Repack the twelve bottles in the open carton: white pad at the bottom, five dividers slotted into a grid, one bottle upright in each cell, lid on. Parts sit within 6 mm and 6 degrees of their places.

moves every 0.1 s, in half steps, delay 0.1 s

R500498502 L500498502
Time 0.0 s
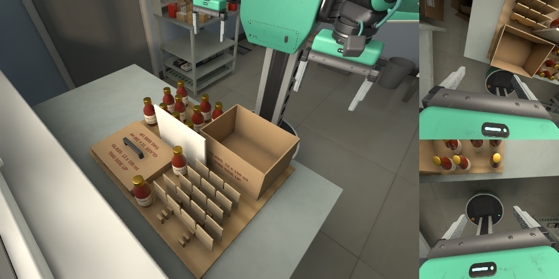C547 R500590462500600500420500559110e431549523 L563578347500600500419500559110e650537379

B503502498
B512508494
R500500500 B524516489
B534524485
B543529481
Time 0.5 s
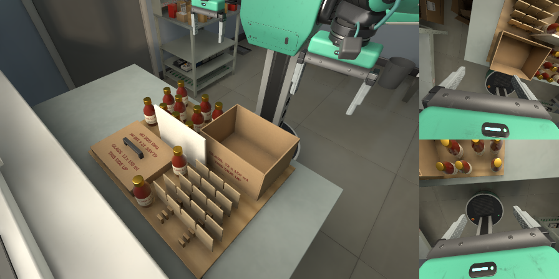C547 R498590457500600499421500561110e431550520 L558577341500600499421501561110e646537371

B548532479
B549533478
B548532478
B542528480
B535524484
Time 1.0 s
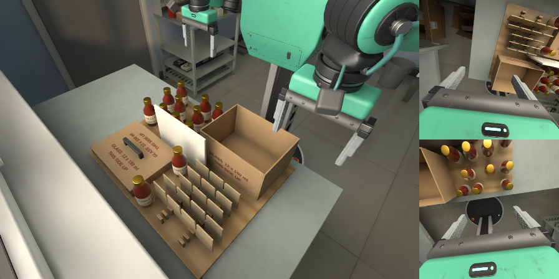C547 R491590431500600500426500568110e429550502 L542578311500600500426500567110e632537337

B526518488
B515510493
hold
hold
hold
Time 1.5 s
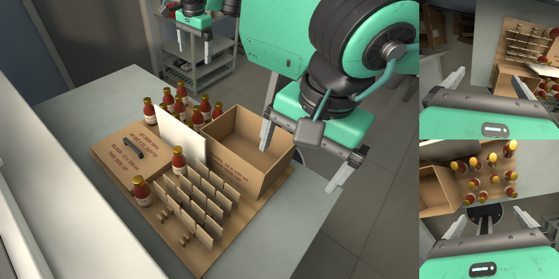C547 R488590423500600500428500570110e428549494 L535578301500600500428500569110e625536320

hold
hold
hold
hold
hold
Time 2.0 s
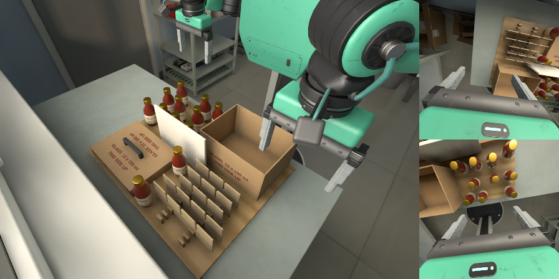C547 R488590423500600500428500570110e428550493 L535578301500600500428500569110e625537321

hold
hold
R499502492500508500460 L510506503500506500500
R496504482500516500460 L523516506500516500500
R493508467500530500460 L543528510500528500500
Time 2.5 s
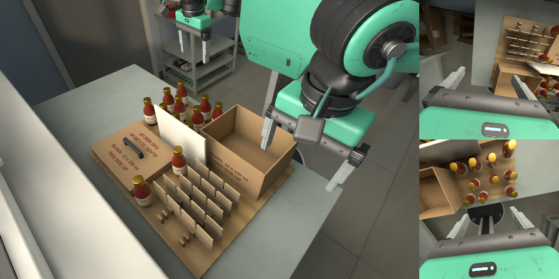C547 R487591422500600500431500573084e428550493 L536579302500600500430500572110e626537321

R491510451500542500460 L561540512500538500500
R490512441500550500464 L574550513500548500500
R488516435500556502500 L580556514500552500500
R485516433500558502500e511494453 L580554516500552500500e576538513
R485516433498558500500e512494455 L574550517500550500500e568534517
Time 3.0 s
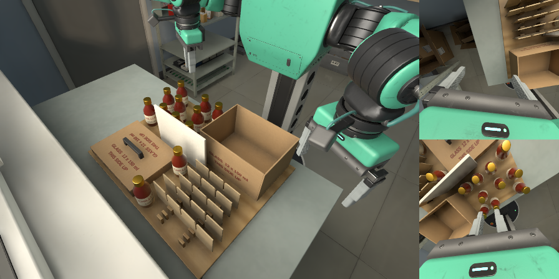C547 R484594407500600501469499595026e430550483 L554592304500600499465501594110e643547321

R483514433498558500500 L564542516500542500500e556530517
R484516435498556500500 L549532511502532500500
R483516433498558500500 L533522509502524500500
R485516433500558500500 L521514506500514498500
R485516433500558500500 L511504505
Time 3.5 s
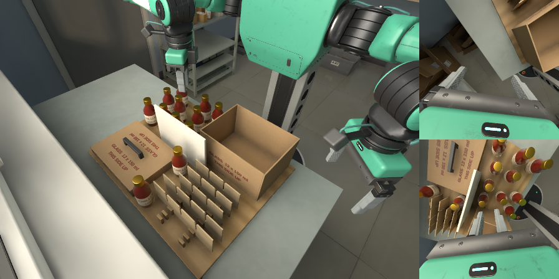C547 R480598389500600500519500598026e433549470 L568602307500600500496500600110e658554326

R484514437498556502500 L502500504500502500500
R487510445498548502500
R490512457498538500500
R493522471498528500500 L500496504
R496532482498518500500
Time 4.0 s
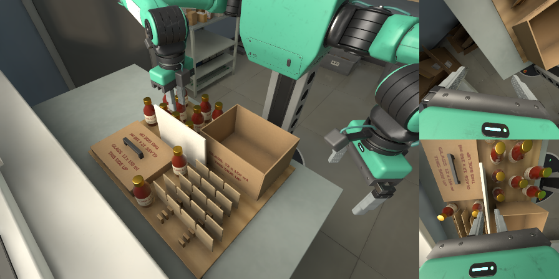C547 R476603372500600500565500576026e438550458 L569603307500600500499500600110e660555326

R497532492
R498524500500502500500
R500512504e502502496
hold
hold
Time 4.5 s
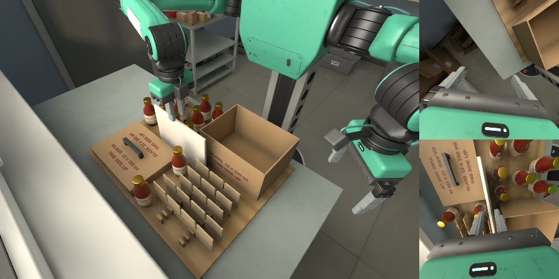C547 R476610370500600500569500572026e439553456 L569603307500600500499500600110e660555326

hold
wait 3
R501496506 L501496506
hold
hold
hold
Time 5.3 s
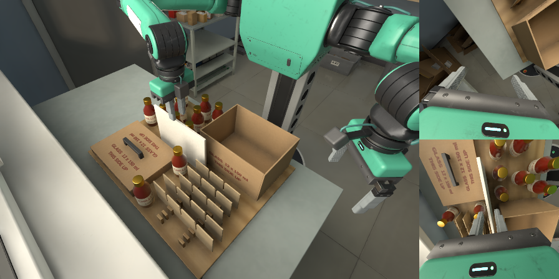C547 R476610370500600500569500572026e439553456 L569603308500600500499500600110e660555326

R498512504498500502500
R499526506
R499538506498500500500
R498542504
R498536504
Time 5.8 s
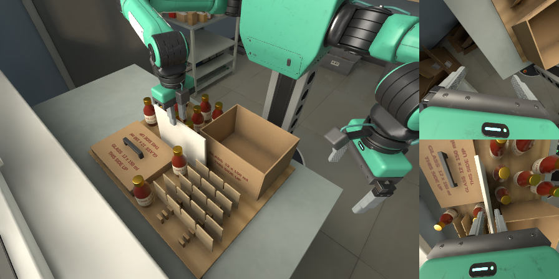C547 R475616370500600499569501572026e438555456 L569603308500600500499500600110e660555326

R500524502
R500510502
hold
hold
R500498504
R500498504500500500481
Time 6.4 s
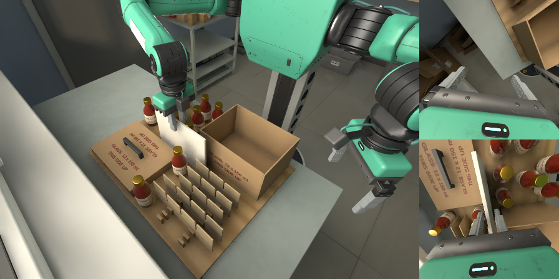C547 R475621370499600499569501572026e438559456 L569603308500600500499500600110e660555326

hold
hold
hold
R500496502
R500482502500500500497
R500460502
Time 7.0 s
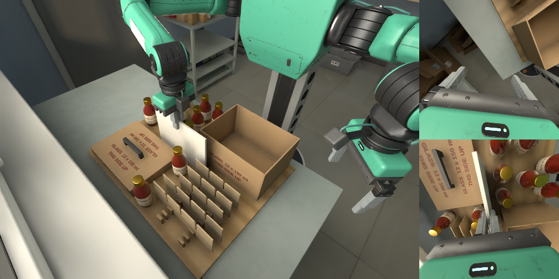C547 R475620371499600499569501572006e438559456 L569603308500600500499500600110e660555326

R500428502
R502402502
R516388494
R535386486e528440475
R564404474500502500500e542444456
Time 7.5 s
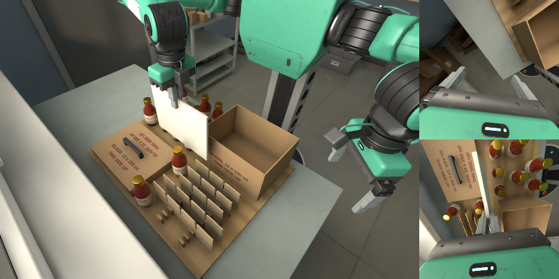C547 R478597369500600499569501572006e439549456 L569602308500600500499500600110e660555326

R585424461 L500498502
R598444454
R602456454
R596464458498502500500
R587472463
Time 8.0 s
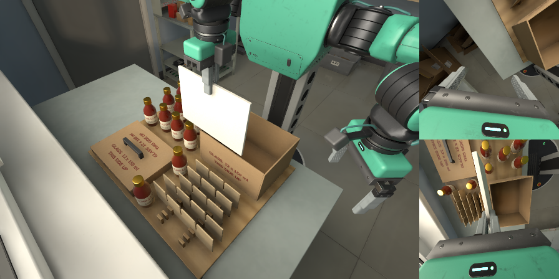C547 R503580357499600500570501572006e454537440 L569603307500600500499500600110e660555326

R567494471
R546518481
R521528492
R506526499
R500516504
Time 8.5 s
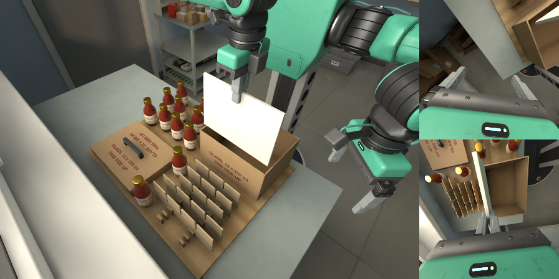C547 R516582351499600499570501571006e465536430 L569603307500600500499500600110e659555326

R500504504
hold
hold
hold
hold
R498510502
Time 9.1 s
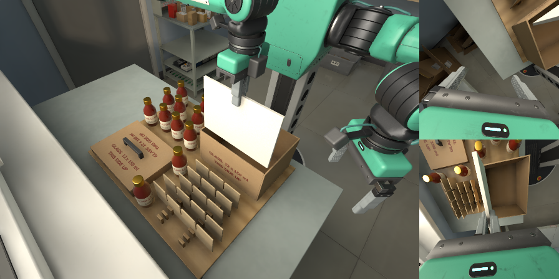C547 R516583351500600499570501571006e465537429 L569603307500600500499500600110e660555326

R496526502
R496544502502500500500
R496556500
R496570500
R496574500
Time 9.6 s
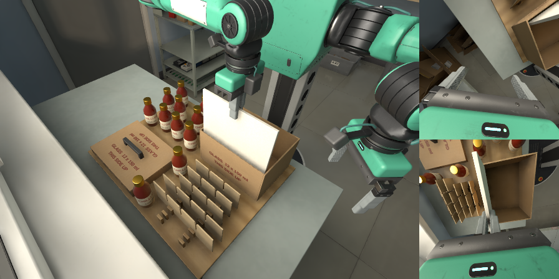C547 R515595350500600500570500571006e464542429 L569603307500600500499500600110e659555326

R498576502
R498576502
R496566500e498530496
R498554500
R500536502
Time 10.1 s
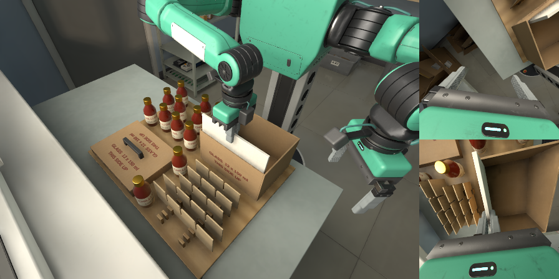C547 R514615350500600500570501571006e462552427 L569603307500600500499500600110e660555326

R503524506496502500500
R510510515491500507500
R518502522485500514500
R525500528482500518500
R525502530480500518500
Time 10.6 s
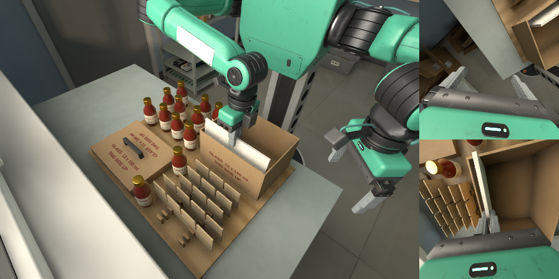C547 R517620352493599492570511570006e461553428 L569602308500600500499500600110e660555326

R520502522483500516500
R514502515489500509500
hold
R500498504
R500498504500500500500
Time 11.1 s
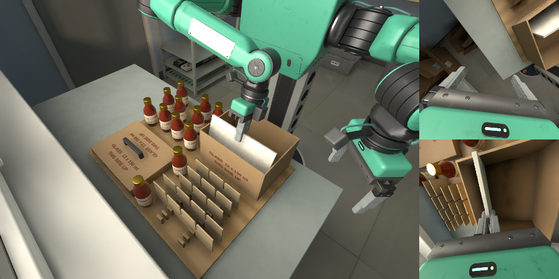C547 R521621356482597481568526568006e463548428 L569603307500600500499500600110e659555326

R500498504
R500498504500500500540 L498498504500500500460
R500498502500500500540 L484502506500504500460
R500498504500500500540 L465506508500510500460
R505504508506500495522 L437514510500516500460
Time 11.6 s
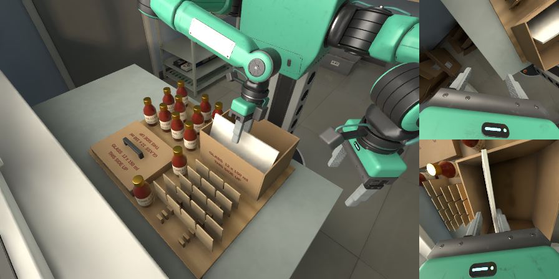C547 R521621356482597481568526568044e463548428 L566603308500600500502500600072e658555326

R512510515513500489500 L411522513498524500460e415482470
R521518526518500482500 L393528515498530500473e399480470
R530526535520500480500 L385528515500532500500
R534530537516500482500 L383528518500532502500
R534532535511500489500 L383530518500532502500
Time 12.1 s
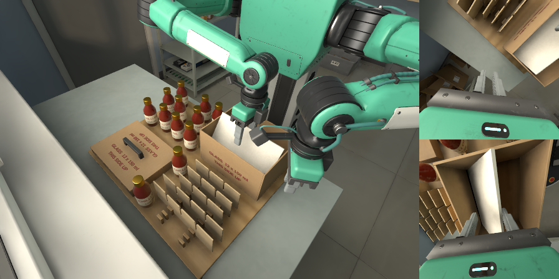C547 R526626362496600495570507571056e461554427 L539610311501600500527500596016e635551319

R529534533505500493500 L385530515500532502500e381504492
R527536529 L383530516498532502500e381504500
R523534526 L383530518498532502500
R520534524 L383530518500532500500
R516522519 L389528515500530502500
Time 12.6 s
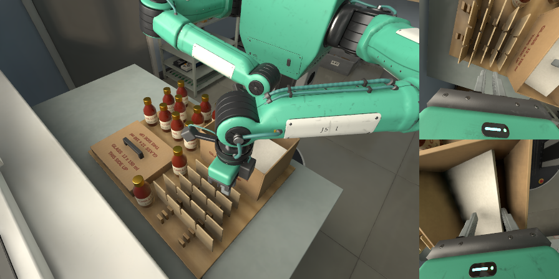C547 R534636370500600499571501571056e462560426 L507619315501600500555499584016e602552317

R511504513 L403526514498526502500
R507480509 L429530511498520502500e422522522
R502456504 L454534507498514502500e449518517
R496434498 L480534502
R486424499502498500500 L494528503
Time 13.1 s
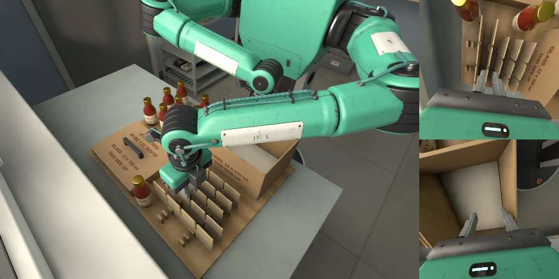C547 R536632372500600499570501571056e462560426 L487629317500600500570500571016e579558322

R465436514500492500500 L500514502
R441456534500486500500
R419468552500480500500
R404474564500474500500e428486586
R396476569500472500500
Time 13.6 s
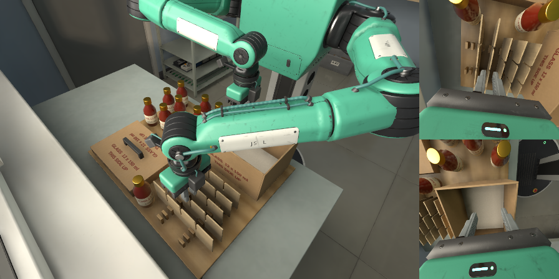C547 R521618379500600499561501579056e452552437 L486632317500600500570500571016e578561323

R398476568500472500500
R398476568502472502500
R396476567502472502500
R398476566500474500500
R398476568500474500500e463500618
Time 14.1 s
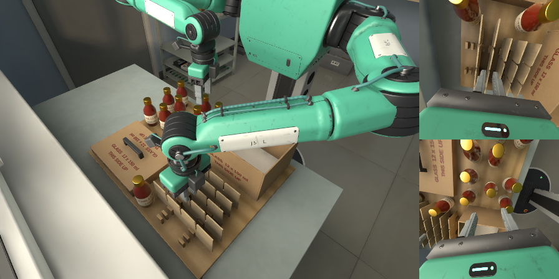C547 R492612398500600499537501593056e434551466 L486632317500600500570500571016e578560323

R400476566500472502500e473498615
R400474564500472502500
R400476564502474502500
R404478562502474502500
R419480552500478500500
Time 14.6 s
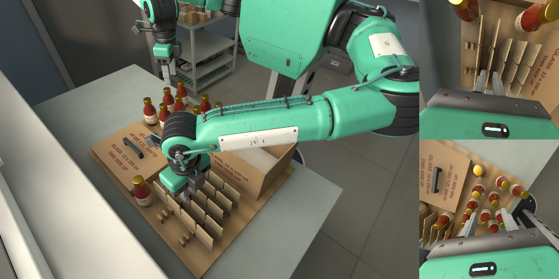C547 R464606416500600499513501599056e427552499 L486631317500600500570500571016e578560323

R434482543500482500500e502506564
R455488531502486502500e504496538
R474492519502492502500e502500520
R489496507
hold
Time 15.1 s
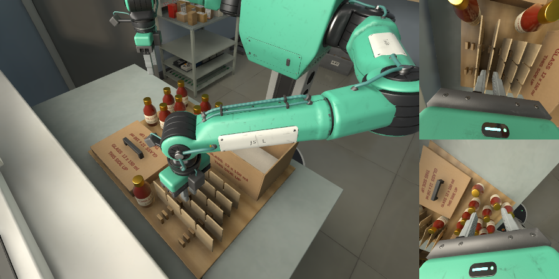C547 R449602425500600499499501600056e428553516 L486632317500600500570500571016e578560323

hold
R504498502
hold
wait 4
R506498497 L504498498
hold
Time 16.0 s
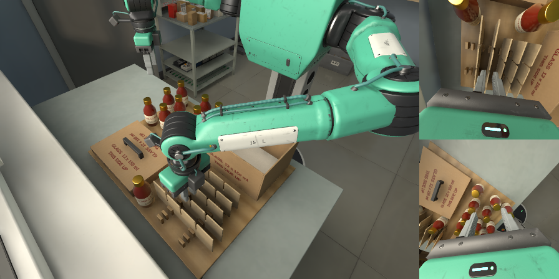C547 R449603425500600500500500600056e428553516 L486631317500600500570500571016e578560323

hold
hold
L504508502
L504520502
R502498500 L504532500500500498500
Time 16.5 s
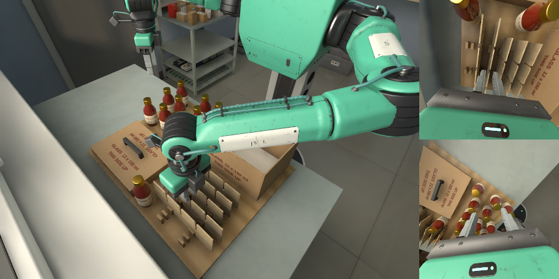C547 R450603425500600500500500600056e428553515 L486632317500600500570500571016e578561323

L502536500
L502530500
L504518500
L504506502
hold
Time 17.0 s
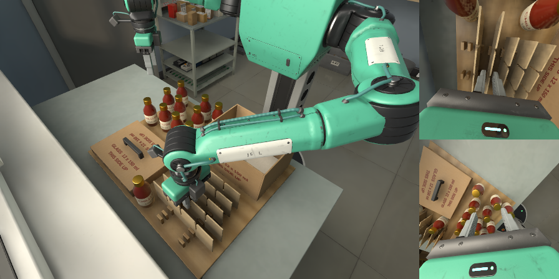C547 R450603424500600500500500600056e428553515 L487640317501600500570499571016e577565323

L502500500
hold
L502498500500500500484
hold
hold
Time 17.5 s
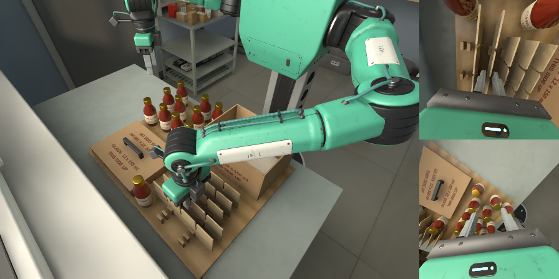C547 R450603424500600500500500600056e428553515 L487641317501600500570500571010e577566323

L502498502
L502496502
L502482502
L502462500
L502432500e500466502
L504406504e502454502
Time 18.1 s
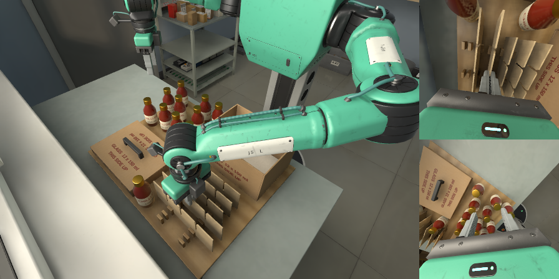C547 R450603424500600500500500600056e428553515 L487637317501600500570500571002e578564323

L514392515e514448501
L527392527e526444499
L547406548
L563428568500500500500
L576450581
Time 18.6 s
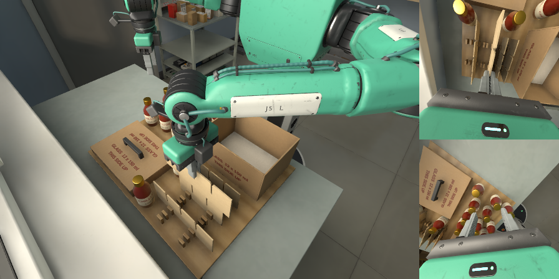C547 R450603425500600499500501600056e428553515 L492611323501600499570500571002e585549322

L581466584e560474492
L583472588e558476494
L583474588e552480497
L583474588e550486497
L583474588e544484500
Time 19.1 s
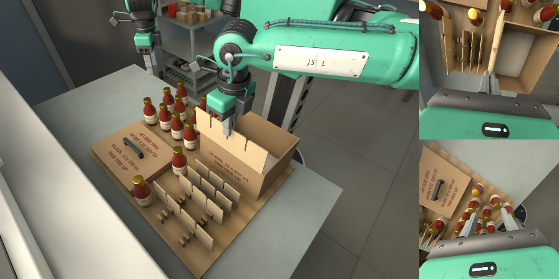C547 R450602425500600500500500600056e428553515 L514601346500600499570501571002e602542320

L577476583e536482502
L568482574e528486503
L552504557e518496500
L536526539e506508497
L520534520
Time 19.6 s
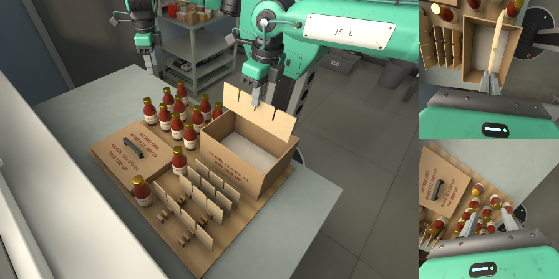C547 R450602425500600500500500600056e428553515 L532597366500600499570501571002e612538320

L507528507
L502514504
hold
hold
hold
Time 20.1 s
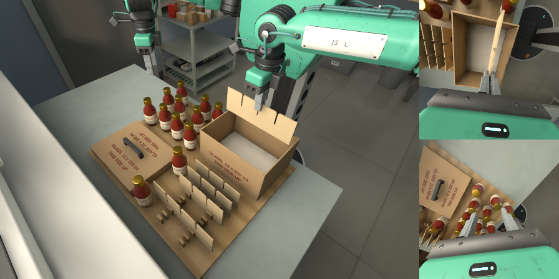C547 R450603424500600500500500600056e428553515 L535603369501600499570500571002e612540319

hold
L502510500
L504526502
L504546502
L502560500498500502500
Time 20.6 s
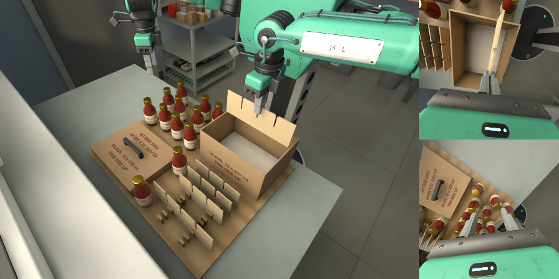C547 R450602425500600500500500600056e428553515 L535607369501600500570500571002e612541319

L502570500
L502572502e487534493
L502574502e483532496
L502574500500500500500
L502566500
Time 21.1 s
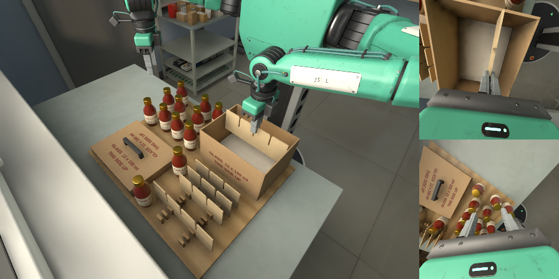C547 R450602424500600500500500600056e428553515 L535627369500600499570501571002e609550317

L502556502
L502540502
L502524502
L502510502
hold
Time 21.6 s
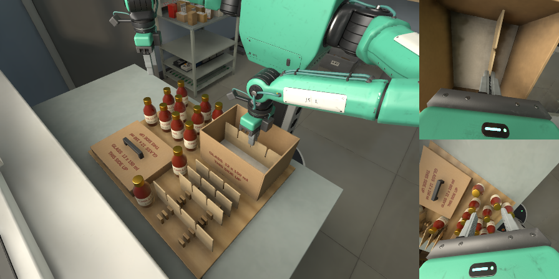C547 R450602424500600500500500600056e428553515 L535638369500600499570501571002e606558316

hold
hold
L502498500500500500513
hold
hold
hold
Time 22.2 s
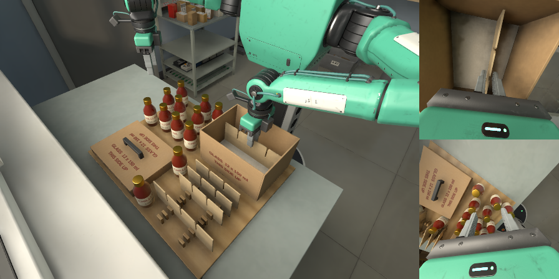C547 R450602424500600500500500600056e428553515 L535639368500600499570501571015e606559316

hold
hold
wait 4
L502500502500500500485
hold
hold
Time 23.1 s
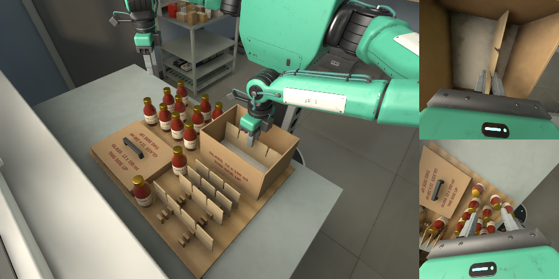C547 R450602424500600500500500600056e428553515 L535639369500600499570501571015e606559316

hold
hold
hold
L502498500500500500513
hold
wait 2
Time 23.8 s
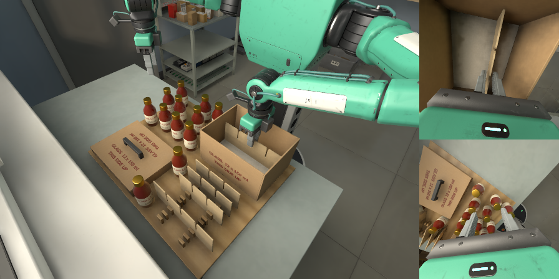C547 R450602424500600500500500600056e428553515 L535639368500600499570500571015e607559316

hold
hold
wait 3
L502498502500500500485
hold
hold
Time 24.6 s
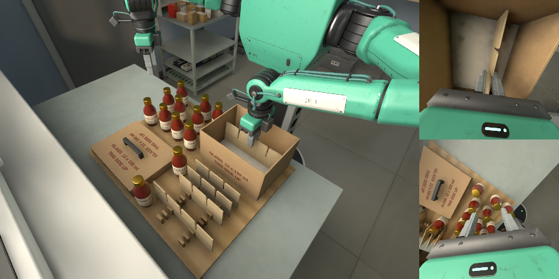C547 R450602424500600500500500600056e428553515 L535639368500600499570500571004e607559316

hold
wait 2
L500500502500500500513
hold
L502500500
hold
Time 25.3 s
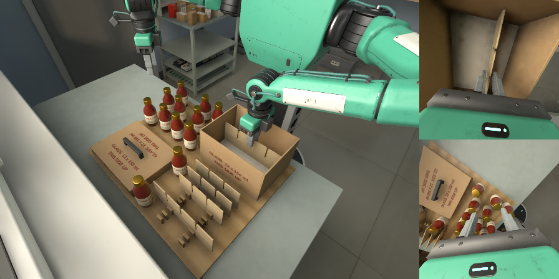C547 R450602424500600500500500600056e428553515 L535639369500600499570500571015e606559316

hold
L502498502
hold
hold
hold
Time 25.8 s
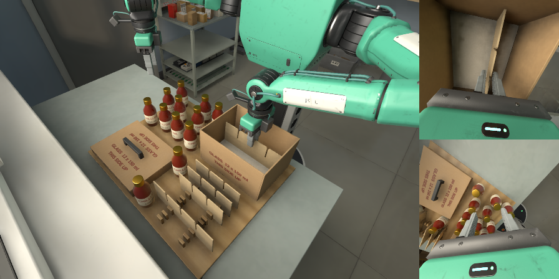C547 R450602424500600500500500600056e428553515 L535639369500600499570500571015e606559316

hold
hold
hold
hold
hold
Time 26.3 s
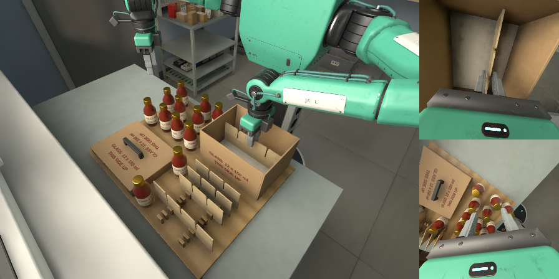C547 R450602424500600500500500600056e428553515 L535639369500600499570500571015e606559316

hold
hold
hold
L502482500
L500460500e506476501
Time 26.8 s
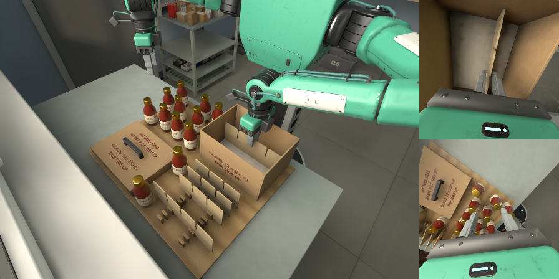C547 R450602424500600500500500600056e428553515 L535638369501600499570500571015e606559316

L498432498e510462503
L491412493e513452505
L475414472
L455434450
L437468432
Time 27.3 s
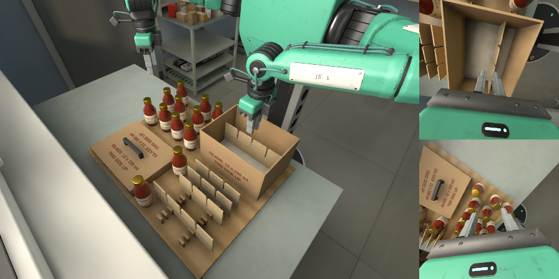C547 R450602425499600499500501600056e428553515 L531619364500600499570500571015e609549317

L423496417e464506502
L419512412e454512503
L419516412e446514505
L419518412e442522506
L419518412e439524508
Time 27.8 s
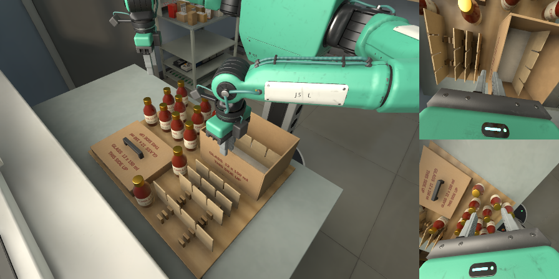C547 R450603424500600500500500600056e428553515 L509619341501600500570499571015e599550318

L419520412e431524513
L419520412e423526518
L426518419e424526522
L435518428e426528523
L452526446e442526522
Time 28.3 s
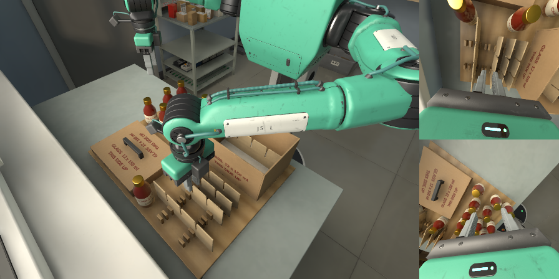C547 R450603424500600500500500600056e428553515 L487624318501600500570499571015e581556322

L468534465
L486536483
L497528494
L502516500
hold
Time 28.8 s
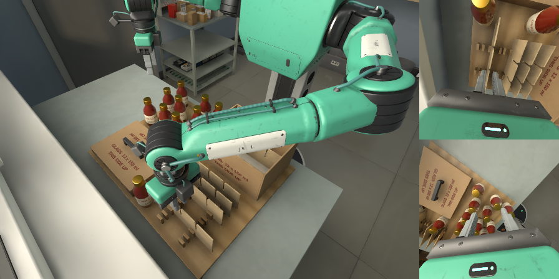C547 R450602424500600499500501600056e428554515 L481632311501600499570500571015e572562325

hold
hold
hold
L502508502
L502518502
L502530502
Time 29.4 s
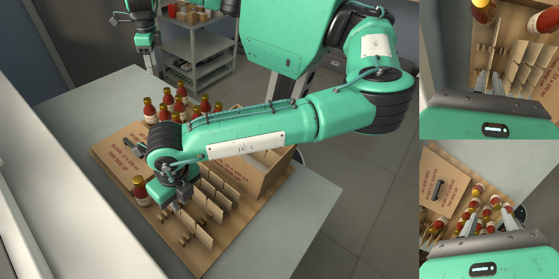C547 R450602425500600500500500600056e428554515 L481632311500600499570500571015e571563325

L502536502
L502530502
L502518502
L502508502
hold
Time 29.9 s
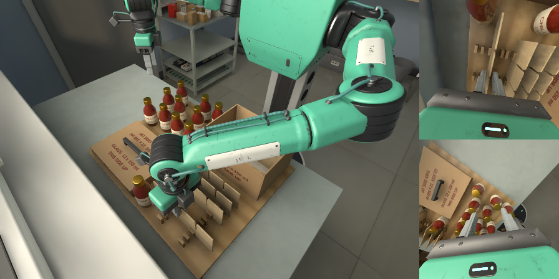C547 R450603424500600500500500600056e428554515 L480640311501600499570500571015e571567326

hold
L502496500500502500485
hold
hold
hold
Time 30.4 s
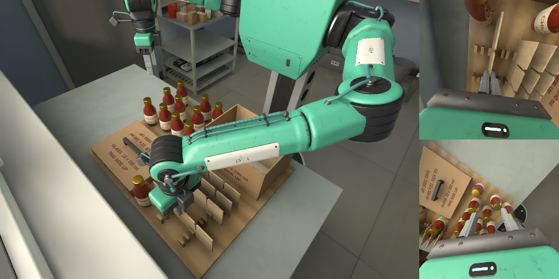C547 R450603425500600500500500600056e428554515 L480641311501600499571500571002e570567326

L502496502
L502482502
L504460502e500476502
L504428500
L504400504
L518388516
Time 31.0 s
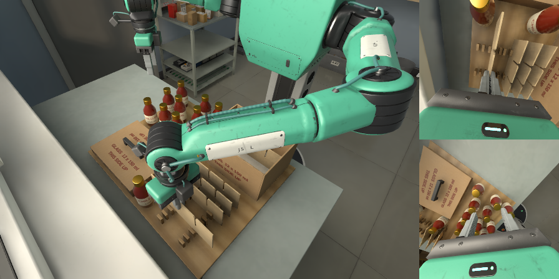C547 R450603424500600500500500600056e428554515 L480629311501600499571500571002e571562326

L534390535e535442492
L554412557e553446487
L572438575e567458483
L583462588e573472483
L586472592e569476487
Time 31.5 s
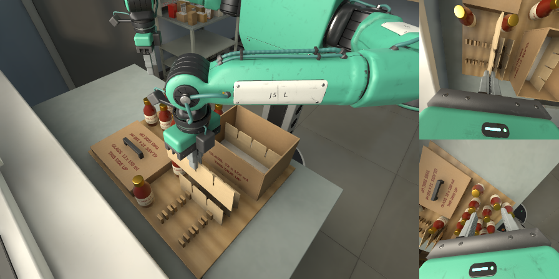C547 R450603425500600500500500600056e428553515 L494606325500600498571501571002e585547322

L588476594e565482489
L588478594e560484492
L581480588502500500500e552486495
L574482581e542488498
L561490566e530492499
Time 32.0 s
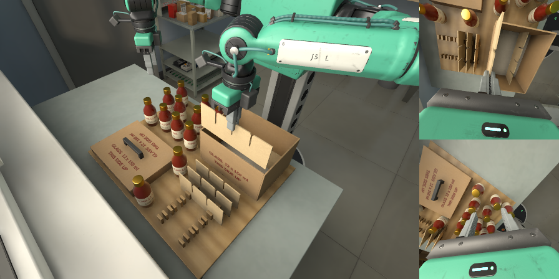C547 R450602425500600500500500600056e428553515 L516600350499600499571501571002e602541320

L545500550e518500498
L525514528e506506497
L511522513
L504516504
hold
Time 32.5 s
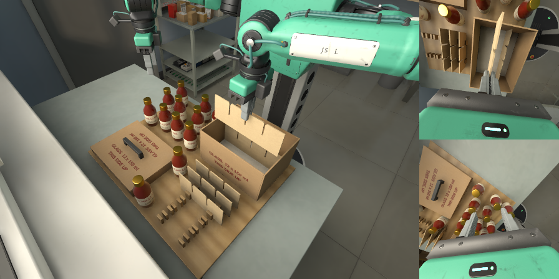C547 R450603424500600500500500600056e428553515 L524603359500600499571500571002e608541319

hold
hold
hold
L502516502
L502536502498498500500
L502560502
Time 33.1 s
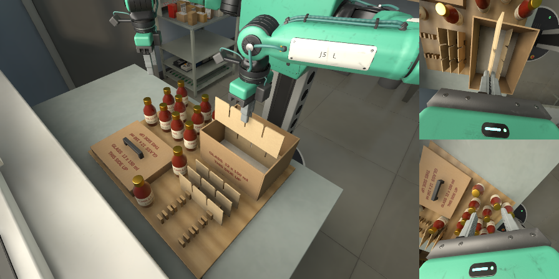C547 R450602425500600500500500600056e428553515 L524604359500600499571500571002e608542319

L502576500e489534493
L502586500e487538493
L502586502e485544493
L502582502e483542496
L502574502e487538495
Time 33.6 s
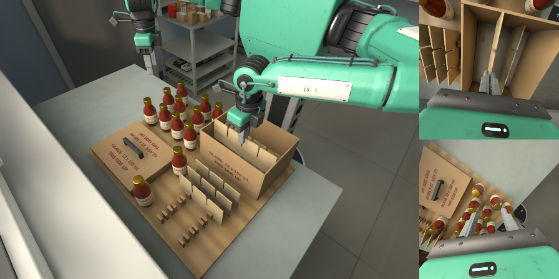C547 R450602424500600500500500600056e428553515 L524628359500600499570501571002e604551317

L502554500e486528499
L502534500
L502514502
hold
hold
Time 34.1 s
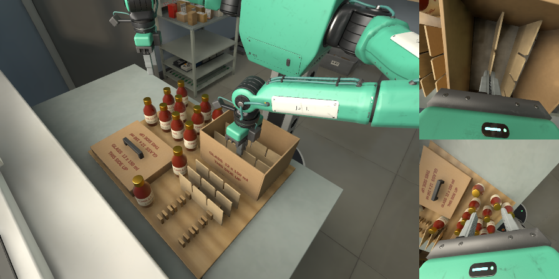C547 R450602424500600500500500600056e428553515 L524638359500600499570501571002e602558316

L502498500
L502498500500500500513
hold
hold
hold
hold
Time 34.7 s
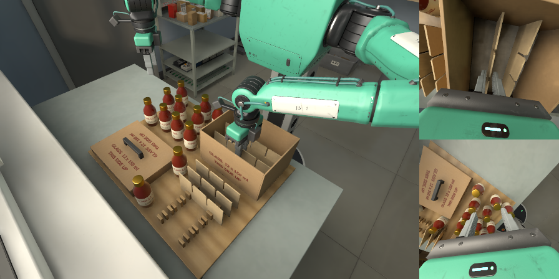C547 R450602424500600500500500600056e428553515 L524638359500600499570501571015e602558316

hold
hold
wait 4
L502498502500500500485
hold
hold
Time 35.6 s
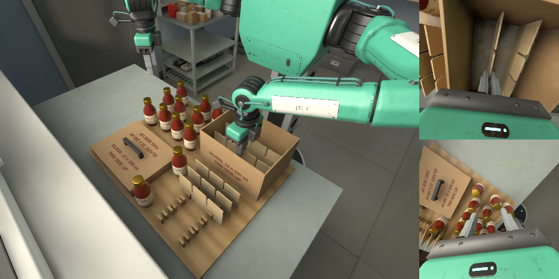C547 R450602424500600500500500600056e428553515 L525638359500600499570501571002e602558316

hold
hold
hold
L500500500500500500513
hold
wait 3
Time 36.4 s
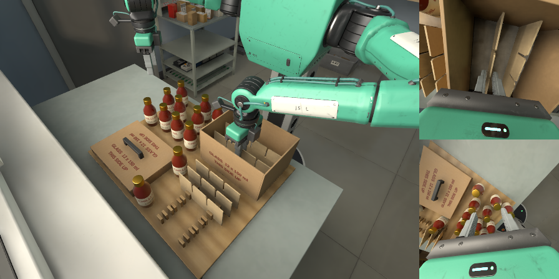C547 R450602424500600500500500600056e428553515 L524639359500600499570501571015e602558316

hold
hold
hold
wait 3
L502498502500500500485
hold
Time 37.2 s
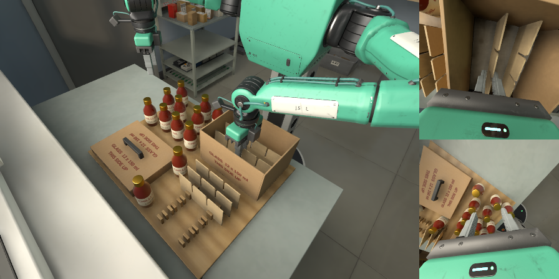C547 R450602424500600500500500600056e428553515 L524639359500600499570501571015e602558316

hold
L502498500
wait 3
L502498502500500500513
hold
hold
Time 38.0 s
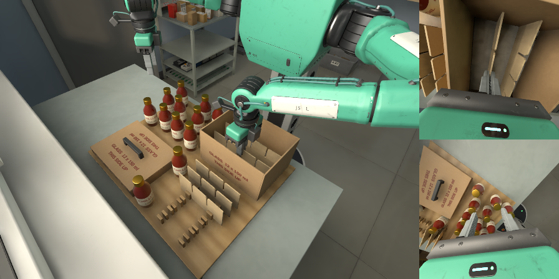C547 R450602424500600500500500600056e428553515 L524638359501600499570501571006e602558316

hold
hold
hold
hold
hold
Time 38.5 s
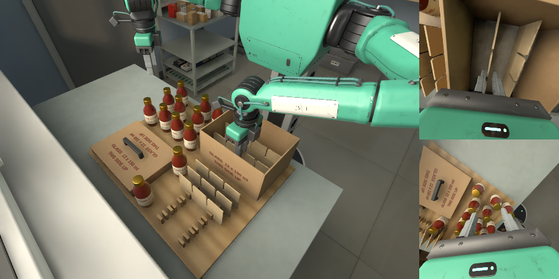C547 R450602424500600500500500600056e428553515 L524638359501600499570500571015e602558316

hold
hold
hold
L502500500500500500485
hold
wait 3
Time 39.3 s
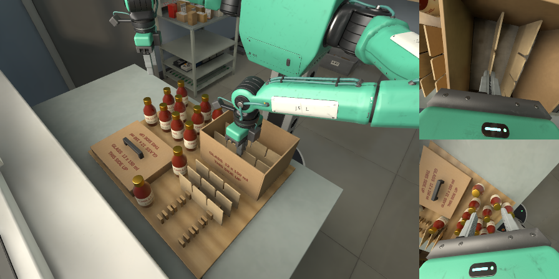C547 R450602424500600500500500600056e428553515 L524639359501600499570500571002e602558316

hold
L502498502500500500513
hold
hold
hold
hold
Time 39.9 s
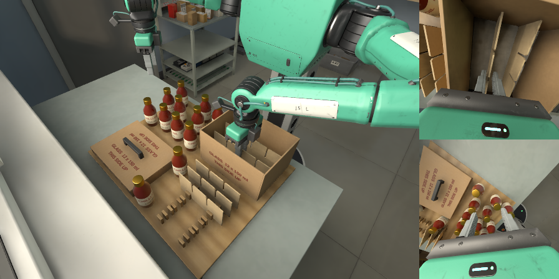C547 R450602424500600500500500600056e428553515 L524638359501600499570500571015e602558316

hold
hold
hold
hold
hold
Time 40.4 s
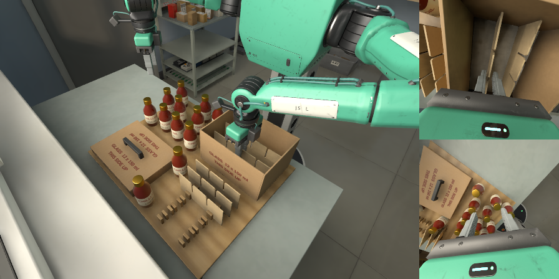C547 R450602424500600500500500600056e428553515 L524638359501600499570500571015e602558317

hold
hold
hold
hold
hold
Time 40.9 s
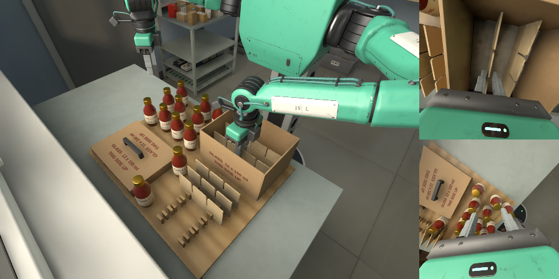C547 R450602424500600500500500600056e428553515 L524638359501600499570500571015e602558316

hold
hold
L502484500
L500464500
L500438498
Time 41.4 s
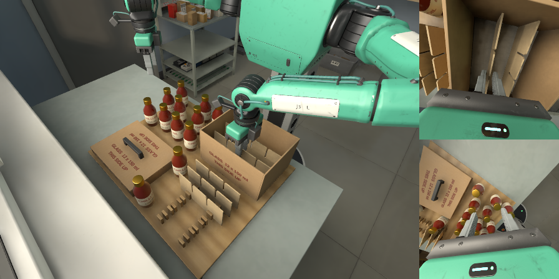C547 R450603424500600500500500600056e428553515 L524636358501600499570500571015e602557317

L496418496
L484418481e503462506
L470434465e493466507
L452466442
L441498428
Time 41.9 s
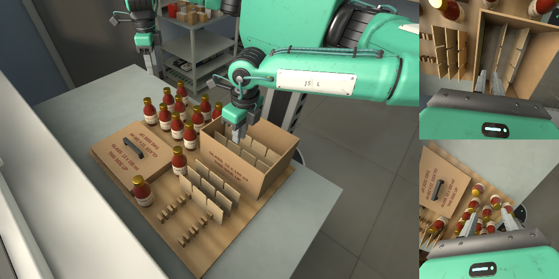C547 R450602425499600500500500600056e428553515 L521619354501600499570500571015e604548318

L438522426
L445536433500500502500e462526502
L463548453e470528501
L482554476e478530500
L495546492e488526499
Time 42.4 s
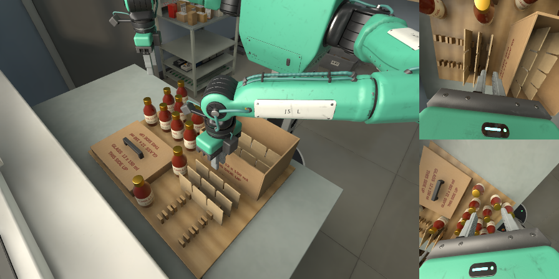C547 R450603424500600500500500600056e428553515 L505626336501600500570500571015e595553318

L500530498e488514501
L502516500e494508501
hold
hold
hold
hold
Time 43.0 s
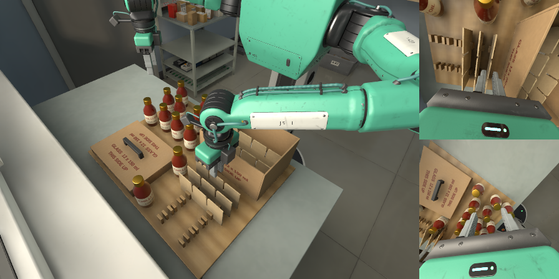C547 R450602424500600500500500600056e428553515 L505632335500600499570500571015e593557318

L500508502
L500518504
L502530502
L502536502
L502530502
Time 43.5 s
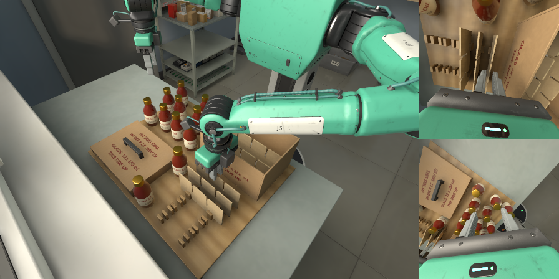C547 R450602425500600500500500600056e428553515 L504637335500600499570500571015e593559318

L502518500
hold
L502502502
hold
hold
R508496495496500496474 L502498500500500500485
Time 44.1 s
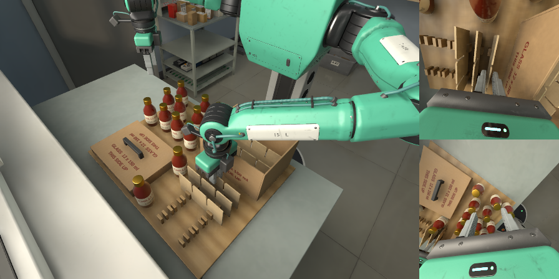C547 R450602425500600500500500600056e428553515 L504641336500600499570500571015e592562318

R515492486489500491500 L502494500
R526488475482500482500 L502482502
R537484466477502474500 L502464502
R544478457471502467500 L502440502500502502500e506470501
R549474451466502463500 L502420502503502506500e516462500
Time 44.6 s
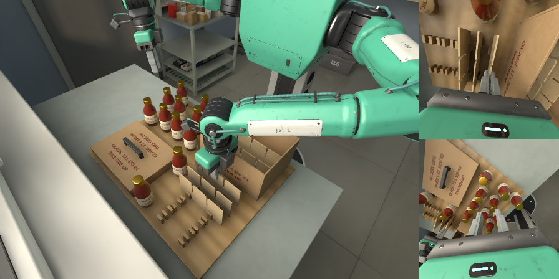C547 R455600419512598487501513599030e428556517 L504637336500600499570500571002e593560318

R551474449466502461500 L505420506508506515500
R551472449466502461500 L507432511513510525500
R551470447464502461500 L512442515518514536500
R551470447464502461500e498536502 L512446521521516546500
R549468449464502461500e498534498 L514448523523518552500
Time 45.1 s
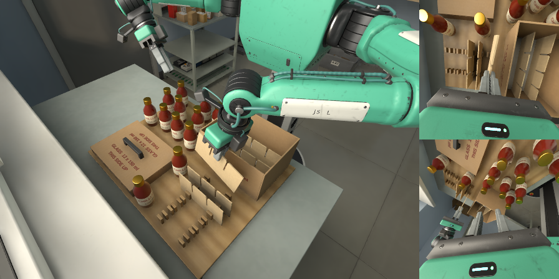C547 R469593404547576455514544589030e427564519 L506617338478597511575510565002e606556316

R547466451464502461500 L514448523523520552500
R548468453464504459500 L514446523523520552500
R546468453464504459500 L515444525525520552500e585538510
R544466455466502461500 L517442524525520552500
R542466458466502463500 L517440524523520552500
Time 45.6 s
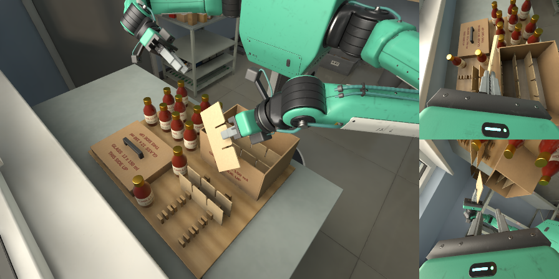C547 R482584390567535435536562570030e427576518 L509602345440570538576534556002e633566317

R536470462471502469500e509566467 L518440524523520552500
R529478471475502474500e511562469 L520440522525520552500
R524484478482502480500 L522442522525518552500
R522490480489500487500 L522446522523518548500
R529492473493500495500 L518450520518516540500
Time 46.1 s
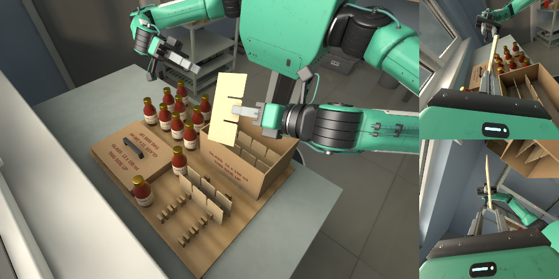C547 R490578381571502429553565555030e429593510 L515587351425526561563556553002e648579321

R541496464 L516460517515514535500e497560510
R542498462 L511472511513510525500e493554509
R539498466 L509482505508506515500e495536507
R530498477
R519498486 L503496506500500502500
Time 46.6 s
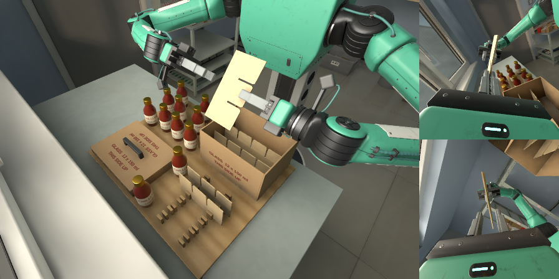C547 R500578371571500429554565554030e430595497 L518578353428501570554565554002e649591324

R510500495 L501498506
hold
R500498502
hold
hold
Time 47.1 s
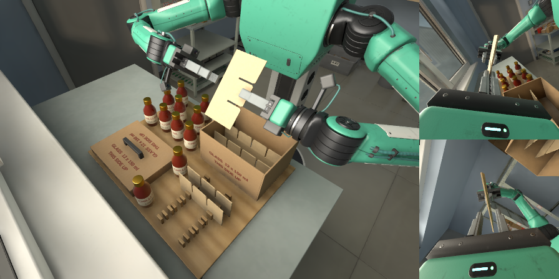C547 R501578369571500429554565554030e430594494 L518578354428501570553565554002e649592324

L500498502
R500498504
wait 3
R500498504 L500498504
R498498504 L499498506
hold
hold
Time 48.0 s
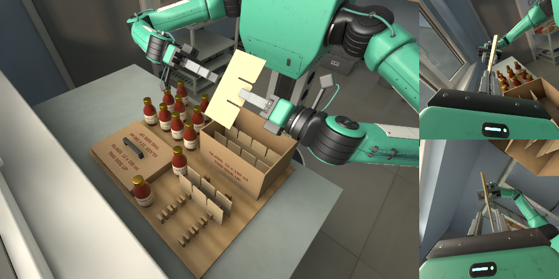C547 R501577369571500429554565554030e430594494 L518578354428501570553565554002e649592324

hold
R507500493
R516500482500498500500
R527500471
R533498467
R527498473
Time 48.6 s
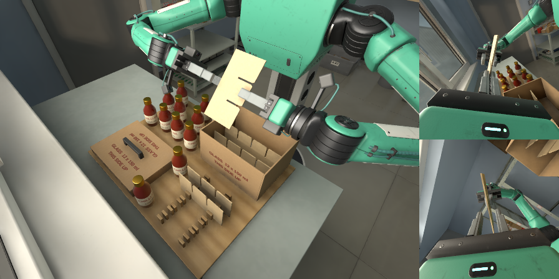C547 R504578365571500430553565554030e430594489 L518578354428501570553565554002e649592324

R519498486
R510496497
hold
hold
R500500502
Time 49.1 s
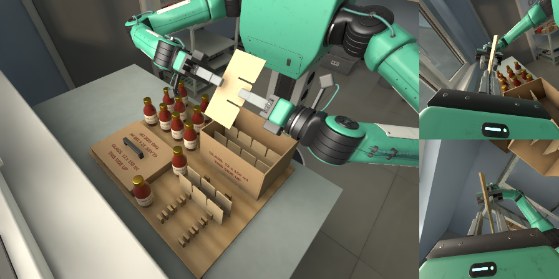C547 R509578361571500430553565554030e431593483 L518578354428501570553565554002e649592324

R500500502500500500470
hold
hold
hold
hold
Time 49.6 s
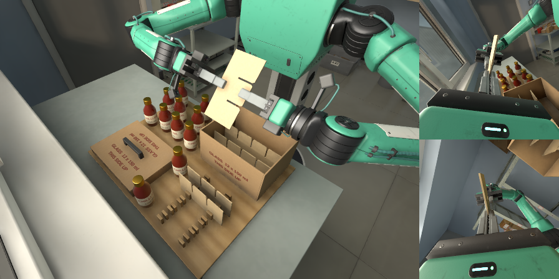C547 R509578361571500430553565554002e431593483 L518578354428501570553565554002e649592324

hold
L500500504500502500540
L500500504500502500540
L500498504500500500540
L500498502500500500523
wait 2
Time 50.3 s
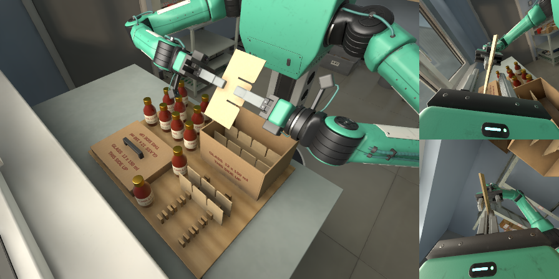C547 R509578361571500430553565554002e431593483 L518578354429500570554565554048e649592324

R495498509 L506496497
R488498517500498502500 L517496488e511514507
R490502521501496510500 L532500477500498498500e519516512
R500508516506492520500 L543508464497498494500e534514517
R515514509511486529500e488426483 L545518465496496484500e532502515
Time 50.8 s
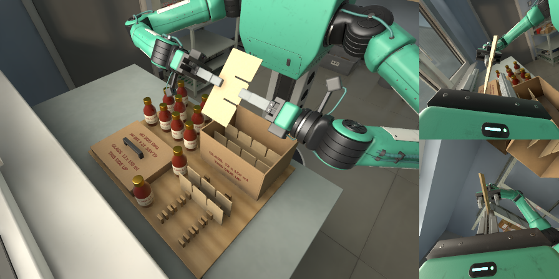C547 R507578363572503431550566555002e430592486 L521579351428501570554564555048e652594325

R526520503514482541500e492404465 L534534479493492473500e533486511
R532526503517480549500 L525546489490488461500
R530526503517478553500 L522556496489484451500
R531526505517478553500 L524562498487484447500
R530526503519478552500 L526562497487484445500
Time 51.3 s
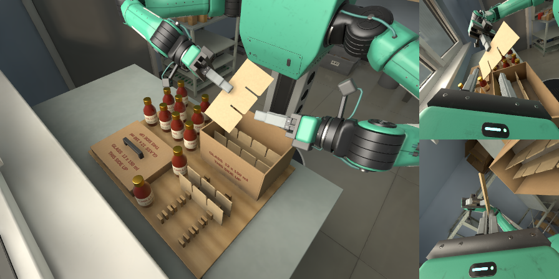C547 R514585364574540447513570570002e429568476 L530589344426527562566550556048e661588328

R528524503519478552500 L526562497487482445500
R528522503517478553500e549406427 L528564497486482443500
R526522503517478553500e557414426 L528560497488484445500
R524522504517476553500e567420423 L528558497489484447500
R524520504517478551500 L526552497487484453500
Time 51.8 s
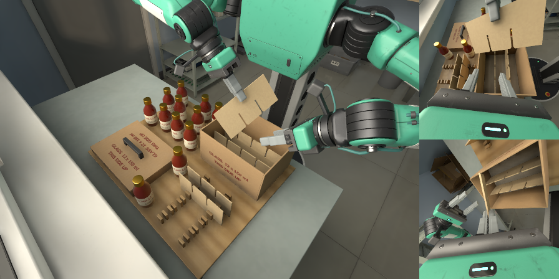C547 R521591364556577469470554579002e441542457 L537605343441566547574523563048e660582327

R522518504517478551500 L522540500490488461500
R520516504517478549500 L518528502493492471500
R518512502514482545500 L512520501494494479500
R514514503512486537500 L506510501497496488500
R512518503509488527500
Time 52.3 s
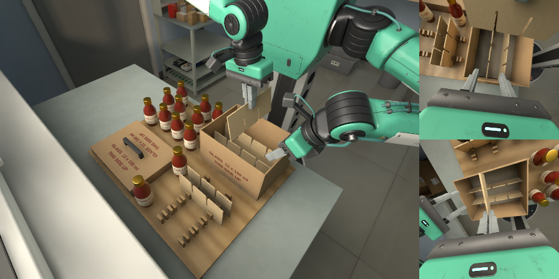C547 R528597364513599493434514574002e462525439 L543618341466588533571501571048e654581324

R506522503506492516500
R502522504503496506500
R500518504
hold
hold
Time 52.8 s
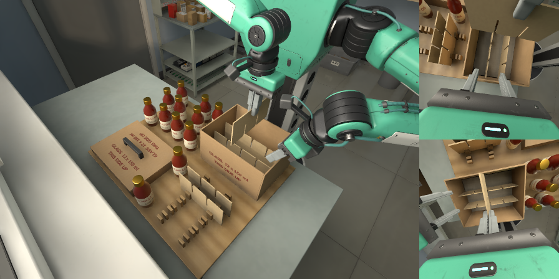C547 R529603364500600499429501570002e469524432 L543618342467588533570500571048e654582324

hold
hold
hold
R498510502500500502500e507502493 L499512514
R500524500e507508489 L501528526
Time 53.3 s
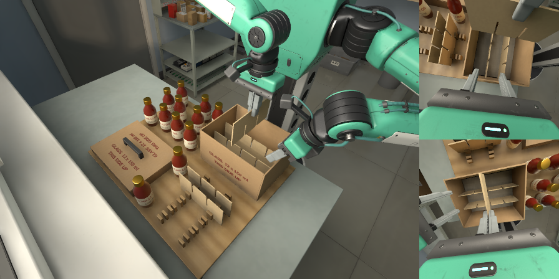C547 R530603364500600499429501570002e469525432 L543618342467588533570500571048e654582324

R502536500e503518488 L500540536
R500544502e501524486 L498548540500500498500
R498538504e499522488 L497546534
R500528502e499516492 L500538524
R500514504 L501526512
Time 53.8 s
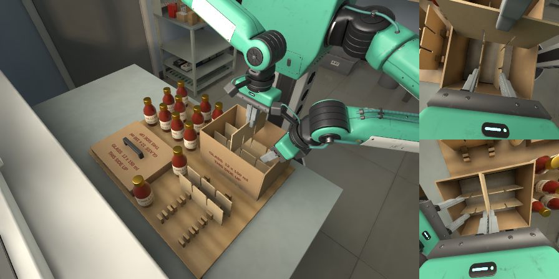C547 R529613363499600499429500570002e470528430 L543631350468589533570499571048e653585324

L503518506
L500506502
hold
hold
hold
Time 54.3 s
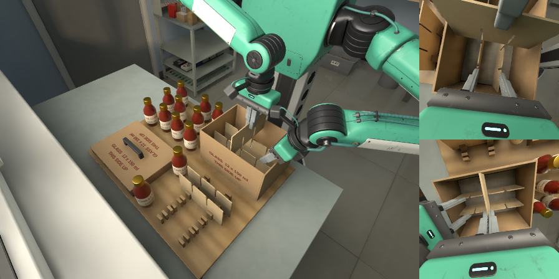C547 R529615364499600499429500570002e470529429 L543633351467588533570499571048e653586324

L500506502
hold
R500500502
R500510500
R500522500 L500508502
R500536500
R500544502500498500500
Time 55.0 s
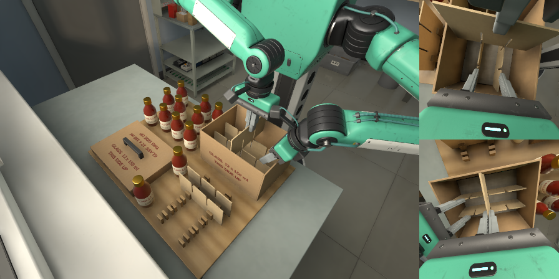C547 R530618363499600499429500570002e470530428 L543633351467588533570499571048e653586324

R498546502
R498546502
R498542502
R498540502
R500540502e505520489
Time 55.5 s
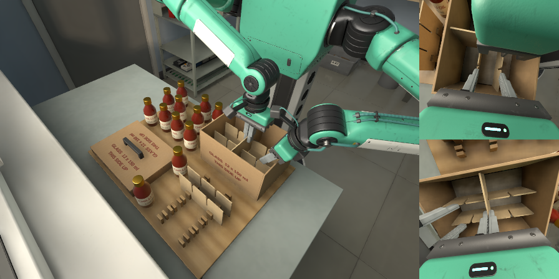C547 R529630363499600499428500569002e470537425 L543633351467588533570499571048e653586324

R500540502e505518489 L500506502
R500534502e503518492 L500494500
R498524502 L498480496
R498512502 L496456478
R498504502498502500500 L494436458e491476493
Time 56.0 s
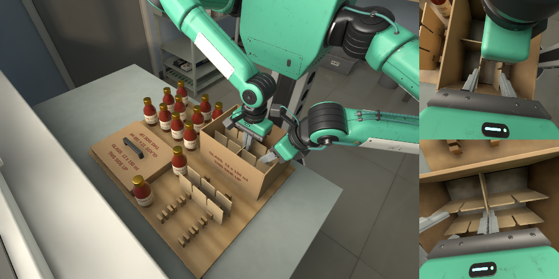C547 R530638363499600499428500569002e471542423 L543631350468589533570499571048e653586324

L490424441e489474491
L489418431e483478490
L490426439e481484490
L491440451e479486490
L495460466
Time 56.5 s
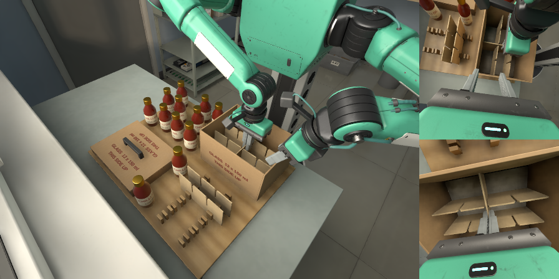C547 R530638363499600499428500570002e471541423 L541611334467589533570499571048e650580322

L498474480
L499486492
hold
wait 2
R500498502500500500500
hold
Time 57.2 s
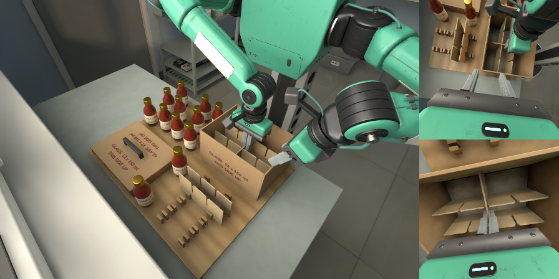C547 R529638363499600499428500570002e471541423 L540606329468589533570499571048e648578321

hold
hold
R498498502500500500513 L484504504496500496468
R498496502 L464514504491500493500
R498488502 L438528504484500485500
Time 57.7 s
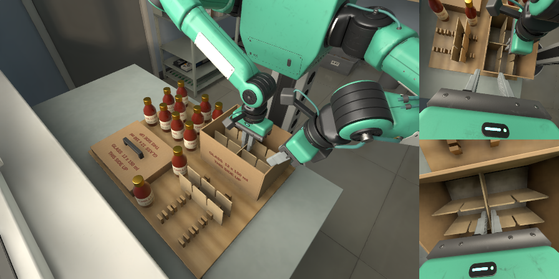C547 R530638363499600499428500569015e471541423 L538607329469590531570500571032e646579320

R498472504 L416538502480500480500
R495444509 L398546504476500476500
R487422515 L394548505473500475500
R473418531 L396546506474500476500
R458424544e459454556 L404542506476500478500e364492511
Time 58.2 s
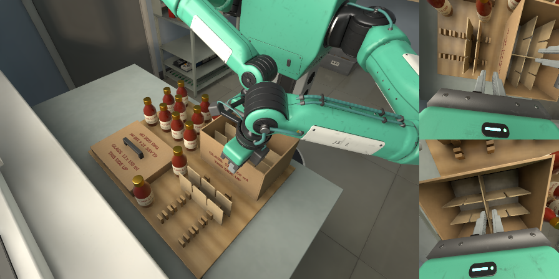C547 R528627364499600499428500570015e469535427 L516618329486598514570499571016e614581316

R456438547e461460556 L426546503480500482500
R464454540 L452546503487500489500
R477472528500500500500 L478540500493500495500
R486482518 L496530500
R493490509 L502514502
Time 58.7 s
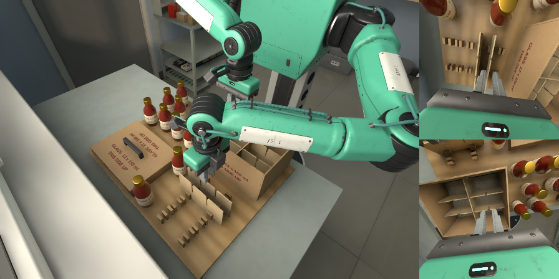C547 R518612375499600498428501569015e460526441 L498630330501600500570500571016e590581319

L502504502
hold
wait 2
L500506502
L500518502498500502500
L500530502
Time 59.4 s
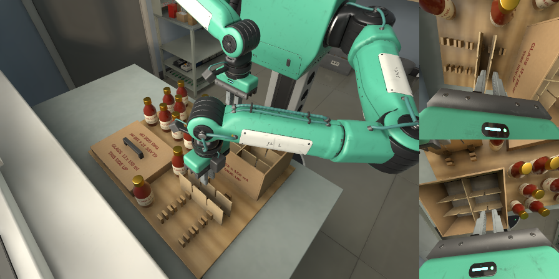C547 R517611376499600499428500569015e459525442 L498633329501600499570500571016e590583319

L500536502
L500530502
L498518504
L500508504
hold
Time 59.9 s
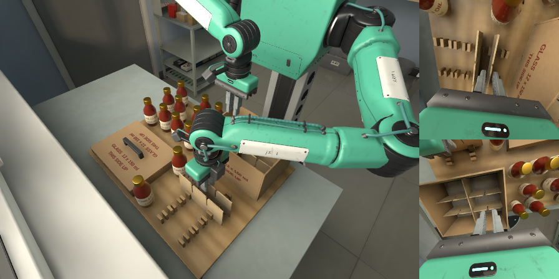C547 R517611375499600499428500569015e459525442 L498641329500600499570501571016e591587320

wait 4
L500496502
hold
hold
hold
R496494504497504494515 L500498502500500500484
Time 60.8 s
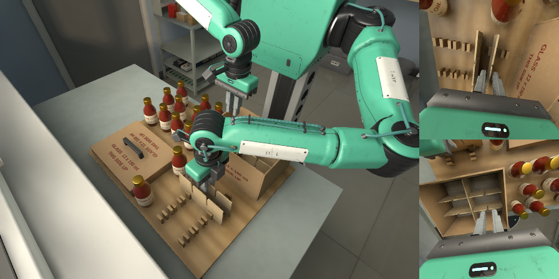C547 R517611376499600499428500569015e459525442 L498641329500600499570501571016e591587320

R492490505495506486500 L500494502
R487482507491510475500 L498482502
R483476508486516463500 L498464502
R479470508484520455500 L498434504
R477466508483522453500e428556584 L501408506500502504500e501458492
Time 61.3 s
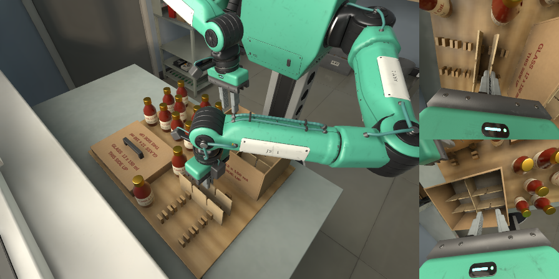C547 R514608376517598491436518574030e449530452 L498637329500600499570501571002e591585320

R477464508483522451500e434562587 L505396510505504514500e519458488
R477464506483522449500e442574586 L512398515512508523500
R475462507483520449500e452578583 L514416521517514534500
R472460505483522451500 L517434526521518546500
R472460505483522451500 L519448530523518550500
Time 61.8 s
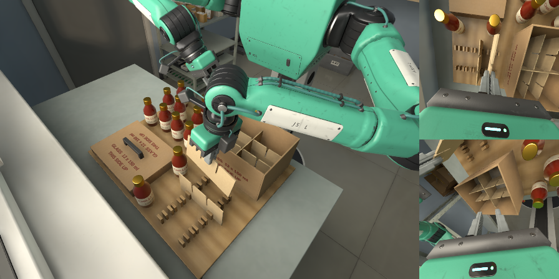C547 R507598378555577469469554578030e432547476 L500612332483598507574508567002e600577317

R472460505483522449500 L521454532523520552500
R470460505481522450500 L521456532525520554500
R468458505481522450500 L523454532525520554500
R469458507483520451500 L525452532523520552500
R469460507483520453500 L525452532523520552500e570538519
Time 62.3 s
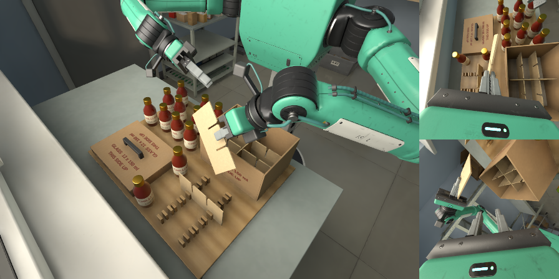C547 R498587379574539445515570569030e426569497 L505599341443575534576532557002e625587317

R470464505486518457500 L525452532525520552500
R474468505488516463500 L527450531525520552500
R484476504489510473500 L529452529523520552500
R496484498492506483500 L529454529523518548500
R515492484 L525460526520516542500
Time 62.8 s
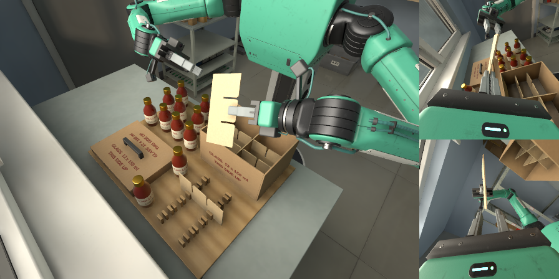C547 R490579380572504431550567556030e428588508 L513586349426532559565555552002e641600324

R533496471e498498458 L520468520515514535500e500548520
R542498460e497492446 L515478513510510523500
R544498459e500492440 L511486509507506513500
R535500470 L507492505505504508500
R524498482
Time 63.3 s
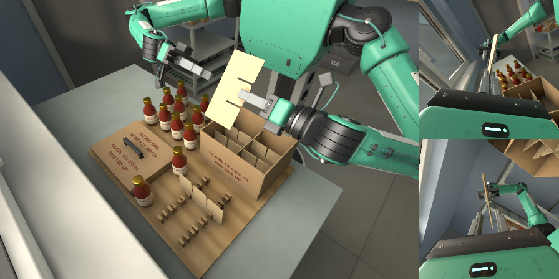C547 R498578372571501430553565554030e428588498 L518578354428502570554564554002e643610329

R511498493
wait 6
L500498504
hold
hold
hold
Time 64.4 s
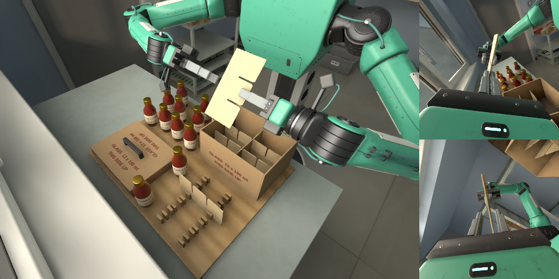C547 R501578369571501430553565554030e428588494 L518578354429501570554564554002e643611329

R507498493500502498500
R516496482
R527496473
R535498468
R530498475
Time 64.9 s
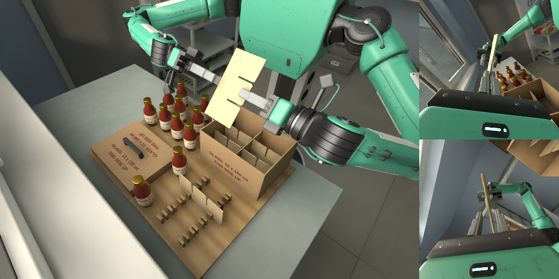C547 R506577364571500429554565554030e428587489 L518578354429501570554564554002e643611329

R519498484
R510498495
R502498502 L500498504
hold
hold
R500498502500500500470
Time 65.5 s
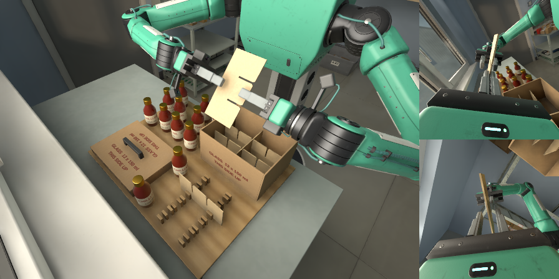C547 R509577361571500429554565554030e429586483 L518578354429501570554565554002e643611329

hold
hold
hold
hold
hold
L500500504498500500514
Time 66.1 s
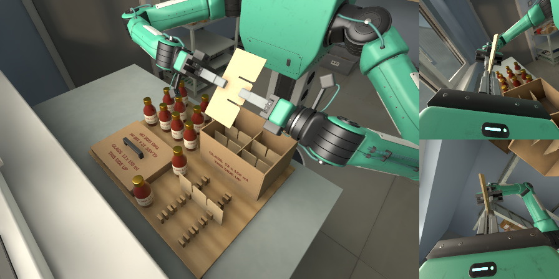C547 R509578361571500429554565554002e429586483 L518578354429501570554564554002e643611329

hold
hold
hold
R497498508 L508498495
R490500517500500502500 L521498484
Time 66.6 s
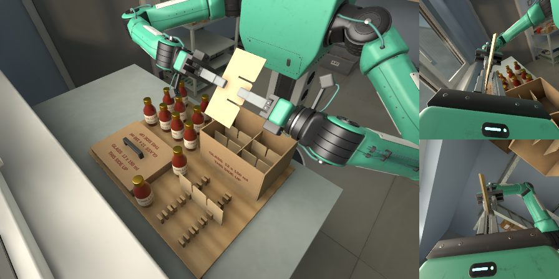C547 R509577361571500429554565554002e429586483 L518578354429501570554565554016e643611329

R492504519503496508500 L531500469500498496500
R503508512506492518500 L538508454497496490500
R520514502509486529500 L529520447490494479500e529460493
R536522494514482541500 L507536449485488465500e514446482
R543526490517478549500e514368434 L491548447480484456500e496444476
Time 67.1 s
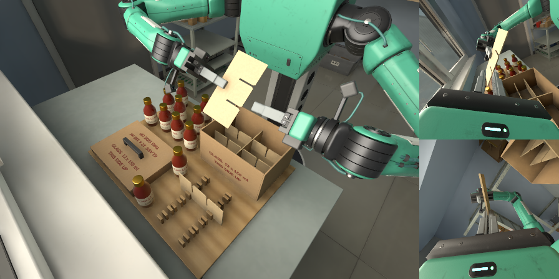C547 R511580363575516435538570561002e428578483 L525582342427513567559561553016e650606329

R543526490517478553500 L485556445477480450500
R543526492519478552500 L485556445475480446500
R541526492519478552500 L487556445474480444500
R537526492517478553500 L486556443474478444500
R537524492517478553500 L488556443472478444500
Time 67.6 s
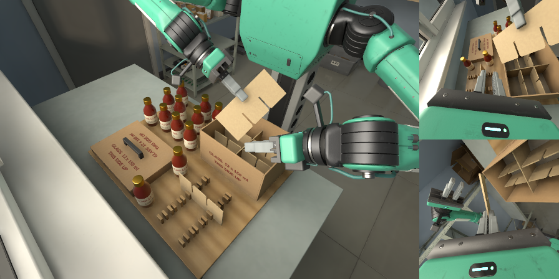C547 R523588359567561458489564576002e437543464 L521597326435561545574539554016e645593323

R537522492517476553500 L488554443472480444500
R537522492517476553500e598424418 L490552441474480444500
R537522490517478553500e609432421 L492552442475478446500
R535518490517478553500e615446422 L492550444475480446500
R533516491517478551500e612462431 L493542450477482450500
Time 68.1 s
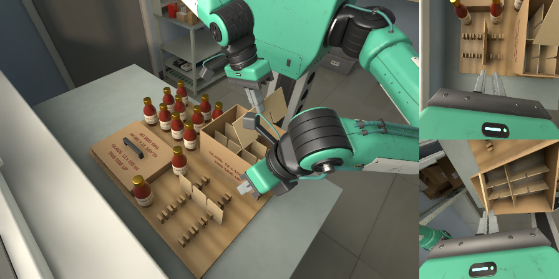C547 R533595356534592483447534578002e461521443 L518613309469594516576514563016e626586317

R527514491514480545500e606476437 L494534460480484458500
R523516494512484535500 L497526472485488469500
R518518496509488527500 L498516484490494479500
R512520499506492518500 L499510492493496487500
R504522502503496508500
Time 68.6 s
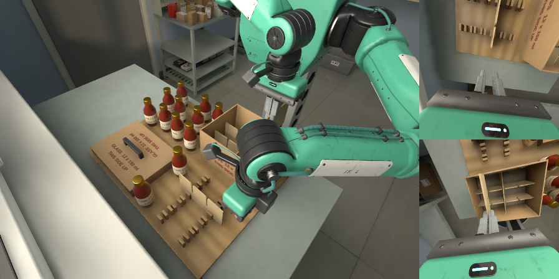C547 R539600353501600498429502570002e487514428 L518620299499600500570501571016e609582316

R500518504
R500508504
hold
hold
hold
hold
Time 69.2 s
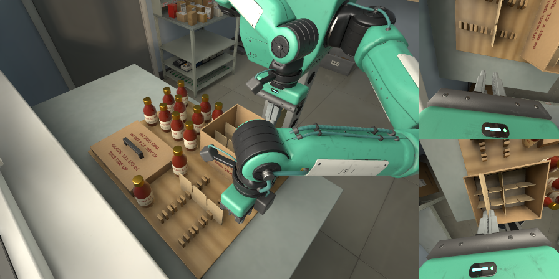C547 R540603353499600499428501569002e490515426 L517621299500600499570501571016e607582316

R500510504
R502524504
R502538504
R500548504e506520483
R498552504e508522483
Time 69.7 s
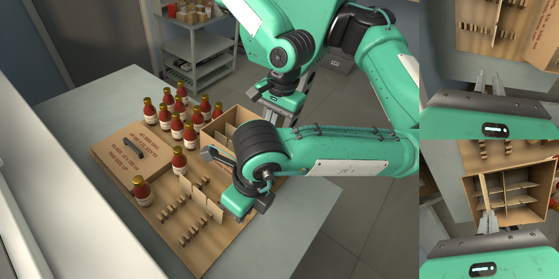C547 R540610353499600499428501569002e489518424 L517621299500600499570501571016e607582316

R500552502e502530482
R500552502e490542481
R498550502e484552479
R498546502e486546483
R500544504e486546483
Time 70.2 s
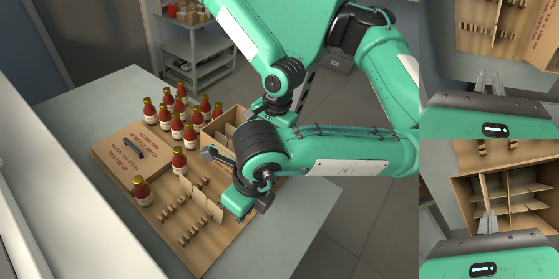C547 R540624353499600499428501569002e489526420 L517621299500600499570501571016e607582316

R500540504e484548485
R500540504e489546487
R500540502e487550487
R500538502e485552487
R500530502e489540491
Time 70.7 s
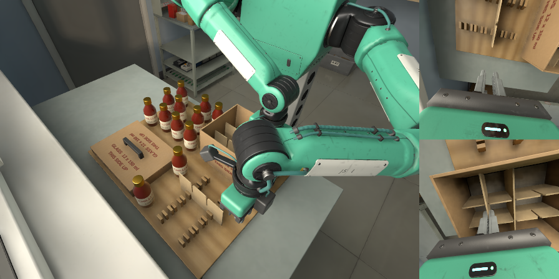C547 R540635353499600499428500569002e485537417 L517621299500600499570501571016e607582316

R498522502e495526494
R500512502e500516496
hold
hold
R500498502
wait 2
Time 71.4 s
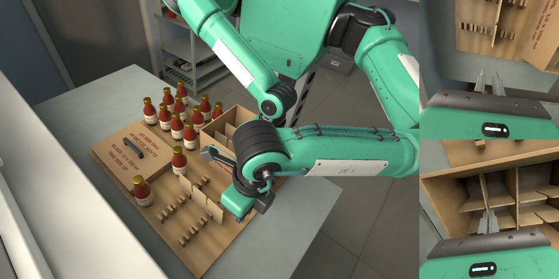C547 R540639353499600499428500570002e484542415 L517621299500600499570500571016e607582316

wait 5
R500498502500500500513 L498498504
L491500511
R500496504 L478502522
R498486504 L462504540
R498472504 L445506556
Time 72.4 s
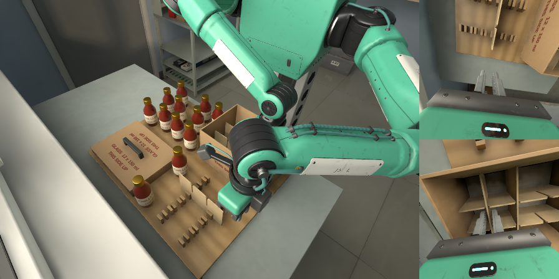C547 R540639353499600499428500570015e484542415 L515621301500600499570501571016e605582317

R495444509 L432508569
R487422515 L429510573
R473416531 L434510567
R458424544 L445512556e447504515
R456438545 L462522540500500502500
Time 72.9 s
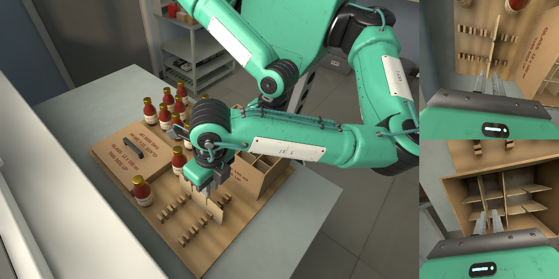C547 R537623356499600498428500570015e479533422 L498624318501600499570501571016e589585320

R462452540e466466542 L478530524
R475468529 L493530511
R484480520 L500522504
L500512502
hold
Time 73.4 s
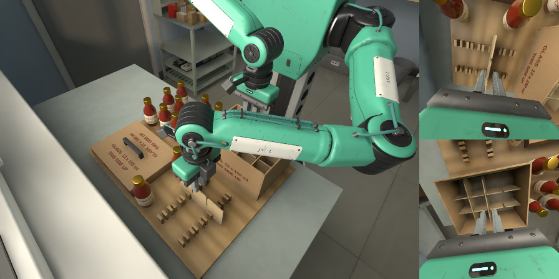C547 R528612365499600498428501569015e471524432 L492631323500600499570501571016e585588322

L500498502
hold
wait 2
L500508502
L500518502500502498500
L502530504
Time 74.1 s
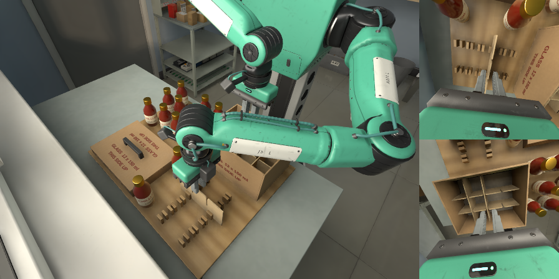C547 R528611365499600499428500570015e471524432 L492633323500600499570501571016e585589322

L500534504
L500528502
L500518502
hold
hold
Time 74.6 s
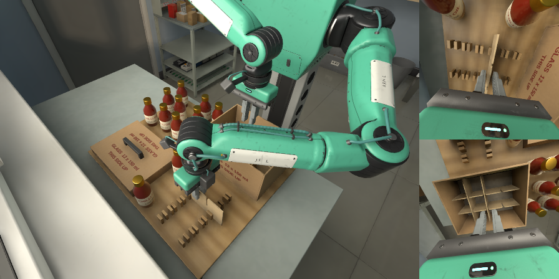C547 R528612365499600499428500570015e471524432 L492640323501600499571500571016e585592323

L500498502
hold
R498496504498500500515 L500498502500500500484
R495492507495502494500
R489488509494506484500 L500494504
R477482514491514471500 L500482504
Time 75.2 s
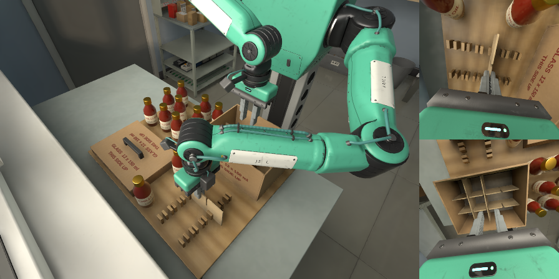C547 R527611366501600497429502570030e469524433 L492641323500600499571500571002e585592323

R470474517486518459500 L498464502
R464466520483520449500 L498434504
R462462522483522447500 L503408506500500504500
R462460520481524446500e410568605 L507396511505504514500e519462486
R462460520481524446500 L514396519513510525500e539474484
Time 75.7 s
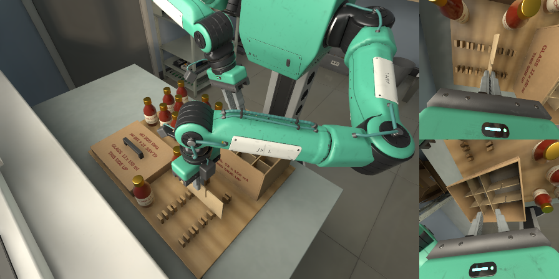C547 R518604369537591481449537578030e445534454 L492628324499600499571501571002e585587322

R460458520483524447500 L519414528518514536500e563498484
R458458518483524445500 L523434534521516546500
R455456516481524446500 L528448539523518550500
R455456516481522448500 L528456539525520550500
R454454519481522446500 L530456539525520552500
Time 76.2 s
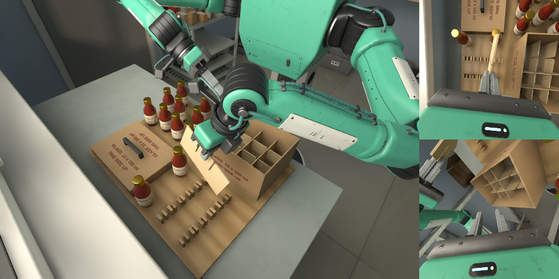C547 R506592374568557455494566575030e428557484 L498606331466592517576517562002e604587318

R454454519483522445500 L530454539525520554500
R456458518483522449500 L530454541525520554500
R459462516484520455500 L532454539525520552500
R465470512486516465500 L534452539523520552500e565548526
R479478506491510473500 L536452539523520552500e555552529
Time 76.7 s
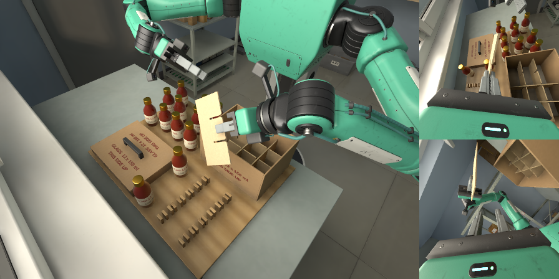C547 R493581379573513433542569559030e427583505 L506594342434559545573541554002e627600321

R505486491494504484500 L536452537523520552500e541560532
R526494475 L536454535523520550500e526566536
R542496460 L531460529520516542500e510562535
R548498455500500498500 L524470524517514532500e501554530
R541498464 L518478518513510525500
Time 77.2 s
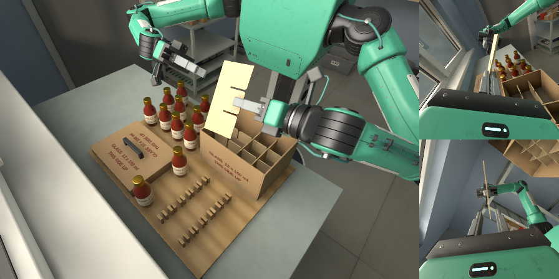C547 R495578375571501430553566554030e428589502 L515581352426515566559561553002e638615329

R526500479 L511486511508506515500
R511498493 L507492507
L503496506
hold
hold
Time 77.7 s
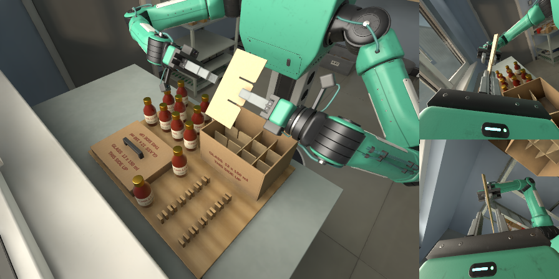C547 R501578369571500430554565554030e428589494 L518578354429501570554564554002e638621333

hold
R509498493 L500498502500500502500
R520498482
R529498473 L502498502500500500500
R535498468e505488451
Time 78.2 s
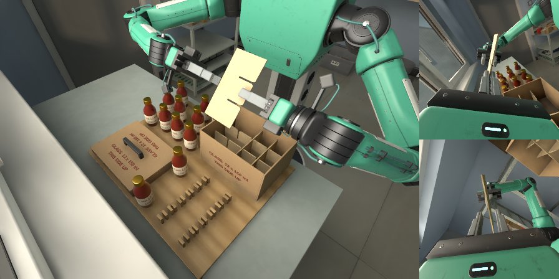C547 R504578366571500430554565554030e428589491 L518578354429501570554565554002e638621333

R530498475
R519498484 L500498502
R508498495
hold
hold
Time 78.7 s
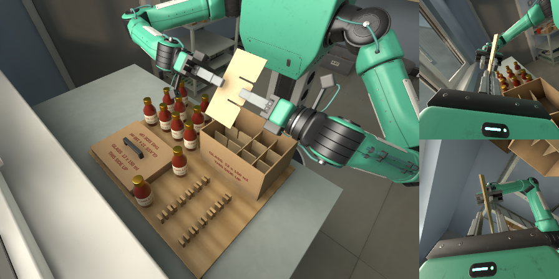C547 R509578361571500430554565554030e429587483 L518578354429501570554565554002e638621333

hold
R502498502500500500470
hold
hold
hold
hold
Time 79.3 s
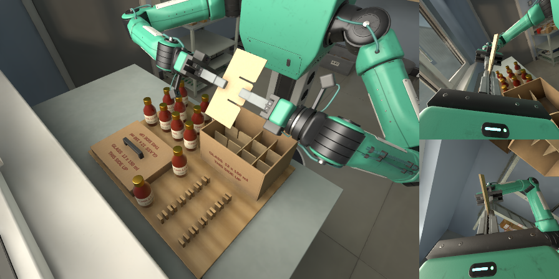C547 R509578361571500430554565554002e429586483 L518578354429501570554565554002e638621333

hold
L500498502500500500514
hold
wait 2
R495498509 L508498497
R488498517500500502500 L519500486
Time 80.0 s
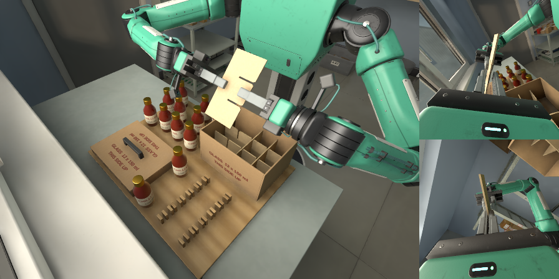C547 R509578361571500430554565554002e429586483 L518578354429501570554565554016e637621333

R488502521503496510500 L528500475500498498500
R496508520506492520500 L535502464499496494500e532482499
R508516515509486529500 L526508463499492486500e535468492
R515522513514482541500 L503518472500484476500
R519526512517478549500 L482526480498476464500
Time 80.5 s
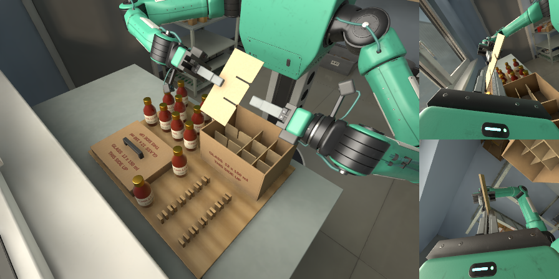C547 R508580365574512434541569559002e428577486 L524579346427505568556562556016e645617333

R519526514519478552500 L472532485497470454500
R519526514519478552500 L468536485497466450500
R518526516517478553500 L468536485497464450500
R516526515517476553500e541400446 L468536483497464450500
R514524515517476553500 L470536483497466448500
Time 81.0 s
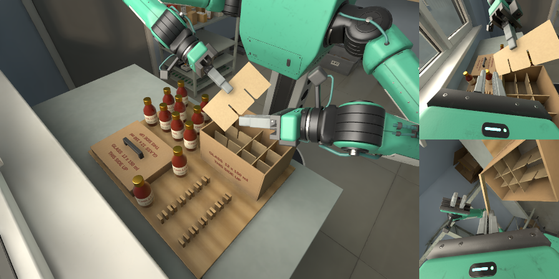C547 R513588368569558455493566575002e432547475 L517589340419539545558539572016e648601326

R514522515519478552500 L472536485499466448500
R514522515519478552500 L475536486499464448500
R512520515517476551500 L475536486497464450500
R510518515517476553500e576430438 L475534486497464448500
R510516515517478549500e581436442 L477534488499464448500
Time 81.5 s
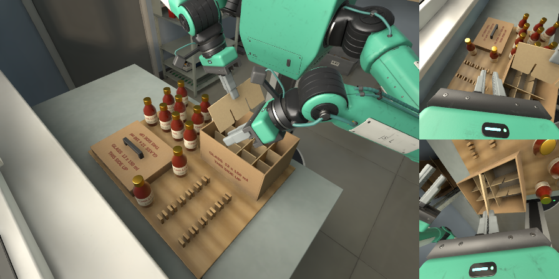C547 R517594371538591481450537578002e448524459 L509599335437575519544515589016e630592319

R509514513514482545500 L479532488499466448500
R507516509512484537500 L479532488497466450500
R505518508509488527500 L479530490497466450500
R503522508506492518500 L481526494497470454500
R501522506 L485520495498474462500
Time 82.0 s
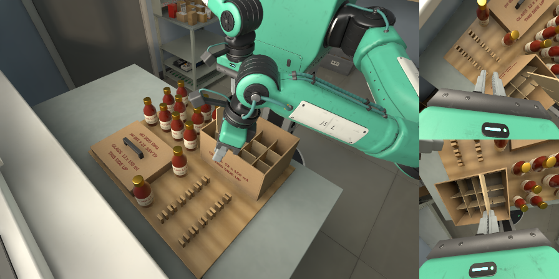C547 R519600373502600497429504570002e466512446 L503609331476597502516502599016e603585317

R502518504 L490514497497480472500e448472507
L494508499498488482500e468466503
L498502500499494490500e484478502
hold
hold
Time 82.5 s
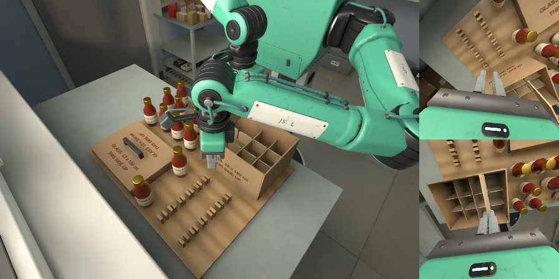C547 R519603373499600498428501569002e468512443 L501613329500600499500501600016e591578319

hold
hold
hold
R498510502
R498526502
R498540502
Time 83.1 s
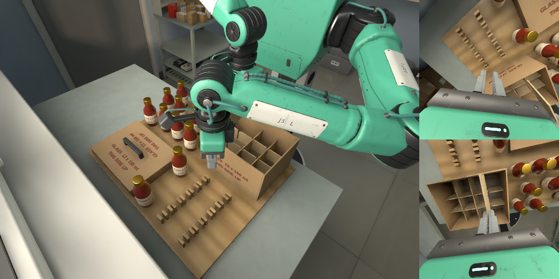C547 R519605373499600498428501569002e468513443 L501613329500600499500501600016e591578319

R500548502500500500500e502520480
R500550504
R502550504
R500552504
R500550502
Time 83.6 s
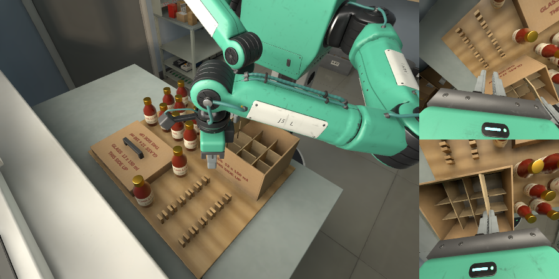C547 R519619373499600499428500570002e468518438 L501613329500600499500501600016e591578319

R500546502
R500542502e506520481
R500540502
R500540502
R500540504
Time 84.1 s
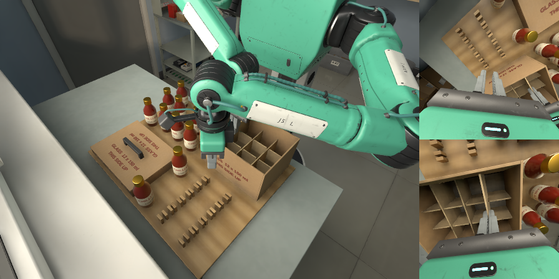C547 R519631373499600499428500570002e469524433 L501613329500600499500501600016e591578319

R500538504
R500532504
R500522502
R500512504
hold
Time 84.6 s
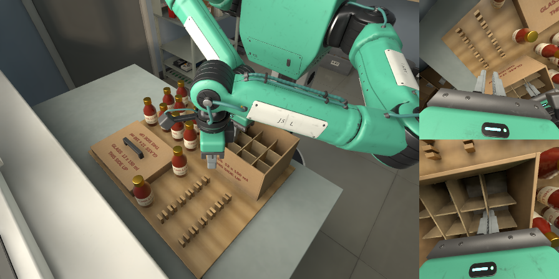C547 R519639373499600499428500569002e469529430 L501613329500600499500501600016e591578319

hold
R500498502
hold
hold
hold
R500498504500500500513 L500498502500500500530
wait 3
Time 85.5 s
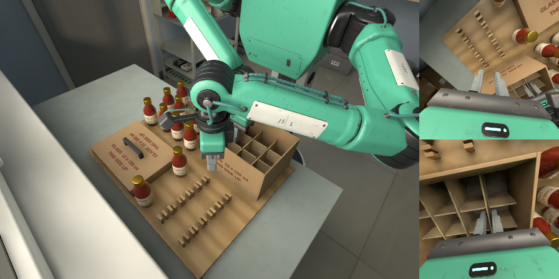C547 R519639373499600499428500569015e469529430 L501613329500600499500501600037e591578319

R500494502 L497498506
R500480502 L487500515
R498458504 L475502529
R493430509500502500500 L456506545
R478412518500506500500e480454546 L442508560
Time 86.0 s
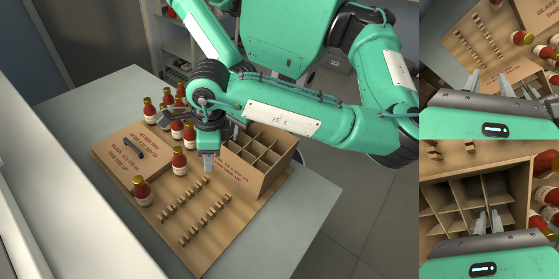C547 R519634373499600499428500570015e469527432 L498613332500600499500501600046e587578319

R455408535500514500500e469448567 L431510571
R435424551500522500500e456454583 L431510573
R418450562500526500500e449468590 L436508565
R410468569500530500500e447478594 L451512549
R407478572500532500500e449484597 L469526533
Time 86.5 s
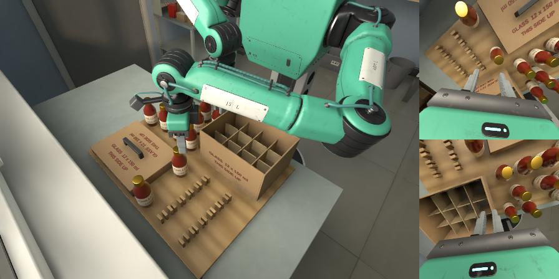C547 R507615382499600498438501578015e459513452 L482616347501600499500501600046e568579327

R408480569502530500500e455490597 L486532519
R406480570502530500500e460496598 L495528509
R406480570500532500500e448520604 L500518502
R407480572500532500500e435550613 L502508500
R407482572502530502500e445556610
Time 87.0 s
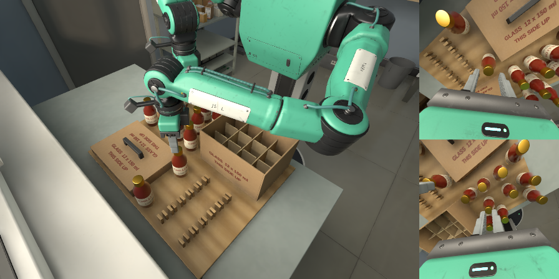C547 R479608403500600498466501594015e446512481 L475623353500600499500501600046e564582330

R408482567502530502500e456558605
R414482563500528502500e471548595 L504498500
R429486553500524502500e481542574
R448488539502518500500e485538556
R464490526502512500500e491528533
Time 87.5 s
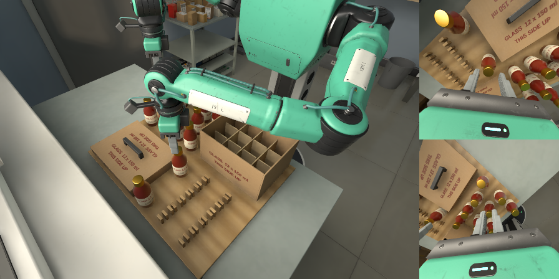C547 R454604421499600499492501600015e436526510 L475624354500600499500501600046e564583330

R479494516500508502500
R495496507500504502500
hold
hold
hold
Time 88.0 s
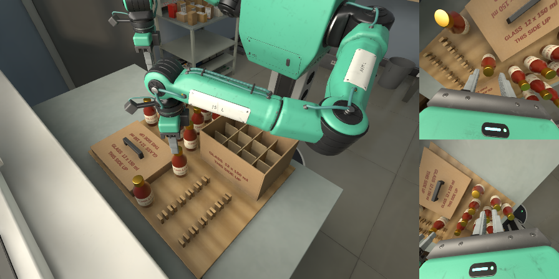C547 R449603425499600499499501600015e435530516 L475624353500600499500501600046e564583330

hold
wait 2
R504496498 L504498500
R506496497 L504498498
L504498498
hold
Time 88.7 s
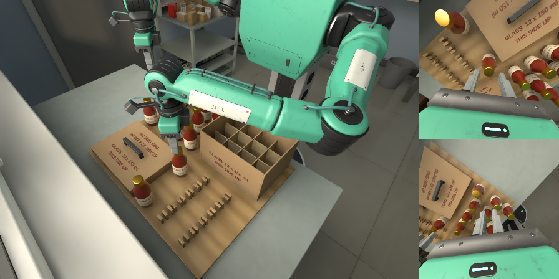C547 R449602424499600499499501600015e435529515 L475624353500600499500501600046e564583330

R502498500
hold
L504506500
L504516500
L504528500
L504534498
L504532500
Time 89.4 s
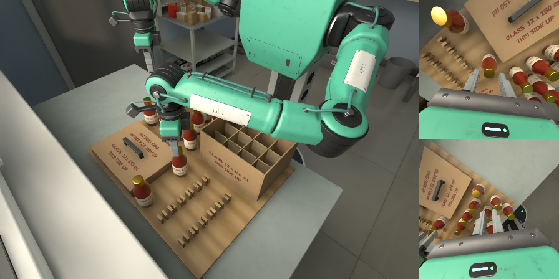C547 R449602424499600499499501600015e435529515 L476626353500600499500501600046e565585330

L504522500
L502510502
hold
hold
hold
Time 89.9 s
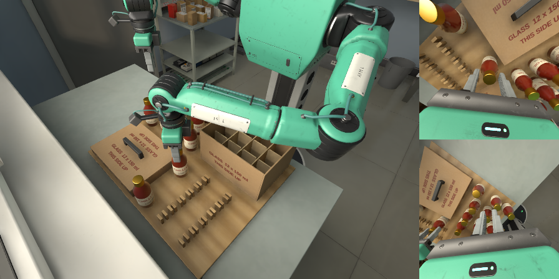C547 R449602424499600499499501600015e435529515 L476633353500600499500501600046e565588331

L502498500500500502460
L502498500500500502460
L504498500500500500467
hold
L504492500
L504476500
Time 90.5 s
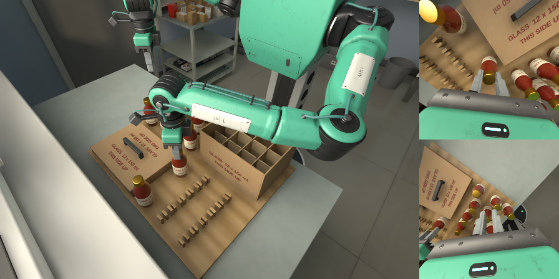C547 R449602424499600499499501600015e435529515 L476633353500600499500501600027e566588330

L502448500
L502416502e492454497
L510392499e493442495
L527382493e515426484
Re499500494 L551390489e540410474
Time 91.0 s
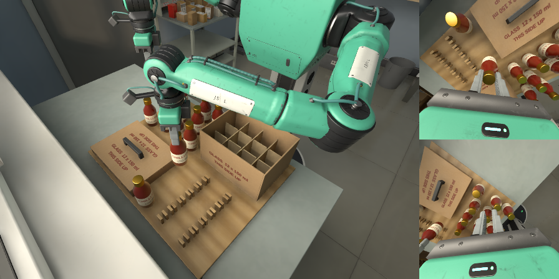C547 R449602424499600499499501600015e435529515 L477613353500600499500501600027e565579329

R504498500 L582410480e569416465
L606436473e597436460
L620454470e609450463
L622464470e611472469
L624468470e614492475
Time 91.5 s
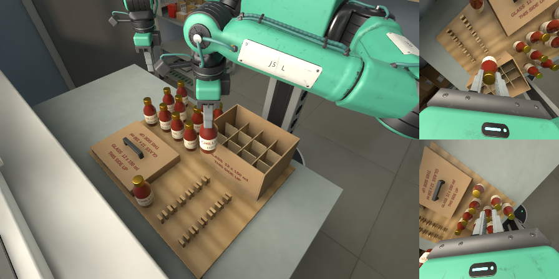C547 R449602424499600499499501600015e435529515 L502594346500600499500501600027e586559320

L620468470e609494483
L612470473e608484491
L596482478e598478498
L573506485e576494500
L549524489e550510501
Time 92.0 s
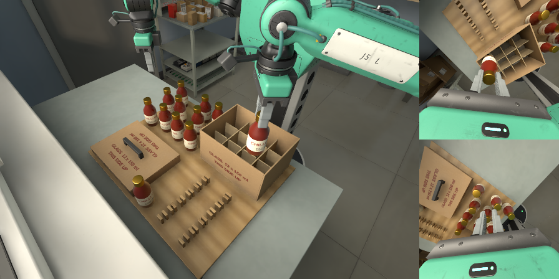C547 R449602424499600499499501600015e435529515 L531588339500600499499501600027e616555316

L523530494
L506524499
hold
L502500504
hold
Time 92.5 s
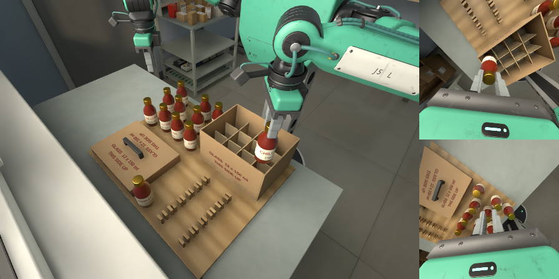C547 R449602424499600499499501600015e435529515 L535595338500600499500501600027e623557316

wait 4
L500498502
hold
hold
L500510502
L500526502
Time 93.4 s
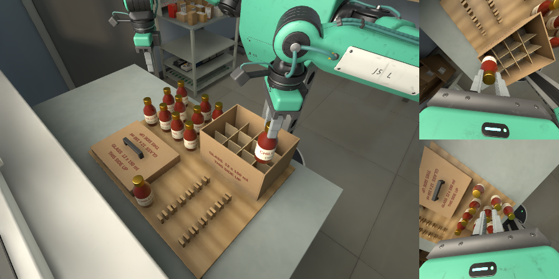C547 R449602424499600499499501600015e435529515 L535595338500600499499501600027e623557316

L500546502
L502560502
L502564502
L502562502
L502568504e498522500
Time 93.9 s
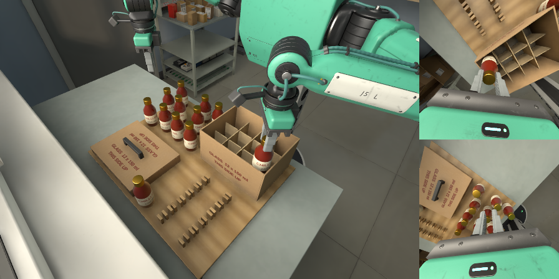C547 R449602424499600499499501600015e435529515 L535608338500600499499501600027e624564316

L502572504
L502566502
L502552502
L502536502
L502522502
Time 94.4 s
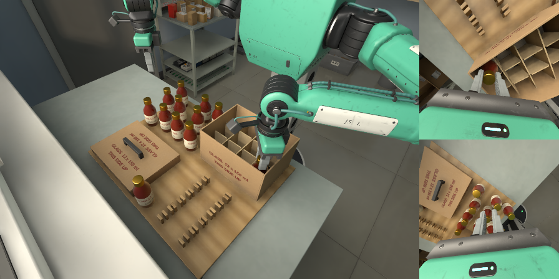C547 R449602424499600499499501600015e435530515 L535627338500600499500501600027e625571315

L500508502
hold
hold
hold
L502498502500500500510
L502498502500500500505
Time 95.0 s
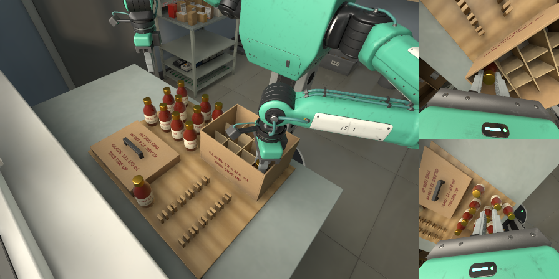C547 R449602424499600499499501600015e435530515 L535630338500600499500501600027e625572316

hold
hold
L500490502
L500474502
L496454500
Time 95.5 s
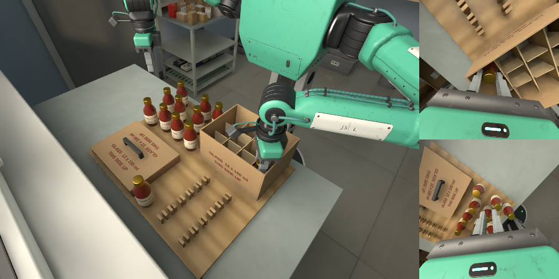C547 R449602424499600499499501600015e435530515 L535629338500600499500501600032e625572316

L488434499
L461438496
L427462491
L400484488e398486502
L386496485
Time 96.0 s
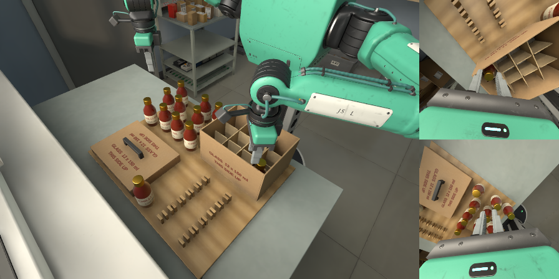C547 R449602424499600499499501600015e435530515 L526616337500600499500501600032e615567315

L380500484
L380502484
L380502484
L378502484
L378502484e380496548
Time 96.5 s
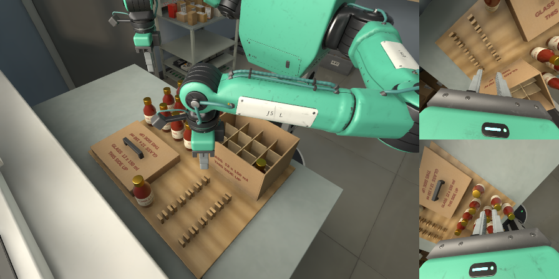C547 R449602424499600499499501600015e435530515 L493616332501600500500500600032e584566320

Re497498494 L380502482
L386504483
L396506486
L416506488
L445520491
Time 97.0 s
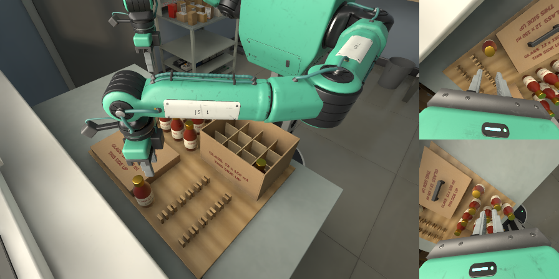C547 R449603424499600499499501600015e435530515 L460617328501600500500500600032e553567337

L471528493
L491530495
L502522498
L506510499
hold
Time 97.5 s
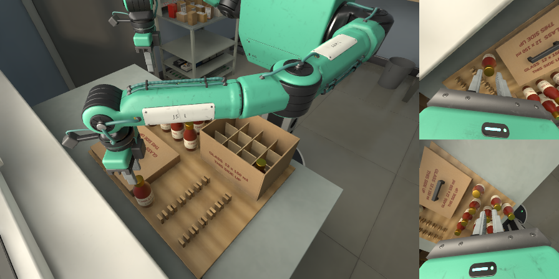C547 R449602424499600499499501600015e435530515 L451623327500600499500501600032e543570346

hold
hold
hold
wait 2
L506496499
hold
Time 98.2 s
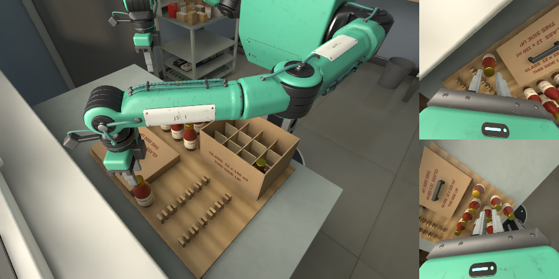C547 R449602424499600499499501600015e435530515 L452624327500600499500501600032e543570346

hold
hold
L504508502500500500514
Re499502494 L504518500e493506509
L504528500e491512509
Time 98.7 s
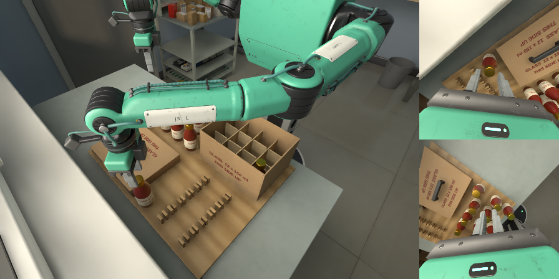C547 R449602424499600499499501600015e435530515 L452625326500600499500501600046e544571345

Re499500494 L504532502e493518509
L504528502
L504518500
L504504502
hold
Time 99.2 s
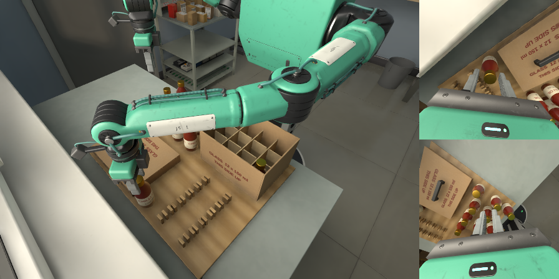C547 R449602424499600499499501600015e435530515 L452632326500600499500501600046e544574346

L504498500
hold
hold
L504498502500500500460
L504498502500500500460
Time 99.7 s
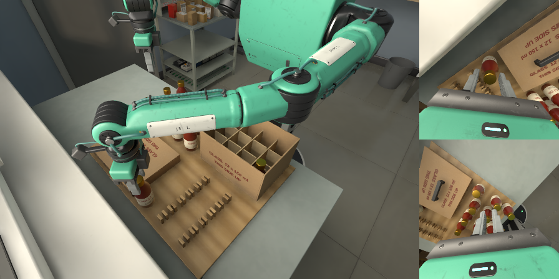C547 R449603424499600499499501600015e435530515 L452632326500600499500501600046e544574345

L504498502500500500465
hold
L504496500
L504484500
L504464502
L504434502
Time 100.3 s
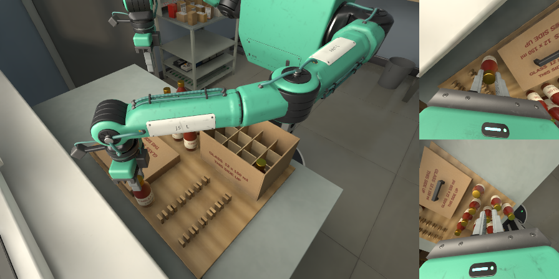C547 R449603424499600499499501600015e435530515 L452630326501600499500501600027e544573346

L510408503
L529398507e526450479
L554400513e548446459
L580418516
L599444522
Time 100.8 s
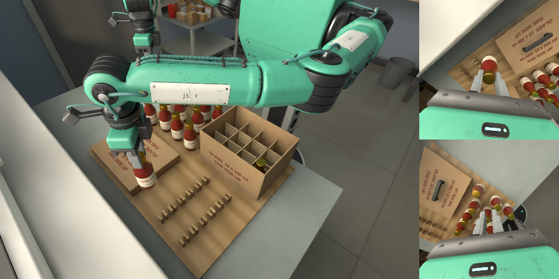C547 R449603424499600499499501600015e435530515 L460607328500600498499502600027e551562339

L611460525
L615470527
L615472527e600494454
L615472529e597490462
L615472529e597494468
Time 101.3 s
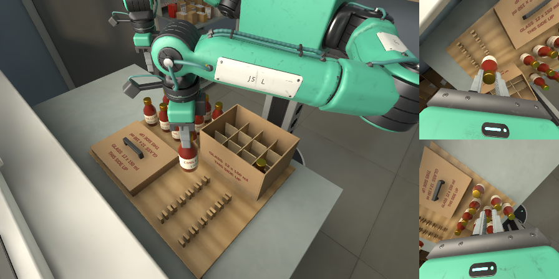C547 R449602424499600499499501600015e435530516 L489598335500600499499501600027e578558323

L613476527e594498475
L615476527e595496481
L615474529e593494487
L613472527e594496491
L611474527e592500495
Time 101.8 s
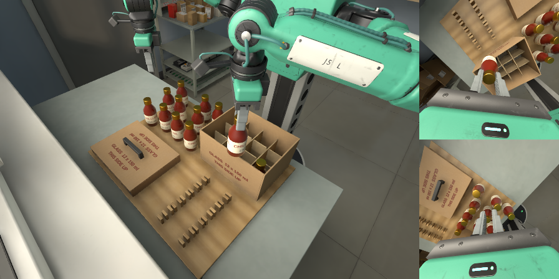C547 R449603424499600499499501600015e435530515 L520591343500600499499501600027e604556317

L603478526e586500499
L591486523e577502502
L566506518e555506505
L543526512
L523532506
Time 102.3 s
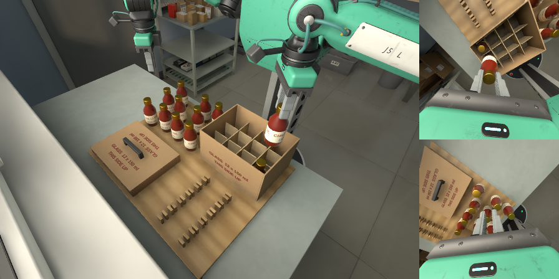C547 R449602424499600499499501600015e435530515 L543590348500600499499501600027e627556317

L508524503
L502512504
hold
hold
hold
hold
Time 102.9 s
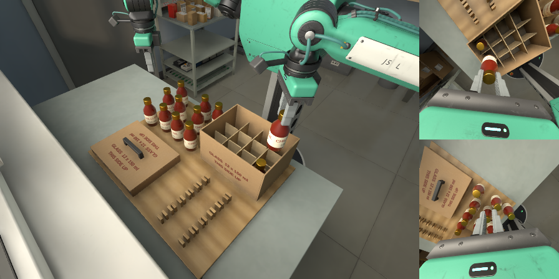C547 R449602424499600499499501600015e435530515 L545595349500600499499501600027e630559317

hold
hold
L498498502
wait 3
L502510502
L504526502498500498500
L504546502
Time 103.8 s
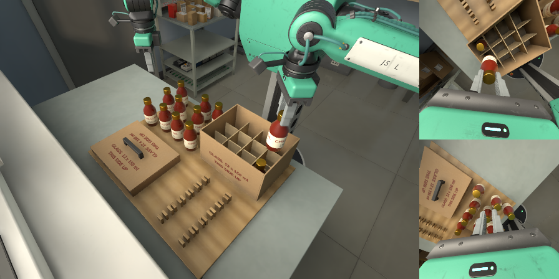C547 R449602424499600499499501600015e435530515 L545596349500600499499501600027e630559317

L502560502
L502562502
L502560502
L502566502
L502572504e500526498
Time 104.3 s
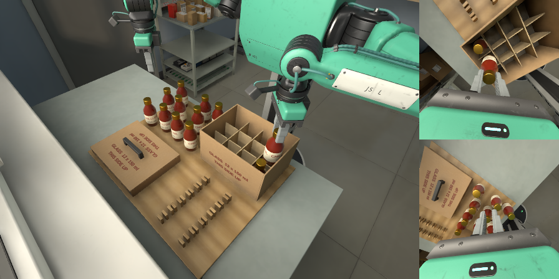C547 R449602424499600499499501600015e435530515 L545612349501600499500501600027e631566316

L502566504e502520500
L502554502
L502536502
L502520502
L500506502
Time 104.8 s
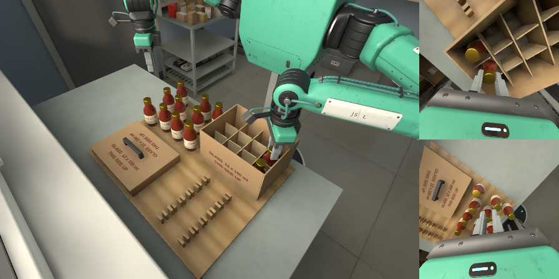C547 R449602424499600499499501600015e435530515 L545629349501600499500501600027e631572316

hold
hold
hold
R516502498500500500531 L502498502500500500510
R531506493 L502496502500500500505
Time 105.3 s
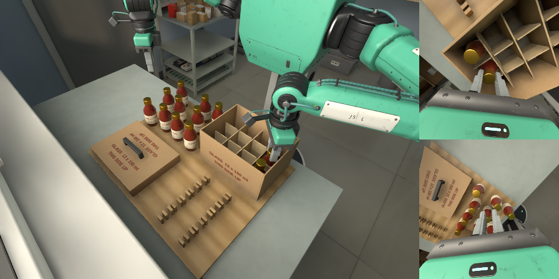C547 R449602424499600499499501600017e435530515 L545630349501600499500501600027e631573316

R555510487 L502484502
R576516480e503482447 L502466500
R592520475e507478431 L505444493
R604522472e510478419 L512426483
R606522471e513482410 L526434457
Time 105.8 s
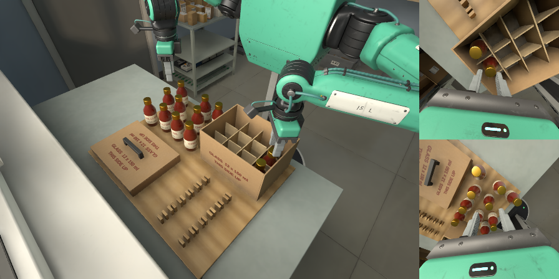C547 R466606419499600499499501600046e436526504 L546623348501600499500501600032e632570316

R606522471e519482404 L541448430
R606524471e524486401 L554462412
R605522469e532488398 L557466406
R594520475e533492406 L557468406500498502500
R580520480e530496421 L554472412
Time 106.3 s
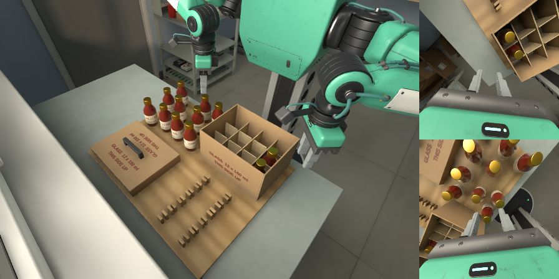C547 R497614410499600500499500600046e442521477 L558609326501600499499501600032e648566320

R555528487e522506438 L543476427
R531536493e512516455 L532478443
R512534499e503516474 L522484460
R502524502 L516490476
R500510504 L507494491
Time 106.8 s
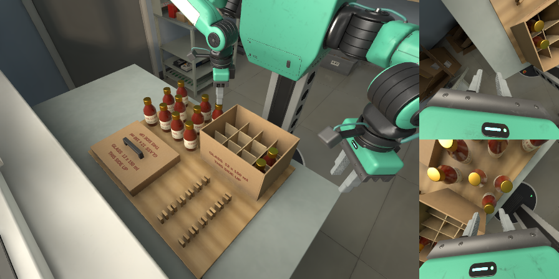C547 R508622406499600499499501600046e448522462 L568604309500600500499500600032e658566325

R500502504 L502496500
hold
hold
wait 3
R496500504 L498498504
hold
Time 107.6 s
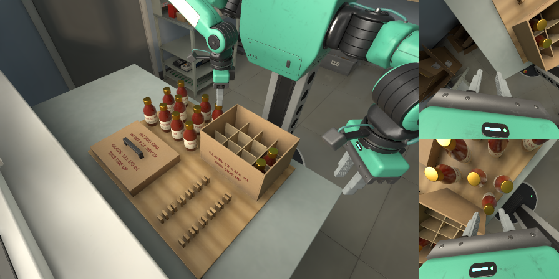C547 R508623406499600499499501600046e448523461 L569603308500600499499501600032e658566325

L498496504
hold
hold
R500508504
R500520504500502498500
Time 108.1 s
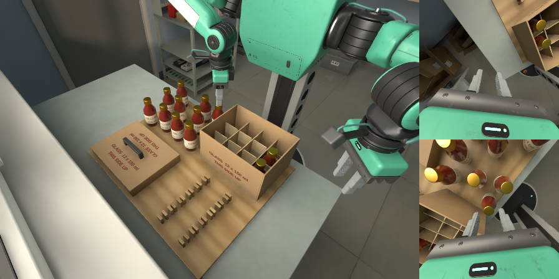C547 R508624407499600499499501600046e448523461 L569603308500600499499501600032e658566325

R498530502
R498534500
R500528502
R500520504
R500510504
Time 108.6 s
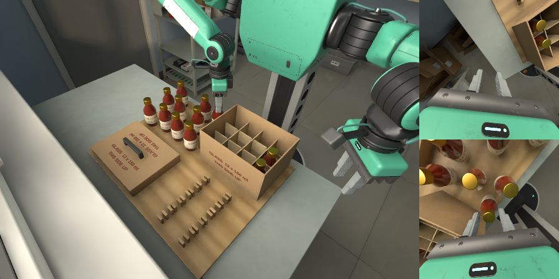C547 R508631406500600499500501600046e447527458 L568603308500600499499501600032e658566325

hold
hold
R500498502500500500460
R500498502500500500460
R500498502500500500469
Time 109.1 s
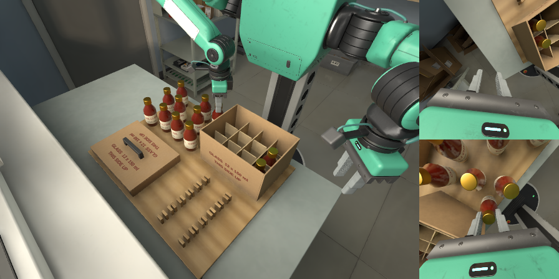C547 R508633407500600499500501600027e447528457 L568603308500600499499501600032e658566325

hold
R500496502
R500482502
R500462504e504476516
R500432504e505462530
R500404502e504456542
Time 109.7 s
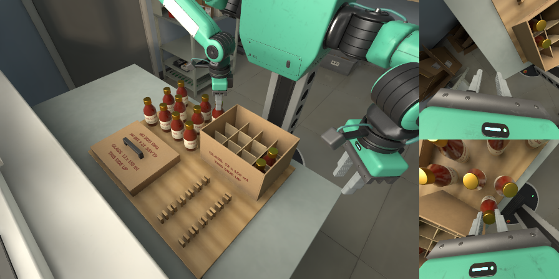C547 R508629407500600500500500600027e447526459 L568603308500600499499501600032e658566325

R500388496e505456546
R496382484e510458539
R494394458e516468515
R493408430
R491432406
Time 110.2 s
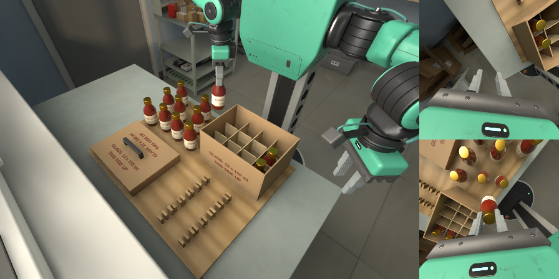C547 R507600402500600500500500600027e450514469 L569603308500600499499501600032e658565325

R487452393498500502500
R488466397e532508437
R489478409e532510439
R493500432e521518450
R495522454e512524459
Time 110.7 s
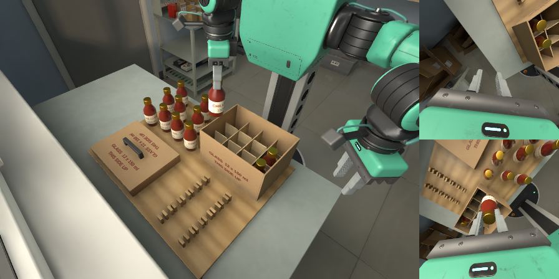C547 R504588375500600500500500600027e457515454 L568603308500600499499501600032e658565325

R496532480e503522474
R498526496e499516486
R500514502e499510492
R500502504e502504496
hold
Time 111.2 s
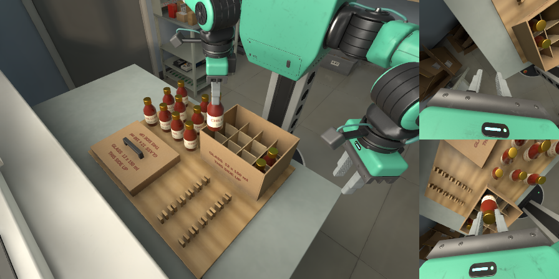C547 R503594368500600499500501600027e459519448 L568603308500600499499501600032e658565325

hold
hold
R500510504500498498500
R500526504
R500546504
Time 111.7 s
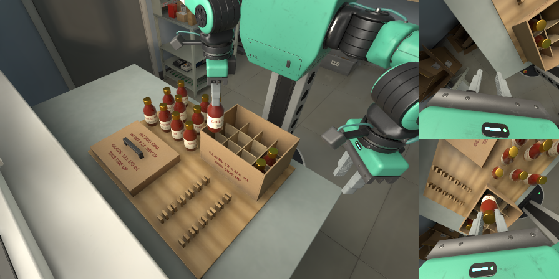C547 R504596369500600499499501600027e458519448 L569603308500600499499501600032e658566325

R500560502
R500564502
R500562502e500528478
R500566504e500528478
R500572504e500536476
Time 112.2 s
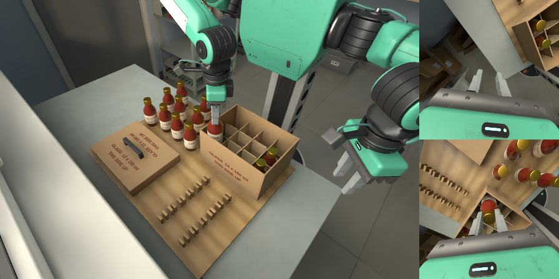C547 R503613368500600499499501600027e457527444 L568603308500600499499501600032e658565325

R500568504
R500554504
R500536504
R500520504
R500508504
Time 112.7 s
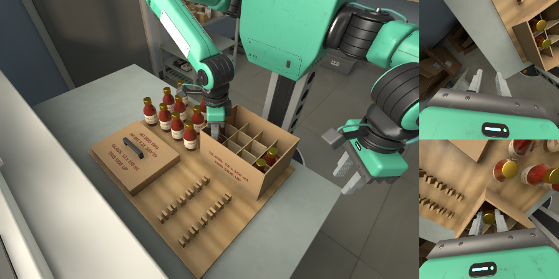C547 R503629368500600499499501600027e456534440 L568603308500600499499501600032e658565325

hold
hold
R498500502500500500510
R498500502500500500505
hold
hold
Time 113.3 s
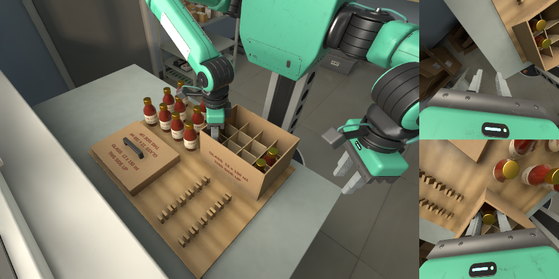C547 R503630368500600499499501600032e456535439 L569603308500600499499501600032e658565325

R500490504
R500474504
R496456504
R491438509
R474438519e487470533
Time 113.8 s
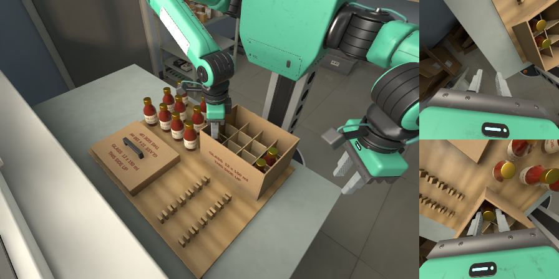C547 R503626368500600499499501600032e456533441 L568603308500600499499501600032e658565325

R449460533e474478547
R430484545
R425498550
R436510543
R457524528
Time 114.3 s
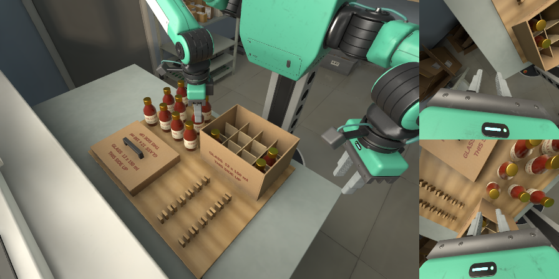C547 R489616377500600499499501600032e448528455 L568603308500600499499501600032e658565325

R478530516
R491528509
R496520504
R500508502
hold
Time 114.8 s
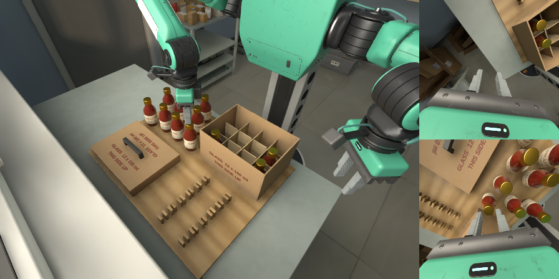C547 R482623381500600500499500600032e444532459 L569603308500600499499501600032e658565325

hold
hold
hold
R500508502498502502514e505498493
R500520502e505504489
R500530502e501516486
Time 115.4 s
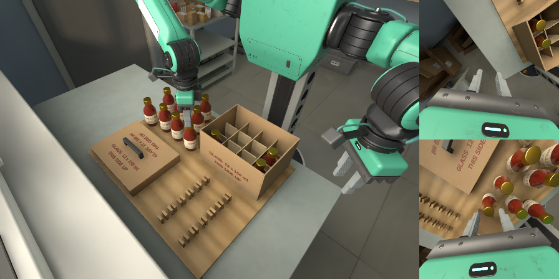C547 R482624381500600499499501600046e444532458 L568603308500600499499501600032e658566325

R500534502e499520486
R500530502
R500520502
hold
R500500504
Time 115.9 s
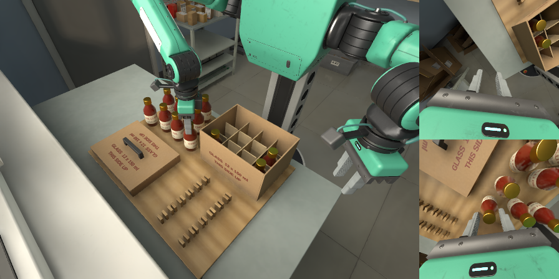C547 R482632381499600499500501600046e444536456 L568603308500600499499501600032e658566325

hold
hold
R500498502500500500460
R500498502500500500460
R500498502500500500460
R500498504500500500473
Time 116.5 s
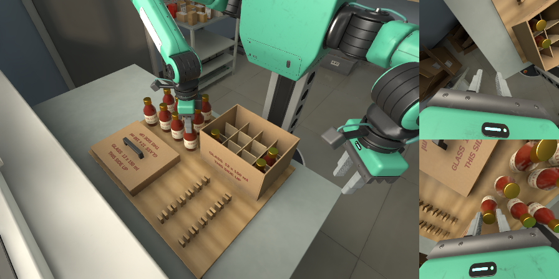C547 R482632381499600499500501600027e444536456 L568603308500600499499501600032e658566325

R500496504
R500484504
R500466502
R500438502
R500412502
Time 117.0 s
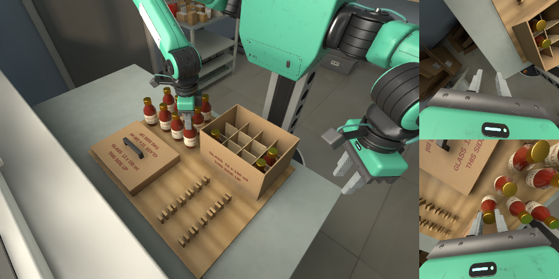C547 R482628381499600499500501600027e444534457 L568603308500600499499501600032e658566325

R504394504e509454525
R510388503e514450523
R528392501e523452510
R552404499e530454497
R578422496e538458480
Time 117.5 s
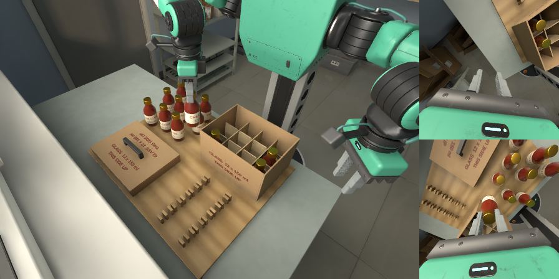C547 R486602381499600499500501600027e447522463 L568603308500600499499501600032e658566325

R592442495e543464468
R592460495e543472464
R578476496e537482466
R558500498500500498500e527494469
R536522500e515506472
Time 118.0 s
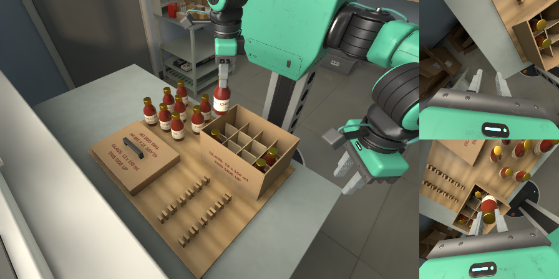C547 R510588379499600499499501600027e459512456 L569603308500600499499501600032e658565325

R518528502e506512479
R506524503e501512486
R500512504e499508492
Re500504496
hold
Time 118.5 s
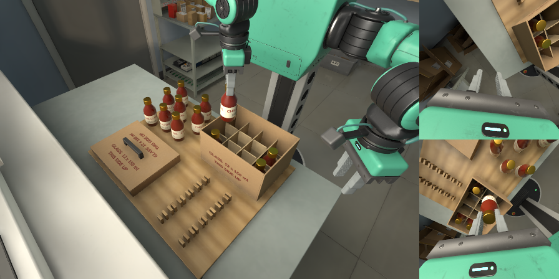C547 R514594379500600499500501600027e461513452 L568603308500600499499501600032e658565325

R500496502
hold
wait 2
R500510504
R500526502500498500500
R500546502
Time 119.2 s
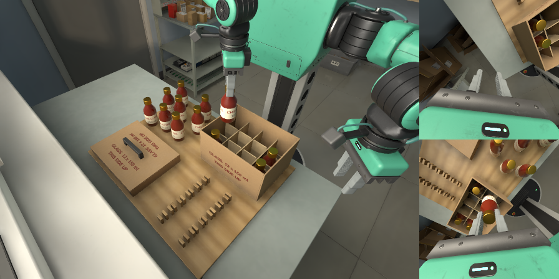C547 R514595379500600499500501600027e460514451 L569603308500600499499501600032e658565325

R500562502
R500564504e500526476
R500560504e502524478
R500566504e501530474
R500574504e497538472
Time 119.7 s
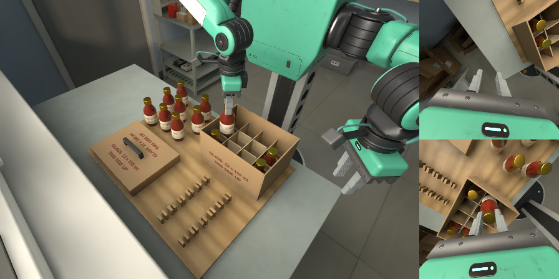C547 R514613378500600499499501600027e460520446 L568603308500600499499501600032e658565325

R500568504e499536474
R500554504e500530478
R500536504e500522484
R500522504e501514490
hold
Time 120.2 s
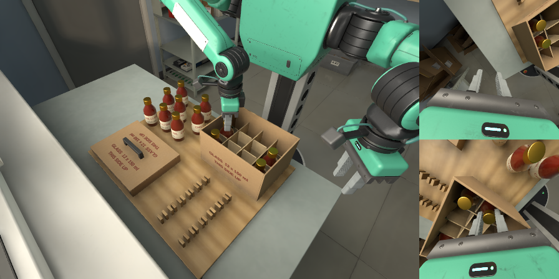C547 R514629378500600499499501600027e460528440 L568603308500600499499501600032e658565325

hold
R500500502500502500510
R500500502500502500505
hold
hold
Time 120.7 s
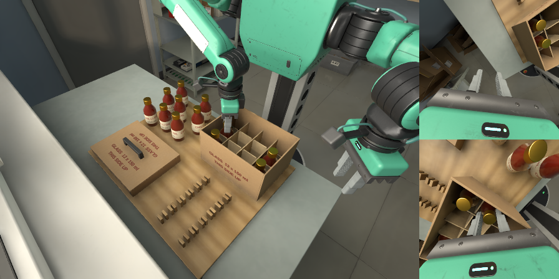C547 R514630378499600499499501600032e460528439 L569603308500600499499501600032e658565325

R500496502
R500484502
R498468504
R495446509
R487434513
R469446531
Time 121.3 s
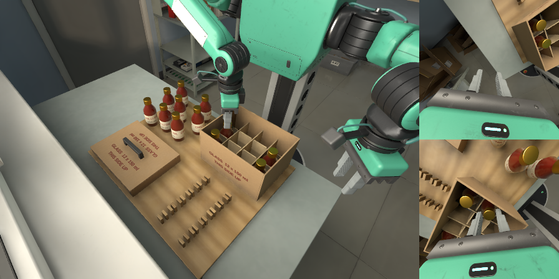C547 R513625379499600500500500600032e459525442 L568603308500600499499501600032e658565325

R451470549e464482560
R432490565e455490573
R423498572e450498583
R429504569e454506579
R441506558e463508568
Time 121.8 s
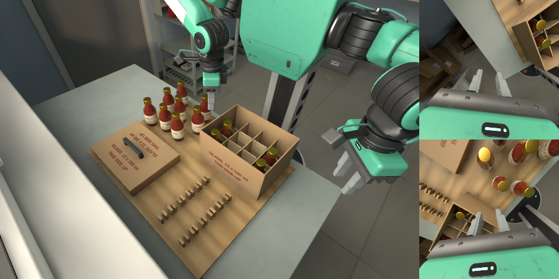C547 R499616392500600499500501600032e449521461 L568603308500600499499501600032e658566325

R458516542500500500500e474512543
R474528525
R489530513
R496524504
R500514502
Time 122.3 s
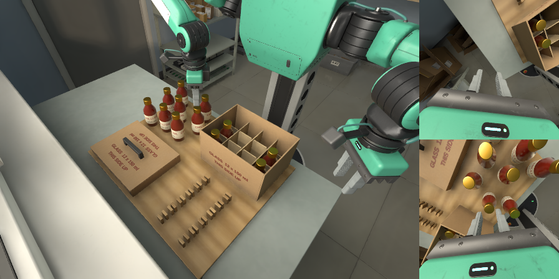C547 R488622402500600499499501600032e442524471 L569603308500600499499501600032e658565325

hold
hold
hold
hold
R500508502500500500514
R500520502
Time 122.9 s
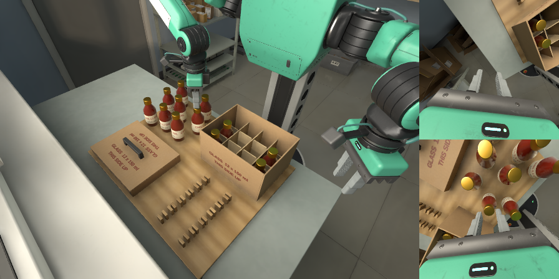C547 R488624402500600499499501600032e442525471 L568603308500600499499501600032e658565325

R500530504
R500534504
R500530504
R500520502
hold
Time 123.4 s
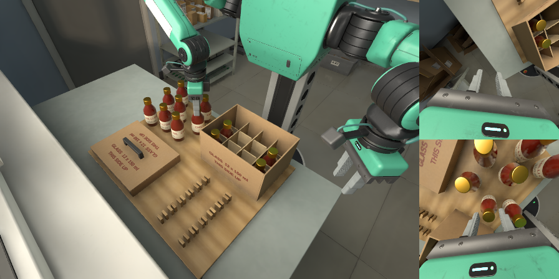C547 R488631402500600499499501600046e441529467 L568603308500600499499501600032e658565325

hold
hold
R500498502498500500460
R500500502498500500460
R498500504500500500460
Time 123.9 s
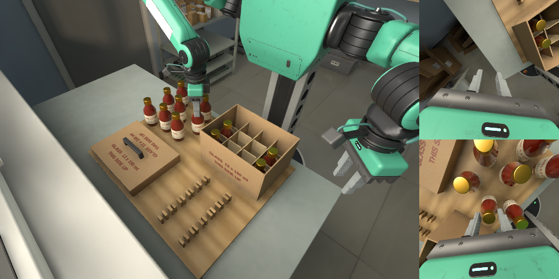C547 R488632402500600499499501600029e441530467 L568603308500600499499501600032e658565325

Re504496496
R500492502
R500476502
R500450502
R500422504
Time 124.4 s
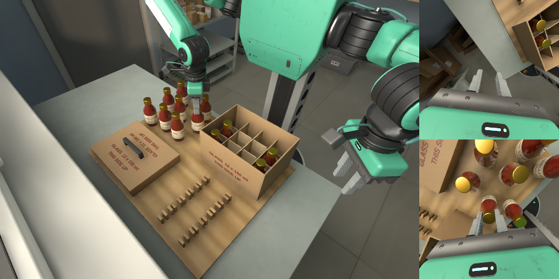C547 R488629402500600499499501600027e442528467 L568603308500600499499501600032e658565325

R502400502
R506386499e517452534
R523388494e526450518
R549402485e533456493
R574424475e543460464
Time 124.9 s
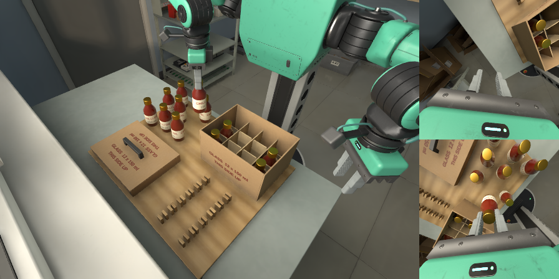C547 R492602401500600499499501600027e445516476 L568603308500600499499501600032e658565325

R591450467e550466441
R597468466e556474432
R593476469e554480434
R578486476e547488443
R559498482e536496454
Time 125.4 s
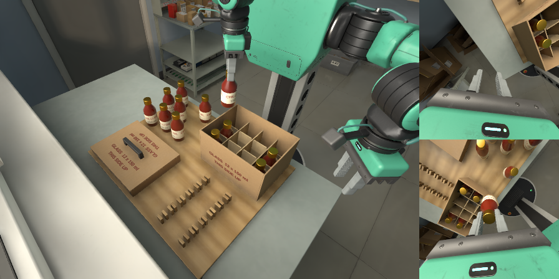C547 R517591391500600499499501600027e459507462 L569603308500600499499501600032e658565325

R537508490e523502466
R516516496e508508479
R502516502e503508488
hold
R500498504
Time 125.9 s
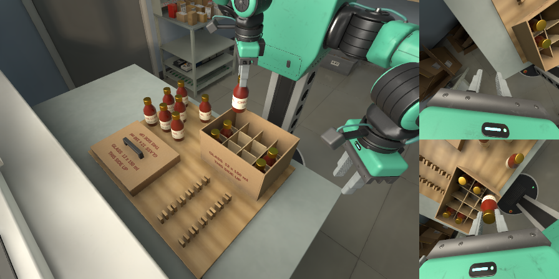C547 R524594389500600499499501600027e465507454 L568603308500600499499501600032e658565325

hold
hold
hold
R500510502
R500528502
R500548504
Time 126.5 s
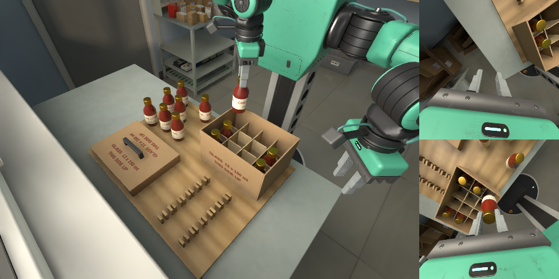C547 R524595389500600499499501600027e465507454 L569603308500600499499501600032e658565325

R500560504
R500564504
R500560504e501526472
R500566504e503526470
R500572502500500498500e505532465
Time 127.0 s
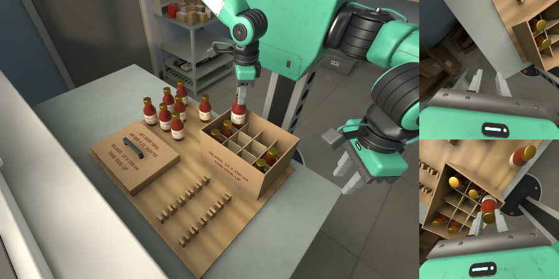C547 R524610389500600499499501600027e465513447 L568603308500600499499501600032e658565325

R500566502
R500554504
R500538504
R500522504
R500508504
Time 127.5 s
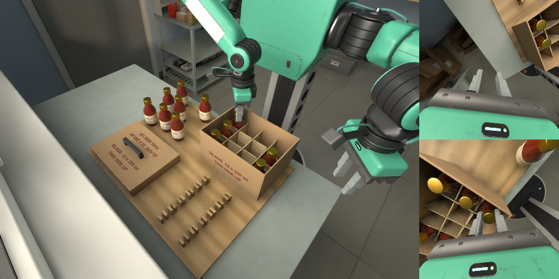C547 R524629389501600499499501600027e465521439 L568603308500600499499501600032e658565325

hold
hold
hold
R500500502500500500510
R500500502500500500505
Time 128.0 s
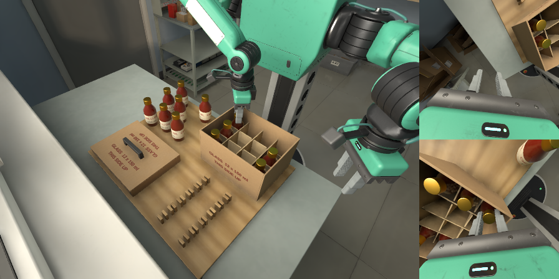C547 R524630389501600499499501600027e465521439 L569603308500600499499501600032e658565325

hold
hold
R500490502
R500474502
R497454506
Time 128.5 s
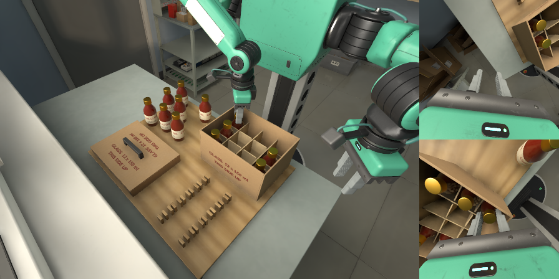C547 R524629389501600499499501600032e465521439 L568603308500600499499501600032e658565325

R489436515e490468537
R473440533
R451462555500500502500
R433484573
R422496584e443496592
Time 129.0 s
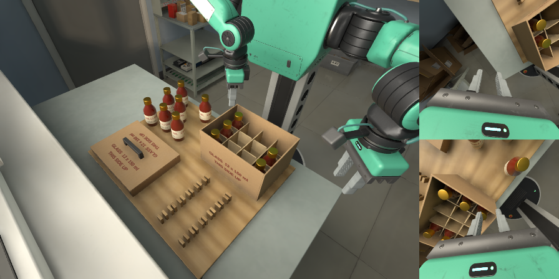C547 R516616397500600499499501600032e460514452 L569603308500600499499501600032e658565325

R420502586e446500600
R428504580e453506595
R444510564e463512574
R462522544e476514541
R476530524
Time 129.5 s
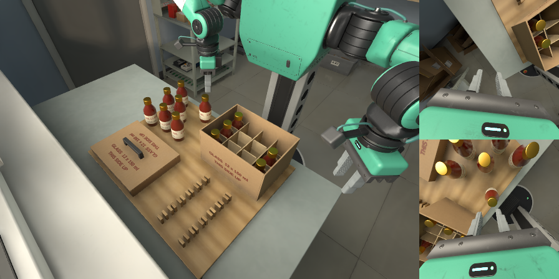C547 R497618417500600499499501600032e446514477 L568603308500600499499501600032e658566325

R491528511
R498520504
R500510502
hold
hold
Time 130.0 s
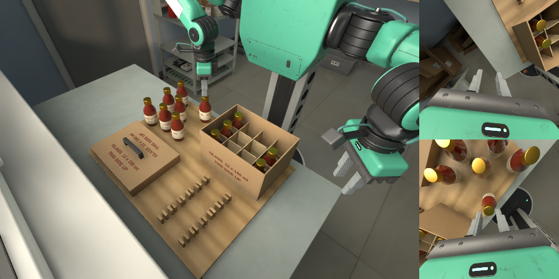C547 R495624419500600499499501600032e444517478 L569603308500600499499501600032e658566325

hold
hold
R500508502500500500514
R500518502
R500530502e486530483
R500536502e477548486
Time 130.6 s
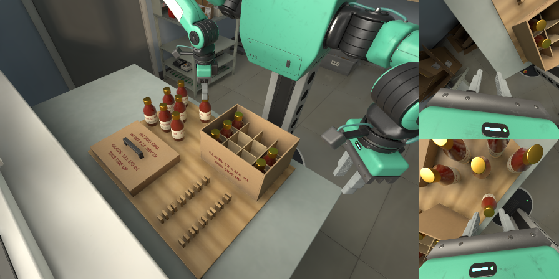C547 R495627419500600499499501600046e444518476 L569603308500600499499501600032e658566325

R500530502e481540488
R500520502
R500508504
hold
hold
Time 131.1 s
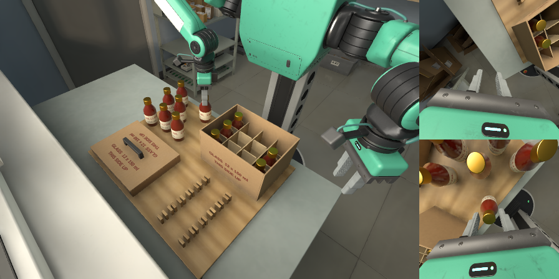C547 R495633419500600499499501600046e441526473 L569603308500600499499501600032e658565325

hold
R500500502498500500460
R500500502498500500460
R500498502500500500469
hold
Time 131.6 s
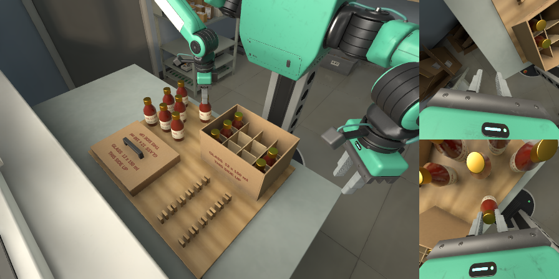C547 R495633419499600499499501600027e441526474 L568603308500600499499501600032e658565325

R500496502
R500484502
R500464502
R500436504
R500412502e512460543
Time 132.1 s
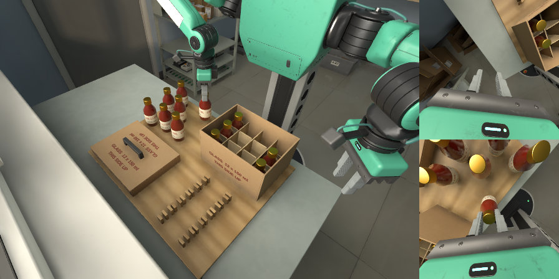C547 R495628419500600499499501600027e441524476 L568603308500600499499501600032e658565325

R503398492e518456538
R508394475e520458524
R515406450e527468487
R523422425e532474455
R529446409e535484428
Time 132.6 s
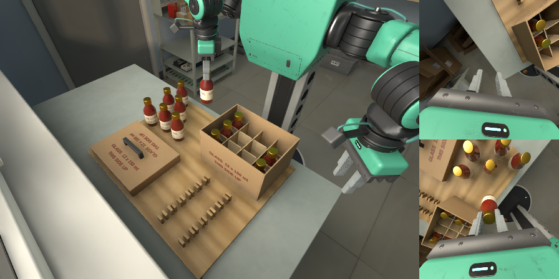C547 R498601411500600499499501600027e446513482 L568603308500600499499501600032e658565325

R532460398e540492414
R534470396e541500409
R532472396e545506411
R532470396e548508415
R532470396e550512417
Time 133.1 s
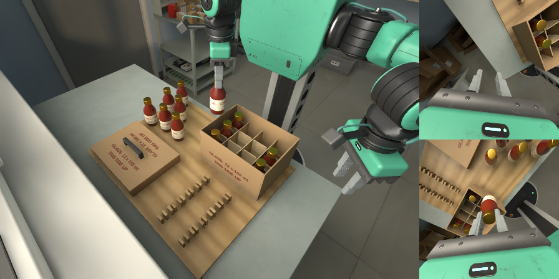C547 R507592382500600500499500600027e457510460 L568603308500600499499501600032e658565325

R531474406e549514423
R524484421e544518433
R518506442e533522446
R511526465
R505528485
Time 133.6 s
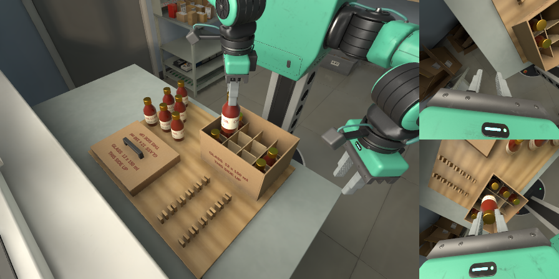C547 R514589360500600499499501600027e469514441 L569603308500600499499501600032e658565325

R500522498
R500512502
hold
hold
hold
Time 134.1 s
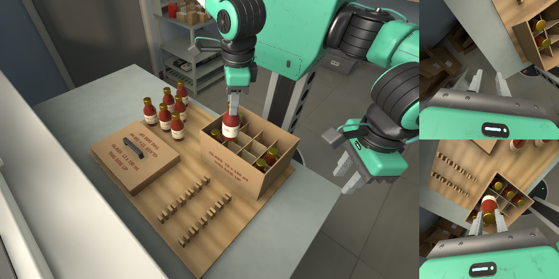C547 R514594358500600499499501600027e470517438 L568603308500600499499501600032e658565325

hold
R498510504
R498526504502500500500
R500546504
R502560504
R500564504e498528482
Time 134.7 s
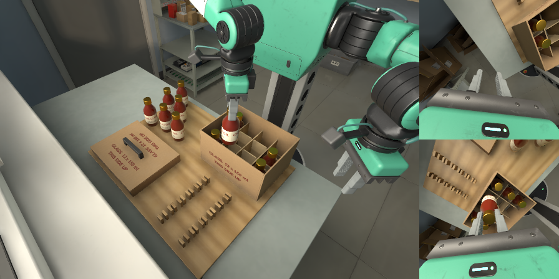C547 R514600358500600500499500600027e469520436 L568603308500600499499501600032e658565325

R500560504e500526482
R500566504e498534480
R500572502e498540478
R500568502e500538480
R500554502e500532482
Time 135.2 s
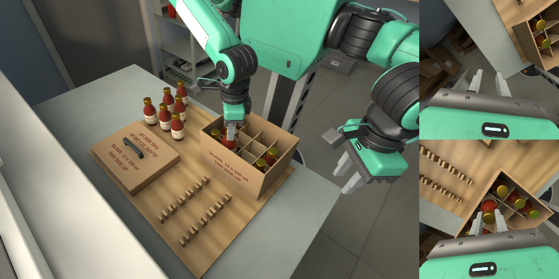C547 R514620358500600500499500600027e469528431 L569603308500600499499501600032e658565325

R500536504e501522488
R500520504 L500498504
R500508504
hold
R500498502
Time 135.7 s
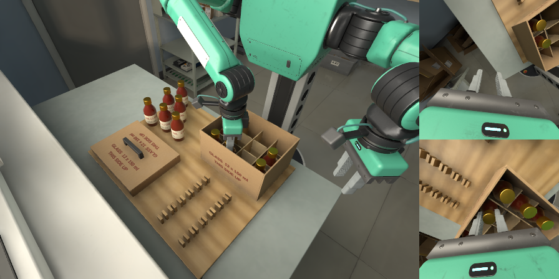C547 R514630358500600500499500600027e469533429 L569603308500600499499501600032e658565325

hold
R500500502498500500510
R500500502498500500505
R500496504
R500482504
R498462504
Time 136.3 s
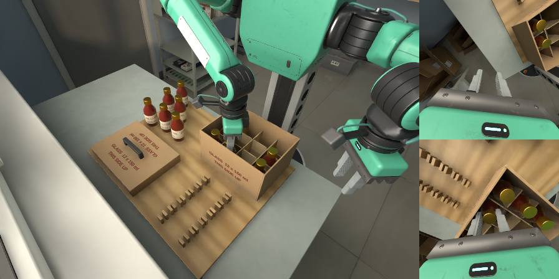C547 R514630358500600499499501600032e469533429 L569603308500600499499501600032e658565325

R491442511
R480434520
R454448539e467470548
R429474557e450478561
R413490571e439488572
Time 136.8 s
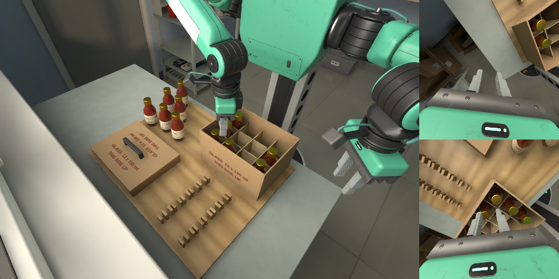C547 R507616364500600499499501600032e464526437 L569603308500600499499501600032e658565325

R407500578e438494581
R403502580e440498586
R405502580e444502588
R413500573
R424504564
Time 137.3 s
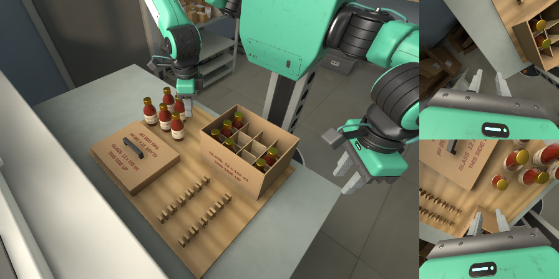C547 R481616384500600499499501600032e448523461 L568603308500600499499501600032e658565325

R444516548
R463526532
R481530516500500502500
R495526507e499508490
R502514502
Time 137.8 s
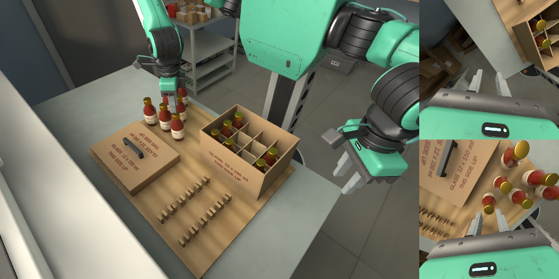C547 R470622393499600499499501600032e440527473 L568603308500600499499501600032e658565325

hold
hold
hold
hold
R500508502500500500514
R500520502
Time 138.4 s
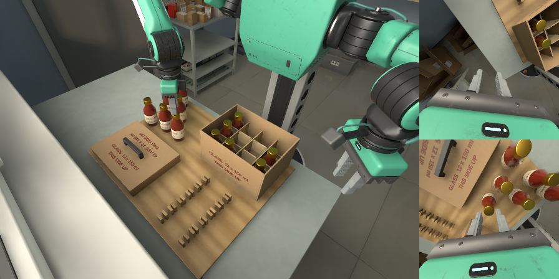C547 R470623393499600499499501600032e440527472 L568603308500600499499501600032e658565325

R500532502
R500536502
R500530502
R500520502
hold
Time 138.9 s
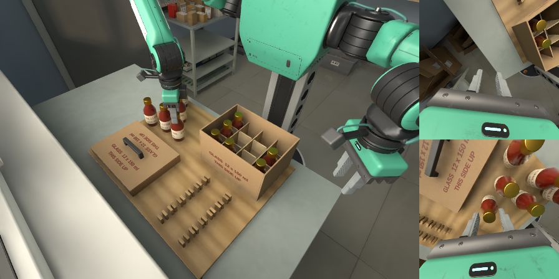C547 R470632393499600499499501600046e440531469 L568603308500600499499501600032e658565325

R500500504
hold
hold
R500498502500500500460
R500498502500500500460
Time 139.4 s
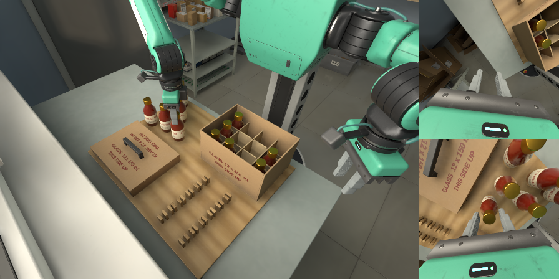C547 R470633393499600499499501600046e439532469 L568603308500600499499501600032e658565325

R500500502500500500460
R500500504500500500473
R500496504
R500482504
R500460502e505482510
R500428502e508466521
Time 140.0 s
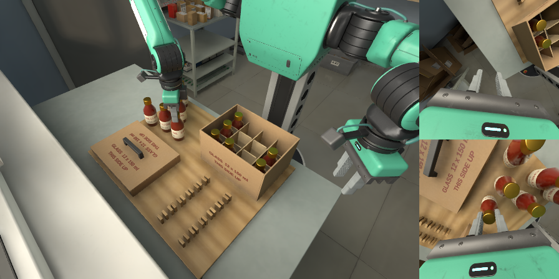C547 R470631393499600500499500600027e439531469 L568603308500600499499501600032e658565325

R504400502e511458529
R518386494e518452520
R535388486e526452503
R564406472e536456476
R587428461e543462451
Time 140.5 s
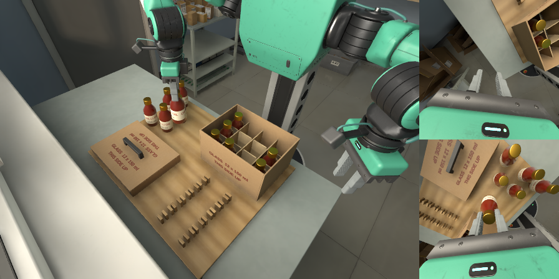C547 R473609392499600499499501600027e444519474 L568603308500600499499501600032e658565325

R600450456e550470437
R608462453e555476430
R608466453e559480428
R608466453e563482429
R600468456e564486435
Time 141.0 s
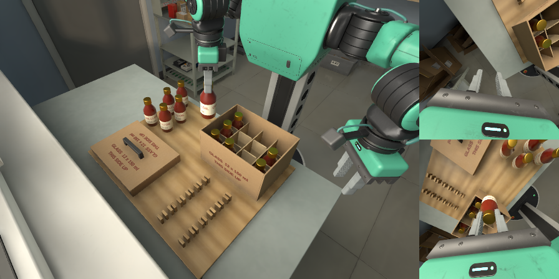C547 R501592379499600500499500600027e459510458 L569603308500600499499501600032e658566325

R591476463e559492442
R569498471e543502451
R546520481e530512459
R523528492e513516473
R506524499e503512486
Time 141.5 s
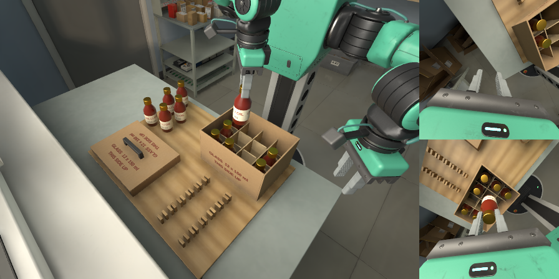C547 R524590369499600500499500600027e473509443 L569603308500600499499501600032e658565325

R500514504e499508492
Re500504496
hold
hold
hold
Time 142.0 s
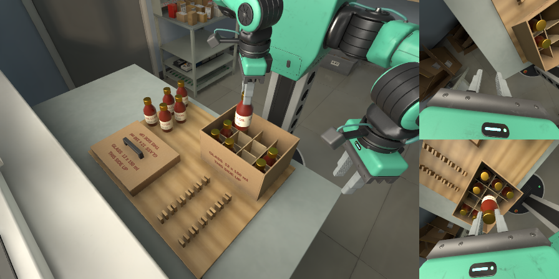C547 R524594369499600500499500600027e473510442 L569603308500600499499501600032e658565325

R500510502
R500526502498500498500
R500546504
R498562504
R500564504e503528474
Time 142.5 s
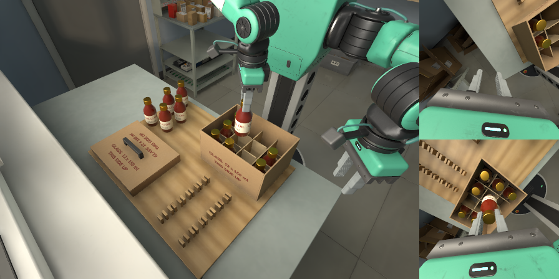C547 R524602368500600499499501600027e472513440 L568603308500600499499501600032e658565325

R500560502e506524475
R500566504e503532474
R500574504e503538470
R500566504e503536472
R500554504e504530478
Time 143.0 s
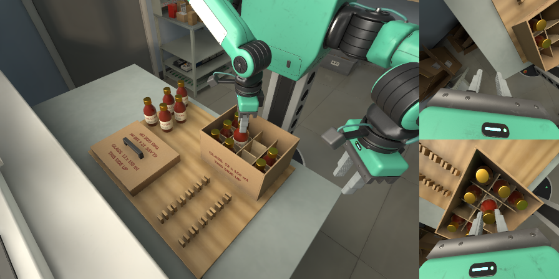C547 R524620368500600499499501600027e473520433 L569603308500600499499501600032e658565325

R500536504
R500520502500500500500
R498508504
hold
hold
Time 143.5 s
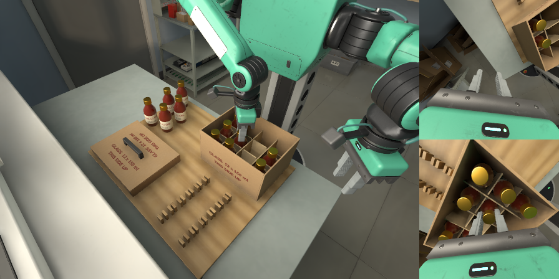C547 R524630368500600499499501600027e473525430 L569603308500600499499501600032e658565325

R500498502
R500500502500500500510
R500500502500500500505
hold
hold
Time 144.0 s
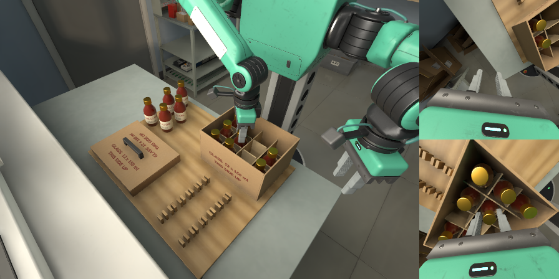C547 R524630368500600499499501600032e473525430 L568603308500600499499501600032e658565325

R500494504
R500482504
R498468504
R495448507
R487434513
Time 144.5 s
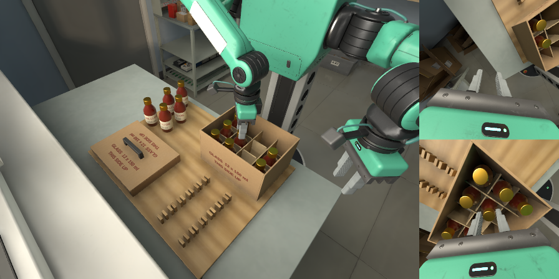C547 R524627368500600499499501600032e473524431 L568603308500600499499501600032e658565325

R467446533e474468545
R447468552e461474554
R428486567e446482566
R419496576
R416500581
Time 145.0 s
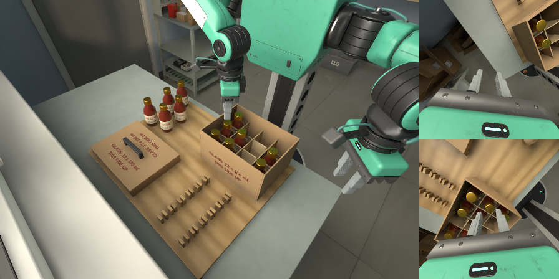C547 R511616381500600499499501600032e464516445 L568603308500600499499501600032e658565325

R418502581e444498586
R416502581e451498589
R418500581
R418502581
R417502579e444536602
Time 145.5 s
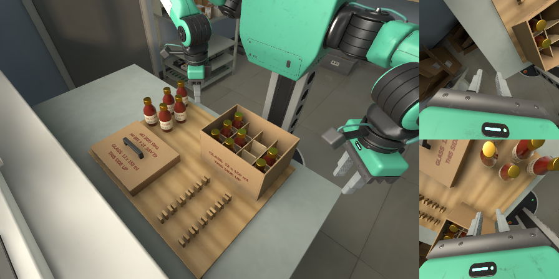C547 R487616402500600498499502600032e448515471 L569603308500600499499501600032e658565325

R429500569e447550596
R439504558e456556583
R458516540e469548553
R472528525500500502500e477546528
R487530513e483540508
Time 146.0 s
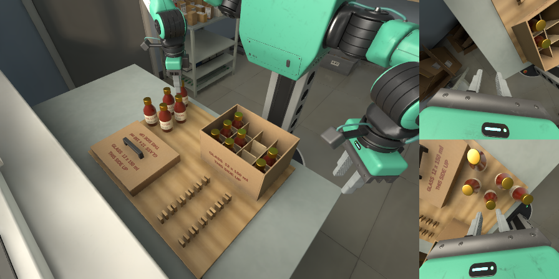C547 R471619418500600499499501600032e436526496 L568603308500600499499501600032e658565325

R498524504e487532495
R502512502e493518493
hold
hold
hold
hold
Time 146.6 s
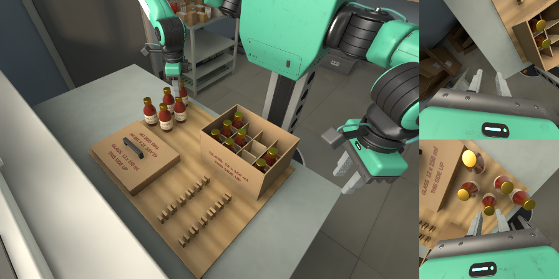C547 R470624418499600499499501600032e433533497 L568603308500600499499501600032e658566325

R500510502500500500514
R500520502
R500530504
R500534504
R500530502
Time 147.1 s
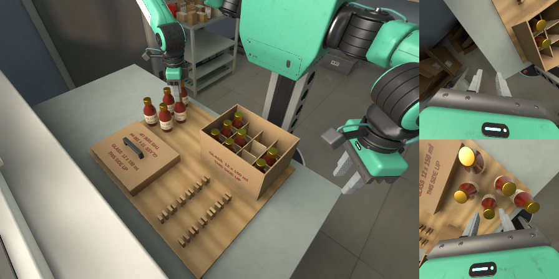C547 R470629418499600499499501600046e432535495 L568603308500600499499501600032e658566325

R500520502
hold
R500500502
hold
hold
R500500502500500500460
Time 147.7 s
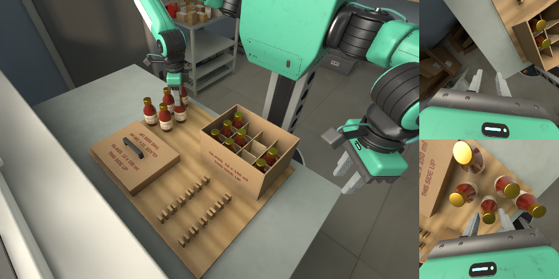C547 R470633418499600499499501600046e431538494 L568603308500600499499501600032e658566325

R500500502500500500460
R500498504500500500467
hold
R500496502
R500482502
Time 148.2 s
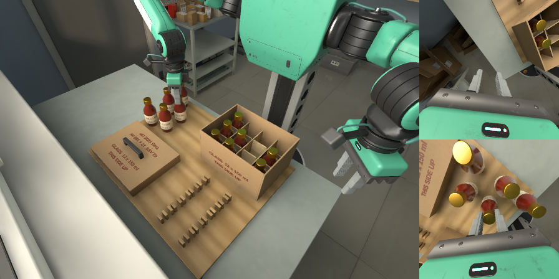C547 R470633418499600499499501600027e431538494 L568603308500600499499501600032e658566325

R500460502e507478509
R500426502e512464519
R504400500e515458525
R519386492e521452512
R536388480e525448491
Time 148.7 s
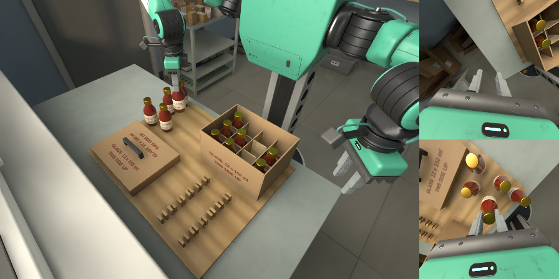C547 R470618418499600499499501600027e434531498 L568603308500600499499501600032e658565325

R563410462e529448453
R585434447e536450422
R599456440e543458403
R604468437e546464399
R605472439e552470398
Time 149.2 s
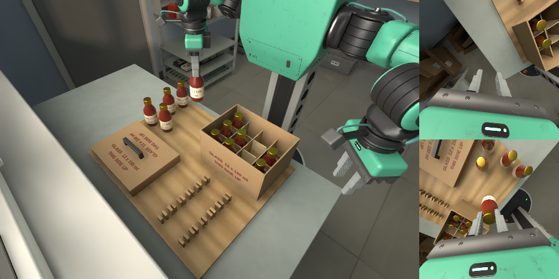C547 R492596405499600500499500600027e443517484 L568603308500600499499501600032e658566325

R603472440e559474402
R603472440e565478405
R602474438e569484409
R597476442e568488419
R587480449e565494427
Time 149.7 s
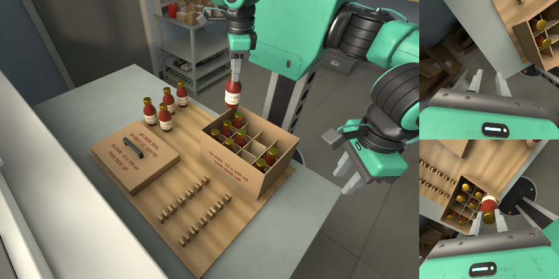C547 R521589387499600500499500600027e460509458 L569603308500600499499501600032e658565325

R566500461e550504441
R546522473e533512452
R521530488e517514468
R506526497e504512481
R500514502e499510490
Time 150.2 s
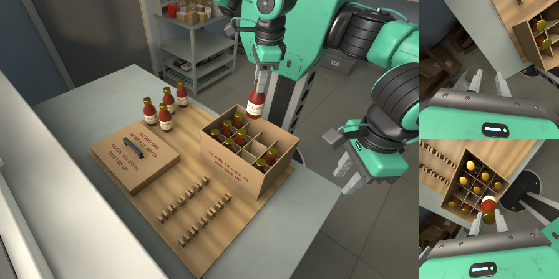C547 R534593379500600499499501600027e472509443 L568603308500600499499501600032e658565325

Re500506496
R500498504
hold
hold
hold
R500510504
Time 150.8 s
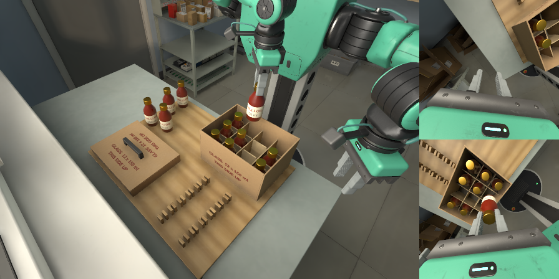C547 R534594379500600499499501600027e472510443 L569603308500600499499501600032e658565325

R500526504
R500546504500500498500
R500560502e500526476
R500564502e505526473
R500562504e505526473
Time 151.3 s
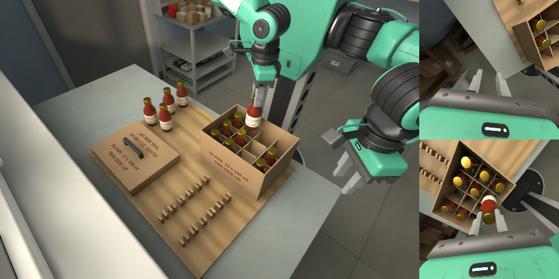C547 R534604379501600499499501600027e472514439 L568603308500600499499501600032e658565325

R500568504e503532472
R500574504e505536469
R500566504
R498552502
R500536502
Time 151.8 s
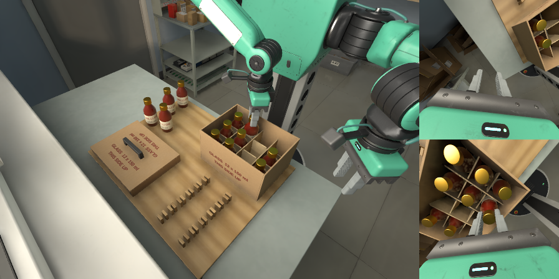C547 R534625379501600499499501600027e473522432 L568603308500600499499501600032e658565325

R500522504
R500506504
hold
hold
R500498502500500500510
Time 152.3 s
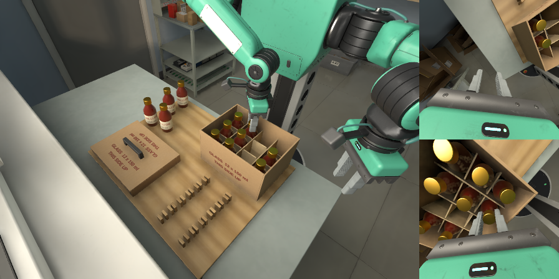C547 R534630379500600499499501600027e473525430 L568603308500600499499501600032e658565325

R500498502500500500505
hold
hold
R498490502
R498474502
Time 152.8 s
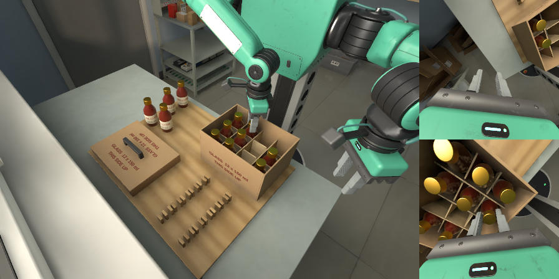C547 R534630379500600499499501600032e473525430 L569603308500600499499501600032e658565325

R494454505
R487434507
R465440515e474470543
R434460527
R409482535
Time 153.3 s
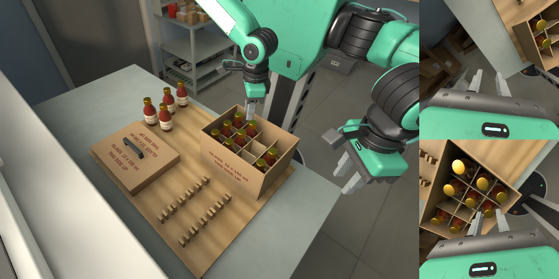C547 R529617381500600499499501600032e470519437 L569603308500600499499501600032e658565325

R393496539
R386502544e433508577
R386502545500500502500
R386500544
R386500542
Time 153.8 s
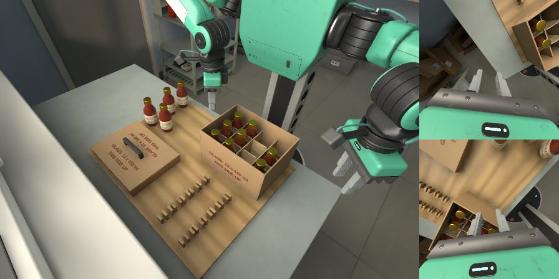C547 R499616391500600499499501600032e452519458 L568603308500600499499501600032e658566325

R384502542e454518581
R384502542e462516580
R393500539e467520574
R403500536e472522565
R423508530e480520546
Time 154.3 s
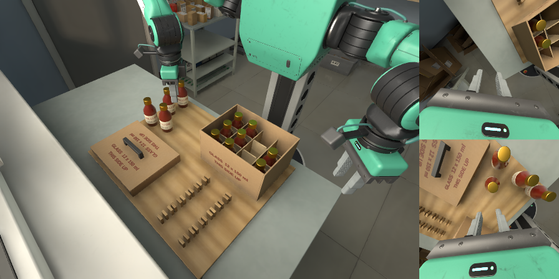C547 R468617402500600499499501600032e439525482 L568603308500600499499501600032e658566325

R446522521e482528526
R471530513e483538510
R490528505e486534499
R500520502e489526495
hold
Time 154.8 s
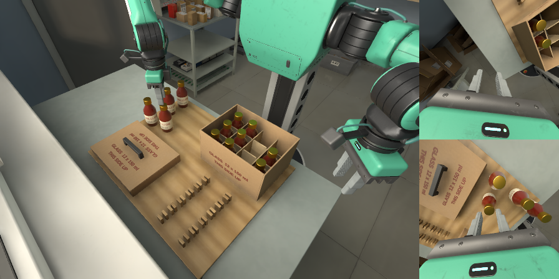C547 R457623406500600499499501600032e434532490 L568603308500600499499501600032e658566325

hold
R500498502
hold
hold
R500508504500500502514
R500518504
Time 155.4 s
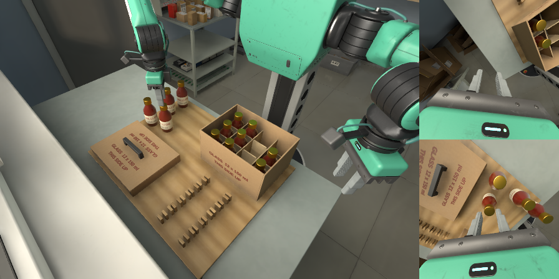C547 R457624406499600499499501600032e433534489 L568603308500600499499501600032e658565325

R502530502
R500536502
R500530502
R500518502
R500508502
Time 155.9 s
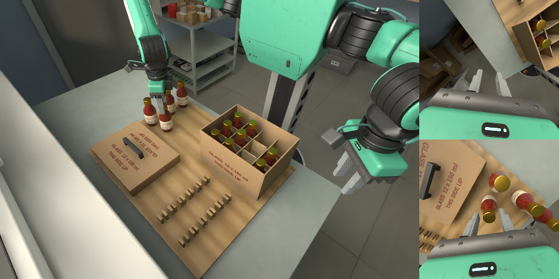C547 R457632406499600500499500600046e432537487 L568603308500600499499501600032e658565325

hold
hold
hold
R500498502500500500460
R500498502500500500460
R500498504500500500467
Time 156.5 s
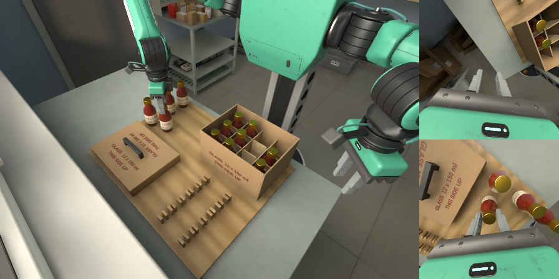C547 R457633405499600500499500600033e432538486 L568603308500600499499501600032e658565325

hold
R500488504
R500472502
R500446502
R500414502e512462519
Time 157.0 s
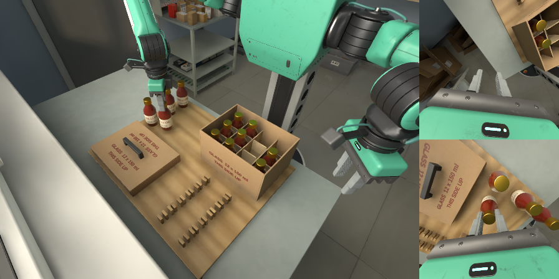C547 R457629406499600500499500600027e432537487 L568603308500600499499501600032e658565325

R510392495e518452514
R522384484e522450500
R543398464e527452471
R567424443e532460439
R584450431e536470416
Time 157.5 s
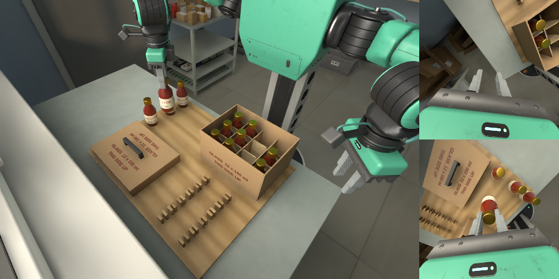C547 R464602400499600500499500600027e438524488 L568603308500600499499501600032e658565325

R589466425e541476405
R591474423e547480403
R593478424e553486404
R593478424e557490408
R591476425e561494409
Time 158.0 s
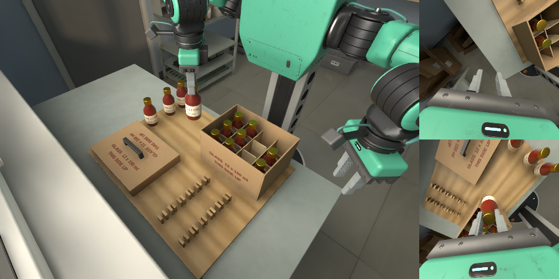C547 R489594378499600500499500600027e450517463 L569603308500600499499501600032e658566325

R593474422498500498500e566498411
R591476423e570502415
R589476425e574506418
R584478431e573510426
R569492445e564516437
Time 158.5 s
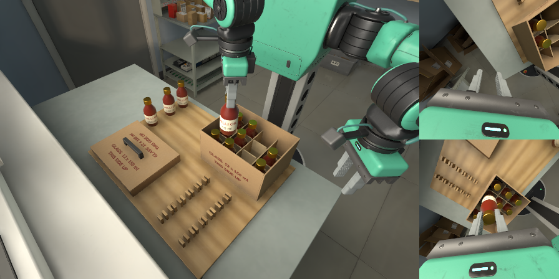C547 R515588356500600500499500600027e469516440 L569603308500600499499501600032e658565325

R550516461e545522451
R528528479e525524465
R511530493e510520479
R502520500e503514490
hold
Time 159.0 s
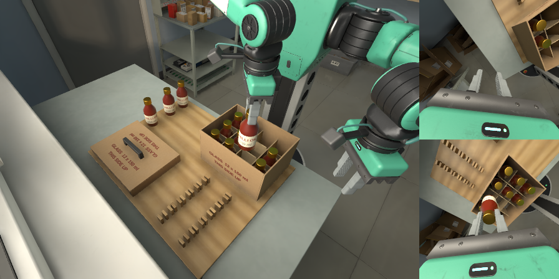C547 R525594348500600499499501600027e479520429 L568603308500600499499501600032e658565325

R498498504
hold
hold
hold
R500510504
R500526504
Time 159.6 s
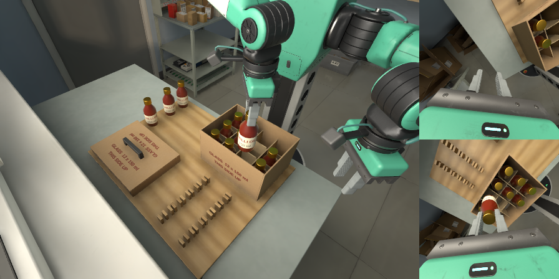C547 R524594348500600499499501600027e479521429 L569603308500600499499501600032e658566325

R500546504
R500560504
R500564504
R500560504e504528481
R502566504
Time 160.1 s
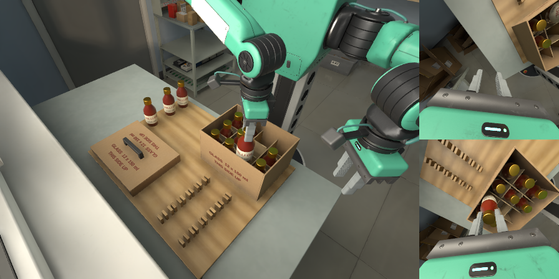C547 R524610348500600499499501600027e478527426 L568603308500600499499501600032e658566325

R502572504
R500568504
R498552502
R500536502
R500522504
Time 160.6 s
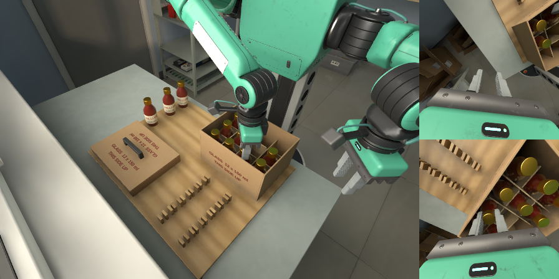C547 R524628348500600499499501600027e478536421 L568603308500600499499501600032e658566325

R500506504
hold
hold
R500498502500500500510
R500498502500500500505
hold
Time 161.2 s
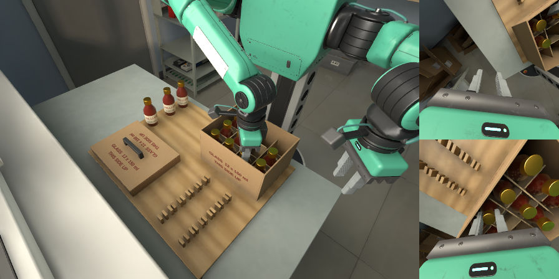C547 R524630348500600499499501600027e478538421 L568603308500600499499501600032e658566325

hold
hold
hold
hold
hold
R500490504
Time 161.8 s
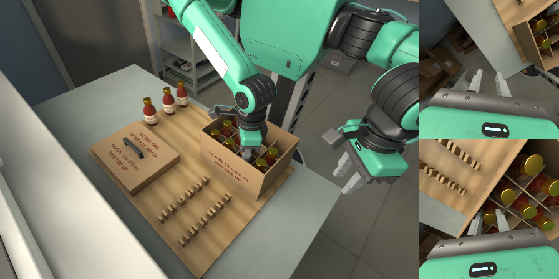C547 R525630348500600499499501600032e478538421 L569603308500600499499501600032e658566325

R500474504
R497454506
R491434513e496462519
R475436533
R457458556
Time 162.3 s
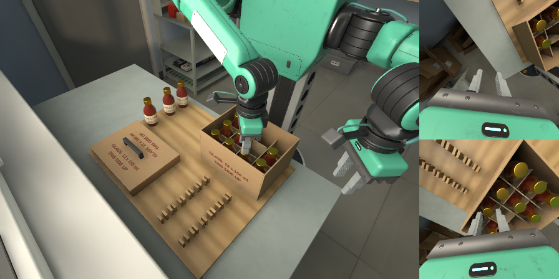C547 R523619350500600499499501600032e477532423 L568603308500600499499501600032e658566325

R439480576
R428494588
R423500596e433478577
R423502598
R425500598
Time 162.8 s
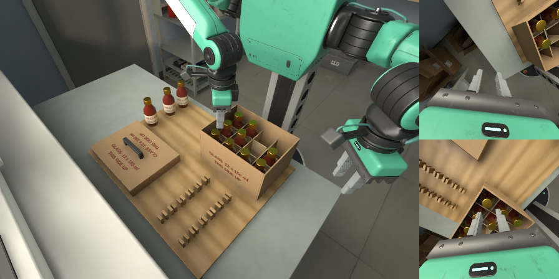C547 R505616372500600499499501600032e461524442 L568603308500600499499501600032e658565325

R425500596e445492590
R423500596e449492595
R425500596e452498599
R425500596e456504603
R425500596e460510606
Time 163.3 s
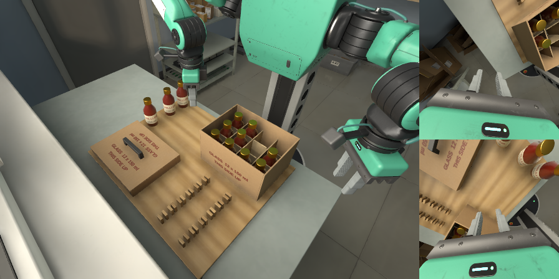C547 R484616398500600499499501600032e445521469 L568603308500600499499501600032e658565325

R425500594e461522614
R423502596e458546623
R428502590e460564623
R436500581e473564611
R450508563
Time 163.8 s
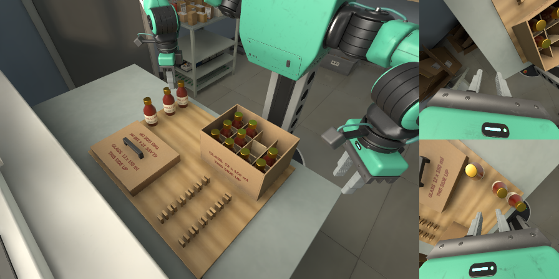C547 R464617423500600499499501600032e434530503 L568603308500600499499501600032e658565325

R466520544
R480528524e490536523
R493528509e488538503
R500522502e491524495
hold
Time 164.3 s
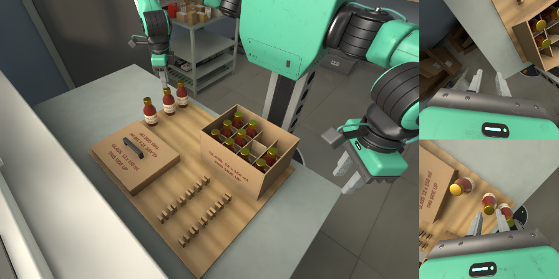C547 R457623431500600500499500600032e431541517 L568603308500600499499501600032e658566325

hold
hold
R500498502
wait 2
R500508502500500502514
R502520502
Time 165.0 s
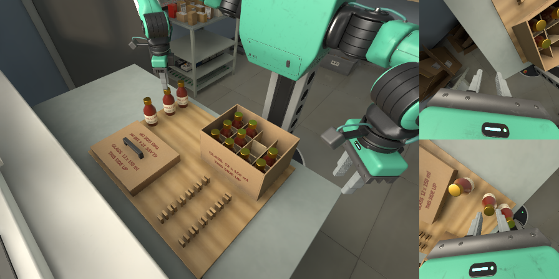C547 R457624431499600499499501600032e431542517 L568603308500600499499501600032e658566325

R502530502
R500534504
R500528504
R500518502
R502508502
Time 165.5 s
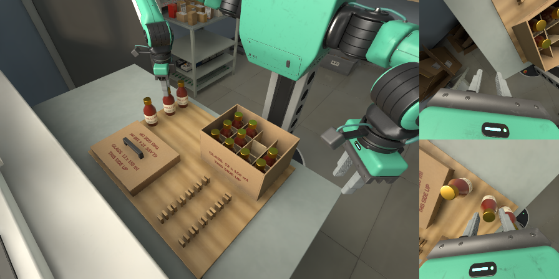C547 R457631431499600500499500600046e430545514 L568603308500600499499501600032e658566325

R502502502
hold
hold
R500498502498500500460
R500498502498500500460
R500498502500500500460
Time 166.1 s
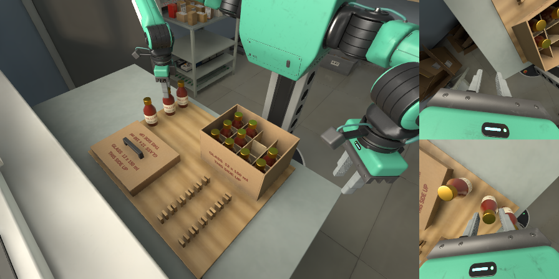C547 R457633431498600499499501600040e429546514 L568603308500600499499501600032e658566325

hold
R500490502
R500476502
R500450502
R502422502e511466513
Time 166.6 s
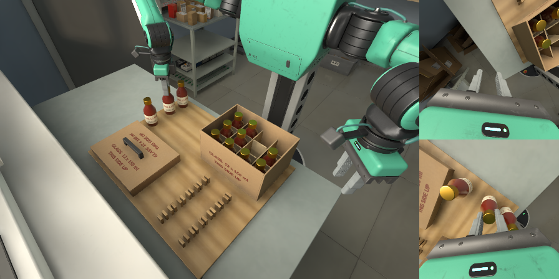C547 R457630431499600499499501600027e430545515 L568603308500600499499501600032e658566325

R508402497e513456513
R517392486e514454499
R533400471e513452471
R553422450e514448436
R570446435e515450410
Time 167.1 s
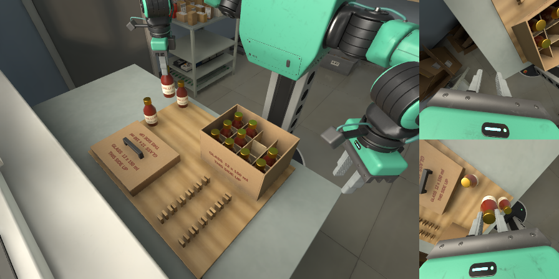C547 R461605428499600499499501600027e433534515 L568603308500600499499501600032e658565325

R579464426e518454396
R583478425e523462391
R585482423e529468389
R585480423e535472390
R583480423e542476395
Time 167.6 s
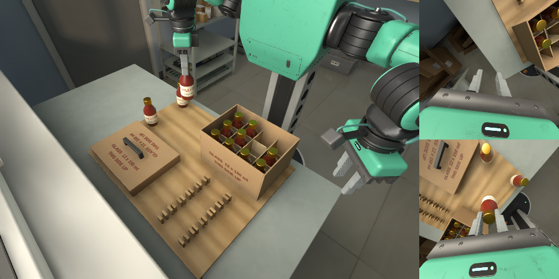C547 R483596407499600500499500600027e439522487 L568603308500600499499501600032e658565325

R583482423e546482399
R583482425e552486400
R583480425e557488404
R583480425e561492409
R585480423498500498500e568496411
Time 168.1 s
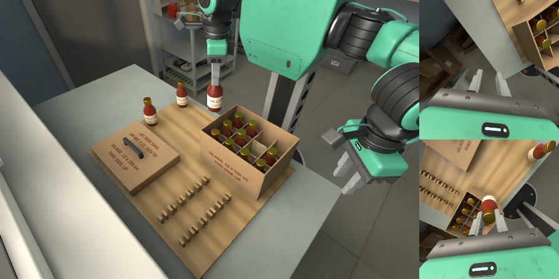C547 R504592387499600500499500600027e453516460 L569603308500600499499501600032e658565325

R585480421e570502415
R579482426e571506421
R572486435e568508431
R557498448e555512444
R539520464e538520456
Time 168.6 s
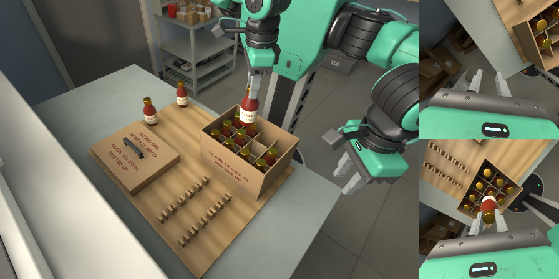C547 R529587364500600500499500600027e472516437 L569603308500600499499501600032e658566325

R520530482e521522470
R508528495e508518481
R500518502e501512490
R500506504e501508494
Re502504496
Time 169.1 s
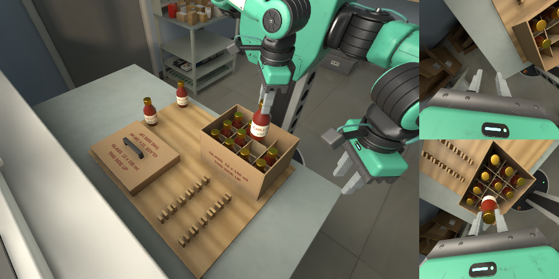C547 R535594358500600499499501600027e477519431 L568603308500600499499501600032e658565325

hold
hold
hold
R498510502502500500500
R500526502
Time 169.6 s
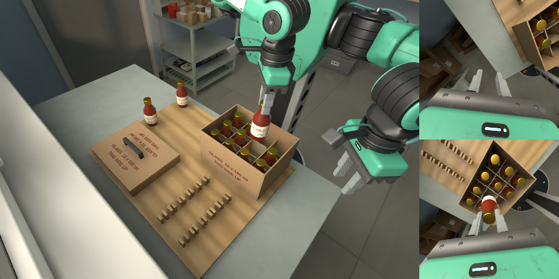C547 R535594358500600499499501600027e477519431 L569603308500600499499501600032e658565325

R500546504
R500562504
R500564504
R500560504e504526483
R500566504
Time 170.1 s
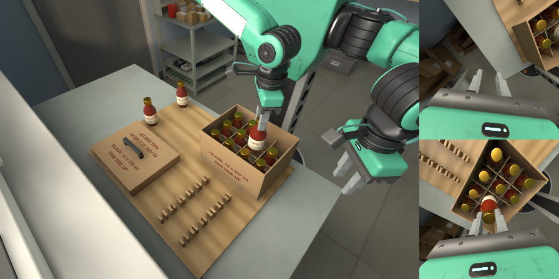C547 R535608358500600500499500600027e477526427 L568603308500600499499501600032e658565325

R500572504
R500568504
R500554502
R500536504
R500520504
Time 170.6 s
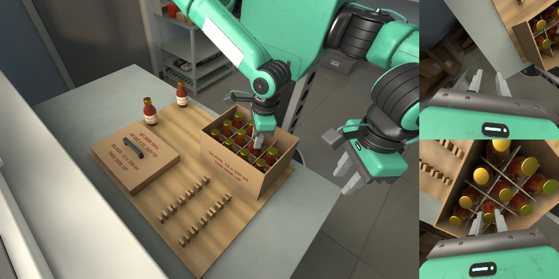C547 R535628358500600500499500600027e477535422 L568603308500600499499501600032e658566325

R500508504
hold
hold
R498500502500500500510
R498500502500500500505
hold
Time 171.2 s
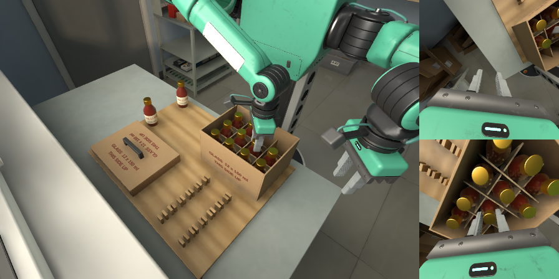C547 R535630358499600500499500600037e478536421 L569603308500600499499501600032e658566325

hold
R500488504
R500474504
R497454506
R491436513e492464521
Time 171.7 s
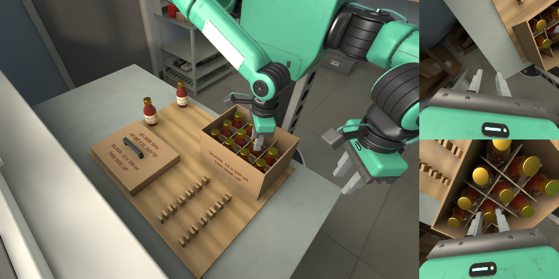C547 R535628358499600500499500600032e477535422 L568603308500600499499501600032e658566325

R479436532
R460458558
R441482578
R431494591
R427500598e433478579
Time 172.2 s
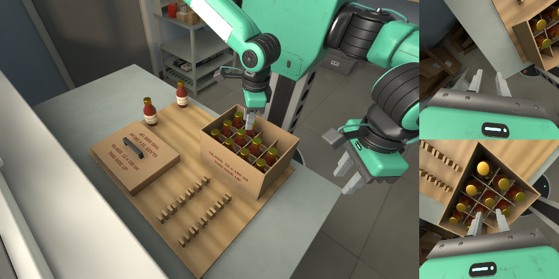C547 R526615370499600500499500600032e468525434 L569603308500600499499501600032e658565325

R427500600e436480587
R429500599e439488591
R427502600e439494596
R427500598e442498602
R426500600e447502610
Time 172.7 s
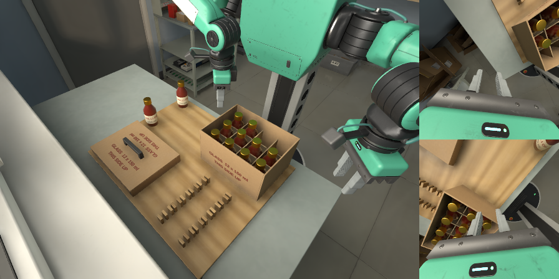C547 R506616396500600499499501600032e450521459 L569603308500600499499501600032e658566325

R427500600e453506615
R427502600e456512625
R427502600e465520630
R427500598500500502500
R431500591e470556640
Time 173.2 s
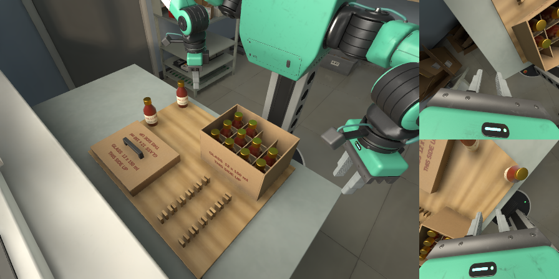C547 R486616423500600499499501600032e438523493 L568603308500600499499501600032e658566325

R436500583e477570631
R450508565e484570602
R466522546e490558565
R480530524
R493530509
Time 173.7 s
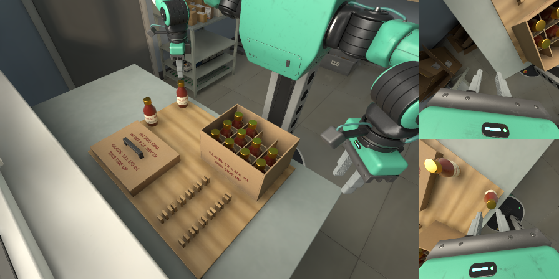C547 R471619443499600499499501600032e433540524 L568603308500600499499501600032e658566325

R498520502500500500500
R500508502
hold
hold
hold
hold
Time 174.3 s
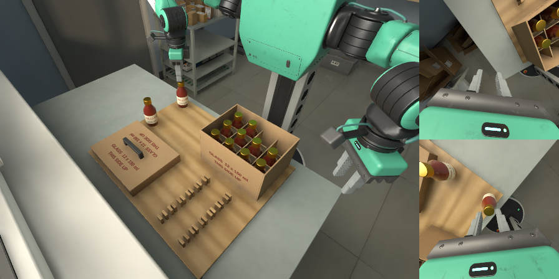C547 R470624444499600499499501600032e432543525 L568603308500600499499501600032e658566325

hold
R502508502500502500514
R502520502e491520495
R502532502e489534491
R500536502
R500530502
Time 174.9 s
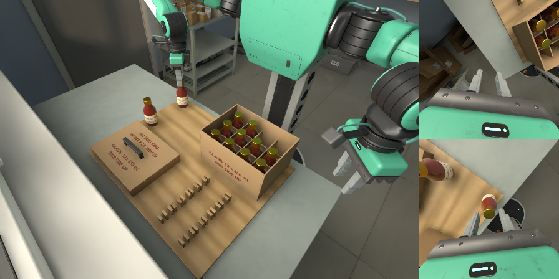C547 R470629444499600500500500600046e431547524 L568603308500600499499501600032e658565325

R502518502
R502508502
hold
hold
hold
R500498502500500500460
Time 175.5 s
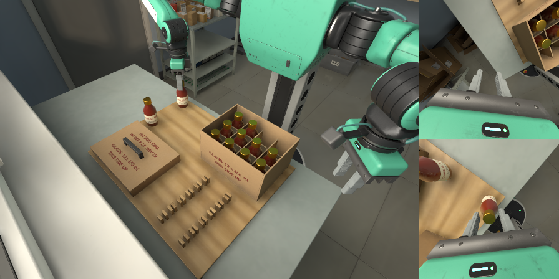C547 R470633444499600500500500600046e430549523 L568603308500600499499501600032e658565325

R500498502500500500460
R500498502498500500467
hold
R502492502
R502476502
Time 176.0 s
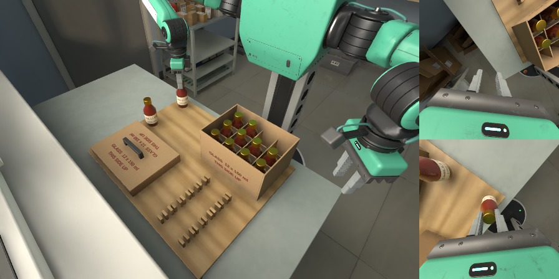C547 R470633444499600499500501600027e430549523 L568603308500600499499501600032e658565325

R500450502
R500422502
R506402497e515458509
R515392486e515446490
R531402469e510444461
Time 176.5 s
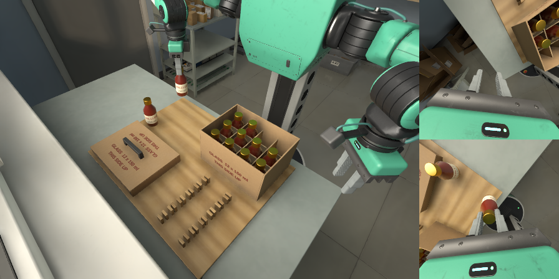C547 R471614443499600499500501600027e432543527 L568603308500600499499501600032e658566325

R551422449e509436425
R568444431e511434392
R577466424500500500500e514444378
R581476422500500500500e523450371
R584480419e531456370
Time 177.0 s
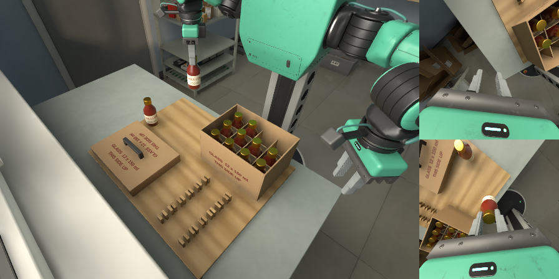C547 R487597426499600500500500600027e436527506 L568603308500600499499501600032e658566325

R583482421e538464378
R583482421e543470383
R580482420e549476387
R580482420e556482394
R580482420e560486400
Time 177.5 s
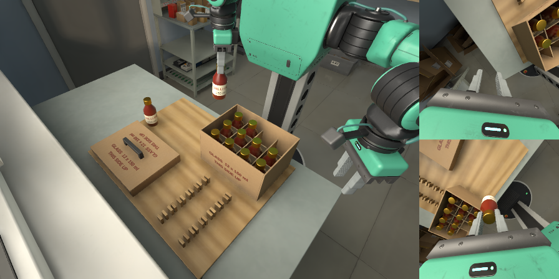C547 R510593403499600500500500600027e447516472 L568603308500600499499501600032e658565325

R580480420e563490405
R580480420e567494409
R580480420e570500415
R577482422e571504423
R569486429e568506431
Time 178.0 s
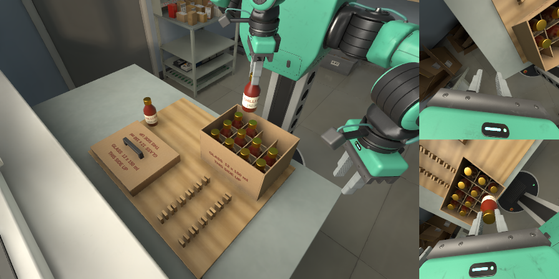C547 R531588383499600500500500600027e465513446 L569603308500600499499501600032e658565325

R555500444498500498500e555512442
R538520462e538520456
R520532478e521522468
R505530491e510518479
R500518500
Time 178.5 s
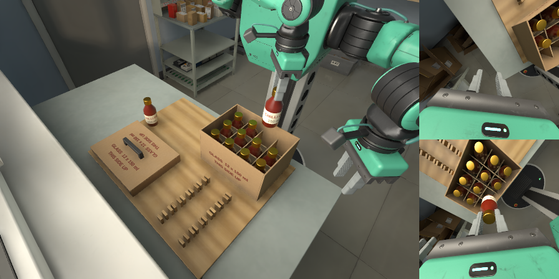C547 R545592369500600499500501600027e478516433 L568603308500600499499501600032e658565325

hold
hold
hold
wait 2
R500510504
R500526504502498500500
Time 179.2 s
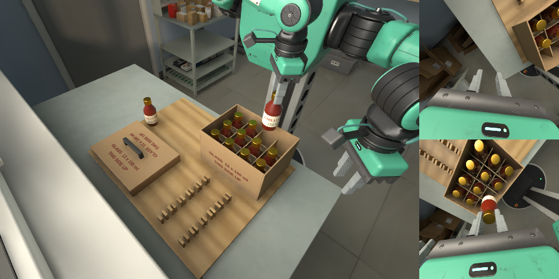C547 R545594369500600499500501600027e478517432 L569603308500600499499501600032e658565325

R500546504
R500560502500500500500
R500564502
R500562504
R500566504e506530479
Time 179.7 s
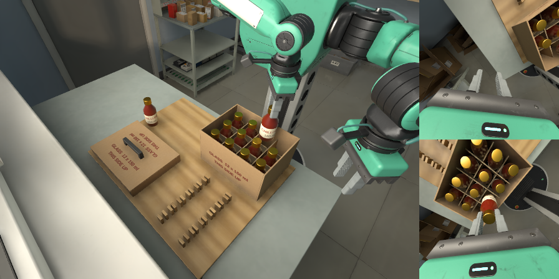C547 R545608368500600500499500600027e478523427 L568603308500600499499501600032e658565325

R500572504e508532479
R500568504e506534479
R500554504e504530481
R500536502e503522488
R500520502
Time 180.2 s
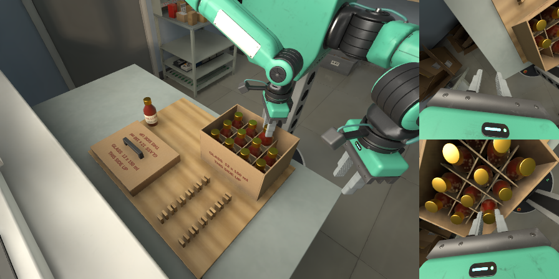C547 R545625368500600500499500600027e479531422 L569603308500600499499501600032e658565325

R500508504
hold
hold
hold
R500498502500500500510
R500498502500500500505
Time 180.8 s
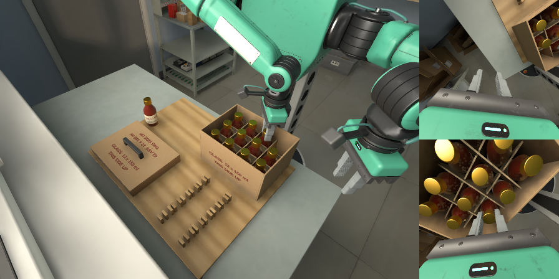C547 R545630369500600500499500600027e480533421 L568603308500600499499501600032e658566325

hold
hold
R500490504
R500472504
R494452505
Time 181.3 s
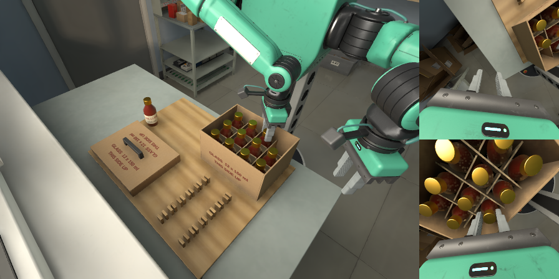C547 R545629368500600500499500600032e480533422 L568603308500600499499501600032e658566325

R483434510
R460438520
R431462533
R406484544e432486561
R391496551e425490572
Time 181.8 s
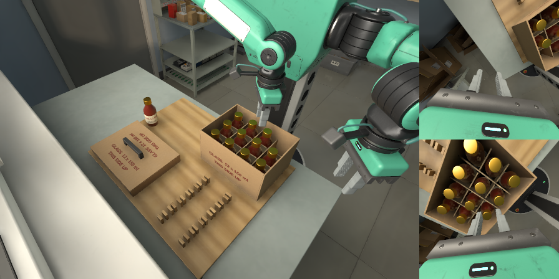C547 R536616372500600500499500600032e471526431 L569603308500600499499501600032e658566325

R387500553e423498578
R389500553e426504582
R387500551e432508583
R385500552e436510589
R387500553e443512590
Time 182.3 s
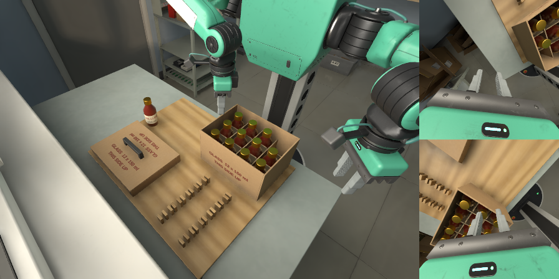C547 R505616386500600499499501600032e451525454 L568603308500600499499501600032e658565325

R387500553e449516592
R387500551e455518593
R385502554500500502500e461520592
R387502551e467522590
R387502551e472526585
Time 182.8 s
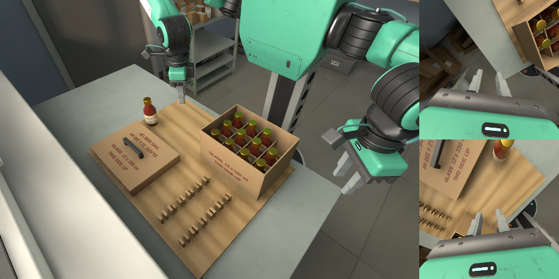C547 R473616400500600499499501600032e437529480 L568603308500600499499501600032e658566325

R391500551e480522578
R400500546e487520568
R423508536e491520547
R444518526e493520527
R469526515
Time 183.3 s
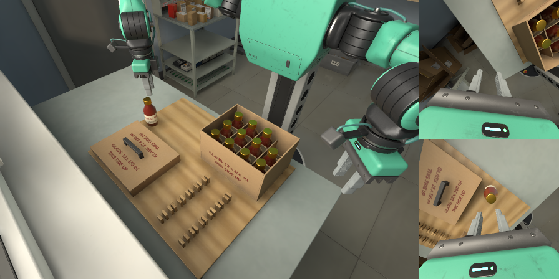C547 R445617412500600499499501600032e432535501 L568603308500600499499501600032e658566325

R488530505
R498522502
R502508502
R502500502
hold
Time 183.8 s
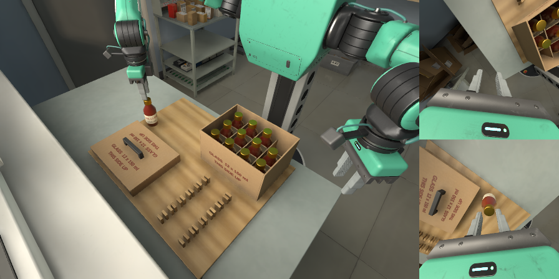C547 R441623414499600500499500600032e431538502 L568603308500600499499501600032e658566325

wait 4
R502498502
hold
hold
hold
R502508502498502500514
R502520502
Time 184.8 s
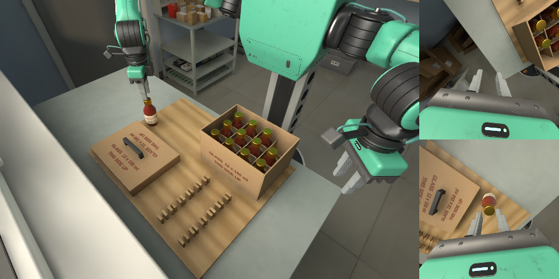C547 R441623414499600500499500600034e431538502 L568603308500600499499501600032e658566325

R500532504e491526495
R500536502e488540497
R500530502
R500518504
R500508502
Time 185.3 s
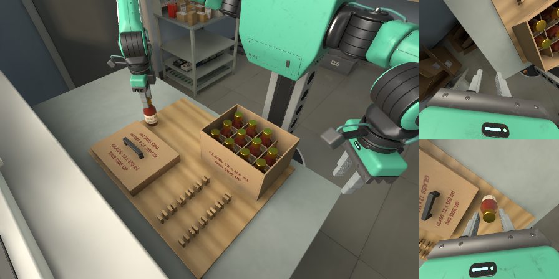C547 R441631414499600499500501600046e429545502 L568603308500600499499501600032e658566325

hold
hold
hold
R500498502500500500460
R502498502500500500460
R502498502500500500460
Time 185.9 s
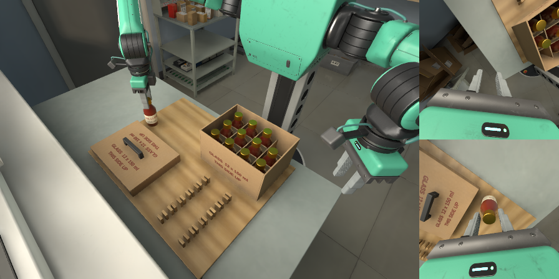C547 R441633414499600499500501600031e429545501 L568603308500600499499501600032e658566325

R500498502500500500490
R500490504500500500490
R500474504500500500490
R502446502
R502414500
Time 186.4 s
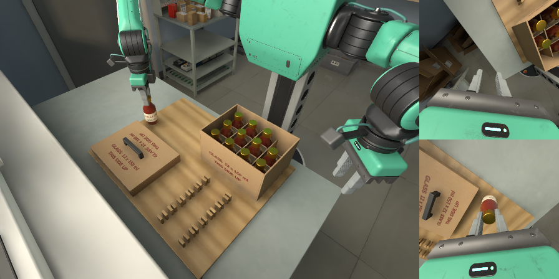C547 R441629414499600499500501600027e429545502 L568603308500600499499501600032e658566325

R510396497e513458509
R523390490e516450498
R548400477e518450476
R577424464e518456454
R596452456e520462434
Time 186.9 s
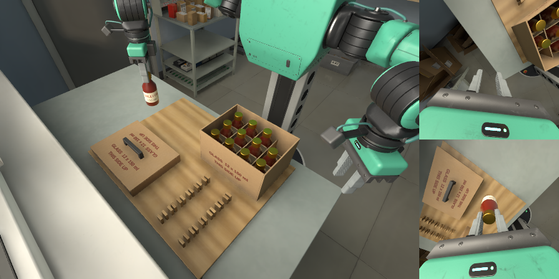C547 R447604412499600499500501600027e433533503 L568603308500600499499501600032e658565325

R604470452e522466421
R608482451e526470415
R608484451e532472412
R609482449e537474410
R609482449e543476407
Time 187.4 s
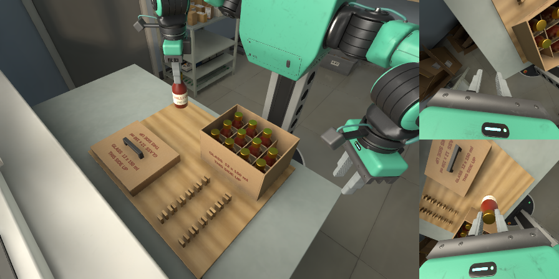C547 R478596396499600499500501600027e439523482 L568603308500600499499501600032e658566325

R608482451e547478411
R608482451e554480412
R606482449e560482414
R606482449e564486415
R608482451e570488417
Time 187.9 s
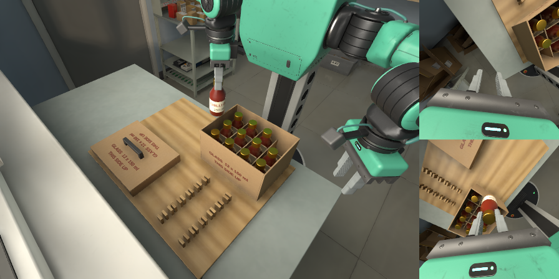C547 R509592381499600499500501600027e454516458 L568603308500600499499501600032e658566325

R608484451e575492422
R608482451e579496426
R608482451e581502428
R602482452e582504434
R596486454500498498500e581506442
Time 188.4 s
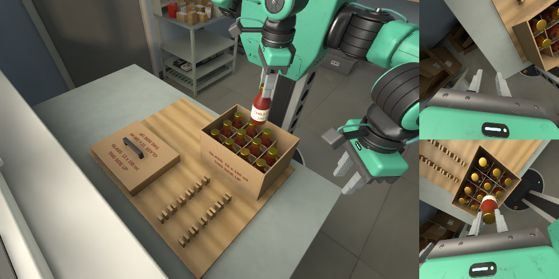C547 R539588367499600500500500600027e475514437 L569603308500600499499501600032e658565325

R581498464
R556520476
R531532487
R512530497
R502518502
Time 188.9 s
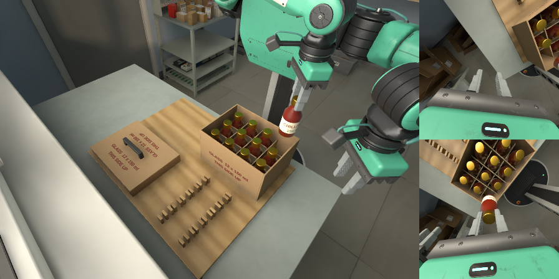C547 R555592358500600500499500600027e491517425 L569603308500600499499501600032e658565325

hold
hold
hold
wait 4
R498496504
hold
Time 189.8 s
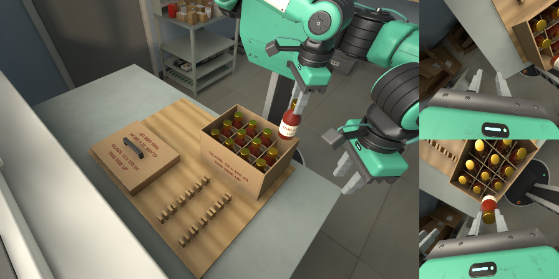C547 R555594359500600500499500600027e491518424 L569603308500600499499501600032e658565325

R498498504
hold
hold
R500508502
R500526504
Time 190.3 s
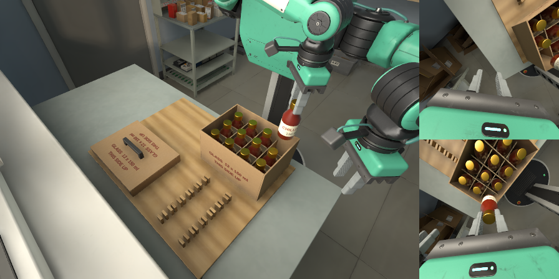C547 R555594359500600500499500600027e491518424 L568603308500600499499501600032e658565325

R500546504
R500560502
R500564502e506526483
R500562504
R500566504498500500500
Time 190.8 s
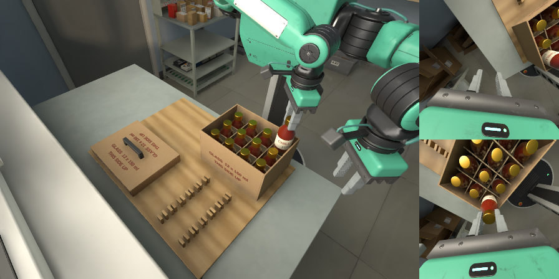C547 R555610358500600500499500600027e491524420 L568603308500600499499501600032e658565325

R500572504
R500566504
R500554504
R500536504
R500520504
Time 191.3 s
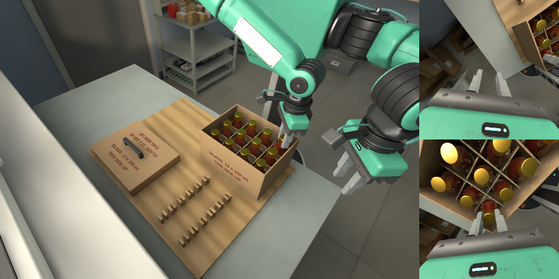C547 R555628358500600499499501600027e492532416 L568603308500600499499501600032e658565325

R500508504
hold
R500496502
hold
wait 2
R500498504500500500510
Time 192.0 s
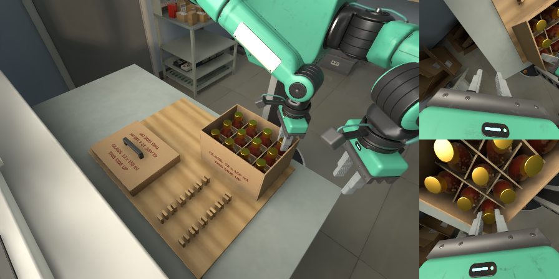C547 R555630358500600499499501600027e492534415 L568603308500600499499501600032e658565325

R500498504500500500505
hold
hold
R498490502
R498472502
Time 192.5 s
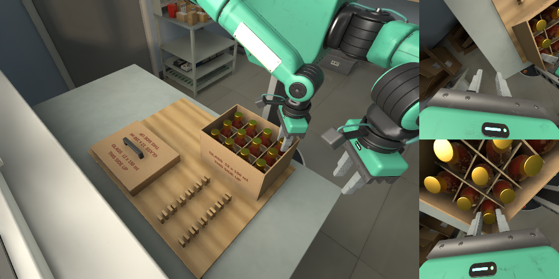C547 R555630359500600499499501600032e492534415 L569603308500600499499501600032e658565325

R494452503500502500500
R482434506500504500500e488466519
R459440508500508500500
R425466510500514500500
R399490512500518500500
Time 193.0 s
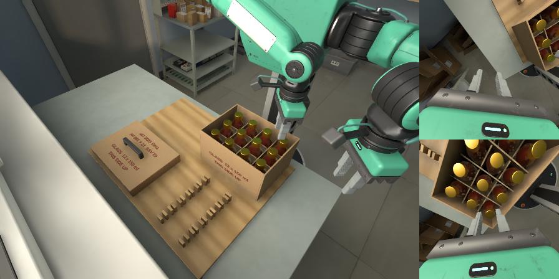C547 R549617359500600499504501600032e488527420 L569603308500600499499501600032e658565325

R381500514500522500500
R377504514500524500500
R377506514500522500500e436502547
R379506514500522502500e442502546
R377504514500524502500e444508546
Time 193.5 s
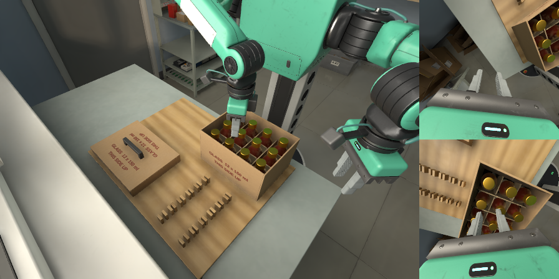C547 R516617362500600499524501597032e469526433 L568603308500600499499501600032e658565325

R375506514500524500500e444512548
R377506514500522500500e450514545
R375506514500522502500e454516543
R375504514500522502500e458518540
R377504514500524500500e461520536
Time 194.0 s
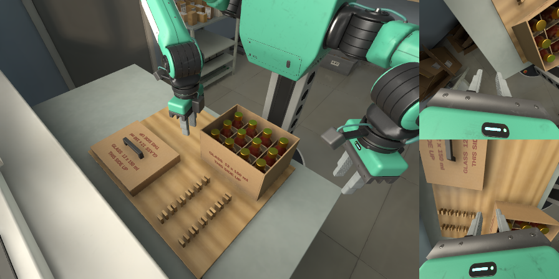C547 R481619366500600499545501589032e454528447 L568603308500600499499501600032e658566325

R377506512500524500500e465522534
R377506512500522502500e471526527
R377506514500522502500e474526525
R389512513500522500500e478530516
R407526511500518500500e475548511
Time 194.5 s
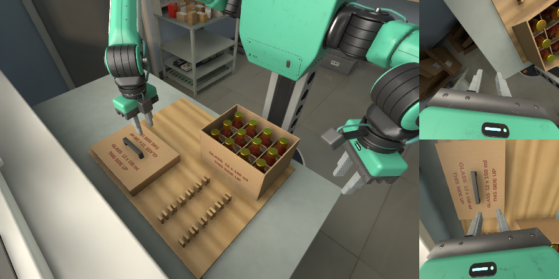C547 R447621369500600499564501577032e444534457 L568603308500600499499501600032e658566325

R435544509500512502500e476560504
R466562505498506502500
R488562503
R498546502
R500524502
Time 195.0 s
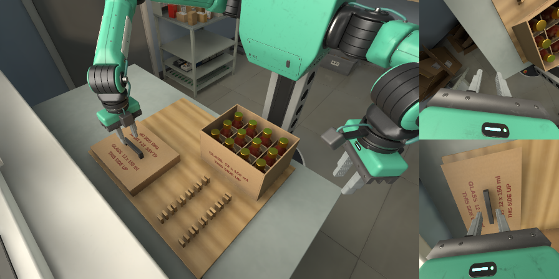C547 R434634370500600499570501572032e439546458 L568603308500600499499501600032e658565325

hold
hold
hold
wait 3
R502510502500500500508
R502522502
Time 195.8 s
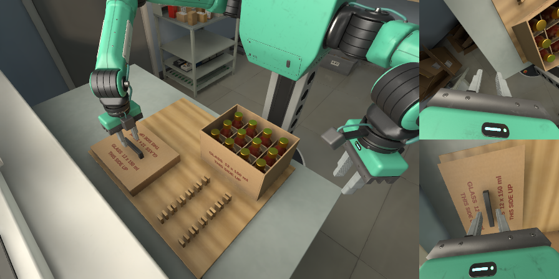C547 R434637370499600499570501572032e439548458 L568603308500600499499501600032e658565325

R500534502
R500538500
R500532502
R500522504
R500508502
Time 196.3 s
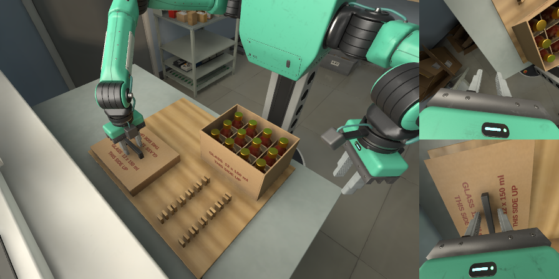C547 R434646370499600499569501572040e439553456 L568603308500600499499501600032e658565325

hold
hold
hold
R500500504500500498470
hold
R500498502
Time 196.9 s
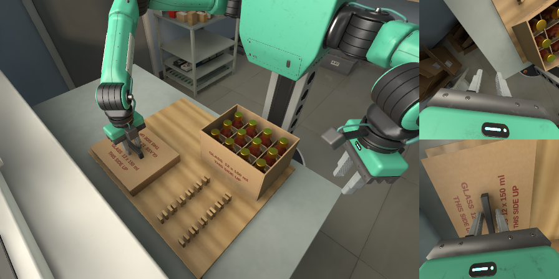C547 R434648370500600499570501572019e439554455 L569603308500600499499501600032e658565325

hold
R500488502
R500474504500500500496
R500446504500500500504e504470504
R500414504
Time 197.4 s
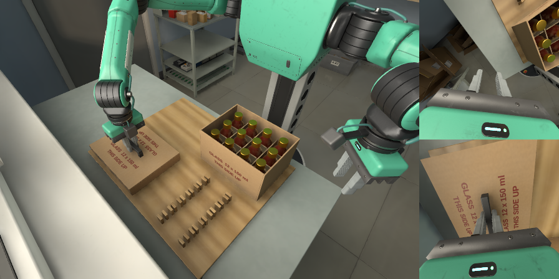C547 R435644370500600499570500572013e439553456 L568603308500600499499501600032e658565325

R500390502
R504382504
R519384504
R542396502e519444504
R572424499e525448493
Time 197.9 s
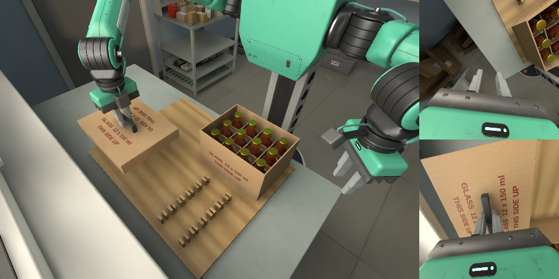C547 R438614370500600499570501572013e440538461 L568603308500600499499501600032e658565325

R602454496
R618480494
R622492494500502500500
R622498496
R622498496e536478460
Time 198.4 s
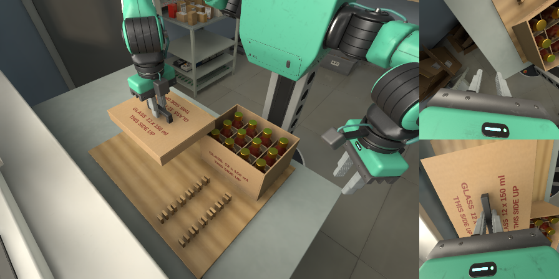C547 R467606368499600500570501571013e448526457 L569603308500600499499501600032e658566325

R622498496e542478456
R624498496e546482453
R622498496e550486453
R622496494e555486450
R620498496
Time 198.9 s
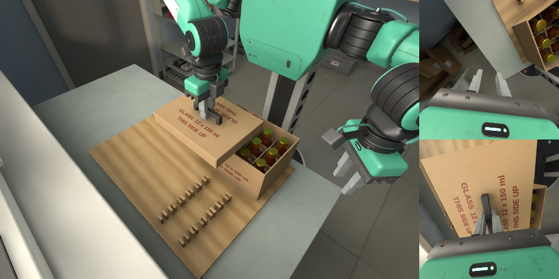C547 R501606366499600499570501571013e460520446 L569603308500600499499501600032e658565325

R612496495
R598500496
R576506498
R548516501
R520522502
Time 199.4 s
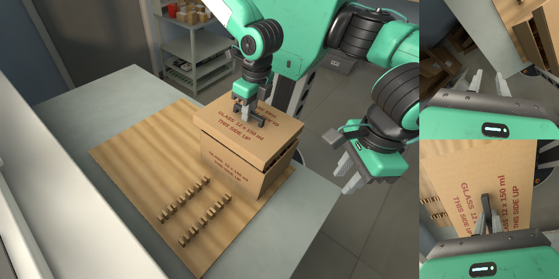C547 R528608364499600499570501571013e474518434 L569603308500600499499501600032e658565325

R504518502
R500508502
hold
hold
hold
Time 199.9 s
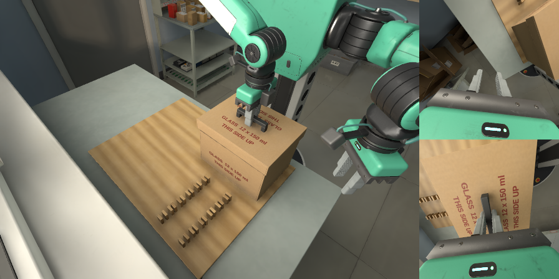C547 R529611364500600499570501571013e476520432 L568603308500600499499501600032e658565325

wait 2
R500502502
R500506502
R500510502
R500510504
R500510504
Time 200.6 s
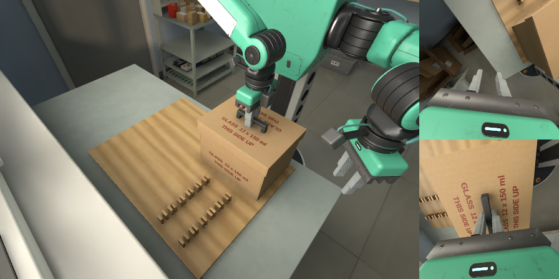C547 R529613363500600499570501571013e476520431 L569603308500600499499501600032e658565325

R500508502
R500508502
R500510504
R500510504e504504496
R500508502e504504496
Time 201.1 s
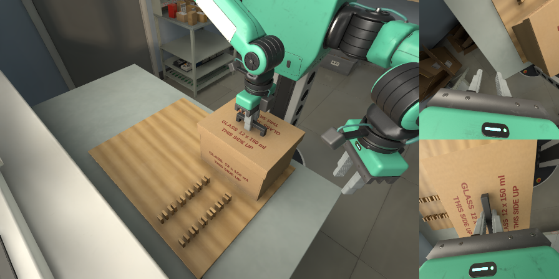C547 R529616364500600499570501571013e476522430 L568603308500600499499501600032e658565325

R500508502e501506494
R498508504e499508494
R498508504e499510494
R500510502e501510494
R500510502e501508494
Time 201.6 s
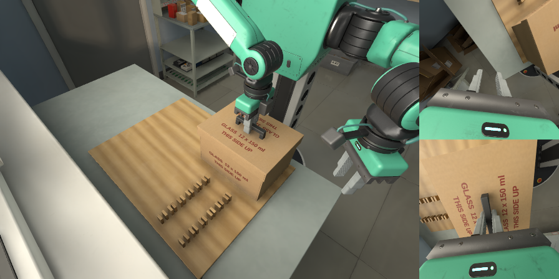C547 R529619364500600499570501571013e476523429 L568603308500600499499501600032e658565325

R500508504
R500508504
R500510504
R500510502
R500498502
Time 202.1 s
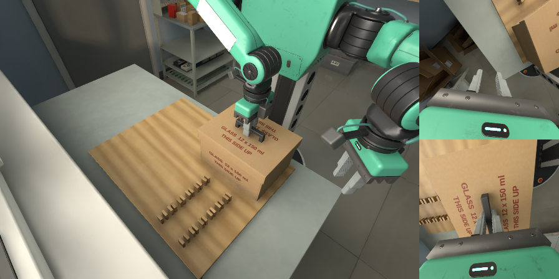C547 R529622364500600499570501571014e476524428 L568603308500600499499501600032e658565325

hold
hold
hold
hold
hold
R500498502500500500527
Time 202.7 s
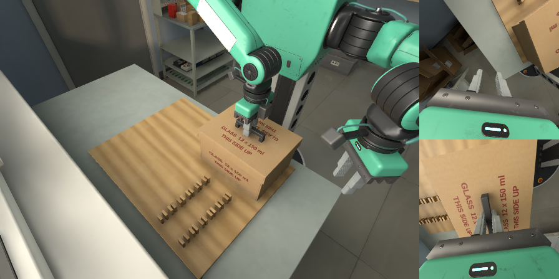C547 R529622363500600499570501571013e477524428 L569603308500600499499501600032e658565325

hold
hold
hold
R500496504
R500484504
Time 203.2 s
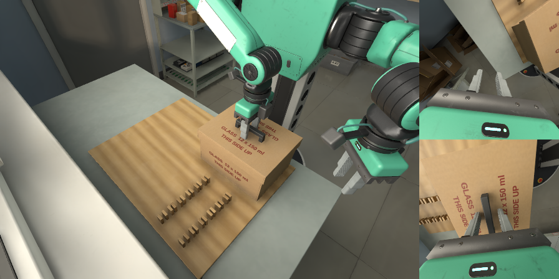C547 R529622363500600500570500571040e477524428 L568603308500600499499501600032e658565325

R498468504
R495442507
R489422513
R471424531
R449436553
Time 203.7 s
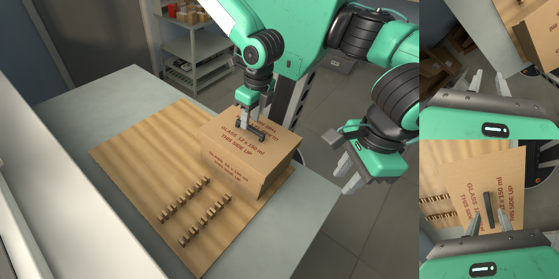C547 R528610365500600499570501571040e475519433 L569603308500600499499501600032e658565325

R434450567e447468576
R429460571e448474580
R436468565e453482573
R449474553
R466482538
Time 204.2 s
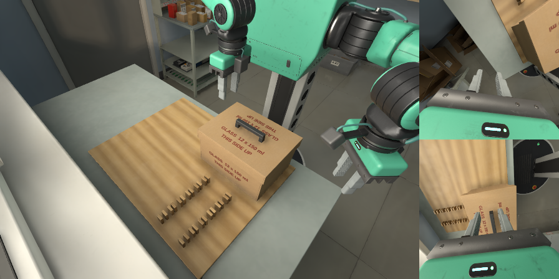C547 R512597381500600499570501571040e461510454 L568603308500600499499501600032e658565325

R478488524
R489492513
R497496506
hold
hold
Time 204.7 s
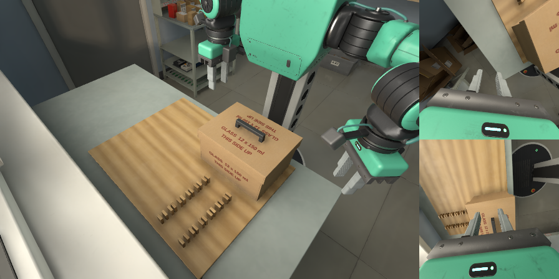C547 R506594386500600499570501571040e457509461 L569603308500600499499501600032e658565325

hold
hold
hold
hold
hold
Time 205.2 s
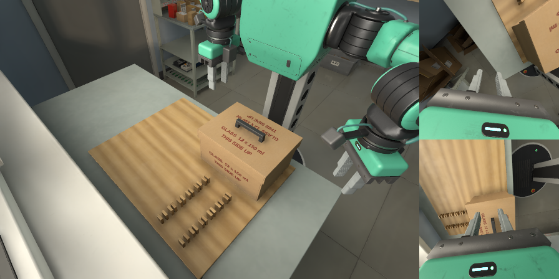C547 R506594386500600500570501571040e458509461 L568603308500600499499501600032e658565325

hold
hold
hold
hold
hold
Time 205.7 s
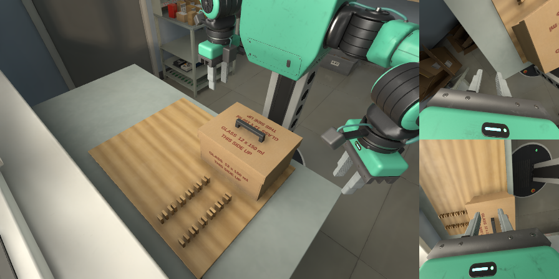C547 R506594386500600500570501571040e458509461 L568603308500600499499501600032e658565325

done
